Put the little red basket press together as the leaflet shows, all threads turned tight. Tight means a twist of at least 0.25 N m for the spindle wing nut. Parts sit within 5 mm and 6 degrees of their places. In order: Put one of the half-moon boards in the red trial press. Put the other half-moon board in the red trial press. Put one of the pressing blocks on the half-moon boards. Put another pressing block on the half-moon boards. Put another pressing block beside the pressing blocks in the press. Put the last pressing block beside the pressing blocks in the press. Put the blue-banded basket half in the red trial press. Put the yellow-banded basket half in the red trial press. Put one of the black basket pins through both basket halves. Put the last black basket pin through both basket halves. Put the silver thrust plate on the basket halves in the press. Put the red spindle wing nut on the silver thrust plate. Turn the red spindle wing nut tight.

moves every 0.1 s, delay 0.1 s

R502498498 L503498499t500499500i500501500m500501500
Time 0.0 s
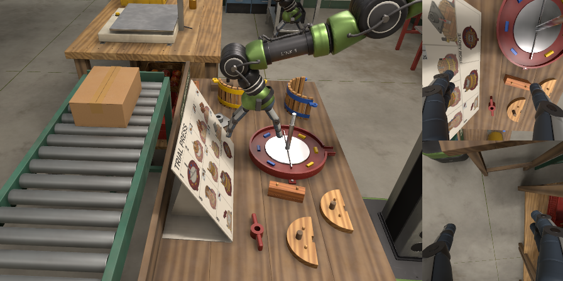C539 R601660659500600500400500508126t500425646i512574647m488574647e638570601 L536649449500600500600500492126t500575645i512426647m488426647e598559445

L500498498500499502500t500491500i500509500m500509500
L495497498501497506500t500488500i500512500m500512500
L489497494501493512500t500489500i500511500m500511500
L484496490501488519500t500489500i500511500m500511500
L488496484502483523500t500489500i500511500m500511500
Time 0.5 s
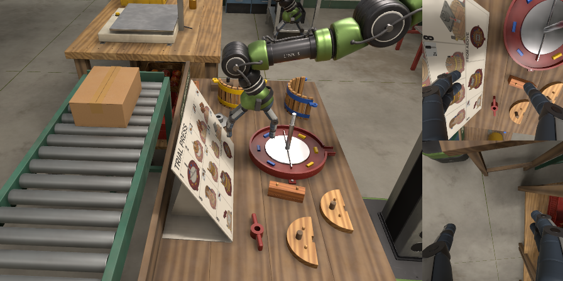C539 R601660659500600500400500508126t500425646i512574647m488574647e638570601 L531649448488599500599512500104t500561646i512440647m488440647e604568443

L502497478502479523500t500489500i500511500m500511500
L516499474503477522500t500489500i500511500m500511500
L532501470504472517500t500489500i500511500m500511500
L544503467507465512500t500489500i500511500m500511500
L553506463509460505500t500489500i500511500m500511500
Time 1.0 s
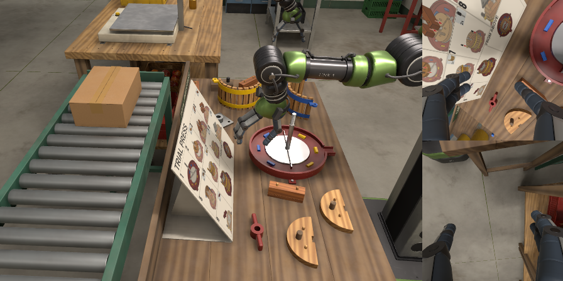C539 R601660659500600500400500508126t500425646i512574647m488574647e638570601 L536648438463593495587537531073t500546646i512455647m488455647e625586438

L557509461511458499500t500489500i500512500m500512500
L559512460512459494500t500488500i500512500m500512500
L559515459513459492500t500498500i500501500m500501500
L559517458512461491500t500489497i500508498m500508498
L558519458511462490500t500495500i500505500m500505500
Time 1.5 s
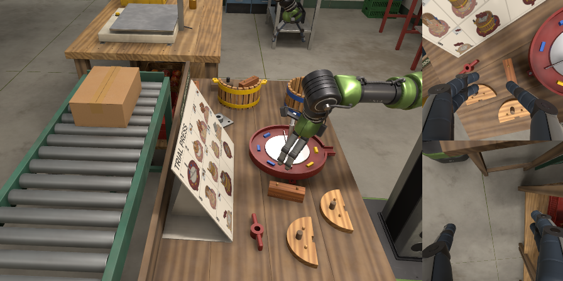C539 R601660658500600500400500508126t500425646i512574647m488574647e637570601 L563654419473596489548523585046t500532646i512468647m488468647e653598433

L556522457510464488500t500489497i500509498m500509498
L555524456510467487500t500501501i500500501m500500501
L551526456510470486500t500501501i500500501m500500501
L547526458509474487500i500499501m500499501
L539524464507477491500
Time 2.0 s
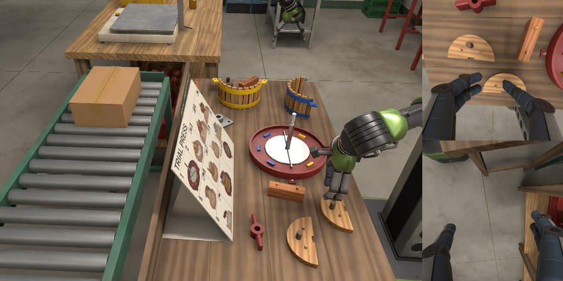C539 R601660659500600500400500508126t500425646i512574647m488574647e637570601 L586665401496600497504503600037t500527646i512473647m488473647e661599430

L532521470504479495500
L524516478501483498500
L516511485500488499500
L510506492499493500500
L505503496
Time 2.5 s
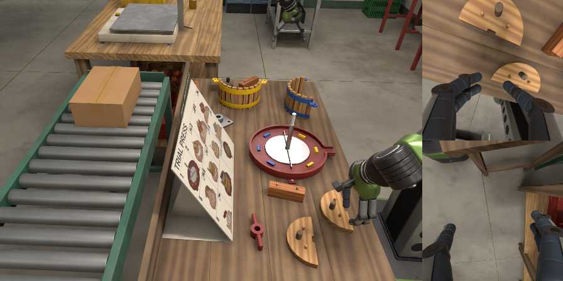C539 R601660658500600500400500508126t500425646i512574647m488574647e637570601 L596671392500600500481500598036t500527646i512473647m488473647e664600429

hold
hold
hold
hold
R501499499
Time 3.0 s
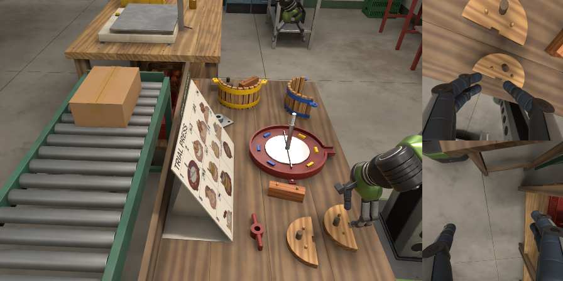C539 R601660658500600500400500508126t500425646i512574647m488574647e637570601 L597672392500600500480501598036t500527646i512473647m488473647e665600430

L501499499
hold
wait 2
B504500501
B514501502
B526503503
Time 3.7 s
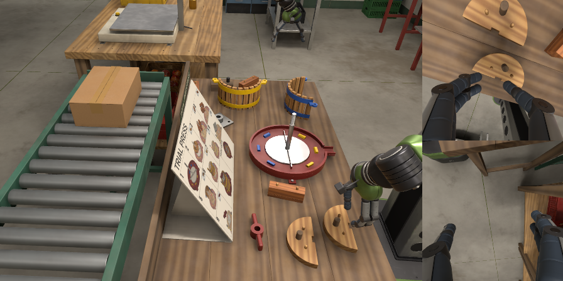C539 R599660658500600500400500507126t500425646i512574647m488574647e634570601 L595671391500600499479500598036t500527646i512473647m488473647e662600430

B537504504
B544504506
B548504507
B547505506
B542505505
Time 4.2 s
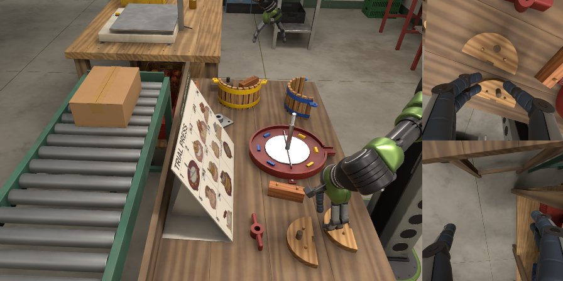C539 R573661656500600500400500505126t500425646i512574647m488574647e614569600 L575672389500600499478501597036t500527646i512473647m488473647e645600429

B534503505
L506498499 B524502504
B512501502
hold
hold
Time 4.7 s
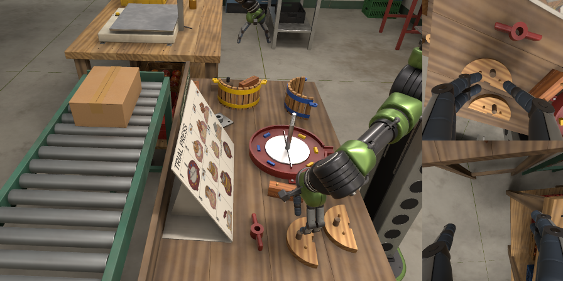C539 R558661654500600500400500504126t500425646i512574647m488574647e597571598 L563672387500600500476501597036t500527646i512473647m488473647e630600428

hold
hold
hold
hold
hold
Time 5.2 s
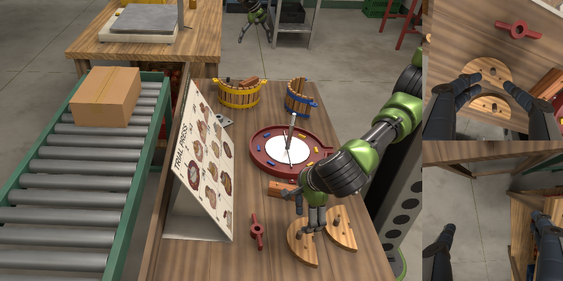C539 R558660654500600500400500504126t500425646i512574647m488574647e596569598 L563671387500600499476501597036t500527646i512473647m488473647e630600427

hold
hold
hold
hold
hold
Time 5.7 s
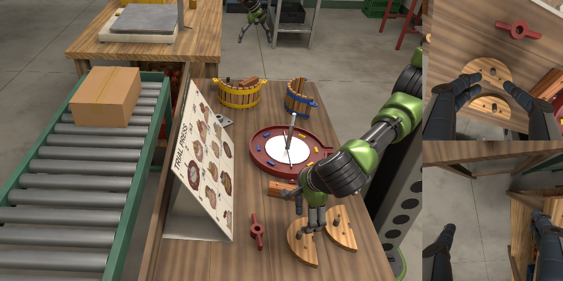C539 R559660654500600500400500504126t500425646i512574647m488574647e596570598 L563671387500600499476501597036t500527646i512473647m488473647e630600427

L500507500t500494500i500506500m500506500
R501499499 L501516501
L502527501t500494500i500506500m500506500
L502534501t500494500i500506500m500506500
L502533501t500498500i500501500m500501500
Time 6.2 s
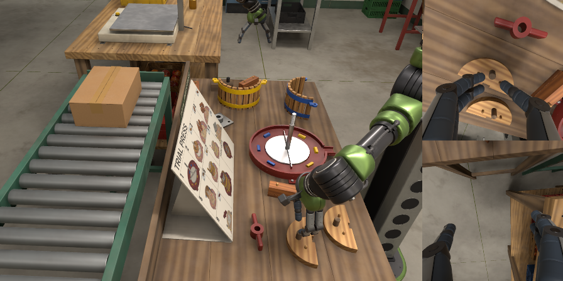C539 R558660654500600500400500504126t500425646i512574647m488574647e596570598 L563679387500600500476501597023t500520646i512480647m488480647e629600426

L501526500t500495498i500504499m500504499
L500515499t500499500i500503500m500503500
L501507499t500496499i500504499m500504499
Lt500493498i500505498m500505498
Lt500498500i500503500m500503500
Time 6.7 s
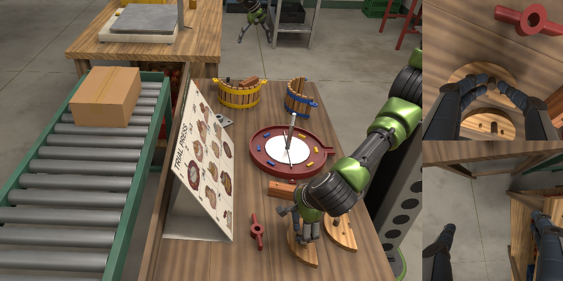C539 R558660654500600500400500504126t500425646i512574647m488574647e596570598 L563686387500600500476501597014t500516645i512484646m488484646e627599425

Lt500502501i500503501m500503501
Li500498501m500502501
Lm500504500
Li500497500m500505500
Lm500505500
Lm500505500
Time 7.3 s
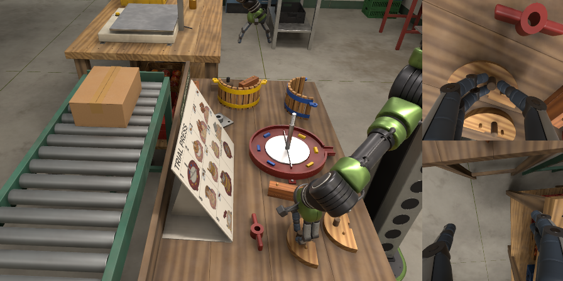C539 R558660654500600500400500504126t500425646i512574647m488574647e596570598 L563686387500600499476501597012t500516645i512484647m488491647e627599425

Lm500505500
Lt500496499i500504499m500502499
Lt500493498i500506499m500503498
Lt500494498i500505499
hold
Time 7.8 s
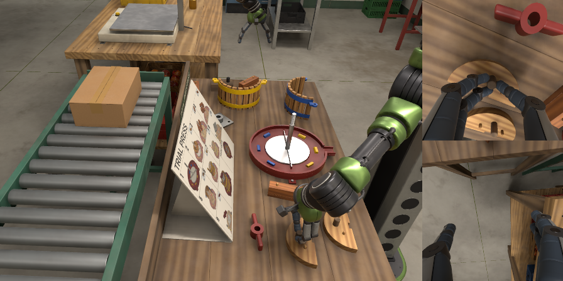C539 R558660654500600500400500504126t500425646i512574647m488574647e596570598 L563686387500600499476501597006t500513645i512486646m488495646e627599425

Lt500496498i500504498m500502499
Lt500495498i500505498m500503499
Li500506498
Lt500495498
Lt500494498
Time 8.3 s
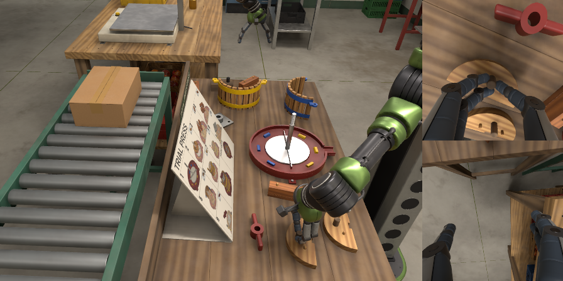C539 R558660654500600500400500504126t500425646i512574647m488574647e596570598 L563686387500600499476501597004t500512644i512486646m488497645e627599425

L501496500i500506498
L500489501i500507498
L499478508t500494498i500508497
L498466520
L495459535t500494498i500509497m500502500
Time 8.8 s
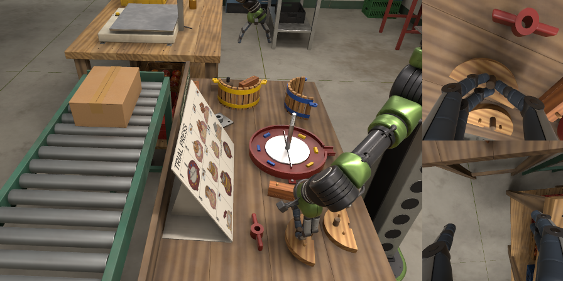C539 R558660654500600500400500504126t500425646i512574647m488574647e596570598 L563680390500600499476501597003t500511644i512486646m488497645e630600428

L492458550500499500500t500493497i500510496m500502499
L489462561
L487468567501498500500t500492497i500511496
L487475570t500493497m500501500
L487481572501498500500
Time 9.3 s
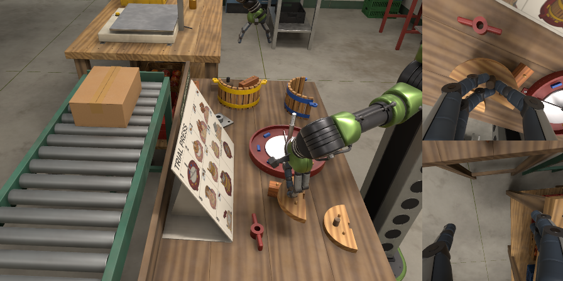C539 R558661654500600500400500504126t500425646i512574647m488574647e596570598 L558665416501600499475501597001t500511644i512486646m488498644e639601437

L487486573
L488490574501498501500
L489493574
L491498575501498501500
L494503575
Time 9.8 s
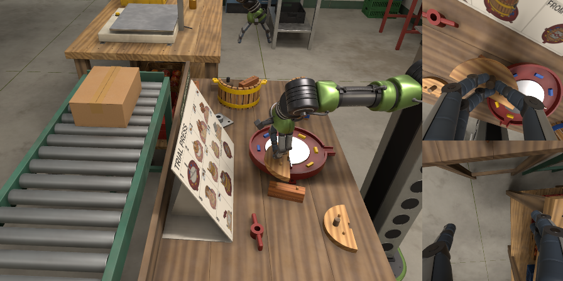C539 R558660654500600500400500504126t500425646i512574647m488574647e596570598 L552660448500600499472501596001t500511644i512486646m488498645e643601438

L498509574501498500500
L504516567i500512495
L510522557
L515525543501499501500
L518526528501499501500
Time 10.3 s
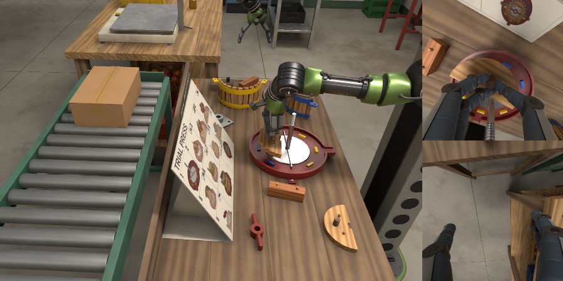C539 R558661654500600500400500504126t500425646i512574647m488574647e596570598 L553666474501600499471501596001t500511644i512486646m488499645e642601437

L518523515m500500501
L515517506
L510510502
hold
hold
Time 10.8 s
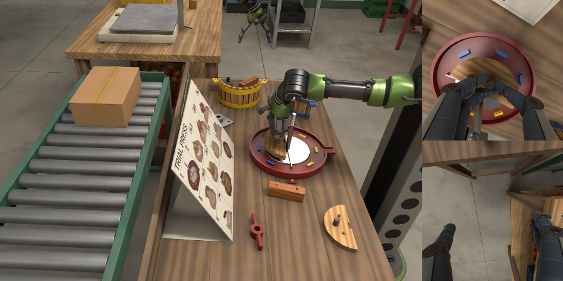C539 R558660654500600500400500504126t500425646i512574647m488574647e596570598 L559674480500600499470501595001t500511644i512486646m488498646e645601436

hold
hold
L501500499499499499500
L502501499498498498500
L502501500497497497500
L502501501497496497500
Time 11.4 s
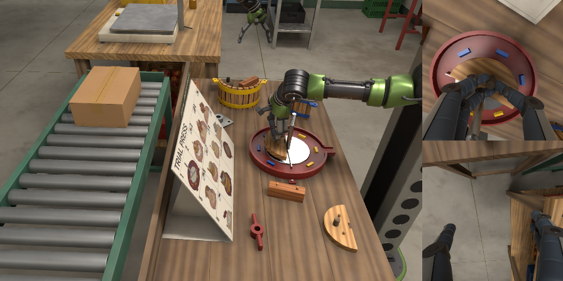C539 R558660654500600500400500504126t500425646i512574647m488574647e596570598 L560675480502600498469502595001t500511644i512486646m488498646e645601436

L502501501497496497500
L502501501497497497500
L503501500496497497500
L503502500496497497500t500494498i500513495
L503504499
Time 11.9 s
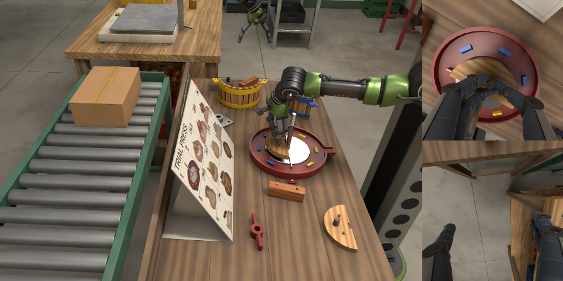C539 R558660654500600500400500504126t500425646i512574647m488574647e596570598 L560676480507599492464510593001t500511644i512486646m488498646e642601437

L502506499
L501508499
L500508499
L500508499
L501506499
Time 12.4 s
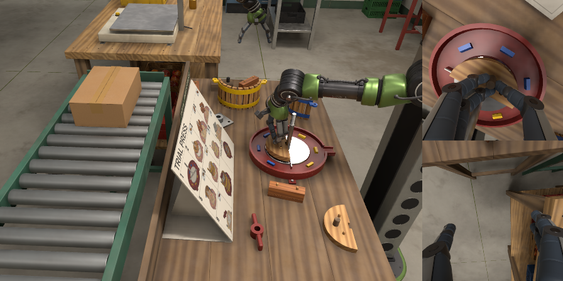C539 R558660654500600500400500504126t500425646i512574647m488574647e596570598 L561679480508599491463511592002t500511644i512487646m488499645e641601437

L501504499
hold
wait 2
Lt500497499i500507498
L501500499t500501500i500501500
Lt500502500i500499500m500498500
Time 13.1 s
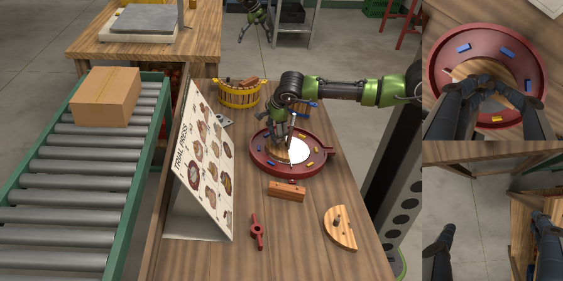C539 R558660654500600500400500504126t500425646i512574647m488574647e596570598 L560680480508599491463511592002t500511644i512486646m488499645e641601438

L501498499t500503500i500497500m500497500
L502493499t500503500i500496500m500495500
L502485497t500499500i500500499m500499501
L502477486500502499500t500508501i500493500m500486501
L503471471500504499500t500512501i500489500m500479501
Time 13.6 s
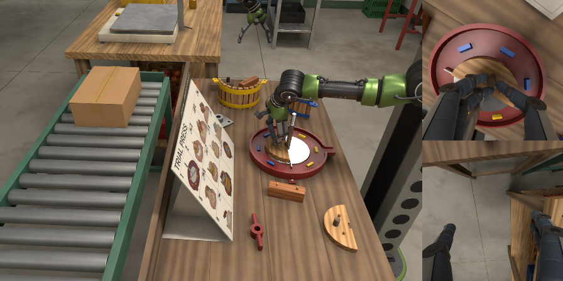C539 R558661654500600500400500504126t500425646i512574647m488574647e596570598 L561678480508599491463511592008t500514644i512483647m488495646e641601437

L509473453500507498500i500492500
L515478440499509498500
L521485433499511498500t500503500i500499500
L525490431498512498500
L528494431498512498500m500499500
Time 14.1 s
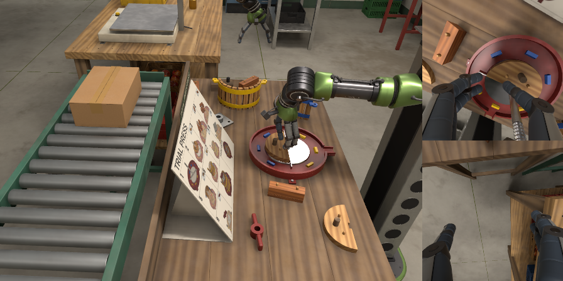C539 R558660654500600500400500504126t500425646i512574647m488574647e596570598 L565668461509599490473512595034t500526646i512475646m488475647e650601436

L529496432498512498500
L530499432498511498500
L531502432498511498500
L532505432497511498500
L532509433497511498500
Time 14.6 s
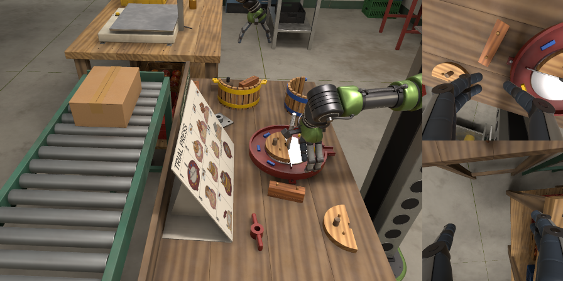C539 R558660654500600500400500504126t500425646i512574647m488574647e596570598 L577666432509599487490514599036t500527646i512474647m488474647e657599441

L530514437498510498500
L526518443498509498500
L522519453498507498500
L517519462498506499500
L512516473
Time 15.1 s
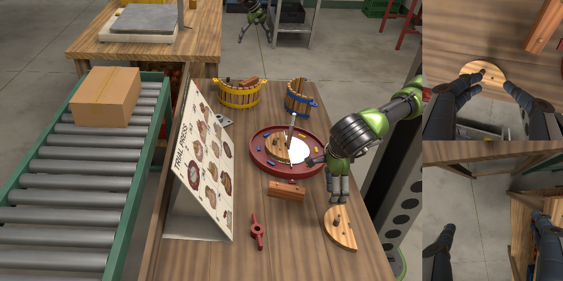C539 R558660654500600500400500504126t500425646i512574647m488574647e596570598 L589672406509598484504516599036t500527646i512474647m488474647e653600446

L508512483499502499500
L504506491
hold
hold
hold
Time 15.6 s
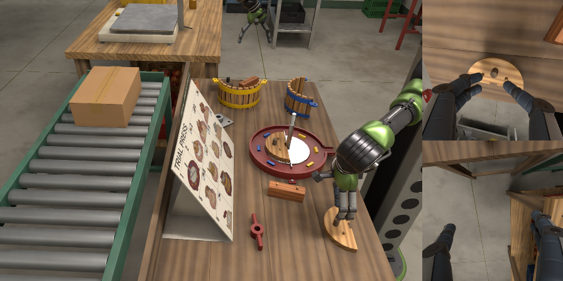C539 R558660654500600500400500504126t500425646i512574647m488574647e596570598 L592676399510598482507517598036t500527646i512474647m488474647e650600445

L501505498500501500500t500496500i500504500m500504500
L500511497t500495500i500505500m500505500
L500519497499501500500t500495500i500505500m500505500
L500524497499501501500t500495500i500505500m500505500
L501523499t500495500i500505500m500505500
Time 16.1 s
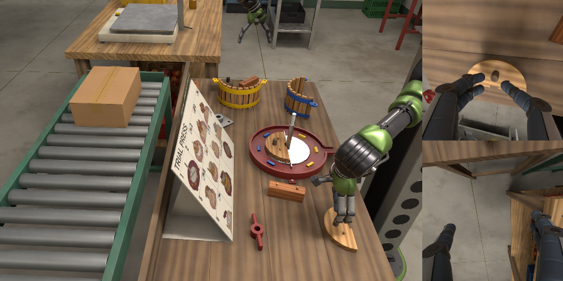C539 R558660654500600500400500504126t500425646i512574647m488574647e596570598 L591682398509598481509518598025t500522645i512480647m488480647e649600444

L501518499t500499500i500501500m500501500
L501510499t500496499i500503499m500503499
Lt500498500i500502500m500502500
Lt500496499i500503499m500503499
Lt500498500i500502500m500502500
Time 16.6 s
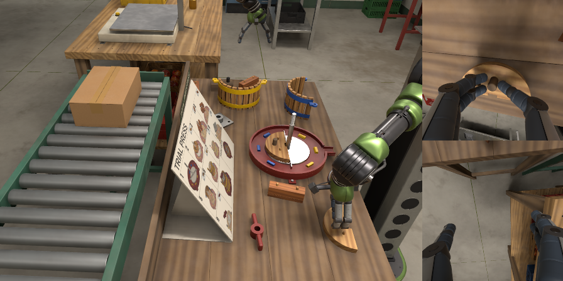C539 R558660654500600500400500504126t500425646i512574647m488574647e596570598 L592687398509598481509518598016t500517645i512484646m488484646e648601443

Lt500501500i500504500m500504500
Li500503501
Li500504501m500504501
Li500504500m500504500
Li500505500m500505500
Li500506500m500505500
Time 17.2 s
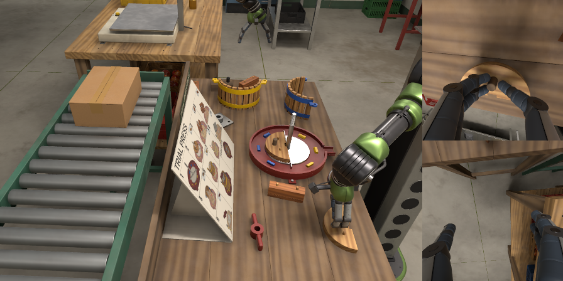C539 R558660654500600500400500504126t500425646i512574647m488574647e596570598 L591687398509598481509518598012t500518645i512489647m488489647e648601443

Lm500505500
Li500505500m500505500
Lt500496499i500503498m500502499
Lt500492497i500505497m500504497
Lt500488496i500506496m500506496
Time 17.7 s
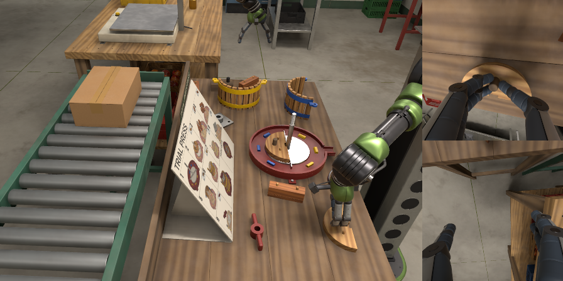C539 R558660654500600500400500504126t500425646i512574647m488574647e596570598 L592687398509598481509518598008t500518645i512493647m488493647e648601443

Lt500490496
Li500507497
Li500508497
hold
hold
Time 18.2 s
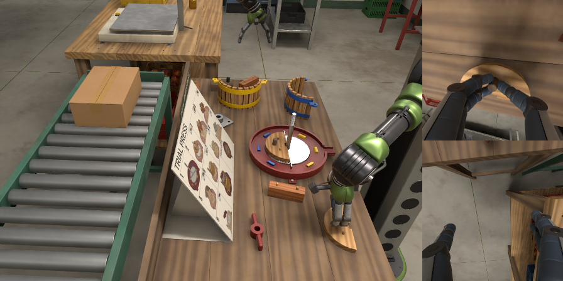C539 R558660654500600500400500504126t500425646i512574647m488574647e596570598 L592687398509598481509518598005t500516644i512493646m488494646e648601443

L500493500500501500500
L498485503500503500500
L492475513499513501500
L486468525497525503500
L486467536496536505500
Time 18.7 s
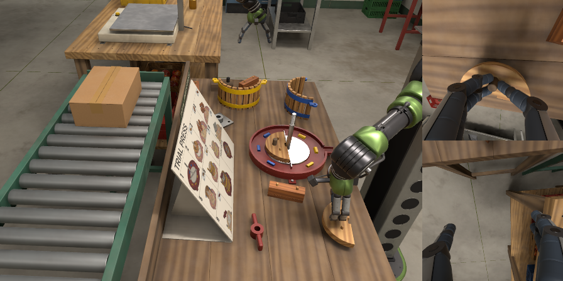C539 R558660654500600500400500504126t500425646i512574647m488574647e596570598 L590681401506598480517519597005t500516644i512493646m488494646e649600444

L490471543495541506500
L499478545496544506500
L505484544496545505500
L511489542497546503500
L514493541498546502500
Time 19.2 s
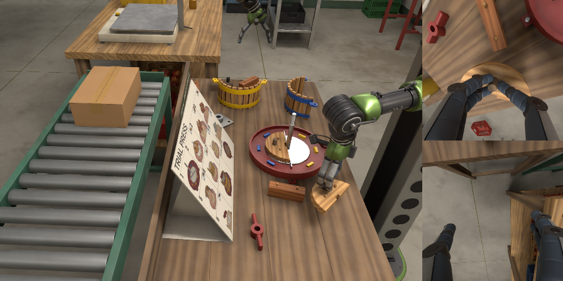C539 R558661654500600500400500504126t500425646i512574647m488574647e596570598 L587670421482595476573529562005t500516644i512493646m488494646e667597444

L516496540498547500500
L517497539498547500500
L518499538498546500500
L518499537499546500500
L518500537499546498500
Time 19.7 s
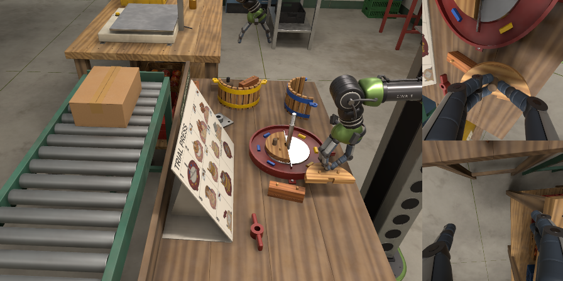C539 R558660654500600500400500504126t500425646i512574647m488574647e596570598 L593669439469595491595531499005t500516644i512493646m488494646e678593433

L517501538498546497500
L515501539498546497500
L513502539498546497500
L510502540498546498500
L506502541498546499500
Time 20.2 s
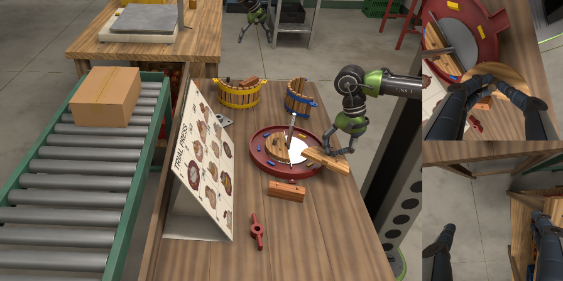C539 R558660654500600500400500504126t500425646i512574647m488574647e596570598 L599670455472596506578526442005t500516644i512493646m488494646e675593420

L499503541497546499500
L491504540496544498500
L481505536496541497500
L474507529496536497500
L471507520497530498500
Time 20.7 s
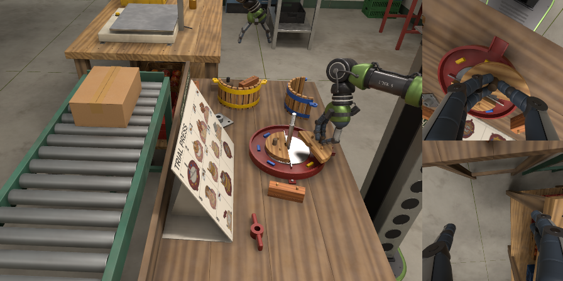C539 R558660654500600500400500504126t500425646i512574647m488574647e596570598 L596672472483597516526520406005t500516644i512493646m488494646e660597417

L472507513498524499500
L478506507499518500500
L485504503500512500500
L492502500
hold
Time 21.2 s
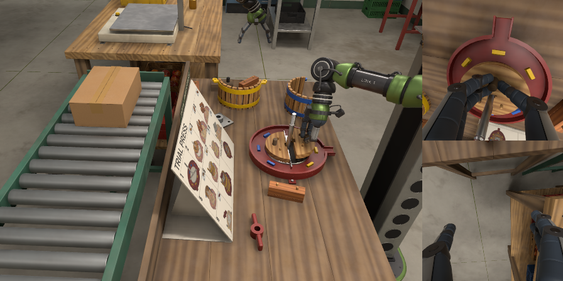C539 R558660654500600500400500504126t500425646i512574647m488574647e596570598 L585675477491598518496518402005t500516644i512493646m488494646e653600426

hold
L501500500500500501500
hold
hold
hold
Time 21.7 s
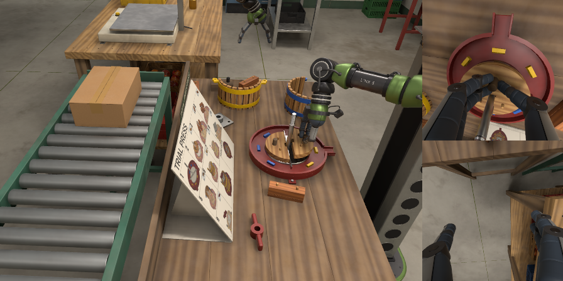C539 R558661654500600500400500504126t500425646i512574647m488574647e596570598 L585675478490598518496518402005t500516644i512493646m488494646e653600426

L498501500501499500500
L496503502501497500500
L496505502501497500500
L498507502501498500500
L499508500
L501509499
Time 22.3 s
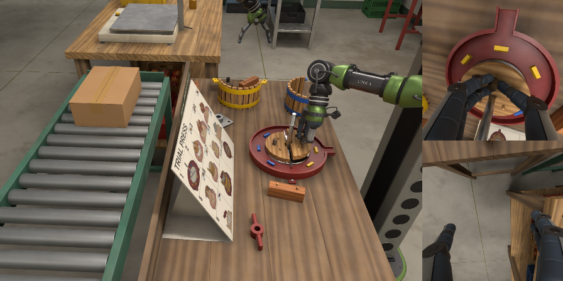C539 R558661654500600500400500504126t500425646i512574647m488574647e596570598 L583677478490598519499519402005t500516644i512493646m488494646e651600428

L501509499
L501508499
hold
hold
L501500499
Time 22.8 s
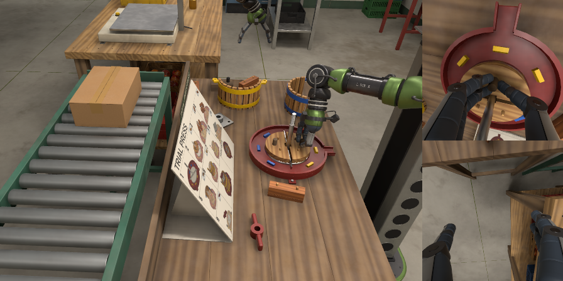C539 R558660654500600500400500504126t500425646i512574647m488574647e596570598 L583680478490598519499519402005t500516644i512493646m488494646e651600428

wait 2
Li500509496m500505498
R501498498t500501500i500499500m500499500 Lt500494498i500507497m500504499
R497496494501497500500 Lt500498499i500502499m500501499
R491492487502493500500 L501499499t500501500i500499500m500499500
R480488475504485500500 Lt500502500i500498500m500498500
R469486464506478501500 L501497499t500503500i500497500m500497500
R459486453507471502500 L501492499t500504500i500496500m500496500
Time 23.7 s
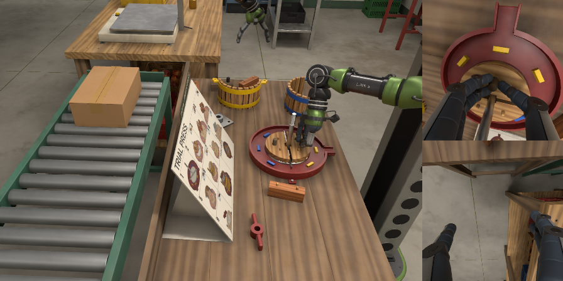C539 R555659650500600502400500496126t500426646i512572647m488572647e597574593 L584680478490598519499519402008t500517644i512491647m488492646e651600428

R453486447509467502500 L502484498
R451488444509464503500 L512474491499501501500t500512501i500484500m500484500
R450490443509463504500 L524466483498502501500t500518501i500478500m500477501
R450492443508462506500 L534460471497504502500t500514501
R450493443508461507500 L537457460497505502500t500506500i500488500m500488500
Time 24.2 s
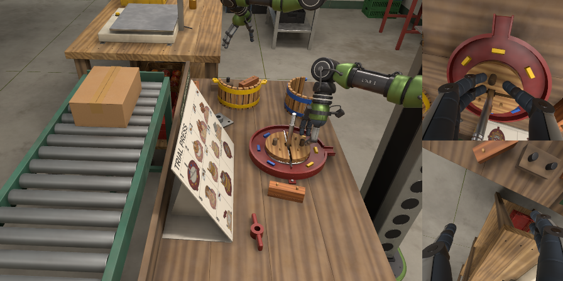C539 R535654629493599513413500450126t500426646i512573647m488573647e599585573 L587673476489598518498518402034t500529645i512478647m488478646e655599424

R450495443507461508500 L532458448496506503500
R449496444506462509500 L524461440495507503500
R449499444505463509500 L510468434495507504500m500499500
R449500445504464510500 L497474433494508504500
R452503448503466509500 L481482436494508504500
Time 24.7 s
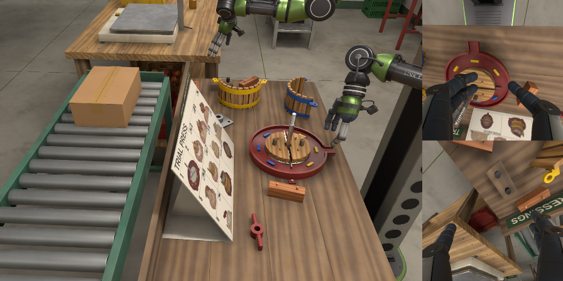C539 R510652602473595513460501409126t500426646i512573647m488573647e602590558 L598654451486598513487512402052t500535645i512466647m488467646e680588412

R455504453501470508500 L468489441494508505500
R461505460500475507500 L456496450494507505500
R468506467500480506500 L448502461494506505500
R477506476500486505500 L449505473495505504500
R485504483500491503500 L454506484
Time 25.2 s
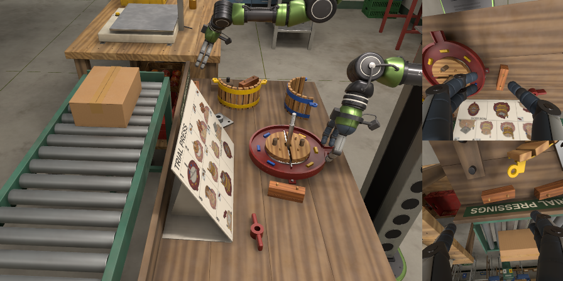C539 R492654584460592501498500400126t500426646i512573647m488573647e598588554 L582651429482598508476503403052t500535645i512466647m488466647e681592434

R493501491 L466505492498502502500
L478504497
L489502499
hold
hold
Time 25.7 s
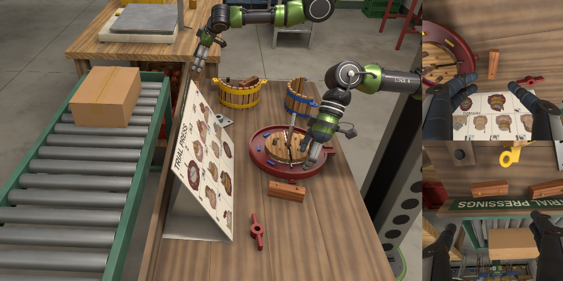C539 R489655580458591499504500400126t500426646i512573647m488573647e597588553 L570653426480598506473501404052t500535645i512466647m488466647e672596436

hold
hold
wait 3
R502498500
hold
hold
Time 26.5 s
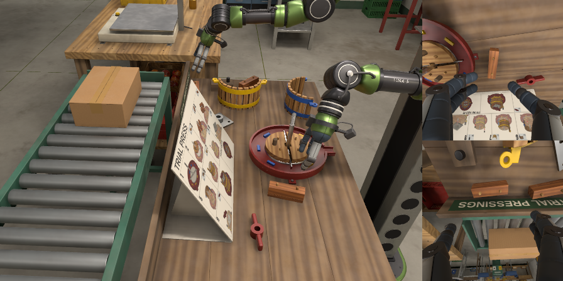C539 R489654580458591499504500400126t500426646i512573647m488573647e598588553 L570653426480598506473500404052t500535645i512466647m488466647e672596436

hold
hold
R501503500e500504500 L501503500e500504500
R501510500e500512500 L501511500e500511500
R501520500e500520500 L501520500e500520500
R501528500e499525500 L501528500e500525500
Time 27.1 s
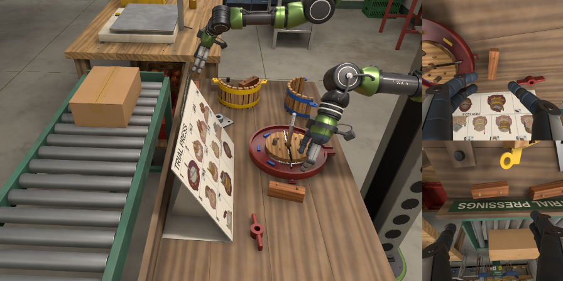C539 R489657580458591499504500400126t500426646i512573647m488573647e598589553 L570656426480598506473500404052t500535645i512466647m488466647e672597436

R501531499e499526500 L501531500e500527500
R501530499e499526500 L501531500e500527500
R501527500e500526500 L501528500e500527500
R501525500e500526500 L501526500e500527500
R501521500e501527500 L501521500e500526500
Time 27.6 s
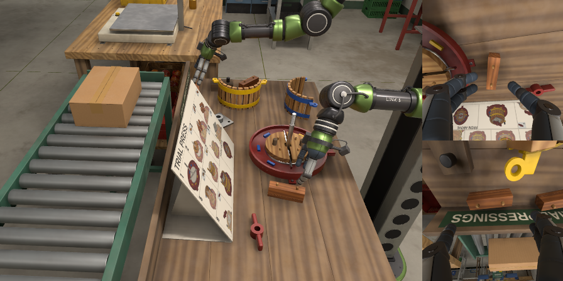C539 R489671580458591499504500400126t500426646i512573647m488573647e597603553 L570670426480598506473500404052t500535645i512466647m488466647e672611436

R501513500e501521500 L501514500e500521500
hold
hold
hold
R501507501499499501500t500501500i500499500m500499500
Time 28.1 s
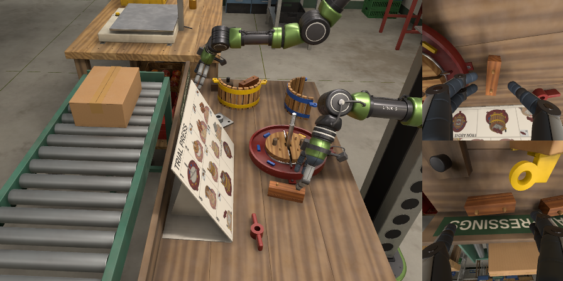C539 R489674580458591499504500400126t500426646i512573647m488573647e598608553 L570673426480598506473500404052t500535645i512466647m488466647e672616436

R500516503499498501500t500503501i500498501m500498501
R500526503t500512504i500491503m500491503
R500531503500498500500t500504500i500496500m500496500
R500530501i500498499m500498499
R500523500t500498497i500500498m500500498
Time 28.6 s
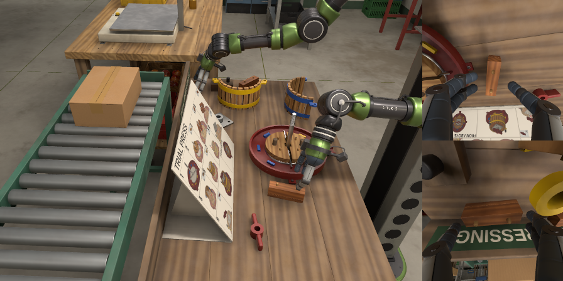C539 R489685581458591497506499400116t500433647i512566648m488567648e595606555 L570673426480598506473500404052t500535645i512466647m488466647e672616436

R501514499t500504500i500498500m500498500
Rt500514503i500490502m500490502
Rt500499500i500500499m500500499
Rt500496499i500499499m500499499
Rt500501500i500499500m500500499
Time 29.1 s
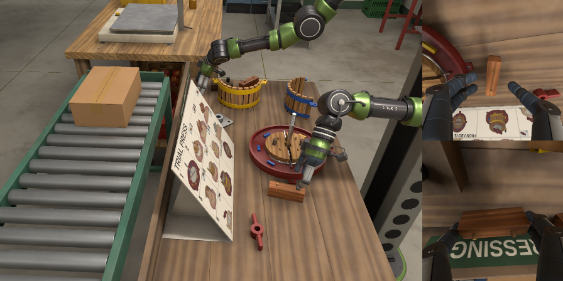C539 R489688581458591497507500400111t500435647i512564647m488564647e593605555 L570673426480598506473500404052t500535645i512466647m488466647e672616436

Rt500516502i500489502m500489502
Rt500529502i500480503m500480503
Rt500528500i500478502m500478502
Rt500527499i500476501m500477501
Rm500476501
hold
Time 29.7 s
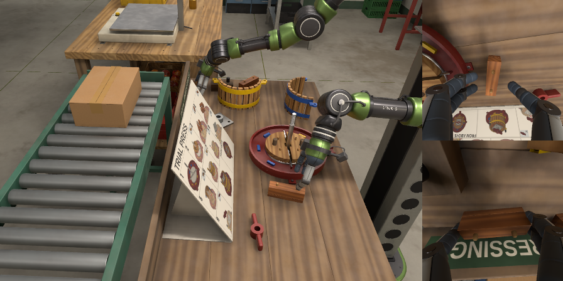C539 R489688581458591497507499400102t500442646i512561647m488561647e593605555 L570674426480598506473500404052t500535645i512466647m488466647e672616436

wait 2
R502491500
R502481499500498501500
R505464493500495501500
R510449486500490500500
R518440476500485500500
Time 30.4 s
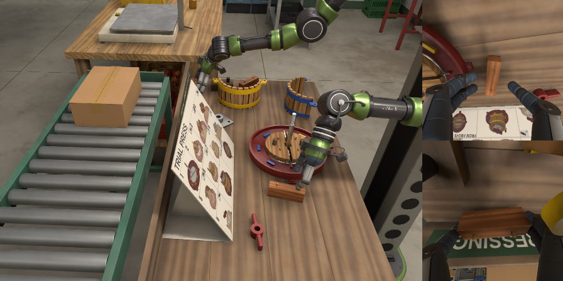C539 R489681580458590495510500401102t500442646i512561647m488561647e600609554 L570674427480598506473500404052t500535645i512466647m488466647e672616436

R527438468500482500500
R537446459500479500500 L501499499
R544456452500477500500
R550469447500475500500
R553480445499474500500
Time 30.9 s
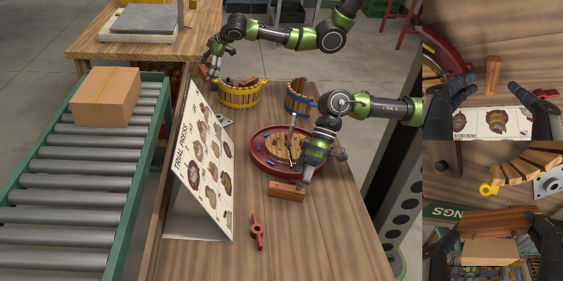C539 R503658564461591484538500407102t500442646i512561647m488561647e620617550 L570673426480598506473500404052t500535645i512466647m488466647e672616436

R555490443499474500500
R556498442499473500500
R556504442500473500500
R555508442499473500500
R554512442499474500500
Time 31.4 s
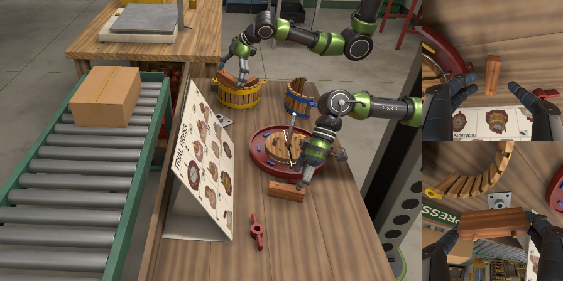C539 R524655542469591472567500426102t500442646i512561647m488561647e639621548 L570673426480598506473500404052t500535645i512466647m488466647e672616436

R554515442499474500500
R554517442499474500500
R553519442499474500500
R552520441499475500500
R551521442499476499500
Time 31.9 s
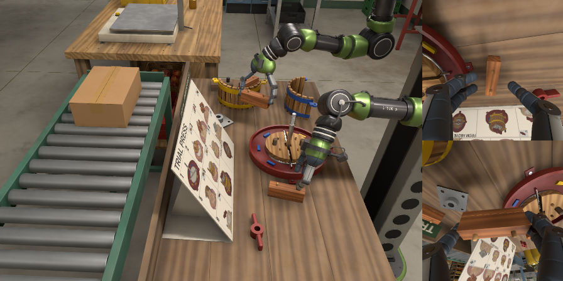C539 R550662514483591461592500461102t500442646i512561647m488561647e659620552 L570673426480598506473500404052t500535645i512466647m488466647e672616436

R547521446499478499500
R542520451499481499500
R534517458499484500500
R527513465499487500500
R519510475500490500500
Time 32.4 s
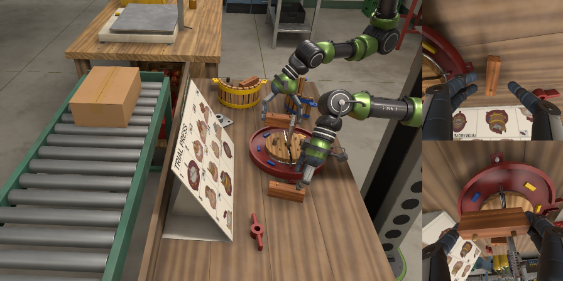C539 R568670493495591458599500489102t500442646i512561647m488561647e662619558 L570673426480598506473500404052t500535645i512466647m488466647e672616436

R512506483t500527501m500478502
R506503491499497500500
R503501496
hold
hold
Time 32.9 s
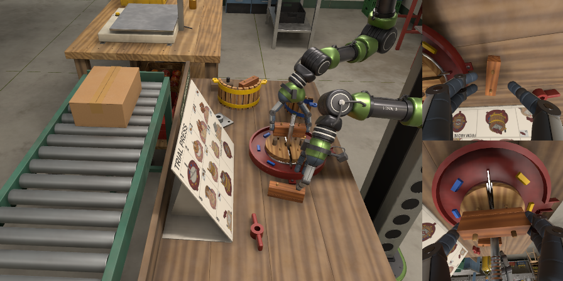C539 R572672487498590457600500496102t500442646i512561647m488561647e662619559 L570673426480598506473500404052t500535645i512466647m488466647e672616436

hold
hold
hold
R500500500
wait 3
R500502501501499499500 L500507501t500495500i500505500m500505500
R499505501502498498500 L499516501
R499507501 L499525501t500495500i500505500m500505500
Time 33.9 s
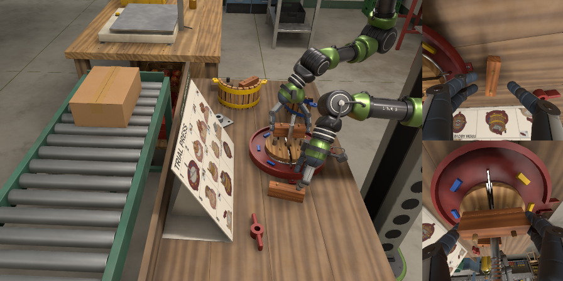C539 R572673487499591458600499497102t500442646i512561647m488561647e661619559 L570675426480598506473500404048t500533645i512468647m488468647e672616436

R499508501 L499531501m500502500
R500509501500499500500 L500529501t500489497i500509498m500508498
R500509501 L500524500t500497500i500503500m500502500
R500508500 L500514500t500488497i500510498m500510498
R501507500 Lt500502502i500499501m500499501
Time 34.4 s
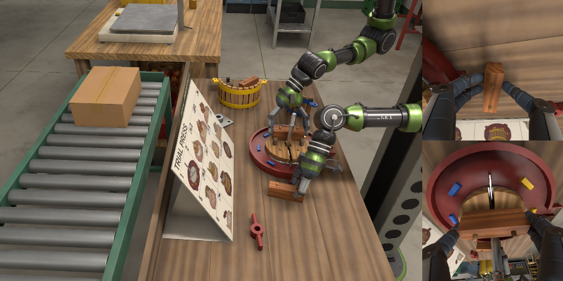C539 R572676487501591459600498499102t500442646i512561647m488561647e660619558 L569686427480598506473501404033t500525644i512475646m488475646e670616436

Lm500499501
Lt500505502m500497501
R501501500
Lt500494500i500505500m500505500
Lt500494500m500505500
Lt500494500i500505500m500505500
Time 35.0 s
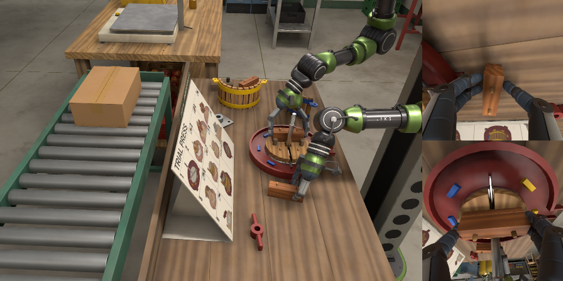C539 R572678487501591458600498498102t500442646i512561647m488561647e660619558 L569687427480598506473500404033t500526646i512476647m488475647e670617436

Lt500498500i500501500m500501500
L501500500t500489496i500508498m500508498
Lt500479491i500516495m500515495
Lt500473487i500522492m500521492
Lt500475488i500522491
Li500523491m500522491
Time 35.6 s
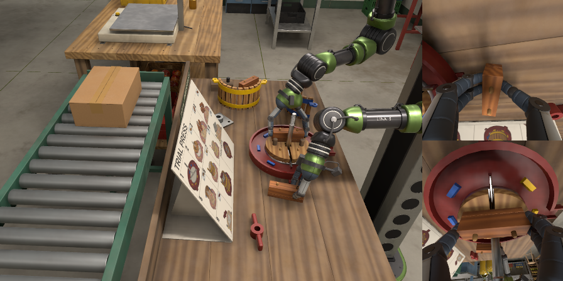C539 R572678487501591458600498498102t500442646i512561647m488561647e660619558 L569687427480598506473500404024t500520645i512478647m488478647e670617436

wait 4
L500499501
Rt500528501i500477502m500479502
hold
hold
Rt500514501i500488501m500489501 L499493500
R501500500t500499500i500499500m500499500 L496488501500497501500
Rt500498500i500501500m500501500 L485484503500486501500
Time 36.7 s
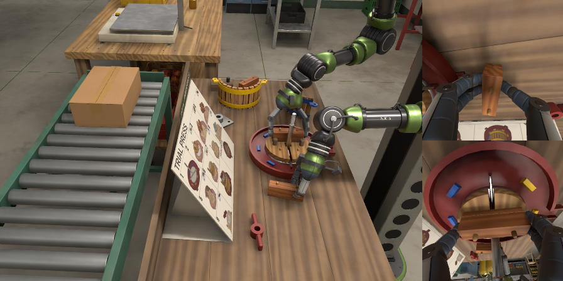C539 R572678487501591458600498498103t500442646i512562647m488562647e660619558 L569686427480598506474500404024t500519645i512479647m488479647e670617436

R501498500t500497500i500502500m500502500 L473484506500474502500
R500491500t500497501i500503501m500503501 L463482512503465507500
R498482502t500501500i500500501m500500501 L461480516507461514500
R487470508t500491500i500508500m500508500 L465478520511460518500
R474461515t500489499 L472478521514460519500
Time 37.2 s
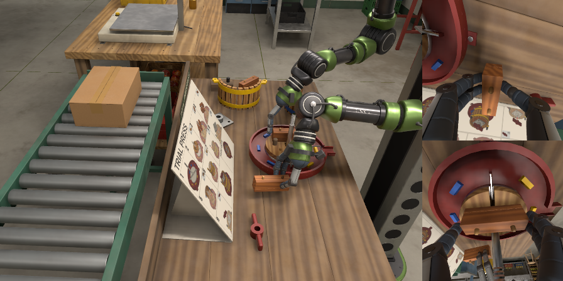C539 R571674487501591459600498499110t500438646i512565648m488565648e660619558 L556679431469595500516505401024t500519645i512479647m488479647e657620435

R456462524i500507499 L478479522516461518500
R443469531500501500500t500495499i500502499 L483481522518461516500
R434481536500507500500t500498500m500501500 L487483521521461514500
R431490539501516500500 L490485520522460513500
R431498539501527500500 L493486519523460511500
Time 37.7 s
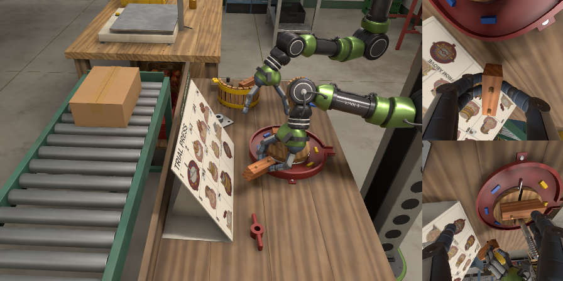C539 R546661500499591458600498491126t500426645i512573646m488573647e646621548 L546670441445583497565541436024t500519645i512479647m488479647e649621436

R432503539501536501500 L496487519524460509500
R433507538501542501500 L499488518524461506500
R433510538501546502500 L500489517525461504500
R433513537501548502500 L500490517525460502500t500477490i500523490m500522491
R434515535501549502500 L500491517525460500500
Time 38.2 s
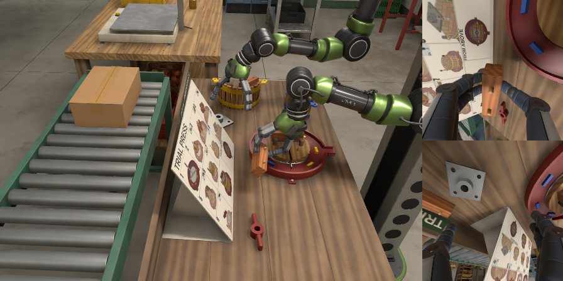C539 R516664517476591467577497436126t500426646i512573646m488573647e627619544 L544665449441580491580560501024t500519645i512479647m488479647e647621436

R436517534502548502500 L501492517524460496500
R439518532502546502500 L503492517523461492500
R447517528502539501500 L505493518523461488500
R457515523502532501500 L507494519522461486500
R470511516501523501500 L510496519521462483500
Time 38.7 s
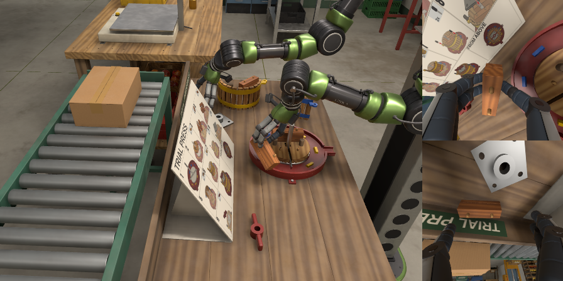C539 R490672531460591489525499403126t500426646i512573646m488573647e601609538 L545662456457590489566539564024t500520645i512479646m488479646e642621437

R482507510501515501500 L513498520520462481500
R492503505 L517501522517463479500
L521505523515464477500
L524509522510468475500
R501500500 L526513520506473474500
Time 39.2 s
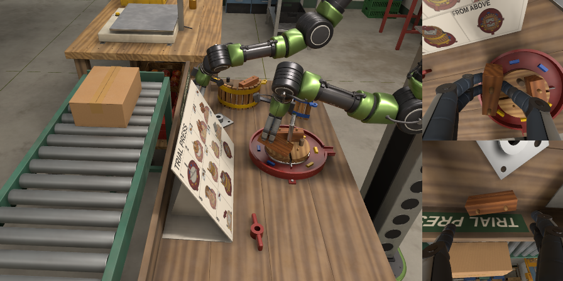C539 R485674534459591495512500401126t500426646i512573646m488573647e593604537 L552663465487599497531507595024t500520645i512479646m488479646e639621438

L526515517502480477500
L524516513499485480500
L519514509498490485500
L514510506498494490500
L508505503499497495500
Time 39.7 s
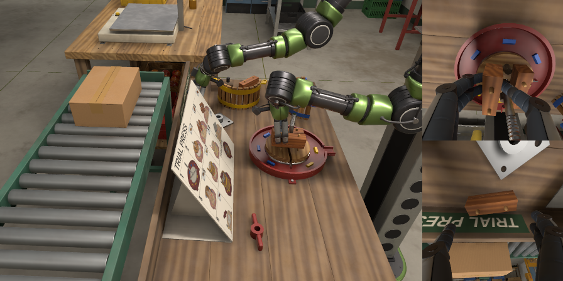C539 R485674534459591495512500401126t500426646i512573646m488573647e593604537 L562670471518598499506500600024t500520645i512479646m488479646e636621438

hold
hold
hold
R502506501500498500500t500504500i500495501m500497500 L502502500498500500500
R502514501500496501500m500496500 L503505501497500500500
R503524502500496501500i500496500 L503507501497500499500
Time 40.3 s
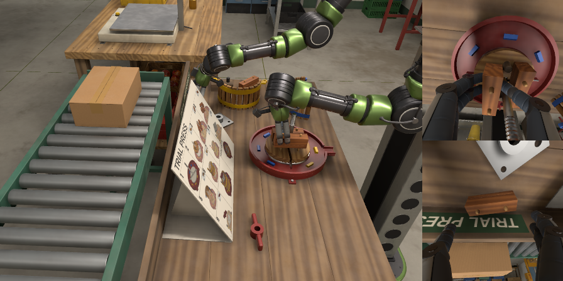C539 R485676534459591494513500401126t500428646i512571647m488571647e593604537 L564671472521598498504501600024t500520645i512479646m488479646e636621438

R502530501500496501500t500505502i500496501m500497501 L502508501497500499500
R501528501t500503500i500498500m500498500 L501509500
R501523500t500507502i500495501m500495501 L501509500
R501513500t500517503i500487503m500487503 L501508500
Rt500501500i500499500m500501500 L501507500
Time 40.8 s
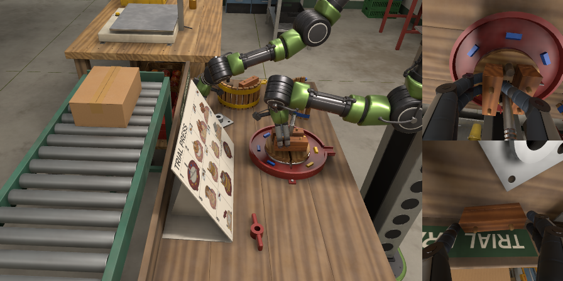C539 R485686534458591493517500402115t500434647i512566647m488567648e590602537 L564675472522597495504504600024t500520645i512479646m488479646e636621439

Rt500507501i500494501m500495501
Rt500504500i500495500m500497500
hold
Rt500507501i500492501m500494501
Rt500518501i500485502m500487501
Rt500525501i500479502m500481502
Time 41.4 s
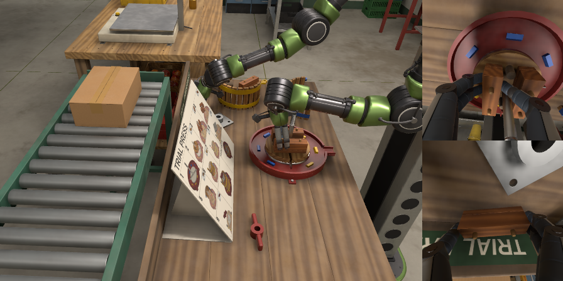C539 R485688534458591493517500402103t500441648i512562648m488561648e589602536 L564677472522597495504504600024t500520645i512479646m488479646e636621439

Rt500525501i500479502m500481502
Rt500526500i500476501m500478501
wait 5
Lt500477491m500523491
R501498500
hold
hold
hold
R502492500500501500500 Lt500488496i500512496m500512496
R504483499500503500500 Lt500499500i500501500m500501500
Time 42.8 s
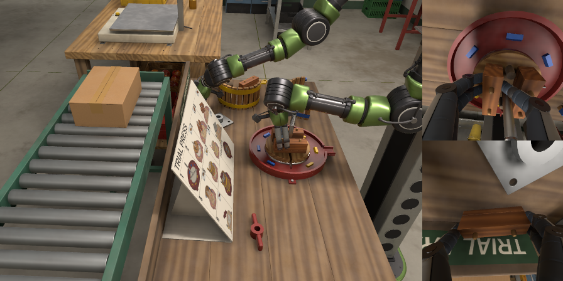C539 R485687534458591493517500401102t500442647i512561647m488561648e590602536 L564677472522597495504504600024t500520645i512479646m488479646e636621439

R513472493498513502500 L502500500t500501500i500499500m500499500
R525464485495523505500 L502498500t500503500i500498500m500497500
R536461476489531510500 L502491500t500503500i500497500m500497500
R544462471483535514500 L501482498500498501500t500500499i500500499m500501500
R546468469480537515500 L496468486500490502500t500508500i500492500m500493500
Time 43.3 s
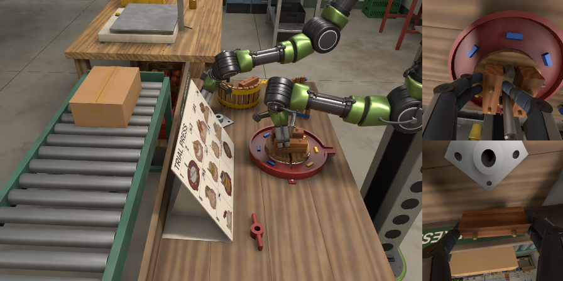C539 R495673527448585498485489402102t500442647i512561647m488561648e604611535 L564674472522597495504504600031t500524645i512476646m488476647e636621439

R543474471478538512500 L491460471500480503500t500514500i500487500m500488500
R538481472476539509500 L484464452500468504500m500488500
R534486474476540506500 L478476437500460505500
R531489475475540504500 L475491428499455506500
R529490477475540503500 L474503425498453506500
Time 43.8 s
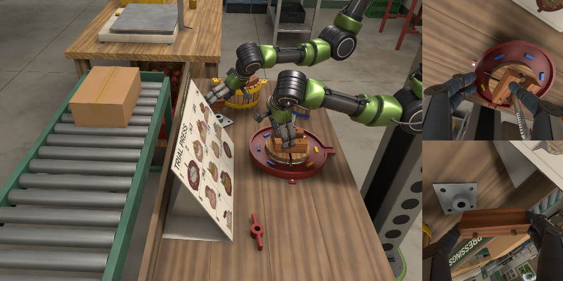C539 R511665515437577505439455435102t500442647i512561647m488561648e615615535 L557662452516599505459503591056t500537645i512464646m488464647e640621437

R527492479476540502500 L475513424496452506500m500499500
R526492480477541500500 L475519425495452505500
R525493480477541498500 L475523426494453505500
R524494481478541496500 L475525427494454504500
R523494481479541494500 L476526429494457504500
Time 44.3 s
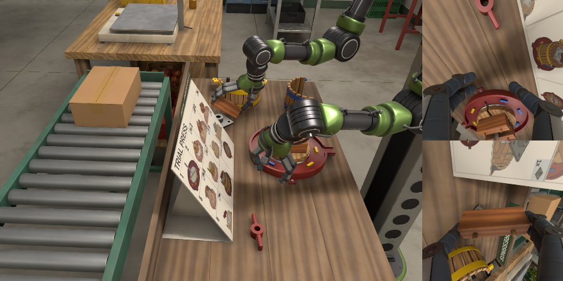C539 R522661506443581515418442499102t500442647i512561647m488561648e618616535 L545669419505600507409502542057t500537645i512463646m488463647e640621437

R523494481481541492500 L477526433494461503500
R523494481482541489500 L480522442494467502500
R524495481482541487500 L483518453495474501500
R524495481483541484500 L488512466496483501500
R525496481484540482500 L492508478497489501500
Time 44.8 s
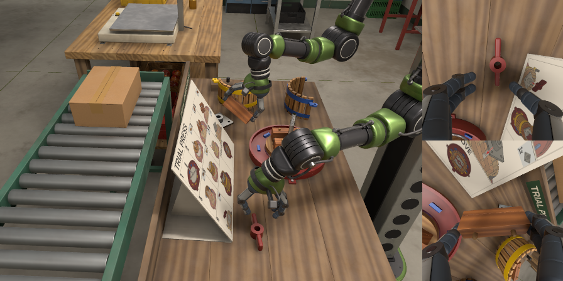C539 R532660498465591520427460555102t500442647i512561647m488561648e616615534 L537678397501600503400501499057t500537645i512463646m488463647e633621434

R527496480485539480500 L497504489
R529497479485539478500
R533497477486538477500
R536498476488537476500
R538500476492533476500
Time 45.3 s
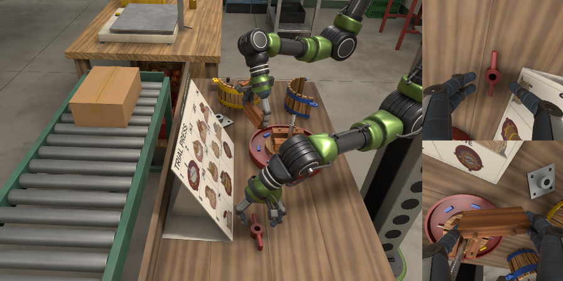C539 R546659487508599506470497595102t500442647i512561647m488561648e615615535 L536680392500600501400500492057t500537645i512463646m488463647e631620432

R539502477495528476500
R537504481500520478500
R532505485503514481500
R524504491504509486500
R517503496503506491500
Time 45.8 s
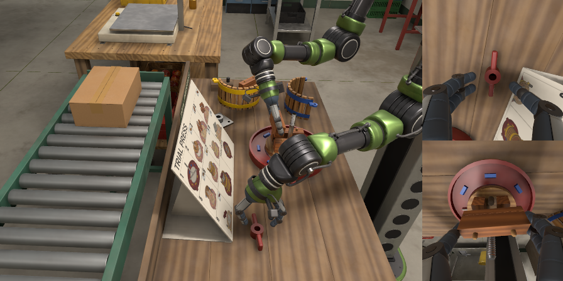C539 R560660480537593498500502600102t500442647i512561647m488561648e618616535 L536680392500600501400500492057t500537645i512463646m488463647e631620432

R510502499
hold
R502500501500500499500
hold
hold
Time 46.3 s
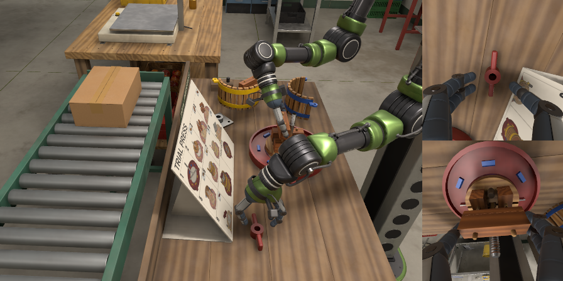C539 R564661479542591499503500600102t500442647i512561647m488561648e619616535 L536680392500600501400500492057t500537645i512463646m488463647e631620432

hold
hold
hold
L501498501
R501500502
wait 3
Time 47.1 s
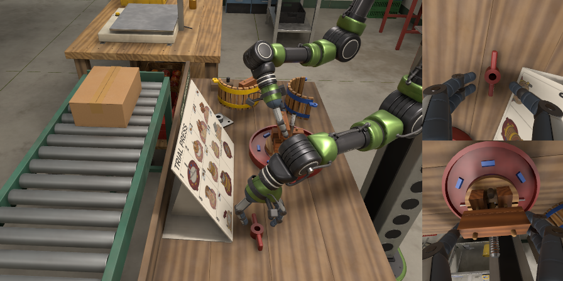C539 R564661479543590499503500600102t500442647i512561647m488561648e618616535 L536680392500600501400500492057t500537645i512463646m488463647e631620432

R501502500500499501500
R502505499500498502500
R502507499
R501508500
R501509501
R501509501
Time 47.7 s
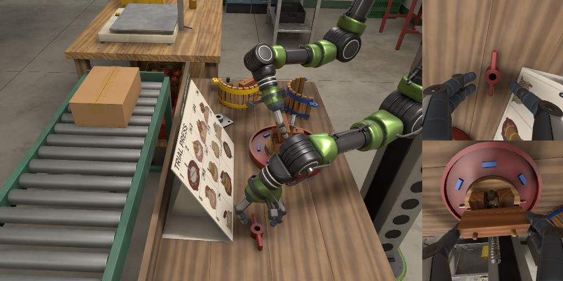C539 R564664479541591500502500600102t500442647i512561647m488561648e619616535 L536680392500600501400500492057t500537645i512463646m488463647e631620432

R501508501
R501507501
R501504501500500501500
hold
hold
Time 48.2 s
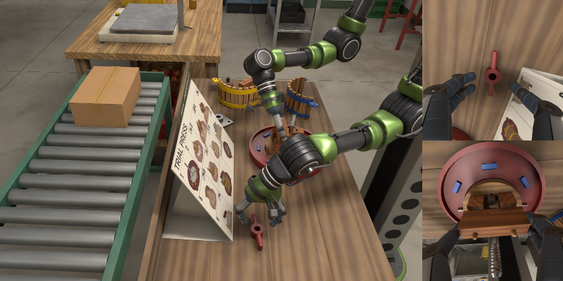C539 R564667479541591500502500600102t500442647i512561647m488561648e619616535 L536680392500600501400500492057t500537645i512463646m488463647e631620432

Rt500519501i500482502m500484502
R501500501t500507501i500494501m500495501 L501499501
Rt500499500i500501500m500501500
R501498501t500498500i500502500m500502500
R501492501t500497500i500503500m500503500
R499484502499499501500t500496501i500504501m500504501
R489473509497497508500t500493500i500504500m500504500
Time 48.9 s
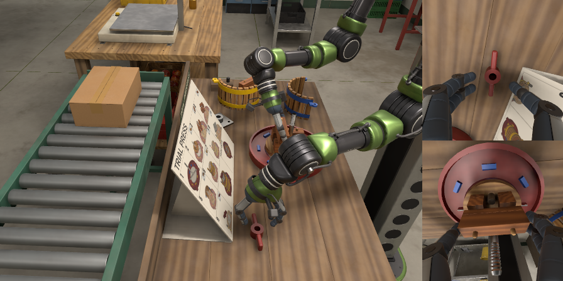C539 R563665479540592500501500600111t500437647i512566647m488565648e619616535 L536680392500600501400500492057t500537645i512463646m488463647e631620432

R478467520494493517500t500501499i500497499m500498499
R469467535493488527500t500507498i500491499m500492498
R466471546495482533500t500508499i500490499m500491499
R470478551501478536500t500510499i500489499m500490499
R476484551506475536500t500511500i500488500m500488500
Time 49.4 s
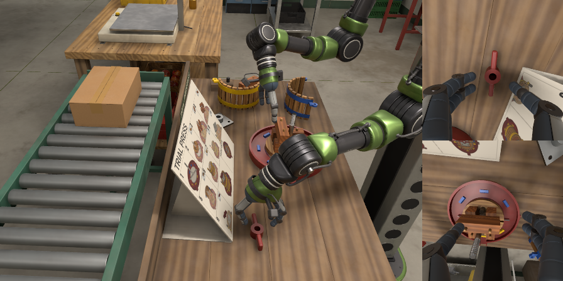C539 R552654491509600496484505599099t500442646i512557647m488559647e622618539 L536680393500600501400500492057t500537645i512463646m488463647e631620433

R483491547512472533500t500511500i500488500m500488500
R487495543516469530500t500512500i500487500m500488500
R490498539519467526500t500512500i500488500m500488500
R492500536521466523500t500511500i500489500m500488500
R494501534523465520500t500506499i500495500m500495500
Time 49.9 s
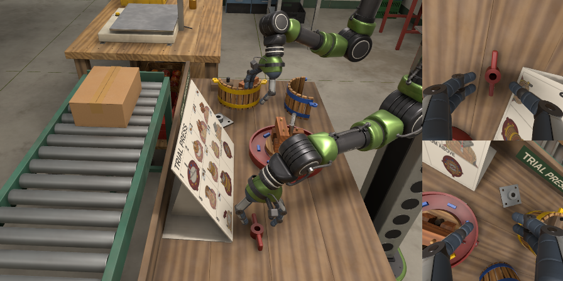C539 R543650510462592508448472581063t500459646i512539646m488541647e633620544 L536679393500600501400500492057t500537645i512463646m488463647e631620432

R495502532525464518500t500502500m500498500
R496502530526464515500t500505500i500496500m500496500
R497502529527464512500t500514497i500489498m500489498
R497503528528464509500t500503500i500497500m500497500
R497503528529464506500t500497500i500502500m500501500
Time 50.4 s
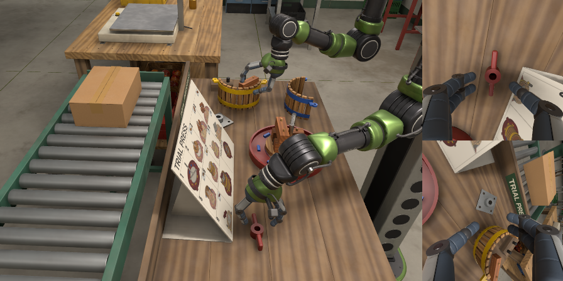C539 R540651524436576511429436528042t500471644i512530646m488531646e642621547 L536679393500600501400500492057t500537645i512463646m488463647e631620432

R497504528530465503500
R497504529531465501500t500496501
R498504530531465499500
R498504532531466497500
R498505534531466494500
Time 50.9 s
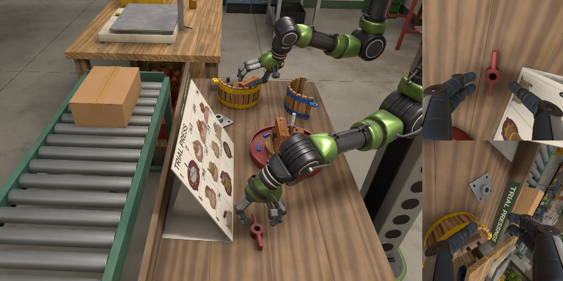C539 R538653536428569507434436460051t500465646i512534646m488534646e647621548 L536680393500600501400500492057t500537645i512463646m488463647e631620432

R498507537531466492500
R499507540530466491500
R499509544529465490500
R501511549528465488500
R502513554526464487500
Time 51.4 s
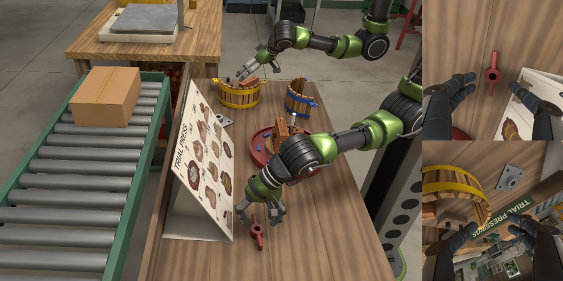C539 R537656553435576503464472411052t500465646i512534646m488534646e651621549 L536680393500600501400500492057t500537645i512463646m488463647e631620432

R504515560524464484500
R506517565521464482500
R511520569517464479500
R515521570512465477500
R521521565506466477500
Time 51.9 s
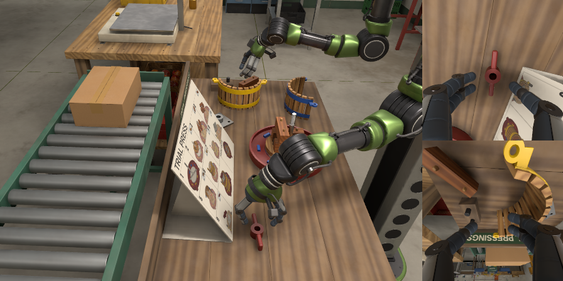C539 R539664580457590498515505401052t500465646i512534646m488534646e651621547 L536679393500600501400500492057t500537645i512463646m488463647e631620432

R526520557502467479500
R528517544501469486500
R528513532501473493500
R524508520501480498500
R518505512501487499500
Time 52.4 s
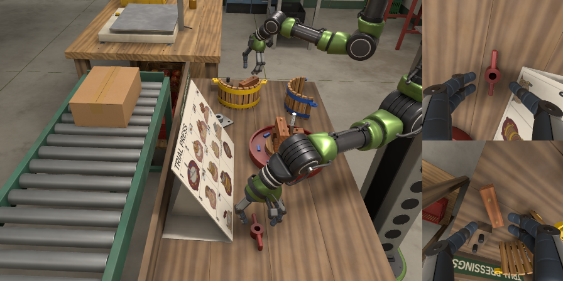C539 R550672600483598488557500418052t500465646i512534646m488534646e644621548 L536679393500600501400500492057t500537645i512463646m488463647e631620432

R510502506501493500500
hold
R502500501
hold
hold
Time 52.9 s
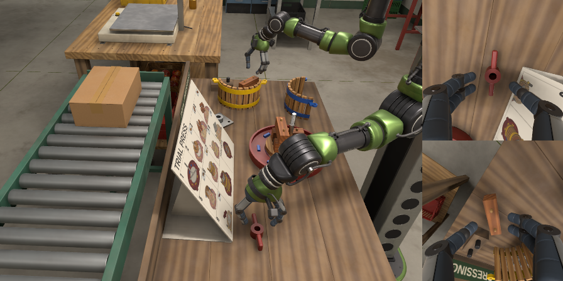C539 R554673602484598487564500423052t500465646i512534646m488534646e646621548 L536679393500600501400500492057t500537645i512463646m488463647e631620432

hold
hold
R501500499
hold
R501500499
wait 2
R501507501500497500500t500505500i500496501m500495501
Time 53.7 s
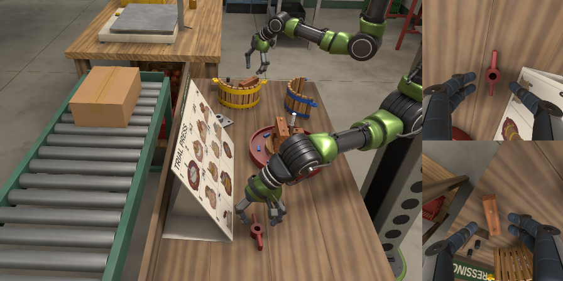C539 R554673602484598487564501423052t500465646i512534646m488534646e646621547 L536679393500600501400500492057t500537645i512463646m488463647e631620432

R501515502499495500500
R501525502499494499500t500505500i500495500m500495500
R501530502499495500500t500505500i500495500m500494500
R501530501500497500500t500503499i500498499m500497499
R501524500t500511497i500492498m500491498
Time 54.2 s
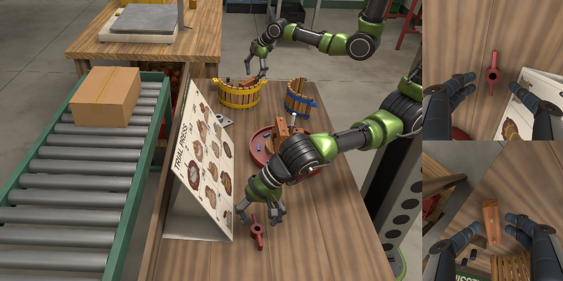C539 R554682603485598485569499428039t500471646i512528647m488527647e645621548 L536679393500600501400500492057t500537645i512463646m488463647e631620432

R501514500t500504499i500498499m500497499
Rt500509498i500493499m500493499
Rt500496501i500501501m500503501
Ri500499501m500502501
Rt500502500i500499500m500498500
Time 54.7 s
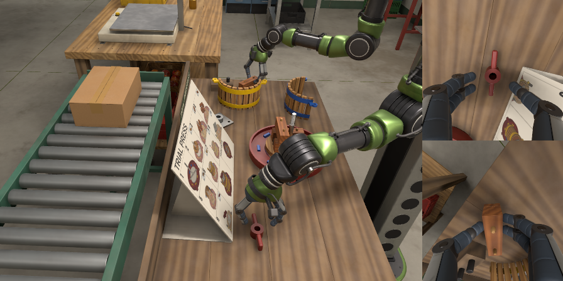C539 R554687603485598485570500428030t500477644i512524646m488523646e644621549 L536679393500600501400500492057t500537645i512463646m488463647e631620432

Rt500515496i500490498m500489497
Rt500524491i500483495m500482494
Rt500523490i500482494m500481493
Rt500523490i500480493m500479493
Rt500522491
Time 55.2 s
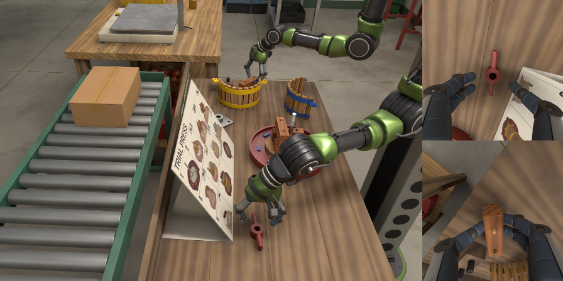C539 R554687603485598485569500428024t500481644i512522646m488522646e644621549 L536679393500600501400500492057t500537645i512463646m488463647e631620432

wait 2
R501492500
R501483499500499500500
R501467495500498500500
R502453489500496500500
R505442478500493500500
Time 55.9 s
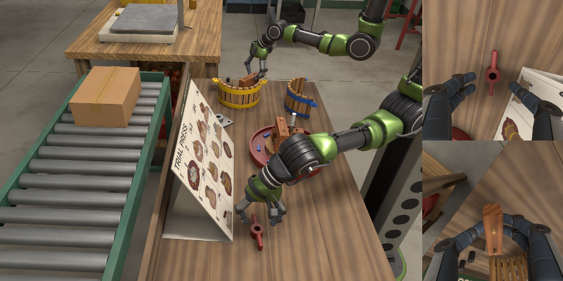C539 R554680602486598485570500429024t500481644i512522646m488521646e645621548 L536679393500600501400500492057t500537645i512463646m488463647e631620432

R508438467500491500500
R510440456499490500500
R513445447499490500500
R515452441499490500500
R517458437499489500500
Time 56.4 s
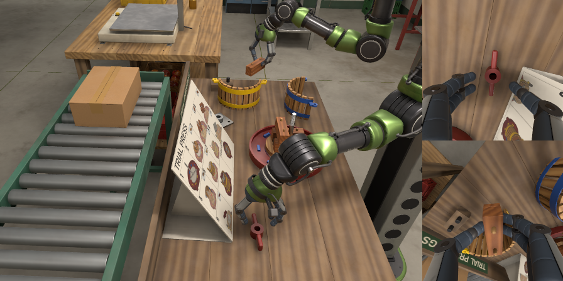C539 R558653582488598484580500440024t500481644i512522646m488521646e654621544 L536679393500600501400500492057t500537645i512463646m488463647e631620432

R518463435499489500500
R519467433499488500500
R520471431499488500500
R520474430499488500500
R521478429499488499500
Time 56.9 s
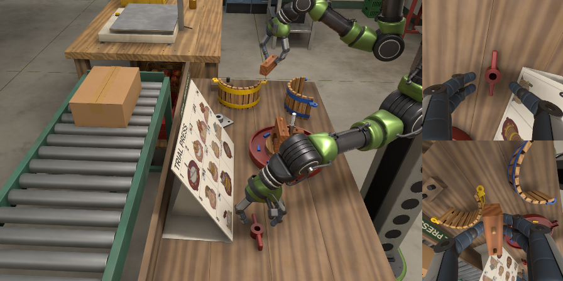C539 R565640557490598482588500453024t500481644i512522646m488521646e664619544 L536679393500600501400500492057t500537645i512463646m488463647e631620432

R521481428499488499500
R521484427499488500500
R522487426499488500500
R522491426499488500500
R522496425499488500500
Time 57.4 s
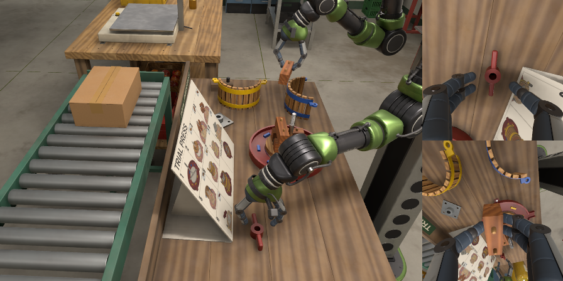C539 R574633525494598481595500469024t500481644i512522646m488521646e667618554 L536679393500600501400500492057t500537645i512463646m488463647e631620432

R520503425499488500500
R519512426499487500500
R515526433499487499500
R510539441499488499500
R503549458499490500500
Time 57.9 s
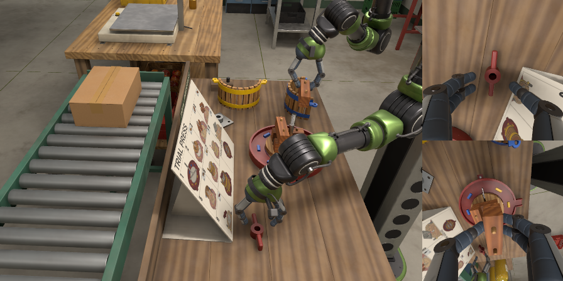C539 R582638495498598481599500487024t500481644i512522646m488521646e657620559 L536680393500600501400500492057t500537645i512463646m488463647e631620432

R498552473499492500500
R495548487499494500500
R494540496499495500500
R495529500
R497519501499498500500
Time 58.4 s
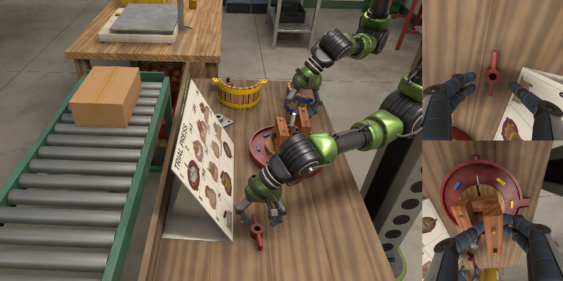C539 R580657486500598480600499497024t500481644i512522646m488521646e655620558 L536679393500600501400500492057t500537645i512463646m488463647e631620432

R499510500
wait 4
R501499501
hold
R501499502
hold
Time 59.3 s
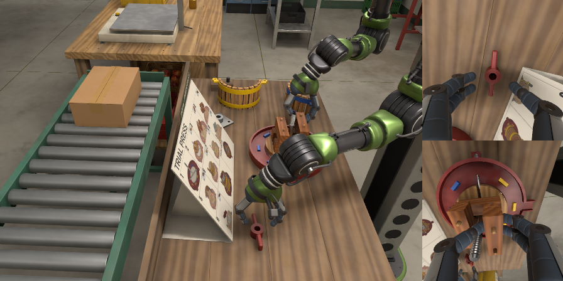C539 R580661486501598480600499498024t500481644i512522646m488521646e656620559 L536680393500600501400500492057t500537645i512463646m488463647e631620432

hold
hold
R500501501499498500500
R499503501498497499500
R499505501
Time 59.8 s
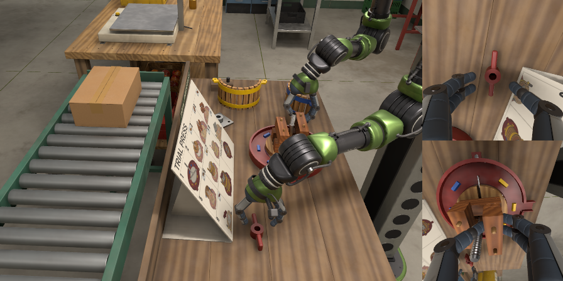C539 R579661486501598479600499500024t500481644i512522646m488521646e656620559 L536680393500600501400500492057t500537645i512463646m488463647e631620432

R499507501498498499500
R500508501
R501509501
R501508500
R501507500t500521492m500479492
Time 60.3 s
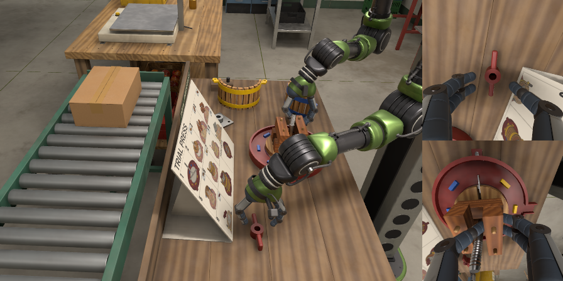C539 R579665486503597477600498502024t500481644i512522646m488521646e657620559 L536680393500600501400500492057t500537645i512463646m488463647e631620432

R501505501
R501502501
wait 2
Rt500511496i500490497m500489496
R501499500t500501500i500499500m500499500
Rt500499500i500501500m500501500
R501497500t500498500i500503500m500503500
R501490501t500497500i500503500m500503500
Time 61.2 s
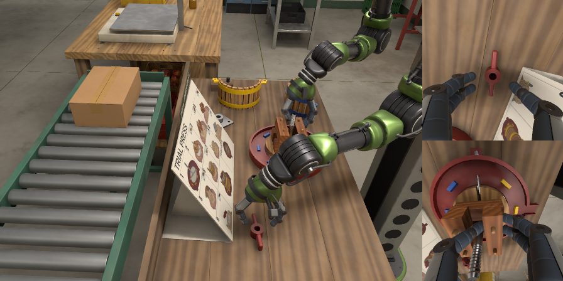C539 R579666486503597477600498502027t500478645i512523646m488523647e657620559 L536680393500600501400500492057t500537645i512463646m488463647e631620432

R501483504501500499500
R502477520504502498500t500498500m500502500
R504474540509504497500t500497500i500501500m500502500
R505478560514507496500t500497501i500501500m500502500
R506483572517508494500
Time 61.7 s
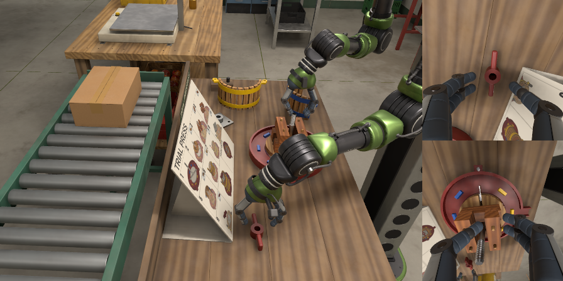C539 R580657497505599485600495497035t500474645i512526646m488526647e659619560 L536680393500600501400500492057t500537645i512463646m488463647e631620432

R507490578518509493500i500501500
R507494580518509492500t500499500
R507498581519509491500
R506501581519509490500
R507504579517508490500
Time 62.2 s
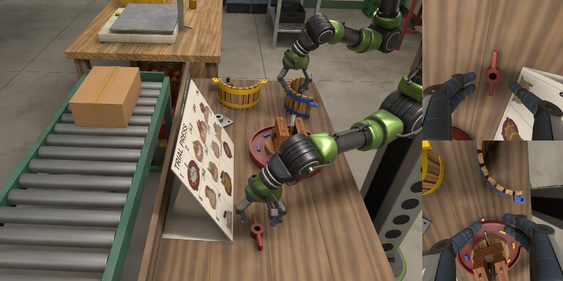C539 R582655528515599507598487483037t500472645i512527646m488527647e666618559 L536679393500600501400500492057t500537645i512463646m488463647e631620432

R507507575516508491500
R506508565513506493500
R505508553510505494500
R504507538507503496500
R502506526505502498500
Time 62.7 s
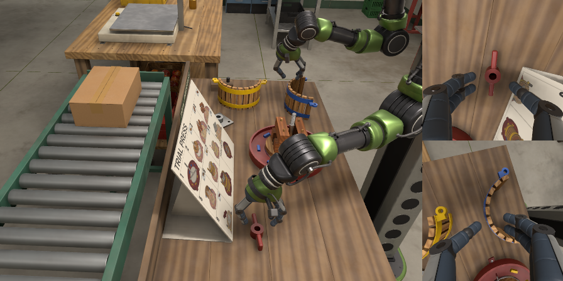C539 R584658558528593524593479470037t500472645i512527646m488527647e669618551 L536679393500600501400500492057t500537645i512463646m488463647e631620432

hold
hold
R501500502
hold
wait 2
R502506500t500505500i500496500m500495500
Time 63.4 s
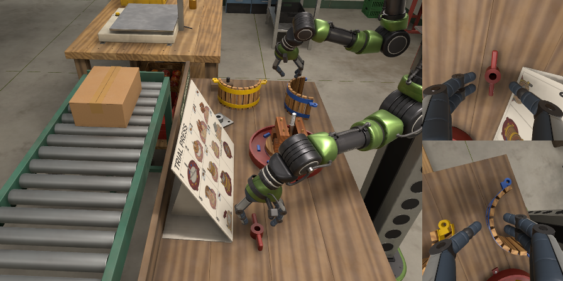C539 R584659562529592526593480469037t500472645i512527646m488527647e669618550 L536679393500600501400500492057t500537645i512463646m488463647e631620432

R503514499500499499500
R503523499i500496500m500495500
R503529499t500505500i500496500m500495500
R502527499i500496500m500495500
R502522500t500505500i500496500
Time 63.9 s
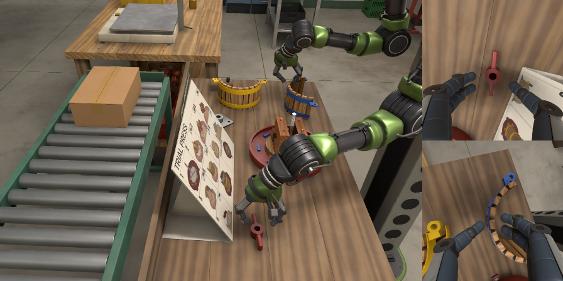C539 R585667561530592526593479470025t500478645i512522646m488520647e670618551 L536679393500600501400500492057t500537645i512463646m488463647e631620432

R502513500t500501500i500499500m500499500
Rt500506498i500496499m500495499
Rt500501500i500498500m500499500
Rt500505499i500497500m500496499
Rt500501501i500499501m500498500
Rt500503501i500497501m500496501
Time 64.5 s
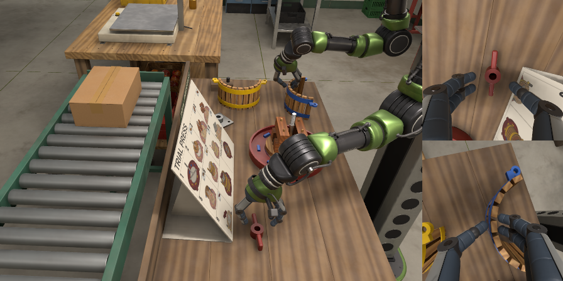C539 R585671561530592526593479470014t500485645i512517646m488515646e671617551 L536679393500600501400500492057t500537645i512463646m488463647e631620432

Rt500503501i500496501
Rt500504500i500495500m500496500
Rt500499500i500494500m500494500
Rt500505498i500495498m500495498
Rt500517492i500487494m500487494
Rt500528485i500480490m500481490
Rt500530482i500477488m500478488
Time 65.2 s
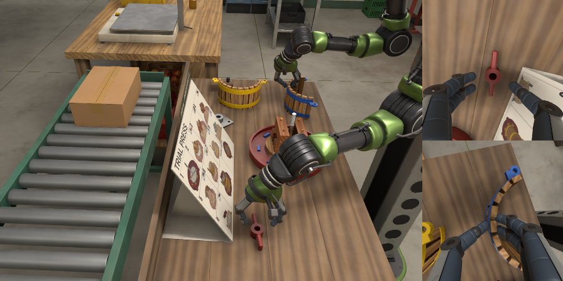C539 R585671561530592526593479470008t500486645i512513647m488511647e671617551 L536679393500600501400500492057t500537645i512463646m488463647e631620432

Rt500528484
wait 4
R500499499
hold
hold
hold
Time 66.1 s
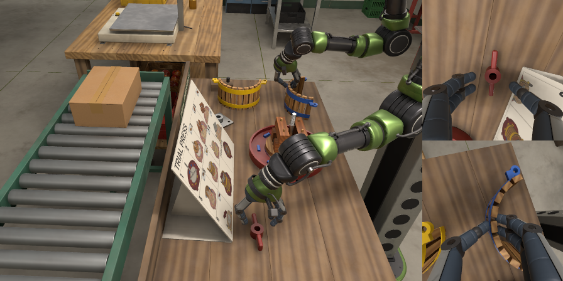C539 R585671561530592526593479470006t500488644i512513647m488511646e671617551 L536679393500600501400500492057t500537645i512463646m488463647e631620432

R500492500
R498483498
R490467492
R480455484
R468448474
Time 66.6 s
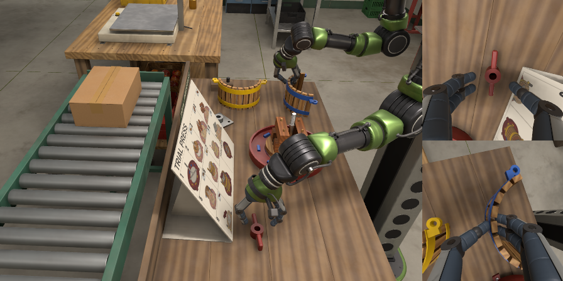C539 R582662559529592527593479470006t500488644i512513647m488511647e667619551 L536679393500600501400500492057t500537645i512463646m488463647e631620432

R460448466
R455453458
R454457452
R456463446
R457466442
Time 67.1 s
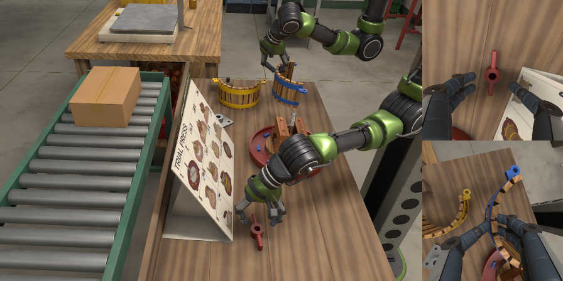C539 R563643541529592527593479470006t500488644i512513647m488511646e639621546 L536680393500600500400500492057t500537645i512463646m488463647e631620432

R460470438
R462473436
R466477433
R469481430
R476489427
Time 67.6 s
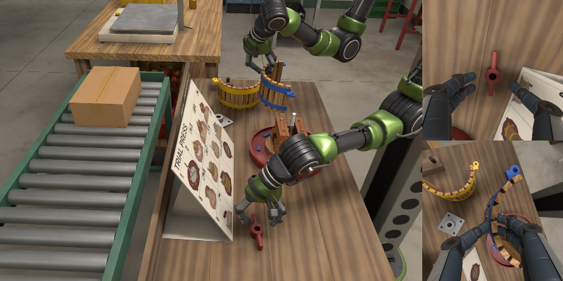C539 R548633515530592527593479469006t500488644i512513647m488511646e618616534 L536680393500600501400500492057t500537645i512463646m488463647e631620433

R485499427
R498521437
R509541450
R516554469
R518557484
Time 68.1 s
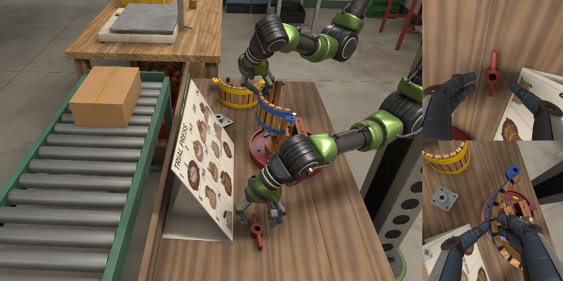C539 R544640487530591527593479470006t500488644i512513647m488511646e609609519 L536680392500600501400500492057t500537645i512463646m488463647e631620433

R516551495
R513542500
R509529501
R506519501
R504509501
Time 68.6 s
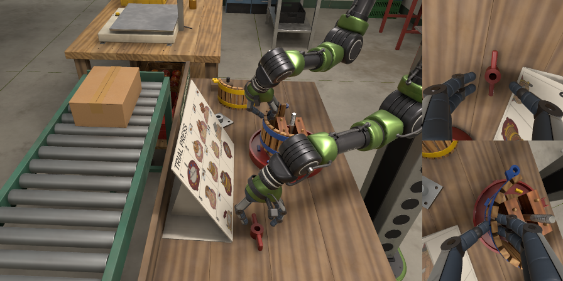C539 R550659485530592527593479470006t500488644i512513647m488511646e615612521 L536680393500600501400500492057t500537645i512463646m488463647e631620433

hold
Rt500526485m500477488
R501499501
hold
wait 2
R502501502498501499500
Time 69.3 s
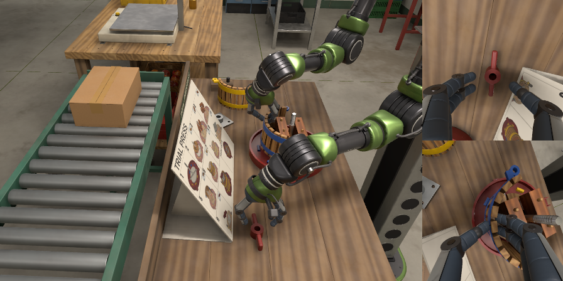C539 R550661485530592527593479470006t500488644i512513647m488511646e615612521 L536680392500600501400500492057t500537645i512463646m488463647e631620433

R503503503497502499500
R503506504
R502507502
R501508501
R501508500
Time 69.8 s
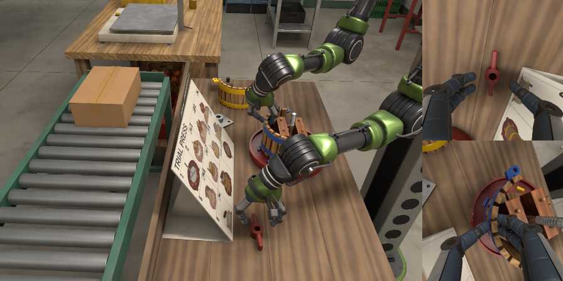C539 R551663485531592524592477468006t500488644i512513647m488511647e616613523 L536680393500600501400500492057t500537645i512463646m488463647e631620433

R501507501
R501506501
R501504501
hold
hold
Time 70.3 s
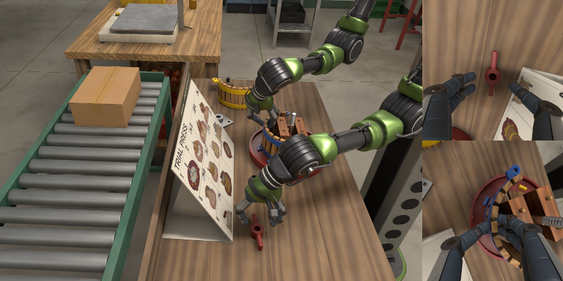C539 R551666485531592524592477468006t500488644i512513646m488511646e616613523 L536680392500600501400500492057t500537645i512463646m488463647e631620433

Rt500520490i500482491m500482491
Rt500507498i500494498m500494498
R501499501t500499500i500501500m500501500
R501497501t500498500i500502500m500502500
R501492501t500497500i500502500m500502500
R501485504500502501500t500500499i500499500m500499500
R499477517499508503500t500496500i500504500m500504500
R497474534497515505500t500487501i500511500m500514500
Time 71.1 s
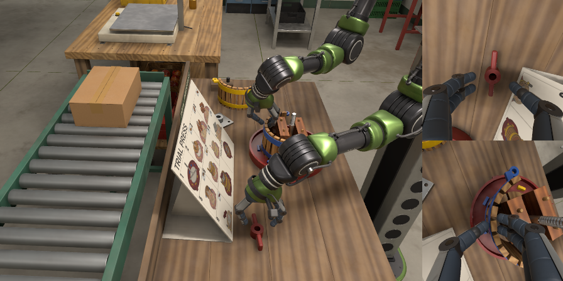C539 R551664485531592524592478468012t500485644i512516647m488514647e616613523 L536680392500600501400500492057t500537645i512463646m488463647e631620433

R494476552495524508500m500515499
R492481566495530510500m500510500
R491488573496534512500m500503499
R491493576497536513500
R492498576498536514500t500499500
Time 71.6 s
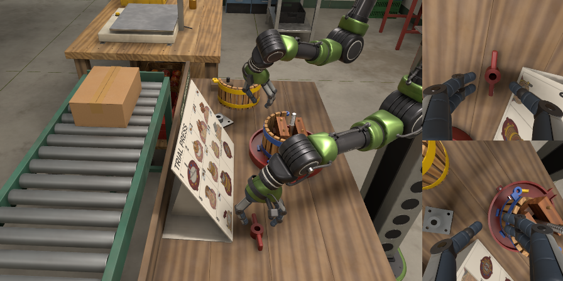C539 R547655510523597506575486435037t500473645i512526647m488527647e622617536 L536680393500600501400500492057t500537645i512463646m488463647e631620433

R492501575500535514500
R493504571501532512500
R493506565502528511500
R493507556503522508500
R495507545503517506500
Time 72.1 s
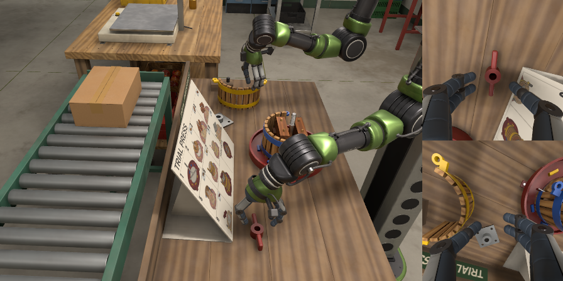C539 R543656540505600498537496407037t500472645i512527647m488527646e628619544 L536679393500600501400500492057t500537645i512463646m488463647e631620432

R497506532502511504500
R498504520501507503500
R500502511
R500501504501502501500
R501500501
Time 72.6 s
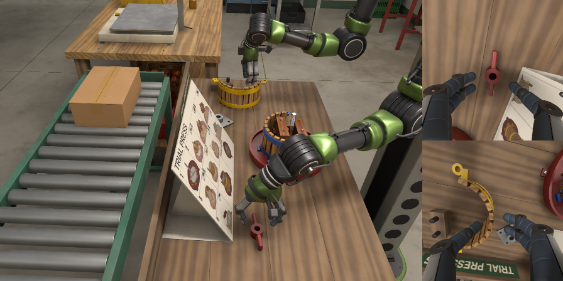C539 R541658551500600499524499403037t500472645i512527647m488527646e629620546 L536679393500600501400500492057t500537645i512463646m488463647e631620432

hold
hold
R500506501t500505500i500494500m500496501
R499514501
R499523501t500505500i500494500m500496500
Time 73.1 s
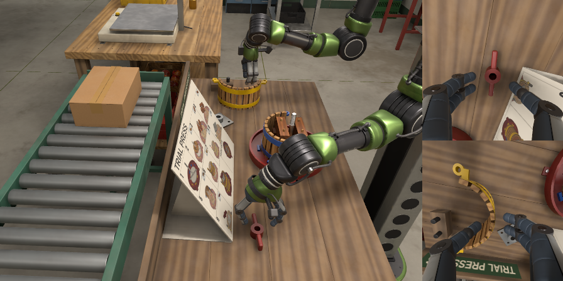C539 R541660551500600500524500403033t500474645i512524647m488525647e629620546 L536680393500600501400500492057t500537645i512463646m488463647e631620432

R500528501t500505500i500494500m500494500
R501527501t500505500m500494500
R501522500t500502500i500499500m500498500
R501513500t500506498i500494498m500495498
R501506500t500501500i500499500m500499500
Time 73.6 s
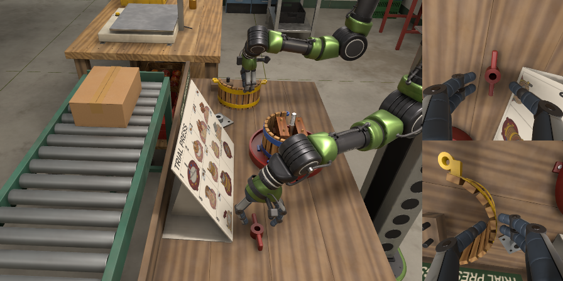C539 R540670551500600500523500403021t500481645i512518647m488519647e630620546 L536679393500600501400500492057t500537645i512463646m488463647e631620432

Rt500505499i500495499m500495499
Rt500501501i500498501m500498501
Rt500503500i500496500m500496500
Rt500503501i500496501m500496501
Rt500504500i500495500m500495500
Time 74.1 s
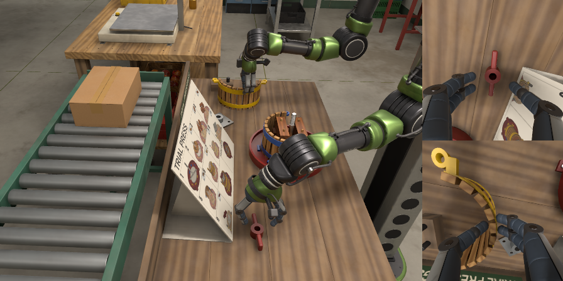C539 R540671551500600500524500403012t500484645i512514647m488515647e630620546 L536679393500600501400500492057t500537645i512463646m488463647e631620432

R501499501501500500500t500504501i500500499m500495500
Rt500502500i500501499m500494500
Rt500506497i500493497m500495498
R501500500t500517491i500484494m500486493
Rt500527484i500477490m500479488
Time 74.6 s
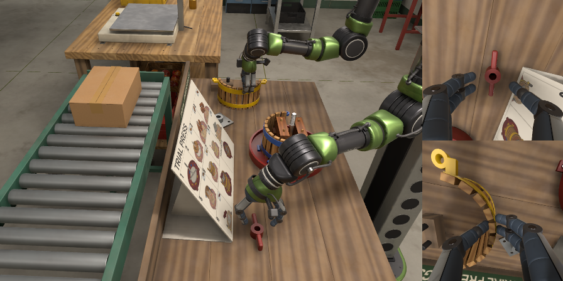C539 R540671551500600501524501403006t500488645i512511646m488511647e630620546 L536680393500600501400500492057t500537645i512463646m488463647e631620432

Rt500528483i500477489m500478488
hold
hold
R501492501
R504483501t500526484
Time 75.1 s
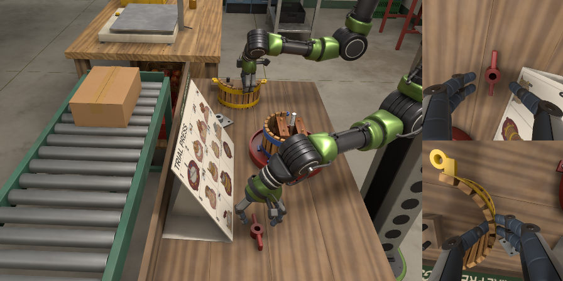C539 R540671551500600501524501403003t500489644i512510646m488510646e630620546 L536679393500600501400500492057t500537645i512463646m488463647e631620432

R516470500
R532461499
R551461494500497500500
R564465489500492500500
R571473484500484500500
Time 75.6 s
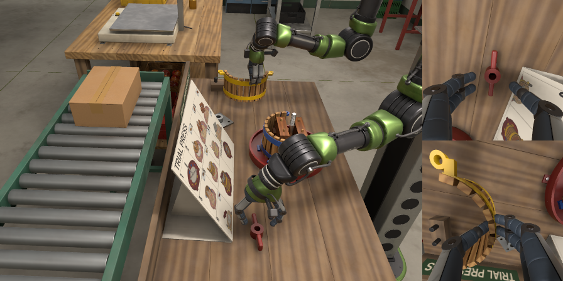C539 R549660551500600501524501403003t500489644i512509646m488510646e637621547 L536680393500600501400500492057t500537645i512463646m488463647e631620433

R574478480500477500500
R574483476500472500500
R574486474500468500500
R573489471500466500500
R572491468500464500500
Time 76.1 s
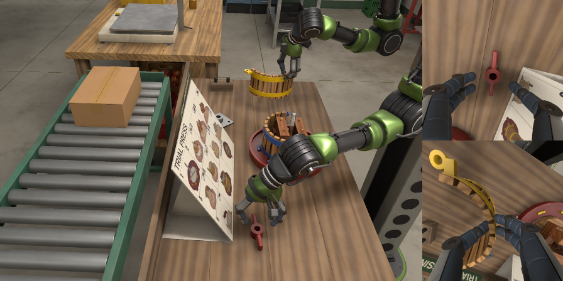C539 R583650541499600501559501419003t500489644i512509646m488510646e673616561 L536679393500600501400500492057t500537645i512463646m488463647e631620432

R566494467499465499500
R560496467499466499500
R555497465499468499500
R551499462499468500500
R548501457499468500500
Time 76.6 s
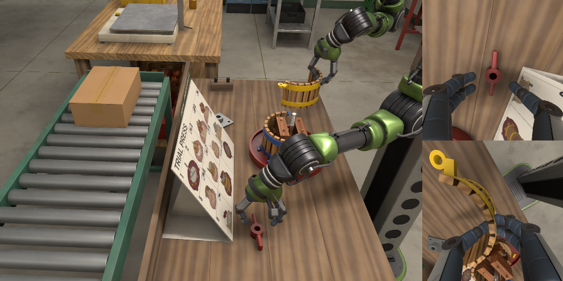C539 R610648526499600501590501457003t500489644i512509646m488510646e669607592 L536679393500600501400500492057t500537645i512463646m488463647e631620432

R543503448499465499500
R536506438500463499500
R519510430500463499500
R499513428500466500500
R474515436499476500500
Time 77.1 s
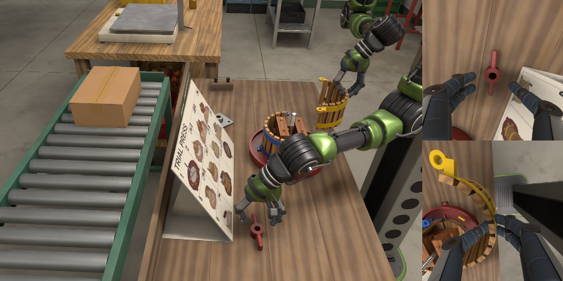C539 R624650502500600501600500508003t500489644i512509646m488510646e648613585 L536679393500600500400500492057t500537645i512463646m488463647e631620432

R454516448499487500500
R443516465
R442516479
R449514490
R459511497
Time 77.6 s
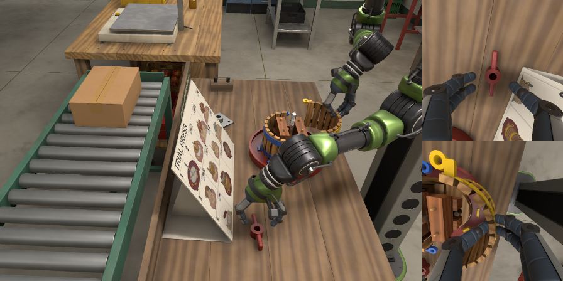C539 R607657485501600501597499524003t500489644i512509646m488510646e653619568 L536680392500600501400500492057t500537645i512463646m488463647e631620432

R471508500
R481505501
hold
R496500501
hold
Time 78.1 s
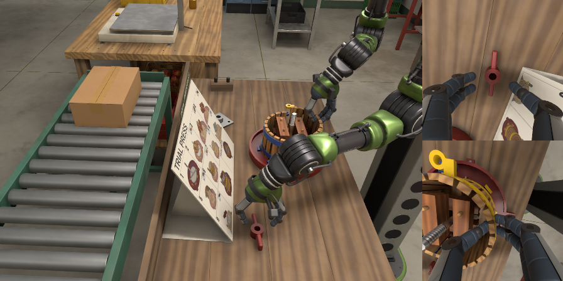C539 R594660484500600500597500524003t500489644i512509646m488510646e653620562 L536679393500600501400500492057t500537645i512463646m488463647e631620432

R500499501499500501500
hold
hold
hold
R501502500499501500500
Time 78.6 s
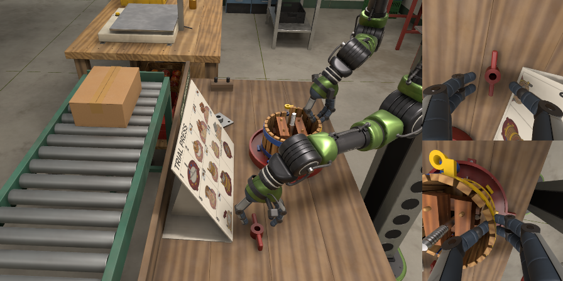C539 R593661484500600500597500524003t500489644i512509646m488510646e654620562 L536680393500600501400500492057t500537645i512463646m488463647e631620432

R500505499498502500500
R500508499
R501508500
R501508500
R501508501
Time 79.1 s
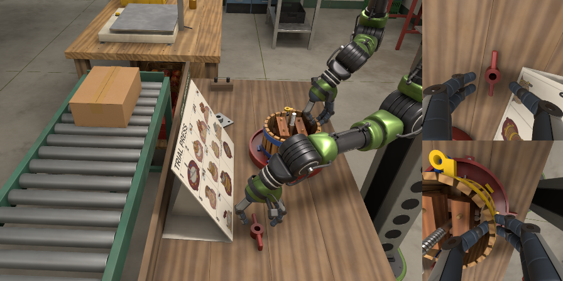C539 R593663484500600498598500522003t500489644i512509646m488510646e654620562 L536680393500600501400500492057t500537645i512463646m488463647e631620432

R501508501
R501507501
hold
hold
hold
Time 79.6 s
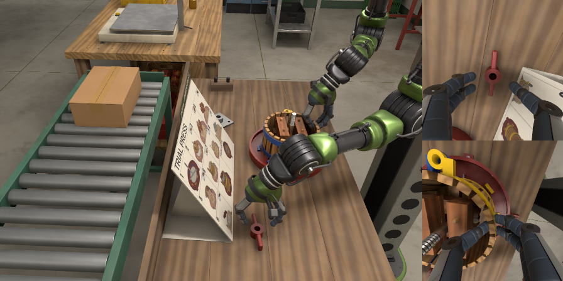C539 R593666484500600498598501522003t500489644i512509646m488510646e654619563 L536679393500600501400500492057t500537645i512463646m488463647e631620432

Rt500514493i500488495m500488495
Rt500500501i500499500m500499500
Rt500499500i500501500m500502500
R501498501t500498500i500503500m500503500
R501493501t500498499i500504500m500504500
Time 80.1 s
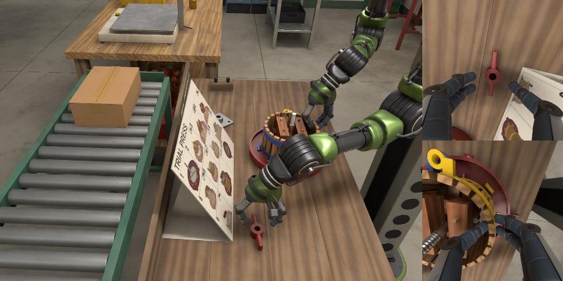C539 R593666484500600498598501522007t500486645i512510646m488511647e654619563 L536680393500600501400500492057t500537645i512463646m488463647e631620432

R500484503500501500500t500502499i500500499m500500499
R496473512500506500500t500493500i500508500m500509500
R489465526500512500500t500487500i500513500m500513500
R479467542501519500500t500488501i500513501
R470474554501525500500
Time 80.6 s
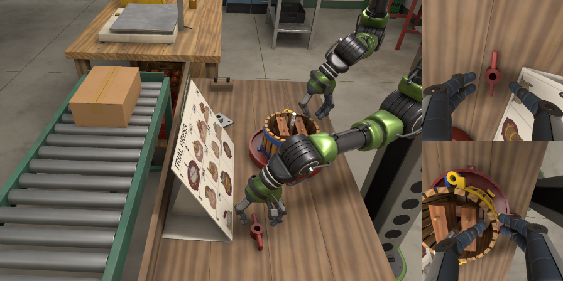C539 R590657489500600498599501514026t500477645i512520646m488521646e655619563 L536680393500600501400500492057t500537645i512463646m488463647e631620432

R465484562501528500500
R462492565501530500500
R461498566501530500500
R460503566501530501500
R459506566502529501500
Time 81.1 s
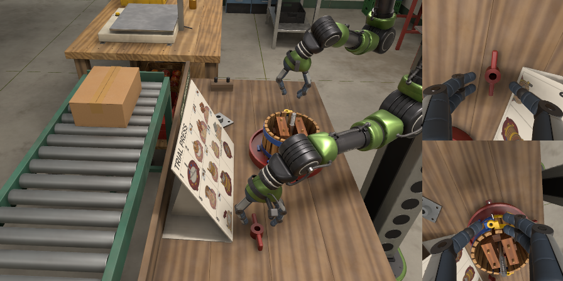C539 R573652518500600498595500468035t500473645i512526646m488526646e660619557 L536679393500600501400500492057t500537645i512463646m488463647e631620432

R459509565502529501500
R459511565502528500500
R460513566501526500500
R460515566501523500500
R460516565501520501500
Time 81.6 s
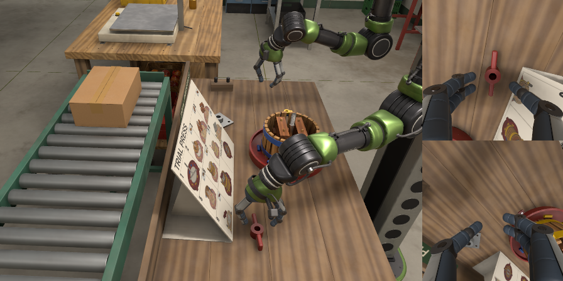C539 R555657546500600499575499434035t500473646i512526646m488526646e651621549 L536680393500600501400500492057t500537645i512463646m488463647e631620432

R460517565501514501500
R461517565501508501500
R461518565
R461519564
R463519562
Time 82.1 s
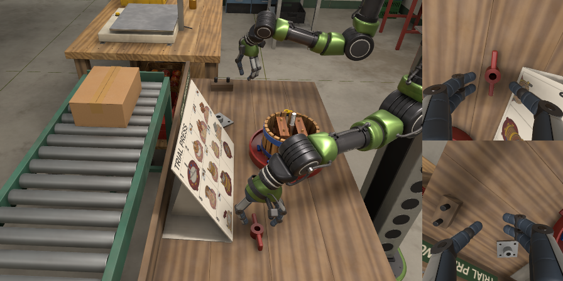C539 R540664570500600499565499424035t500473646i512526646m488526646e638621548 L536679393500600501400500492057t500537645i512463646m488463647e631620432

R465519558
R471517549
R476514540
R484510528
R489506518
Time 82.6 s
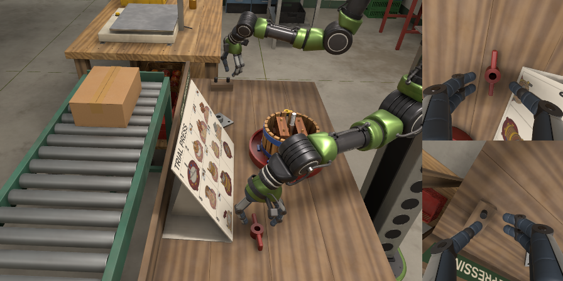C539 R526671592500600499566500424035t500473646i512526646m488526646e622618554 L536679393500600501400500492057t500537645i512463646m488463647e631620433

R495503509
hold
R500499501
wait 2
R500503500t500505500i500495500m500495500
R500508500
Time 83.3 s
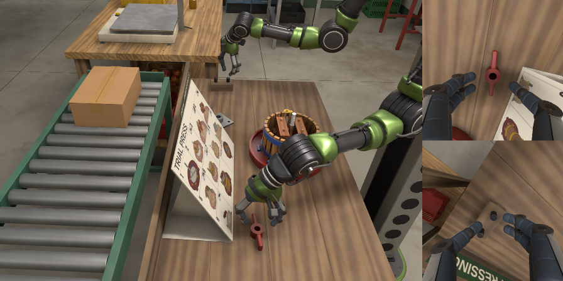C539 R524673596500600500566500425035t500473646i512526646m488526646e619617556 L536679393500600501400500492057t500537645i512463646m488463647e631620433

R500516501t500505500i500495500
R500520501501500499500t500505500i500495500m500495500
R501519501t500505500i500495500m500495500
R501514500
R501508499t500503499m500498499
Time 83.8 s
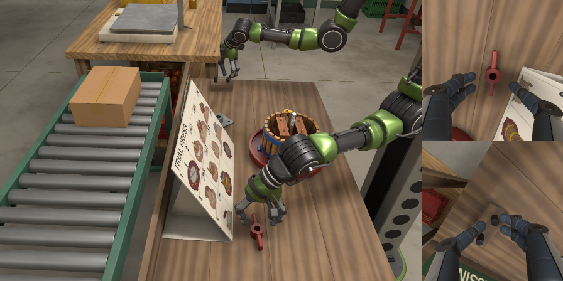C539 R524680596501600501566500424019t500482646i512518647m488518646e617616557 L536679393500600501400500492057t500537645i512463646m488463647e631620433

Rt500506498i500496499m500496499
R501501500t500501500i500499500m500499500
Rt500503499i500497499m500498500
Rt500502501i500496501m500497501
Rt500503501
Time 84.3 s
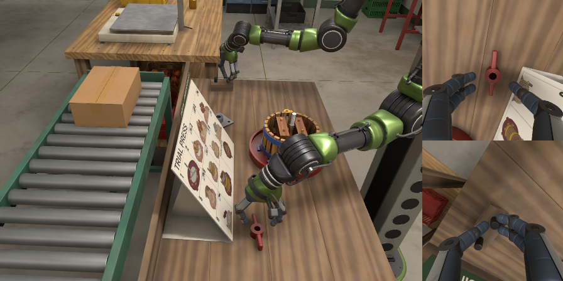C539 R524681596500600501566500425013t500485645i512515646m488516646e617616557 L536679393500600501400500492057t500537645i512463646m488463647e631620433

Ri500496500m500496500
Rt500499500i500494500m500495500
Rt500502499i500498499m500499499
Rt500506497i500496498m500497498
Rt500511496i500495497m500495498
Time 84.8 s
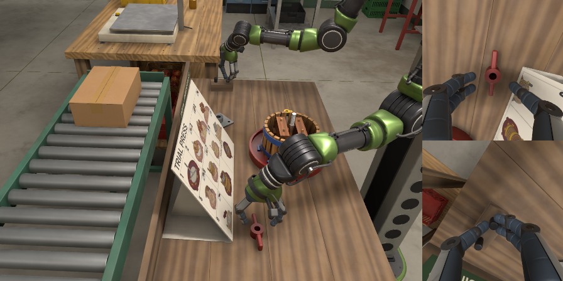C539 R524681596500600501566500424008t500486646i512511647m488512647e617616557 L536679393500600501400500492057t500537645i512463646m488463647e631620433

Rt500509497
Rm500494498
Rt500506498i500494498
Rm500493497
Rt500507497
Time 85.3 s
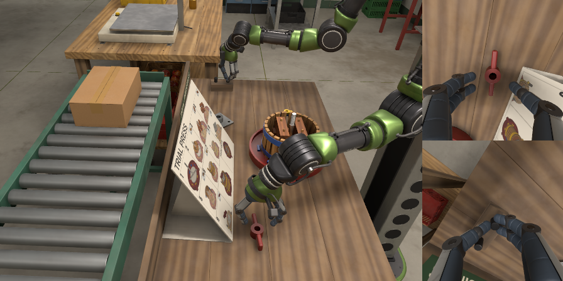C539 R524681596500600501566500424005t500489645i512511646m488512646e617616557 L536679393500600501400500492057t500537645i512463646m488463647e631620433

hold
hold
R501493500
R501485500
R501478500
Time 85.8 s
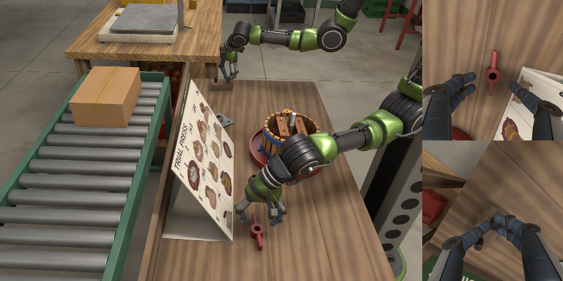C539 R524680596500600501566500424005t500489645i512510646m488512646e618616556 L536679393500600501400500492057t500537645i512463646m488463647e631620433

R502474498
R505474492
R510475482500499500500
R519476466500497500500
R527476451499495500500
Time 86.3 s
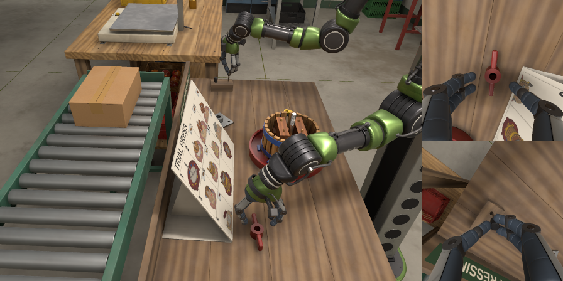C539 R525671593500600501566501425005t500489645i512510646m488512646e620617555 L536679393500600501400500492057t500537645i512463646m488463647e631620433

R533476440499494500500
R536476435499494500500
R537478433500494500500
R537479433500494500500
R537481432499493499500
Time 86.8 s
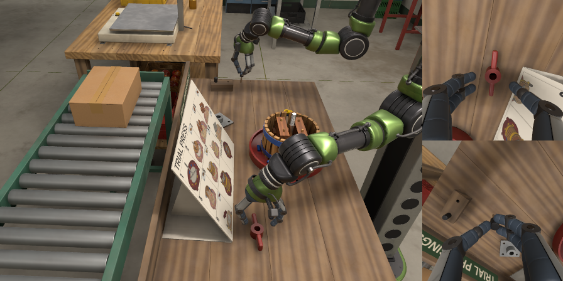C539 R538661569500600501572501430005t500489645i512510646m488512646e636621549 L536679393500600501400500492057t500537645i512463646m488463647e631620433

R537482432499493499500
R538483431499493499500
R538484431499493500500
R538486431499493500500
R537488432499494499500
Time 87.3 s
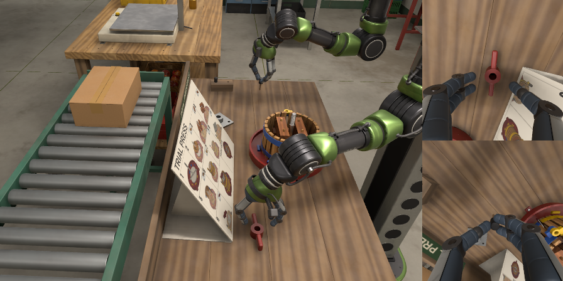C539 R556652536499600501579501439005t500489645i512510646m488512646e650621549 L536679393500600501400500492057t500537645i512463646m488463647e631620432

R535491437499494499500
R531494443499495499500
R527498452499496499500
R521501461499497500500
R515503473
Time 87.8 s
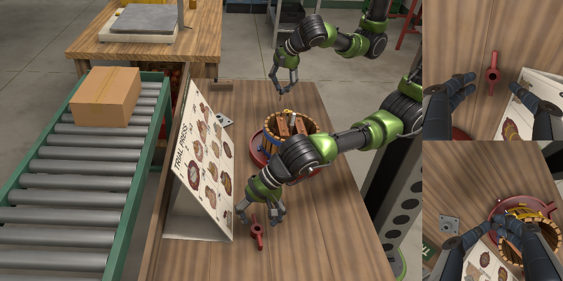C539 R568649513500600501583501445005t500489645i512510646m488512646e650621551 L536680393500600501400500492057t500537645i512463646m488463647e631620432

R510503483500498500500
R506502492
R503501497499499499500
hold
hold
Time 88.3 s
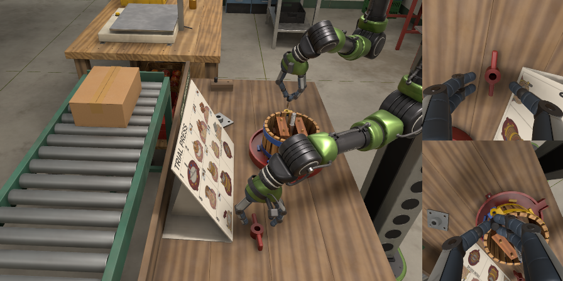C539 R572650505500600501585501447005t500489645i512510646m488512646e649621551 L536680393500600501400500492057t500537645i512463646m488463647e631620432

hold
R501501501499500500500
R501503501498500499500
R501505501497500498500
R501506501
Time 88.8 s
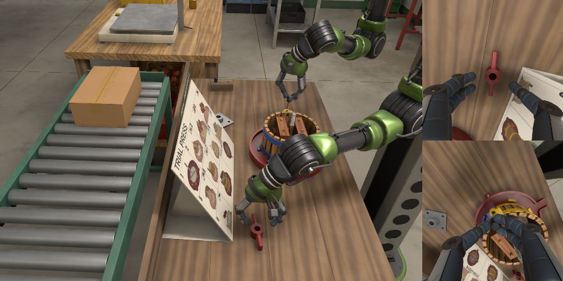C539 R572651505502600498585498447005t500489645i512510646m488512646e649621551 L536680393500600501400500492057t500537645i512463646m488463647e631620432

R501508501498500499500
R501510501
R501513501
R501516501
R501515501
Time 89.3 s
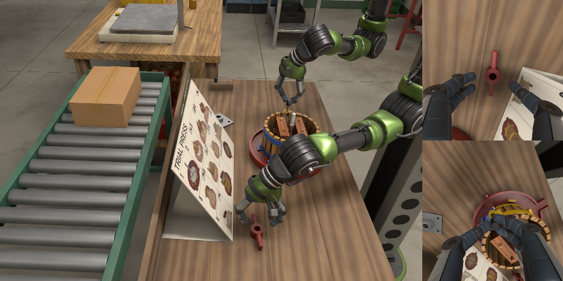C539 R572656506503600497585496447005t500489645i512510646m488512646e650621552 L536680393500600501400500492057t500537645i512463646m488463647e631620432

R501512501
R501509501
R501507500
hold
R501502500m500492497
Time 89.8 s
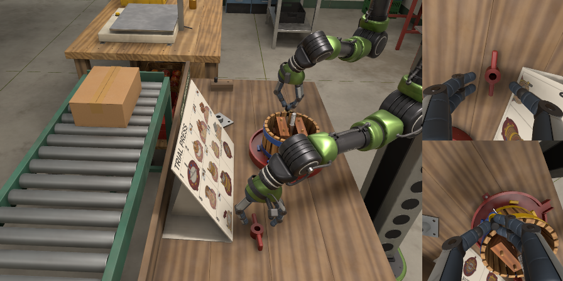C539 R572661506503600497585496447005t500489645i512510646m488512646e651621553 L536680393500600501400500492057t500537645i512463646m488463647e631620432

hold
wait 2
R501499501t500504499i500497499m500496499
R501498501t500501500i500499500m500499500
Rt500498500i500502500m500501500
R501497500t500497500i500503500m500503500
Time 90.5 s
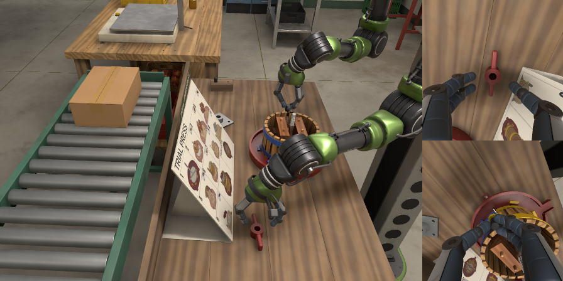C539 R572661506502600497585496447006t500489645i512511647m488513647e651621553 L536680393500600501400500492057t500537645i512463646m488463647e631620432

R501491500t500496500i500504500m500504500
R499485503t500501500i500499500m500500499
R491482516t500493500i500508500m500507500
R480483531501501500500t500488500i500512500m500510500
R469489547
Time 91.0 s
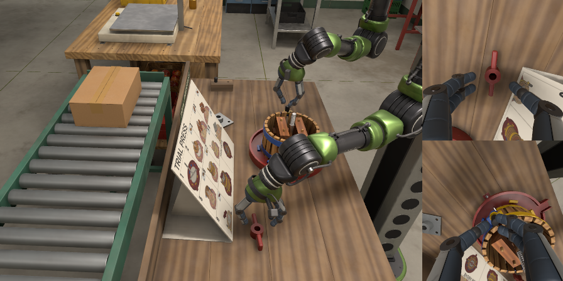C539 R570656508503600496585496447016t500483645i512516647m488518646e650621552 L536680393500600501400500492057t500537645i512463646m488463647e631620432

R462496557
R459503562501501501500t500497500
R458508564
R457511564
R458512564
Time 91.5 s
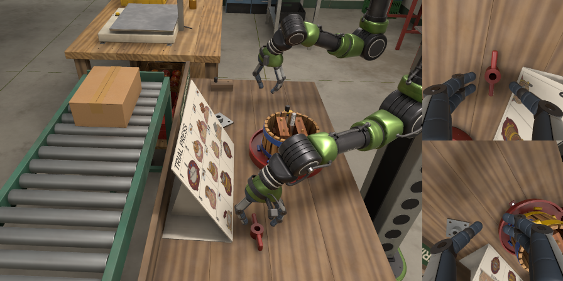C539 R555655530503600497584496446035t500473645i512526647m488525647e648621549 L536680393500600501400500492057t500537645i512463646m488463647e631620432

R458513563501501502500
R458514563
R458516563
R458516563502501501500
R458517563
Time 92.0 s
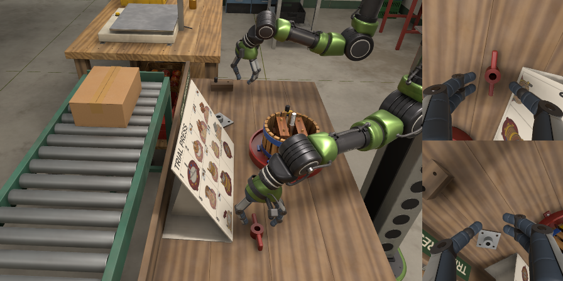C539 R534662560502600497583497445035t500473645i512526647m488526647e632620549 L536679393500600501400500492057t500537645i512463646m488463647e631620432

R458517562
R460517560
R463516556501500501500
R468514548
R474512538501501501500
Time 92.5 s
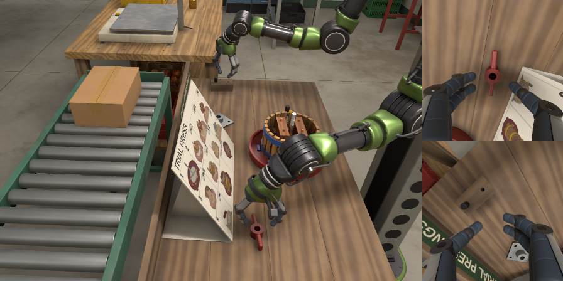C539 R517669585502600499583498444035t500473645i512526647m488526647e613615556 L536679393500600501400500492057t500537645i512463646m488463647e631620433

R482508527
R489505517
R495502509501500501500
hold
hold
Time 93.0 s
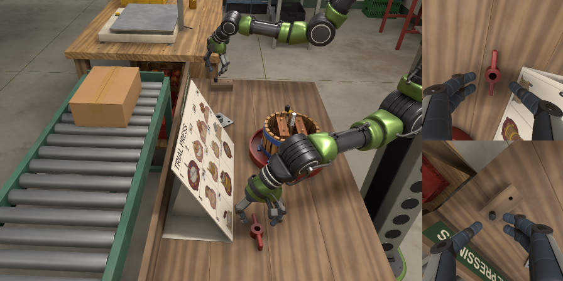C539 R510672595501600499583499444035t500473645i512526647m488526647e607612560 L536679393500600501400500492057t500537645i512463646m488463647e631620433

hold
R500504500t500504500i500495500m500496500
R499509501500500501500m500495500
R499516501t500504500i500495500m500495500
R500521501t500504500i500495500m500495500
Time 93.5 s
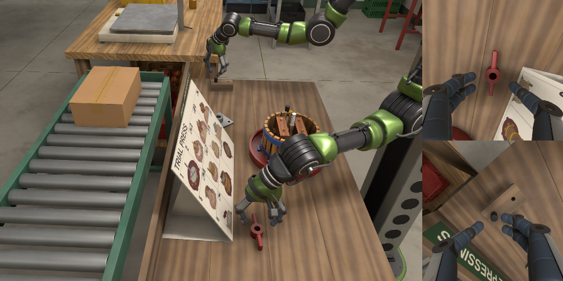C539 R510674595500600500583500444028t500476645i512522647m488522647e607612560 L536679393500600501400500492057t500537645i512463646m488463647e631620433

R500520500t500504500i500495500m500495500
R501515500t500504500m500496500
R501508500t500501500m500499500
Rt500504499i500496499m500496499
Rt500501500i500499500m500499500
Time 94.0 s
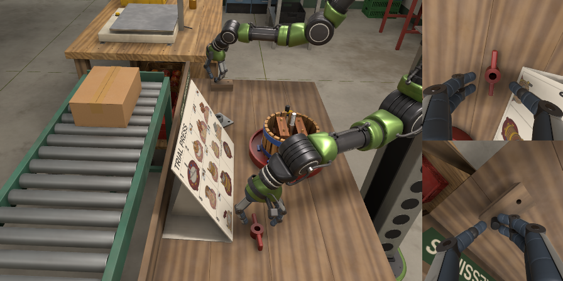C539 R509681595500600500583500444018t500481645i512516647m488517646e606611560 L536679393500600501400500492057t500537645i512463646m488463647e631620433

Rt500504499i500496499m500497499
Rt500503500i500496500m500496500
Ri500496500
Rt500503501i500496501m500497501
Rt500503501i500496500m500496500
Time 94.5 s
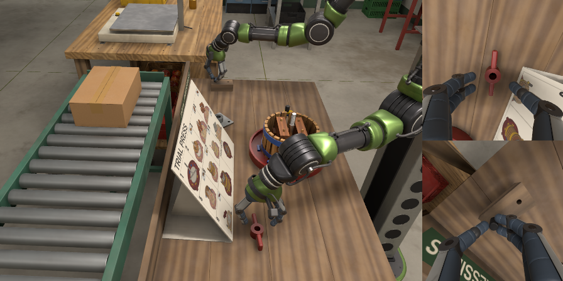C539 R509681595500600500583500444009t500485645i512512647m488512646e606611560 L536679393500600501400500492057t500537645i512463646m488463647e631620433

Rt500504501i500499500m500495500
Rt500501499i500498499m500498499
Rt500505497i500495498m500496498
Rt500506496i500494497
Rm500496498
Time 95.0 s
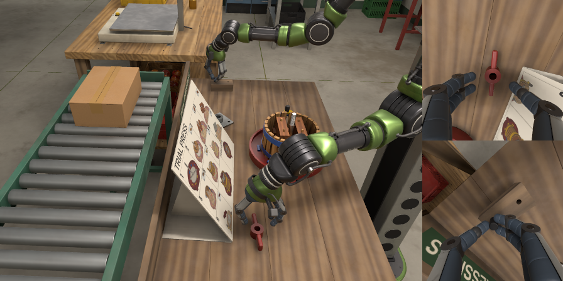C539 R509682595500600500583500444006t500487645i512510647m488511646e606611560 L536679393500600501400500492057t500537645i512463646m488463647e631620433

Rt500505498i500494498m500495498
hold
hold
R501493500 L503494500
R501486500 L507487499500501500500
R501478500 L513474498500502500500
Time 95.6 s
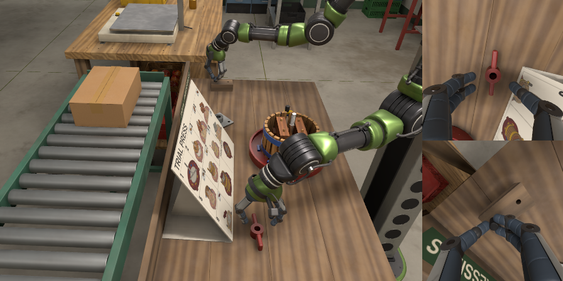C539 R509680595500600500583500444006t500487644i512510647m488511646e606611560 L536679393500600501400500492057t500537645i512463646m488463647e631620433

R502474499 L520463497500503500500
R505474492500499500500 L527452496500504500500
R509476481t500506498i500494498 L532445495500505500500
R516477464500498500500 L533446495500505500500
R522476448500497500500 L533451495500505499500
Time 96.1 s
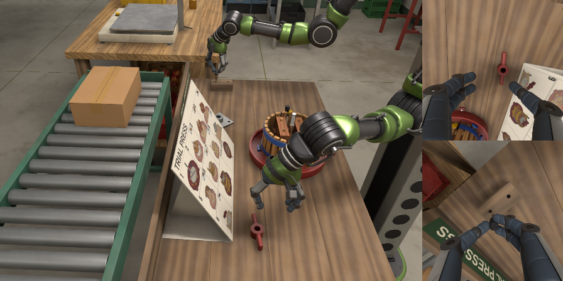C539 R511670592499600500583500444005t500487644i512510647m488510646e609613559 L546661391500600500400500497057t500537645i512463646m488463647e636621435

R527475437500496500500i500493497m500495498 L531461496500504499500
R529475432500496500500t500508497m500494498 L527471496500504499500
R530476430500496499500i500492497 L521484497
R530477429499496499500 L515494498
R530478429499496499500m500494498
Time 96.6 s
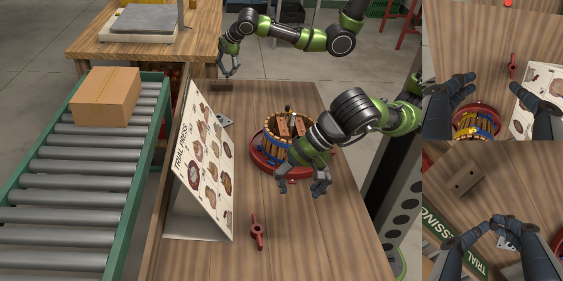C539 R524659561500600501586501450005t500488644i512510646m488510646e624619549 L558647389500600500400500503057t500537645i512463646m488463647e641621437

R530479429499496500500
R531480429499496500500
R531481428499496500500 L501500500
R531482428500495499500
R531483428500495499500
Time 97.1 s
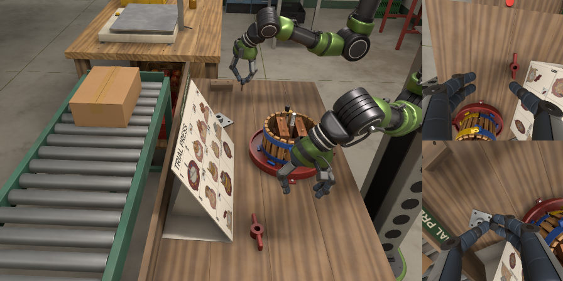C539 R535651533499600500589501455005t500488644i512510647m488510646e632620545 L558647389500600500400500503057t500537645i512463646m488463647e641621438

R531484428499495499500
R531485428499496499500
R531487427499496500500
R531489427499495500500
R531491426499495500500
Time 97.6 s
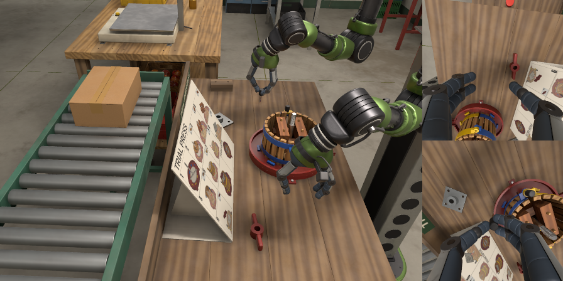C539 R549645502499600500592501461005t500488644i512509647m488510646e633620540 L558647389500600500400500503057t500537645i512463646m488463647e641621438

R532494427499495499500
R532497427500496499500
R531501429500496499500
R529506434499497500500
R526511442499497500500
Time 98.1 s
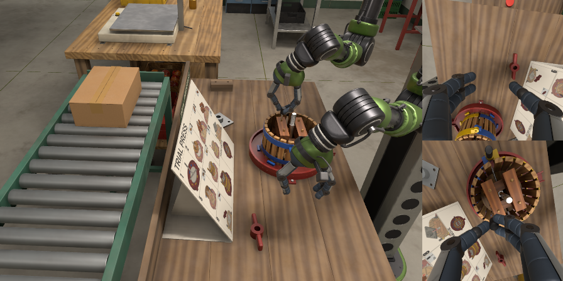C539 R562643471500600501594501467005t500488644i512509647m488510646e630618529 L558647389500600500400500503057t500537645i512463646m488463647e641621438

R522514454499497500500
R517515465
R512514477
R508510486499499500500
R505506494
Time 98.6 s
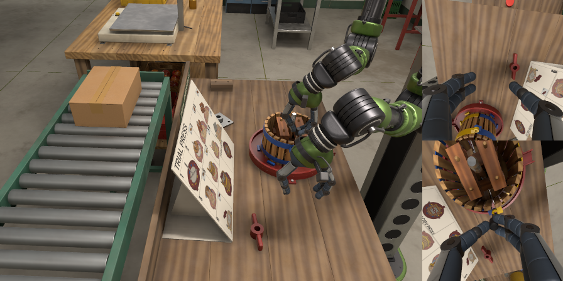C539 R570650453500600500595500470005t500488644i512509647m488510646e629615520 L558647389500600500400500503057t500537645i512463646m488463647e641621438

hold
hold
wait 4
R501499502
hold
hold
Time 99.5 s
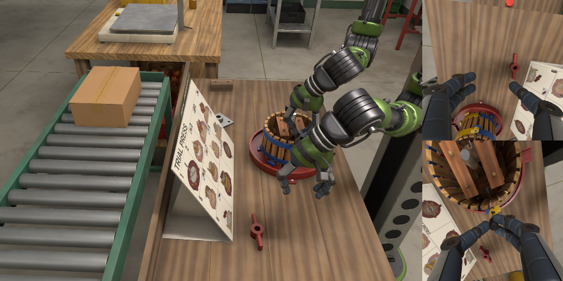C539 R570651452500600500595500470005t500488644i512509647m488510646e629615520 L558647389500600500400500503057t500537645i512463646m488463647e641621438

hold
R501502502499500499500
R501505503499500498500
R501508504
R501509503
R501513502
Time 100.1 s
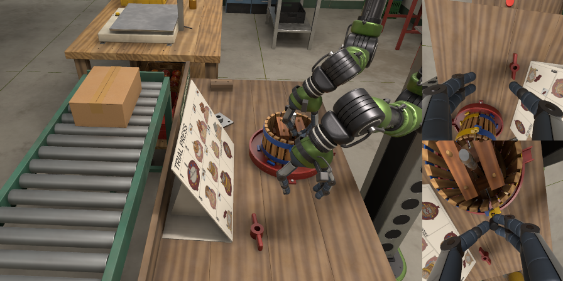C539 R570653453501600499595498470005t500488644i512509647m488510646e629616521 L558647389500600500400500503057t500537645i512463646m488463647e641621438

R501516501
R501516501
R501514501
R501511501
R501509501
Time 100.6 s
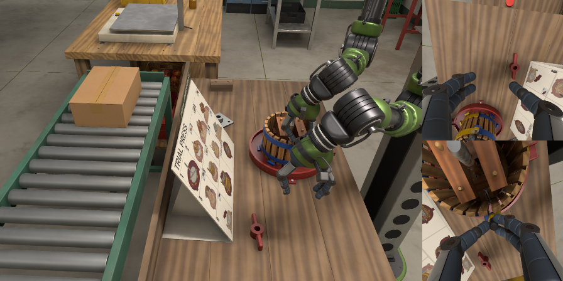C539 R570659453502600499595498470005t500488644i512510647m488510646e630616522 L558647389500600500400500503057t500537645i512463646m488463647e641621438

hold
hold
Rt500506498i500493497
Rt500504499i500494498m500496499
hold
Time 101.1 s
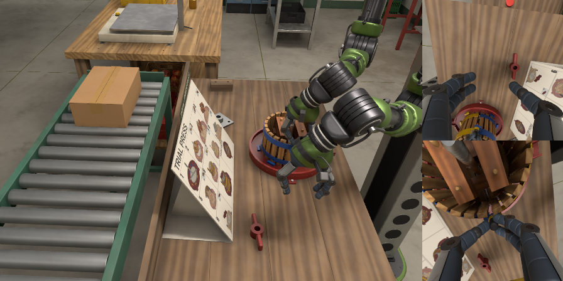C539 R570661453501600499595498470005t500487645i512509647m488510646e630616522 L558647389500600500400500503057t500537645i512463646m488463647e641621438

Rm500496498
Rt500503499i500497499m500498499 L499498501
R501499501t500501500i500501500m500501500 L496496502
Rt500499500i500502500m500502500 L491504502500498500500
R501498501t500497500i500503500m500503500 L487522503500496500500
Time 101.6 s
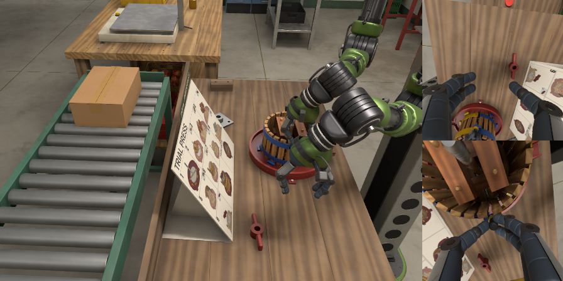C539 R570661453502600499595498470007t500486645i512510647m488511646e630616522 L557647389500600500400500503057t500537645i512463646m488463647e640621437

R501494501t500496500i500504500m500504500 L481540504500495500500
R501487501t500496500i500504500m500504500 L475552505500495501500
R493481509499501500500t500493500i500509500m500508500 L470555506500495501500
R480479522500502500500t500485500i500516500m500515500 L467553506500495501500
R466483538500504500500t500479500i500522499m500522500 L468545506499496501500
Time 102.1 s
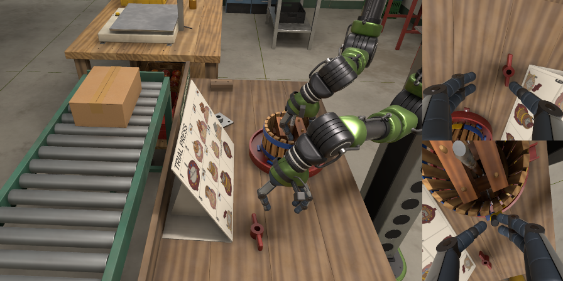C539 R569656454501600499595498470021t500480645i512518647m488518646e630616522 L547665391501600501400501496057t500537645i512463646m488463647e639621436

R457488552500506500500t500484500i500518500 L472536506499497501500
R453494560500507501500 L478525505499498501500
R453498564501508501500 L485516504
R454502564501508501500 L491508502
R454506564501508501500
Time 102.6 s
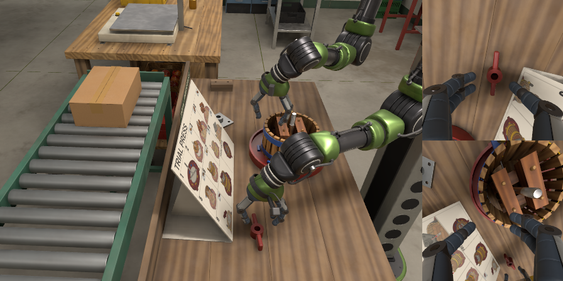C539 R548653480501600499592498460059t500461645i512538647m488538646e625617530 L536679393500600500400500492057t500537645i512463646m488463647e631620433

R454510564501508501500
R454514564501508501500 L501500501
R455519563501508501500
R456524562501507501500
R459529559501507501500
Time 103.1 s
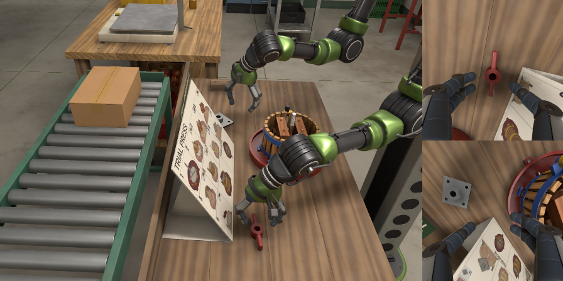C539 R529659504501600499587499450059t500461645i512538647m488538646e621617534 L536680393500600500400500492057t500537645i512463646m488463647e631620433

R462534555501507501500
R469537547501506501500
R476536536501505501500
R484531525
R490522515500502501500
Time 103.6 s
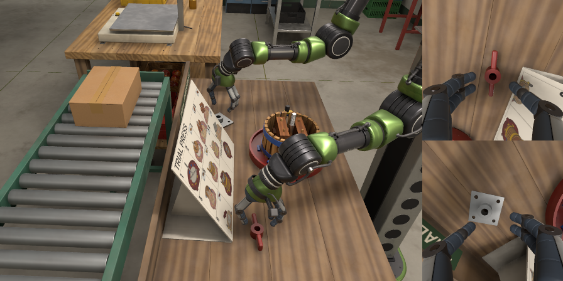C539 R515674525501600500582499443059t500461645i512538647m488538646e612615538 L536680393500600500400500492057t500537645i512463646m488463647e631620433

R496514508
hold
hold
hold
hold
R499505501500501501500t500505500i500495499m500495500
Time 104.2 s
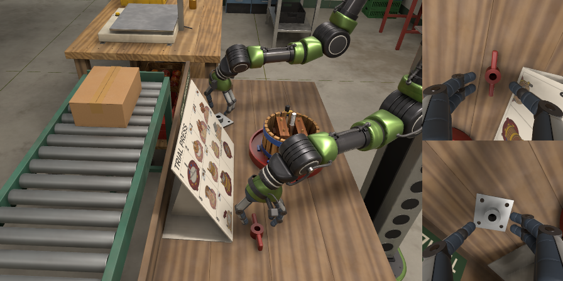C539 R513679527500600500581500442059t500461645i512538647m488538646e610614539 L536680393500600500400500492057t500537645i512463646m488463647e631620433

R498512501
R498520501t500505500i500495500
R499525500500501501500t500505500i500495500m500495500
R500524500t500505500i500495500m500495500
R501520500t500501500i500499500m500499500
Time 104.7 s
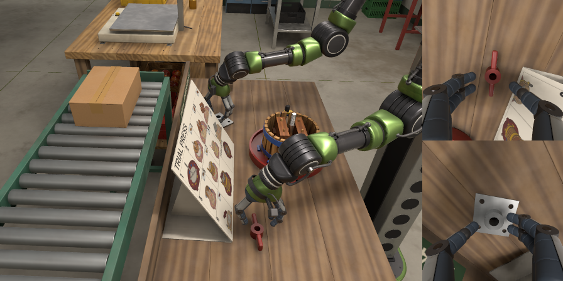C539 R512686527500600500580500441047t500468645i512532646m488532646e608613538 L536680393500600500400500492057t500537645i512463646m488463647e631620433

R501511501t500506499i500496500m500496500
R501505501t500501500i500498500m500498500
Rt500506499i500496499m500495499
Rt500502500i500497500m500497500
R501499500t500504500i500496500m500496500
Rt500503501i500496501m500496501
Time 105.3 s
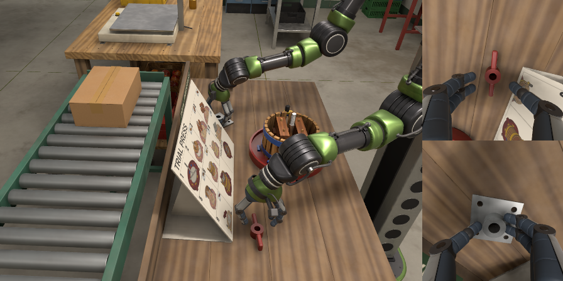C539 R512690527499600500580501440035t500474645i512527646m488526646e607612538 L536680393500600500400500492057t500537645i512463646m488463647e631620433

Rt500504501i500496501m500496501
Rt500504500i500501500m500495500
Rt500501500i500499500m500499500
Rt500508497i500492498m500494498
Rt500515494i500487496m500489496
Rt500513496i500489497
Rt500514495i500488497m500489497
Rm500489497
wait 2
R502492500
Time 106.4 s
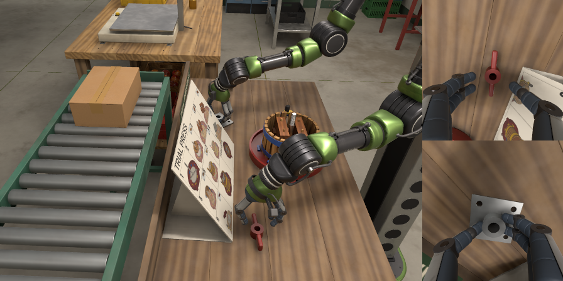C539 R512690527499600500580501440028t500478645i512524646m488522646e607612538 L536680393500600500400500492057t500537645i512463646m488463647e631620433

R505484497
R514472490
R525461481
R535452473t500516494i500486495m500487496
R541447468t500518493i500484494m500486495
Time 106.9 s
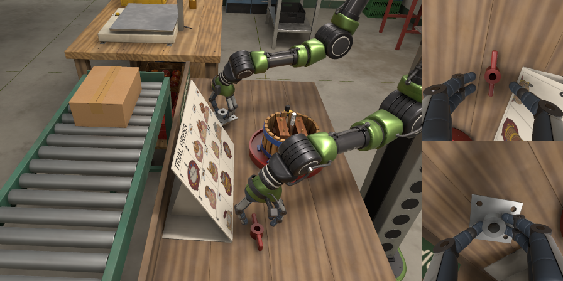C539 R517680523499600500580501440028t500478645i512524647m488522646e612615538 L536680393500600500400500492057t500537645i512463646m488463647e631620433

R544446465500495499500t500519492i500482494m500484494
R545447464500488499500
R547448463500481499500m500484495
R548450462500477499500
R549452461500473499500
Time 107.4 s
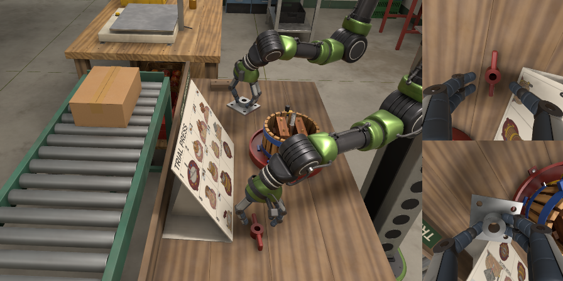C539 R535658508499600500588501453027t500479644i512524646m488522646e626619538 L536680393500600500400500492057t500537645i512463646m488463647e631620433

R550454460500470499500
R552459459500469499500
R553464458499468500500
R551476460499470499500
R547487463499473499500
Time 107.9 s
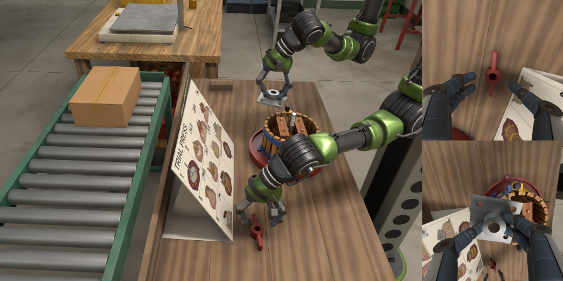C539 R559639488499600500600501499027t500479644i512524646m488522646e636620540 L536680393500600500400500492057t500537645i512463646m488463647e631620433

R539502471500479499500
R529511478500484500500
R519515487500489500500
R511513493499493500500
R506507497
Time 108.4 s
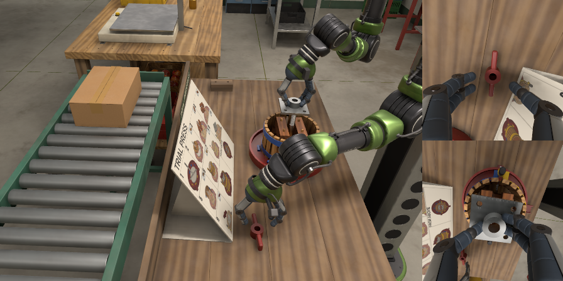C539 R571643479499600500597501522027t500479644i512524646m488522646e641621543 L536680393500600500400500492057t500537645i512463646m488463647e631620433

hold
hold
hold
R501502500501500498500 L500504501t500496500i500504500m500504500
R501505500 L500511501t500495500i500505500m500505500
R501507500501500498500 L500519501m500505500
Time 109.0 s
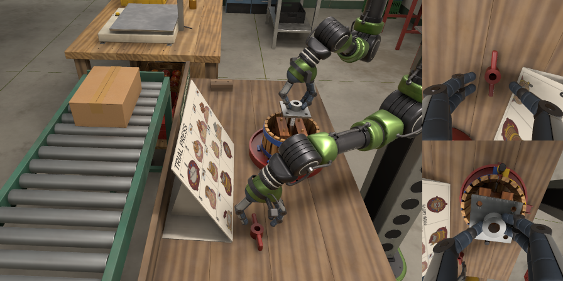C539 R571644479500600500597500523027t500479644i512524646m488522646e641621543 L536681393500600500400500492054t500536645i512465646m488465647e631620433

R501508500 L500524501t500495500i500505500m500505500
R501510500500500499500 L500523501t500496500i500505500m500505500
R501513501 L501518501500500500500t500500501i500501500m500501500
R501517501 L501511500t500494499i500504499m500505499
R501520501 Lt500498500i500502500m500502500
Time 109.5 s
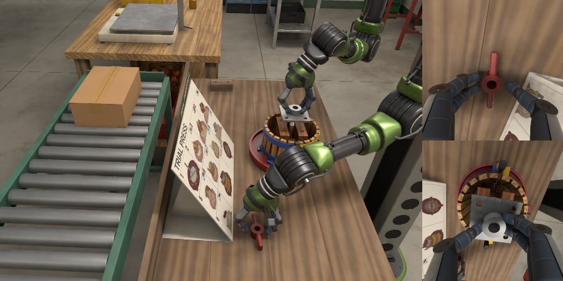C539 R571648478502600501597498523027t500479644i512524646m488522646e641621543 L535689393500600500400500492043t500530645i512470646m488471647e630620432

R501520501 Lt500493498i500505499m500506499
R501519501 L501499501t500501501i500501501m500500501
R501515501
R501512501 Lm500498500
R501508501 Lt500501500
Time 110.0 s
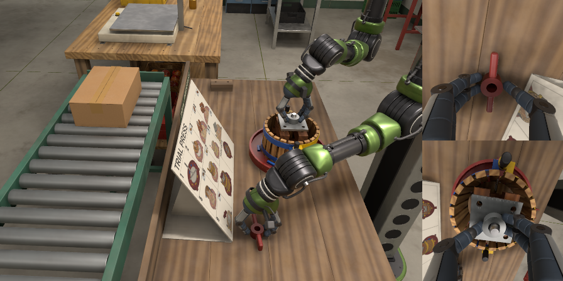C539 R571657479502600501597498523027t500479644i512524646m488522646e643621545 L535691393500600500400500492038t500528646i512473647m488473647e630620432

R501507501
hold
hold
hold
Lt500495500i500506499m500504500
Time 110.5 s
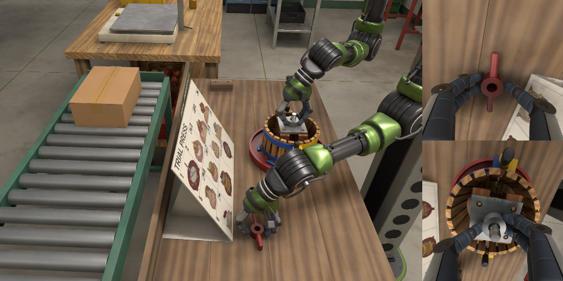C539 R571659479502600501597498523027t500479644i512524646m488522646e643621546 L536691393500600500400500492039t500529645i512473647m488473646e630620432

Rt500518494i500482494
Lt500495500i500506500m500504500
Lt500498500i500504500m500504500
Lt500501500i500499500m500504500
Li500499500m500504500
Lt500496499i500503499m500502500
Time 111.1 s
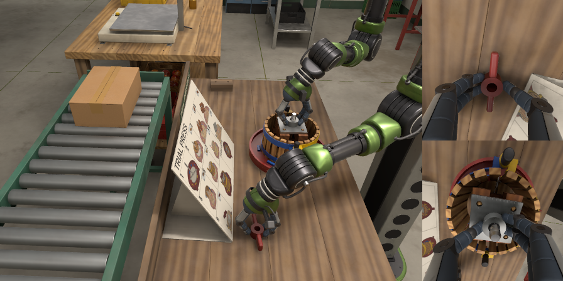C539 R571659479502600501597498523027t500479644i512524646m488522646e643621546 L536691393500600500400500492030t500525646i512478647m488478647e629620432

Lt500488497i500510498m500507498
Lt500486496i500511497m500508497
Lt500486495i500511497m500510496
Lt500485494i500511496m500511496
R502502501 Lt500485495i500512496
hold
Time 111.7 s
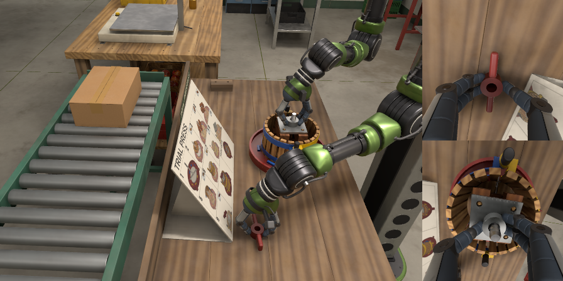C539 R571659479502600501597498523027t500479644i512524646m488522646e643621546 L535691393500600500400500492026t500523645i512479646m488479646e629620432

Lt500485495i500513496m500512496
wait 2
Rt500509497i500491497m500492497 L501492502t500484494i500514495m500513496
R502501501t500501500i500499500m500499500 L503484505500502500500t500483494
Rt500498500i500501500m500501500 L508473518500508500500
R502499501t500497500i500503500m500503500 L514466533500516500500i500515495m500514496
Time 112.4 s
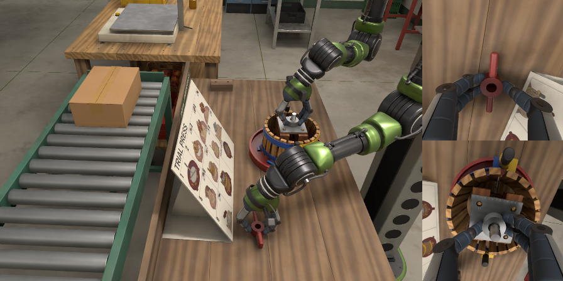C539 R571659478502600501597498523029t500478644i512525647m488523646e643621546 L536688394500600500400500493026t500522645i512479646m488479646e630620432

R502492501t500496500i500504500m500504500 L519458546500523500500t500481493i500516495m500515495
R501484505500501500500t500499500i500501500m500501500 L523454553500527500500i500517494m500516494
R499475520500509500500t500493500i500506500m500507500 L524451557500529500500
R496471540500519500500t500492501m500507500 L525452558500530500500
R495473560500529501500 L525453559500530500500
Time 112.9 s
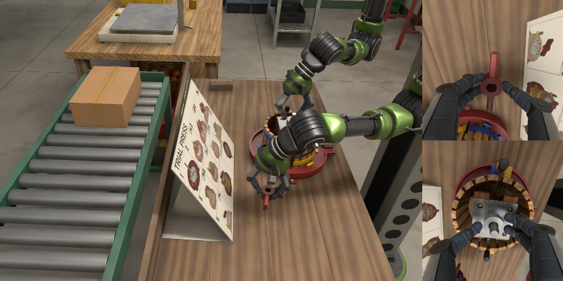C539 R571654482502600500598498518040t500472644i512529647m488528647e643621546 L544670414500600499404500528026t500522645i512479646m488479646e641621438

R493478572500534501500 L526454560501530499500
R493484579500536501500 L526456561501528499500
R493487581501533501500t500499500 L527457562501526499500
R493492579501524501500 L527460563501521500500
R493496575501514501500 L528462564501516500500
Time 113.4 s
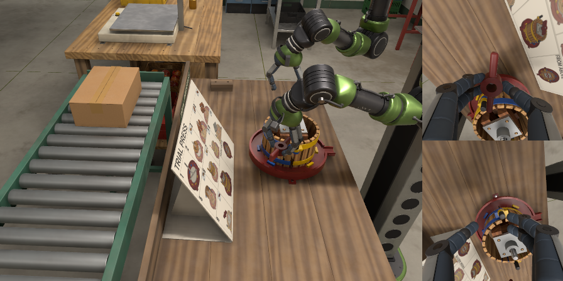C539 R567645516501600499595499468049t500466645i512533647m488533646e652621552 L556650442500600499426501567026t500522645i512479646m488479646e651621438

R494501565 L529467565501510500500
R496504554 L529472565
R498506538501501500500 L527481561
R499506524 L525491556
R499504512 L520503545
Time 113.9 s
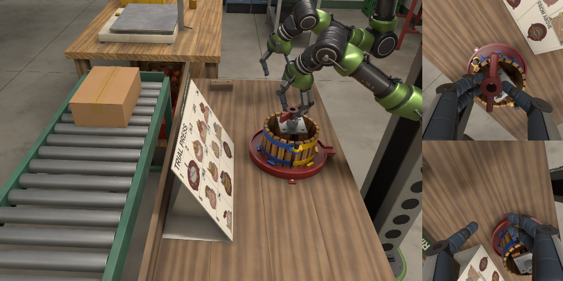C539 R565647538501600499593499462049t500466645i512533647m488533646e659620551 L567639469500600499432500573026t500522645i512479646m488479646e654620433

R500502505 L516511534
L511513522
L507511513
hold
L502503502500500500500
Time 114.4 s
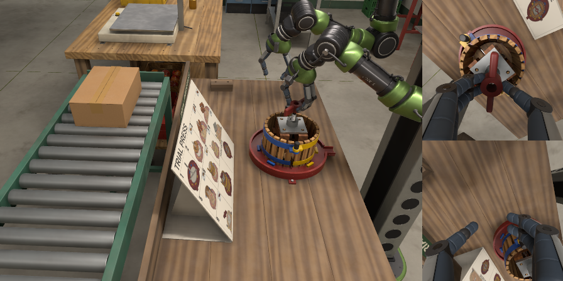C539 R564647539501600499593499462049t500466645i512533647m488533646e660620551 L571644479500600500432500573026t500522645i512479646m488479646e655620430

hold
L501499500
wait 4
R501500499
L501499499
hold
hold
hold
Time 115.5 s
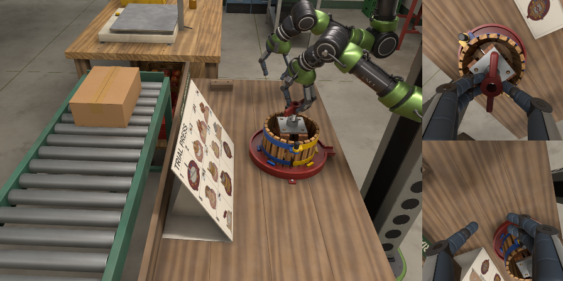C539 R564647539501600499593499462049t500466645i512533647m488533646e660620551 L571644479500600500432500573026t500522645i512479646m488479646e655620430

L501499500
L501501500
L502503500501500501500
L502505500
L502506500
L501506500
L501506500
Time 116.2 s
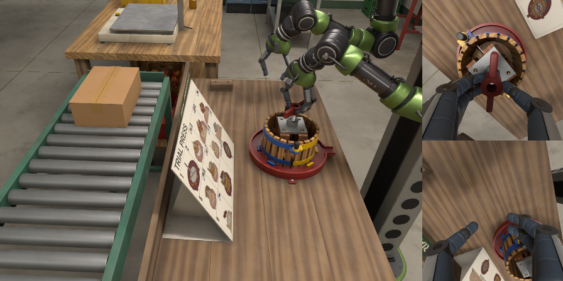C539 R564647539501600499593499462049t500466645i512533647m488533646e660620551 L572646479499600501432499573026t500522645i512479646m488479646e657619430

L501505500
L501505500
L501506500
L501505500500501500500
L501498500500500500500
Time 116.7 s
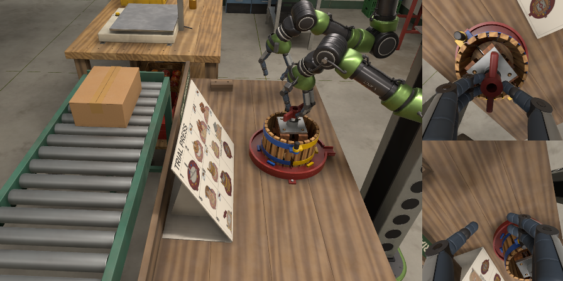C539 R564647539501600499593499462049t500466645i512533647m488533646e660620551 L572649479499600501432499573026t500522645i512480646m488480646e658619429

L501498500
hold
hold
hold
hold
L501499500500508500500
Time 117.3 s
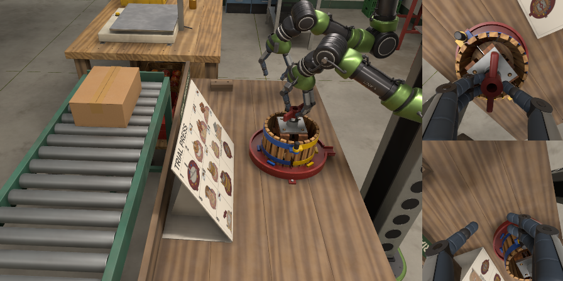C539 R564647539501600499593499462049t500466645i512533647m488533646e660620551 L572649479500600500432499573026t500523645i512480646m488480646e658619429

L501499500500516500500
L501499500500522500500
L501499500501524501500
L501499500501525501500
L501499500501525500500
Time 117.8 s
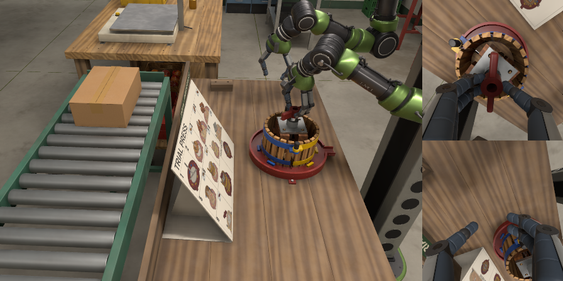C539 R564647539501600499593499462049t500466645i512533647m488533646e660620551 L572649479499600500453499588026t500523645i512480646m488480646e656620431

L501499500500525500500
L501499500500523500500
L501499500500516500500
hold
hold
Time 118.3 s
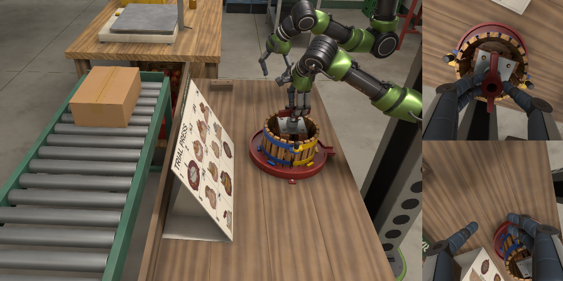C539 R564647539501600499593499462049t500466645i512533647m488533646e660620551 L572649479500600501483499598026t500523645i512480646m488480646e652620433

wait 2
L501500500t500490497i500509497m500507498
Lt500499500i500501500m500501500
Lt500502500i500499500m500499500
Lt500503500i500497500m500498500
Lt500503500i500496500m500496500
Lt500504500i500494500m500495500
Lm500495500
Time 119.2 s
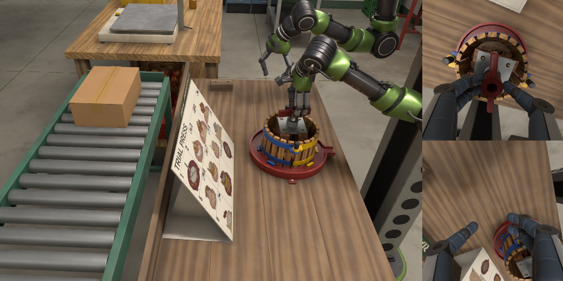C539 R564647539501600499593499462049t500466645i512533647m488533646e660620551 L572649479500600501484499599032t500526645i512477646m488477646e652620434

hold
hold
hold
Lt500503500i500497500m500497500
hold
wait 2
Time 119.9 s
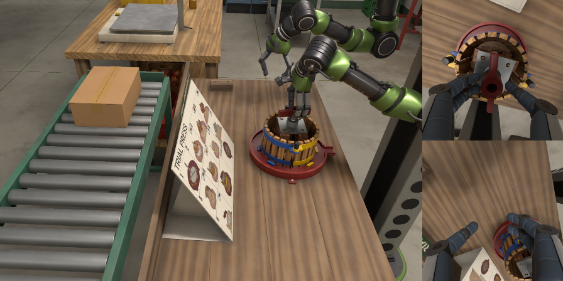C539 R564647539501600499593499462049t500466645i512533647m488533646e660620551 L572649479500600501484499599044t500531645i512470646m488470646e652620433

L503499502499500500500t500503500i500497500m500497500
L505499504496499499500
L510499505494498499500t500505500i500495500m500495500
L516499504492498499500
L523498498492498498500t500505500i500495500m500495500
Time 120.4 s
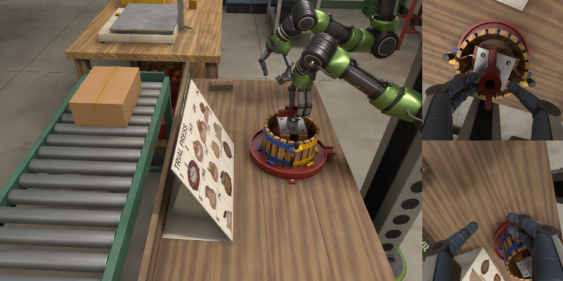C539 R564647539501600499593499462049t500466645i512533647m488533646e660620551 L574649480501600496482504598052t500536645i512466646m488466646e651620433

L528497489492498498500
L528496476492497498500t500505500i500495500m500495500
L523496463492497498500
L510496456492498498500t500505500i500495500m500494500
L494497454491498498500i500496500
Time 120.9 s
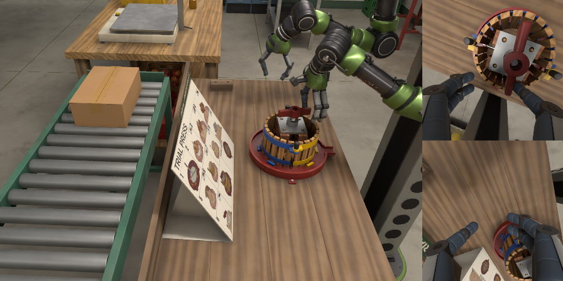C539 R565647539501600499593499462049t500466645i512533647m488533646e660620551 L584647469504598483479517596067t500544645i512459646m488460646e660619429

L477497461491498498500t500504500i500495500m500494500
L464497474491497498500t500503500i500496500
L457498491493498499500t500504500i500495500m500496500
L457498508t500503500
L465499524t500503500
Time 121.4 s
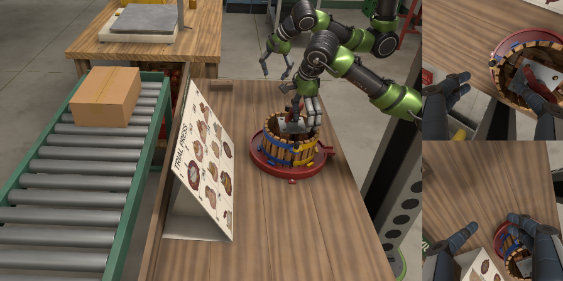C539 R564647539501600499593499462049t500466645i512533647m488533646e660620551 L570646460507596473477528593078t500549645i512453646m488453646e647621436

L478500538
L496500544499500500500
L514500544t500503500
L530500534
L542500520
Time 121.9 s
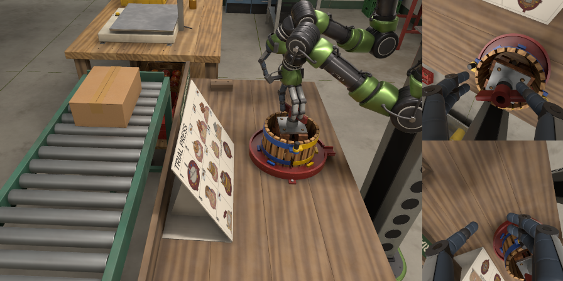C539 R564647539501600499593499462049t500466645i512533647m488533646e660620551 L569647476507596471477530593081t500551645i512452646m488453646e639621438

L546500502
L544500484t500500501
L533500469
L519501458t500498500
L501501455t500497500
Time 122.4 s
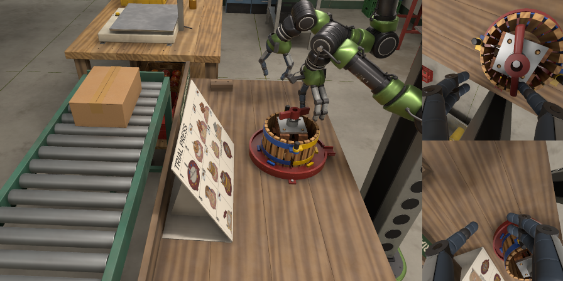C539 R565647539501600499593499462049t500466645i512533647m488533646e660620551 L584647470507596472477529593083t500553646i512452646m488453646e655620430

L484501458t500496500
L469500470t500496500
L458500485t500496500
L456500503
L459501519t500498500
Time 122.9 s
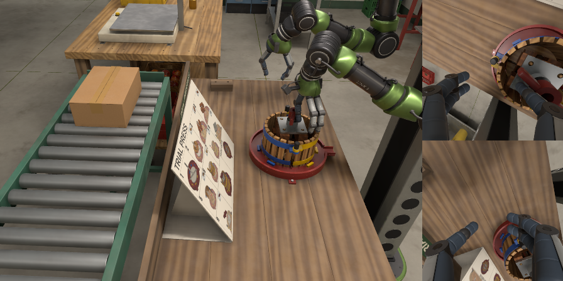C539 R565647539500600499593499462049t500466645i512533647m488533646e660620551 L574647459508596472477529593079t500548646i512452646m488453646e653620434

L471501533
L488501543t500501500
L507500545t500502500
L525500540t500503500
L537500527
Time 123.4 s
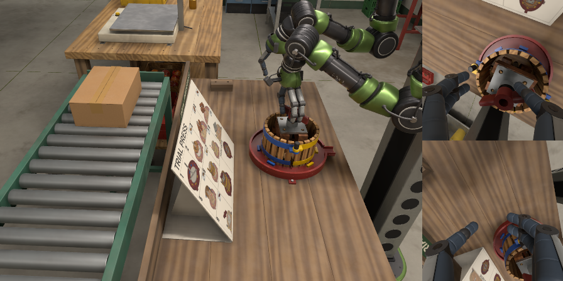C539 R564647539501600499593499462049t500466645i512533647m488533646e660620551 L566648473508596471477530593077t500547646i512452646m488453646e639621438

L545500510t500503499
L545500491
L539500474
L526500462t500501500
L509501455
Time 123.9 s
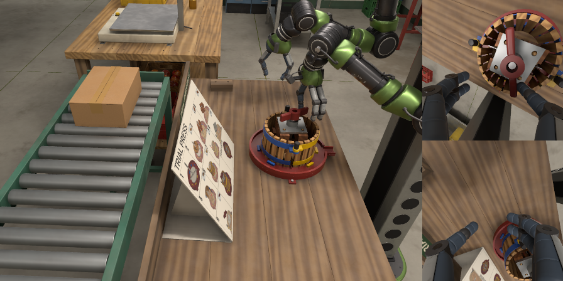C539 R564647539501600499593499462049t500466645i512533647m488533646e660620551 L583648473507596472477529593081t500551645i512452646m488453646e650620432

L491501457t500499501
L474501464t500498501
L462500478t500497501
L455500494t500496500
L461500504
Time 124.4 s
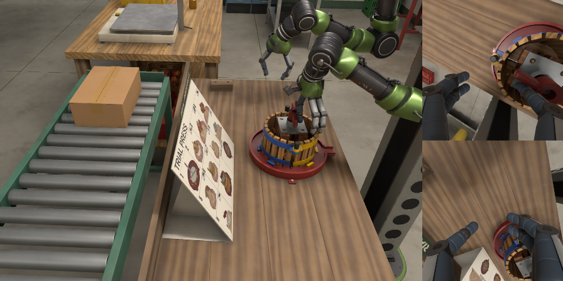C539 R565647539500600499593499462049t500466645i512533647m488533646e660620551 L574648458508596472477529593080t500549646i512452646m488453646e651620435

L476500506t500498500
hold
hold
Lt500502500
hold
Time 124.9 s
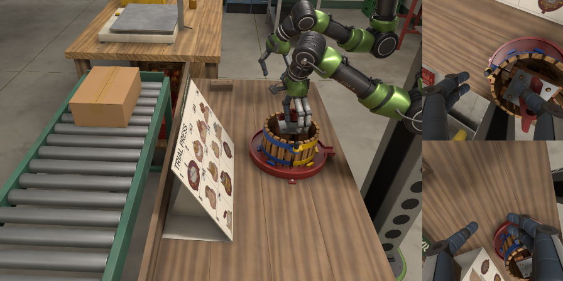C539 R564647539501600499593499462049t500466645i512533647m488533646e660620551 L568648460508596472477529593077t500547646i512452646m488453646e645621436

L499500502
L493500515t500502500
L488500530
L494501542
L507501545t500503499
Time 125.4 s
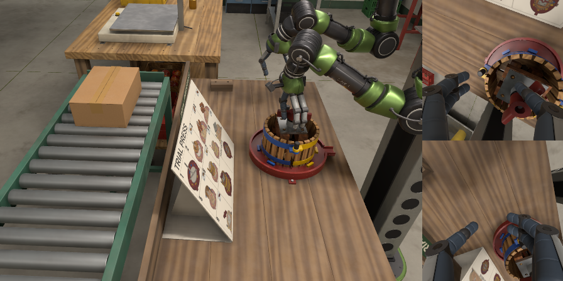C539 R564647539501600499593499462049t500466645i512533647m488533646e660620551 L565648468507596472477529593078t500548646i512452646m488453646e640621438

L525501538
L538500526
L546500508t500502500
L546500491
L538500473
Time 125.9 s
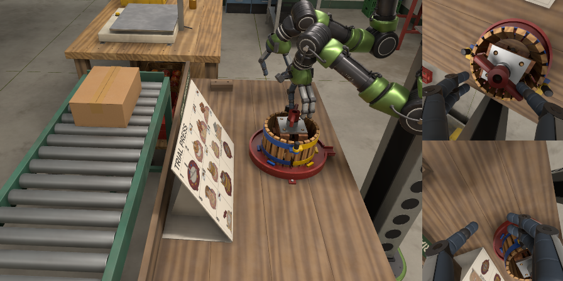C539 R564647539501600499593499462049t500466645i512533647m488533646e660620551 L577649478507596472477529593081t500551645i512452646m488453646e644621436

L525500461
L507500456t500498500
L490501457
L473501465t500497501
L461501478t500496501
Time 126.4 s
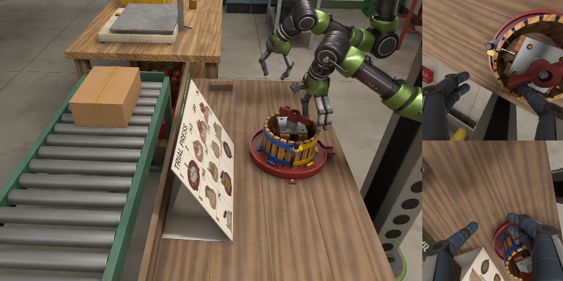C539 R565647539501600499593499462049t500466645i512533647m488533646e660620551 L582649462507596472477529593082t500552645i512452646m488453646e658619430

L456500496
L457500513
L467500529t500499500
L481501540
L500500545t500501500
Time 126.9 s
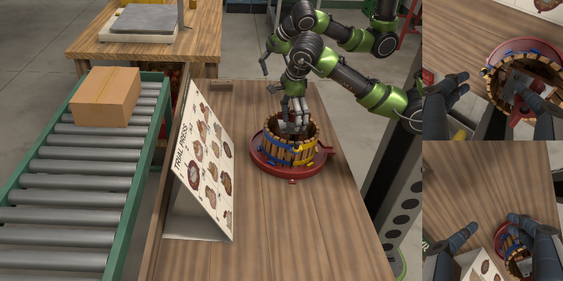C539 R564647539501600499593499462049t500466645i512533647m488533646e660620551 L565649466508596472477529593077t500546646i512452646m488453646e641621438

L517500543t500502500
L531500532
L538500519t500503499
L534500507
L526500500
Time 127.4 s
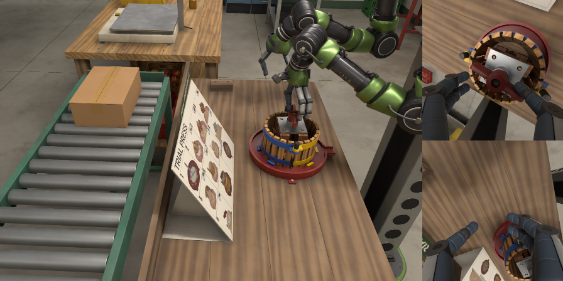C539 R564647539501600499593499462049t500466645i512533647m488533646e660620551 L574649479507596471477529593079t500549646i512452646m488453646e642621437

L515500498t500501500
hold
hold
hold
hold
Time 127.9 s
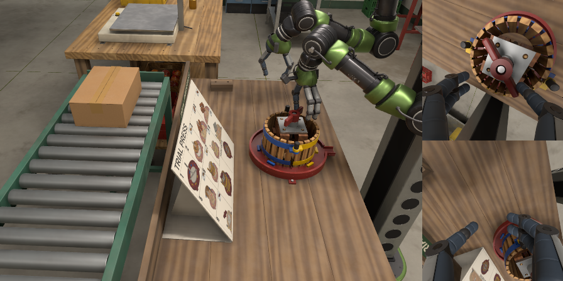C539 R564647539501600499593499462049t500466645i512533647m488533646e660620551 L579650478507596472477529593081t500550645i512452646m488453646e647621433

L503500498t500499500
L506500497
L507500496
L508500496
L507499496t500498500
L507499495
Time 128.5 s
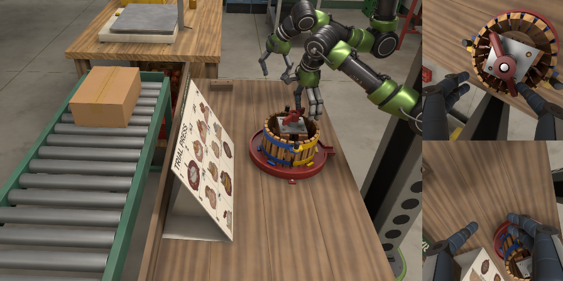C539 R564647539501600499593499462049t500466645i512533647m488533646e660620551 L581650477507596472477529593081t500550645i512452646m488453646e649621432

L507499495t500498501
L507500494
L506500494
L506500494t500497500
L506500494
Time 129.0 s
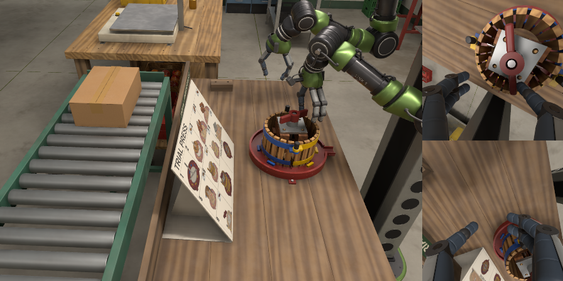C539 R564647539501600499593499462049t500466645i512533647m488533646e660620551 L583650475507596472477529593081t500550646i512452646m488453646e652620431

L506500493
L506500493t500496500
L506500492t500495500
L505500492t500494500
L505500491t500492500
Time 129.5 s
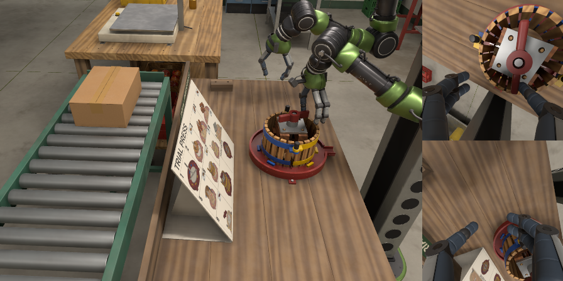C539 R564647539501600499593499462049t500466645i512533647m488533646e660620551 L584650473507596472476529593083t500553645i512452646m488453646e655620429

L505501491t500491501
L505501490t500489501
L504501490t500488501
L504501489t500486501
L504501488t500484501
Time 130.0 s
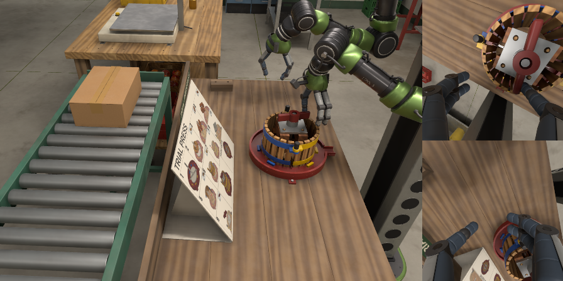C539 R564647539501600499593499462049t500466645i512533647m488533646e660620551 L585650471507596473476528593087t500556645i512452646m488453646e657619429

L501500499500500500500t500482501
Lt500480501
Lt500478500
Lt500480500
hold
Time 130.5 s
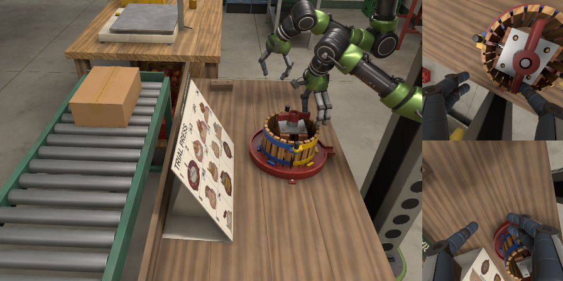C539 R564647539501600499593499462049t500466645i512533647m488533646e660620551 L585650471507596474476527593083t500553645i512452646m488453646e656619429

L502499496t500480499
L502498496
L500495500498500500500
L499489504t500480499
L499479504498500500500
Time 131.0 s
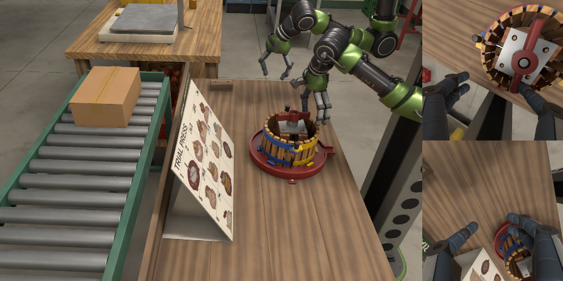C539 R564647539501600499593499462049t500466645i512533647m488533646e660620551 L585649472507596473476528593081t500550645i512452646m488453646e656619429

L498472498
L492472481
L484477464500499500500t500502500
L476487447502494500500t500513501
L471496435505488502500t500515501
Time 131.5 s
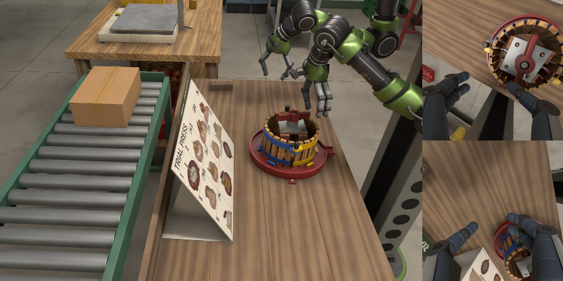C539 R564647539501600499593499462049t500466645i512533647m488533646e660620551 L582640468507596472476529593063t500533645i512452646m488453646e651620432

L469505428509480504500t500511500
L469510426512474506500
L470514428513470507500
L472515432512470509500
L476514441509475508500
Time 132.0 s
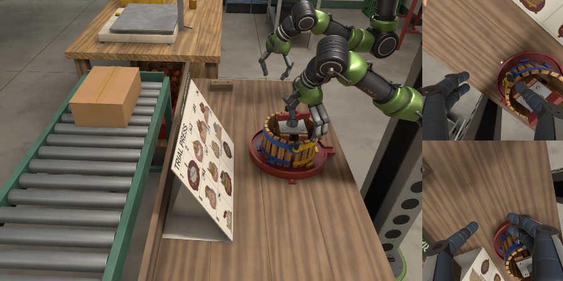C539 R564647539501600499593499462049t500466645i512533647m488533646e660620551 L568642436508599490445512583079t500548645i512452646m488453646e650621439

L481512451506481507500
L486509466503487505500
L491506478502492503500
L496503489
L499501495
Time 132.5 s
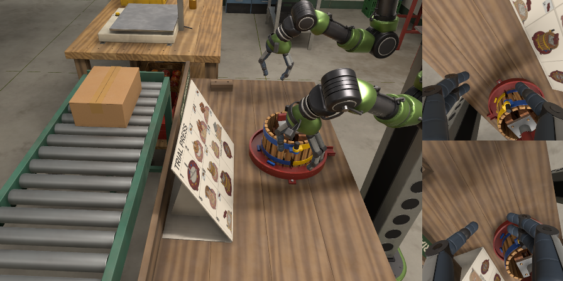C539 R564647539501600499593499462049t500466645i512533647m488533646e660620551 L560647419501600500427501568079t500549645i512452646m488453646e647621440

hold
hold
hold
hold
hold
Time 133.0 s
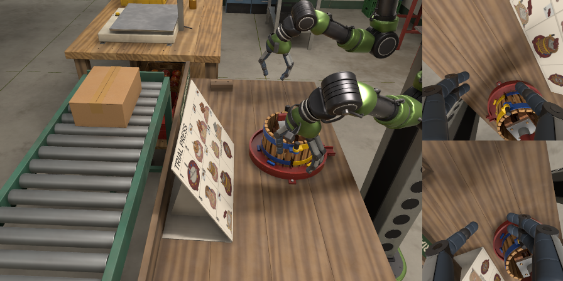C539 R564647539501600499593499462049t500466645i512533647m488533646e660620551 L560647418501600500426501567079t500549645i512452646m488453646e646621440

hold
hold
hold
hold
hold
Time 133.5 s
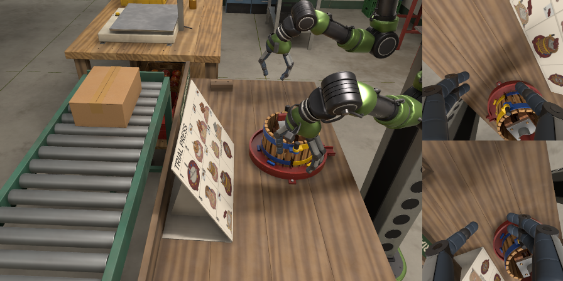C539 R564647539501600499593499462049t500466645i512533647m488533646e660620551 L560647418501600500426501567079t500549645i512452646m488453646e646621440

done
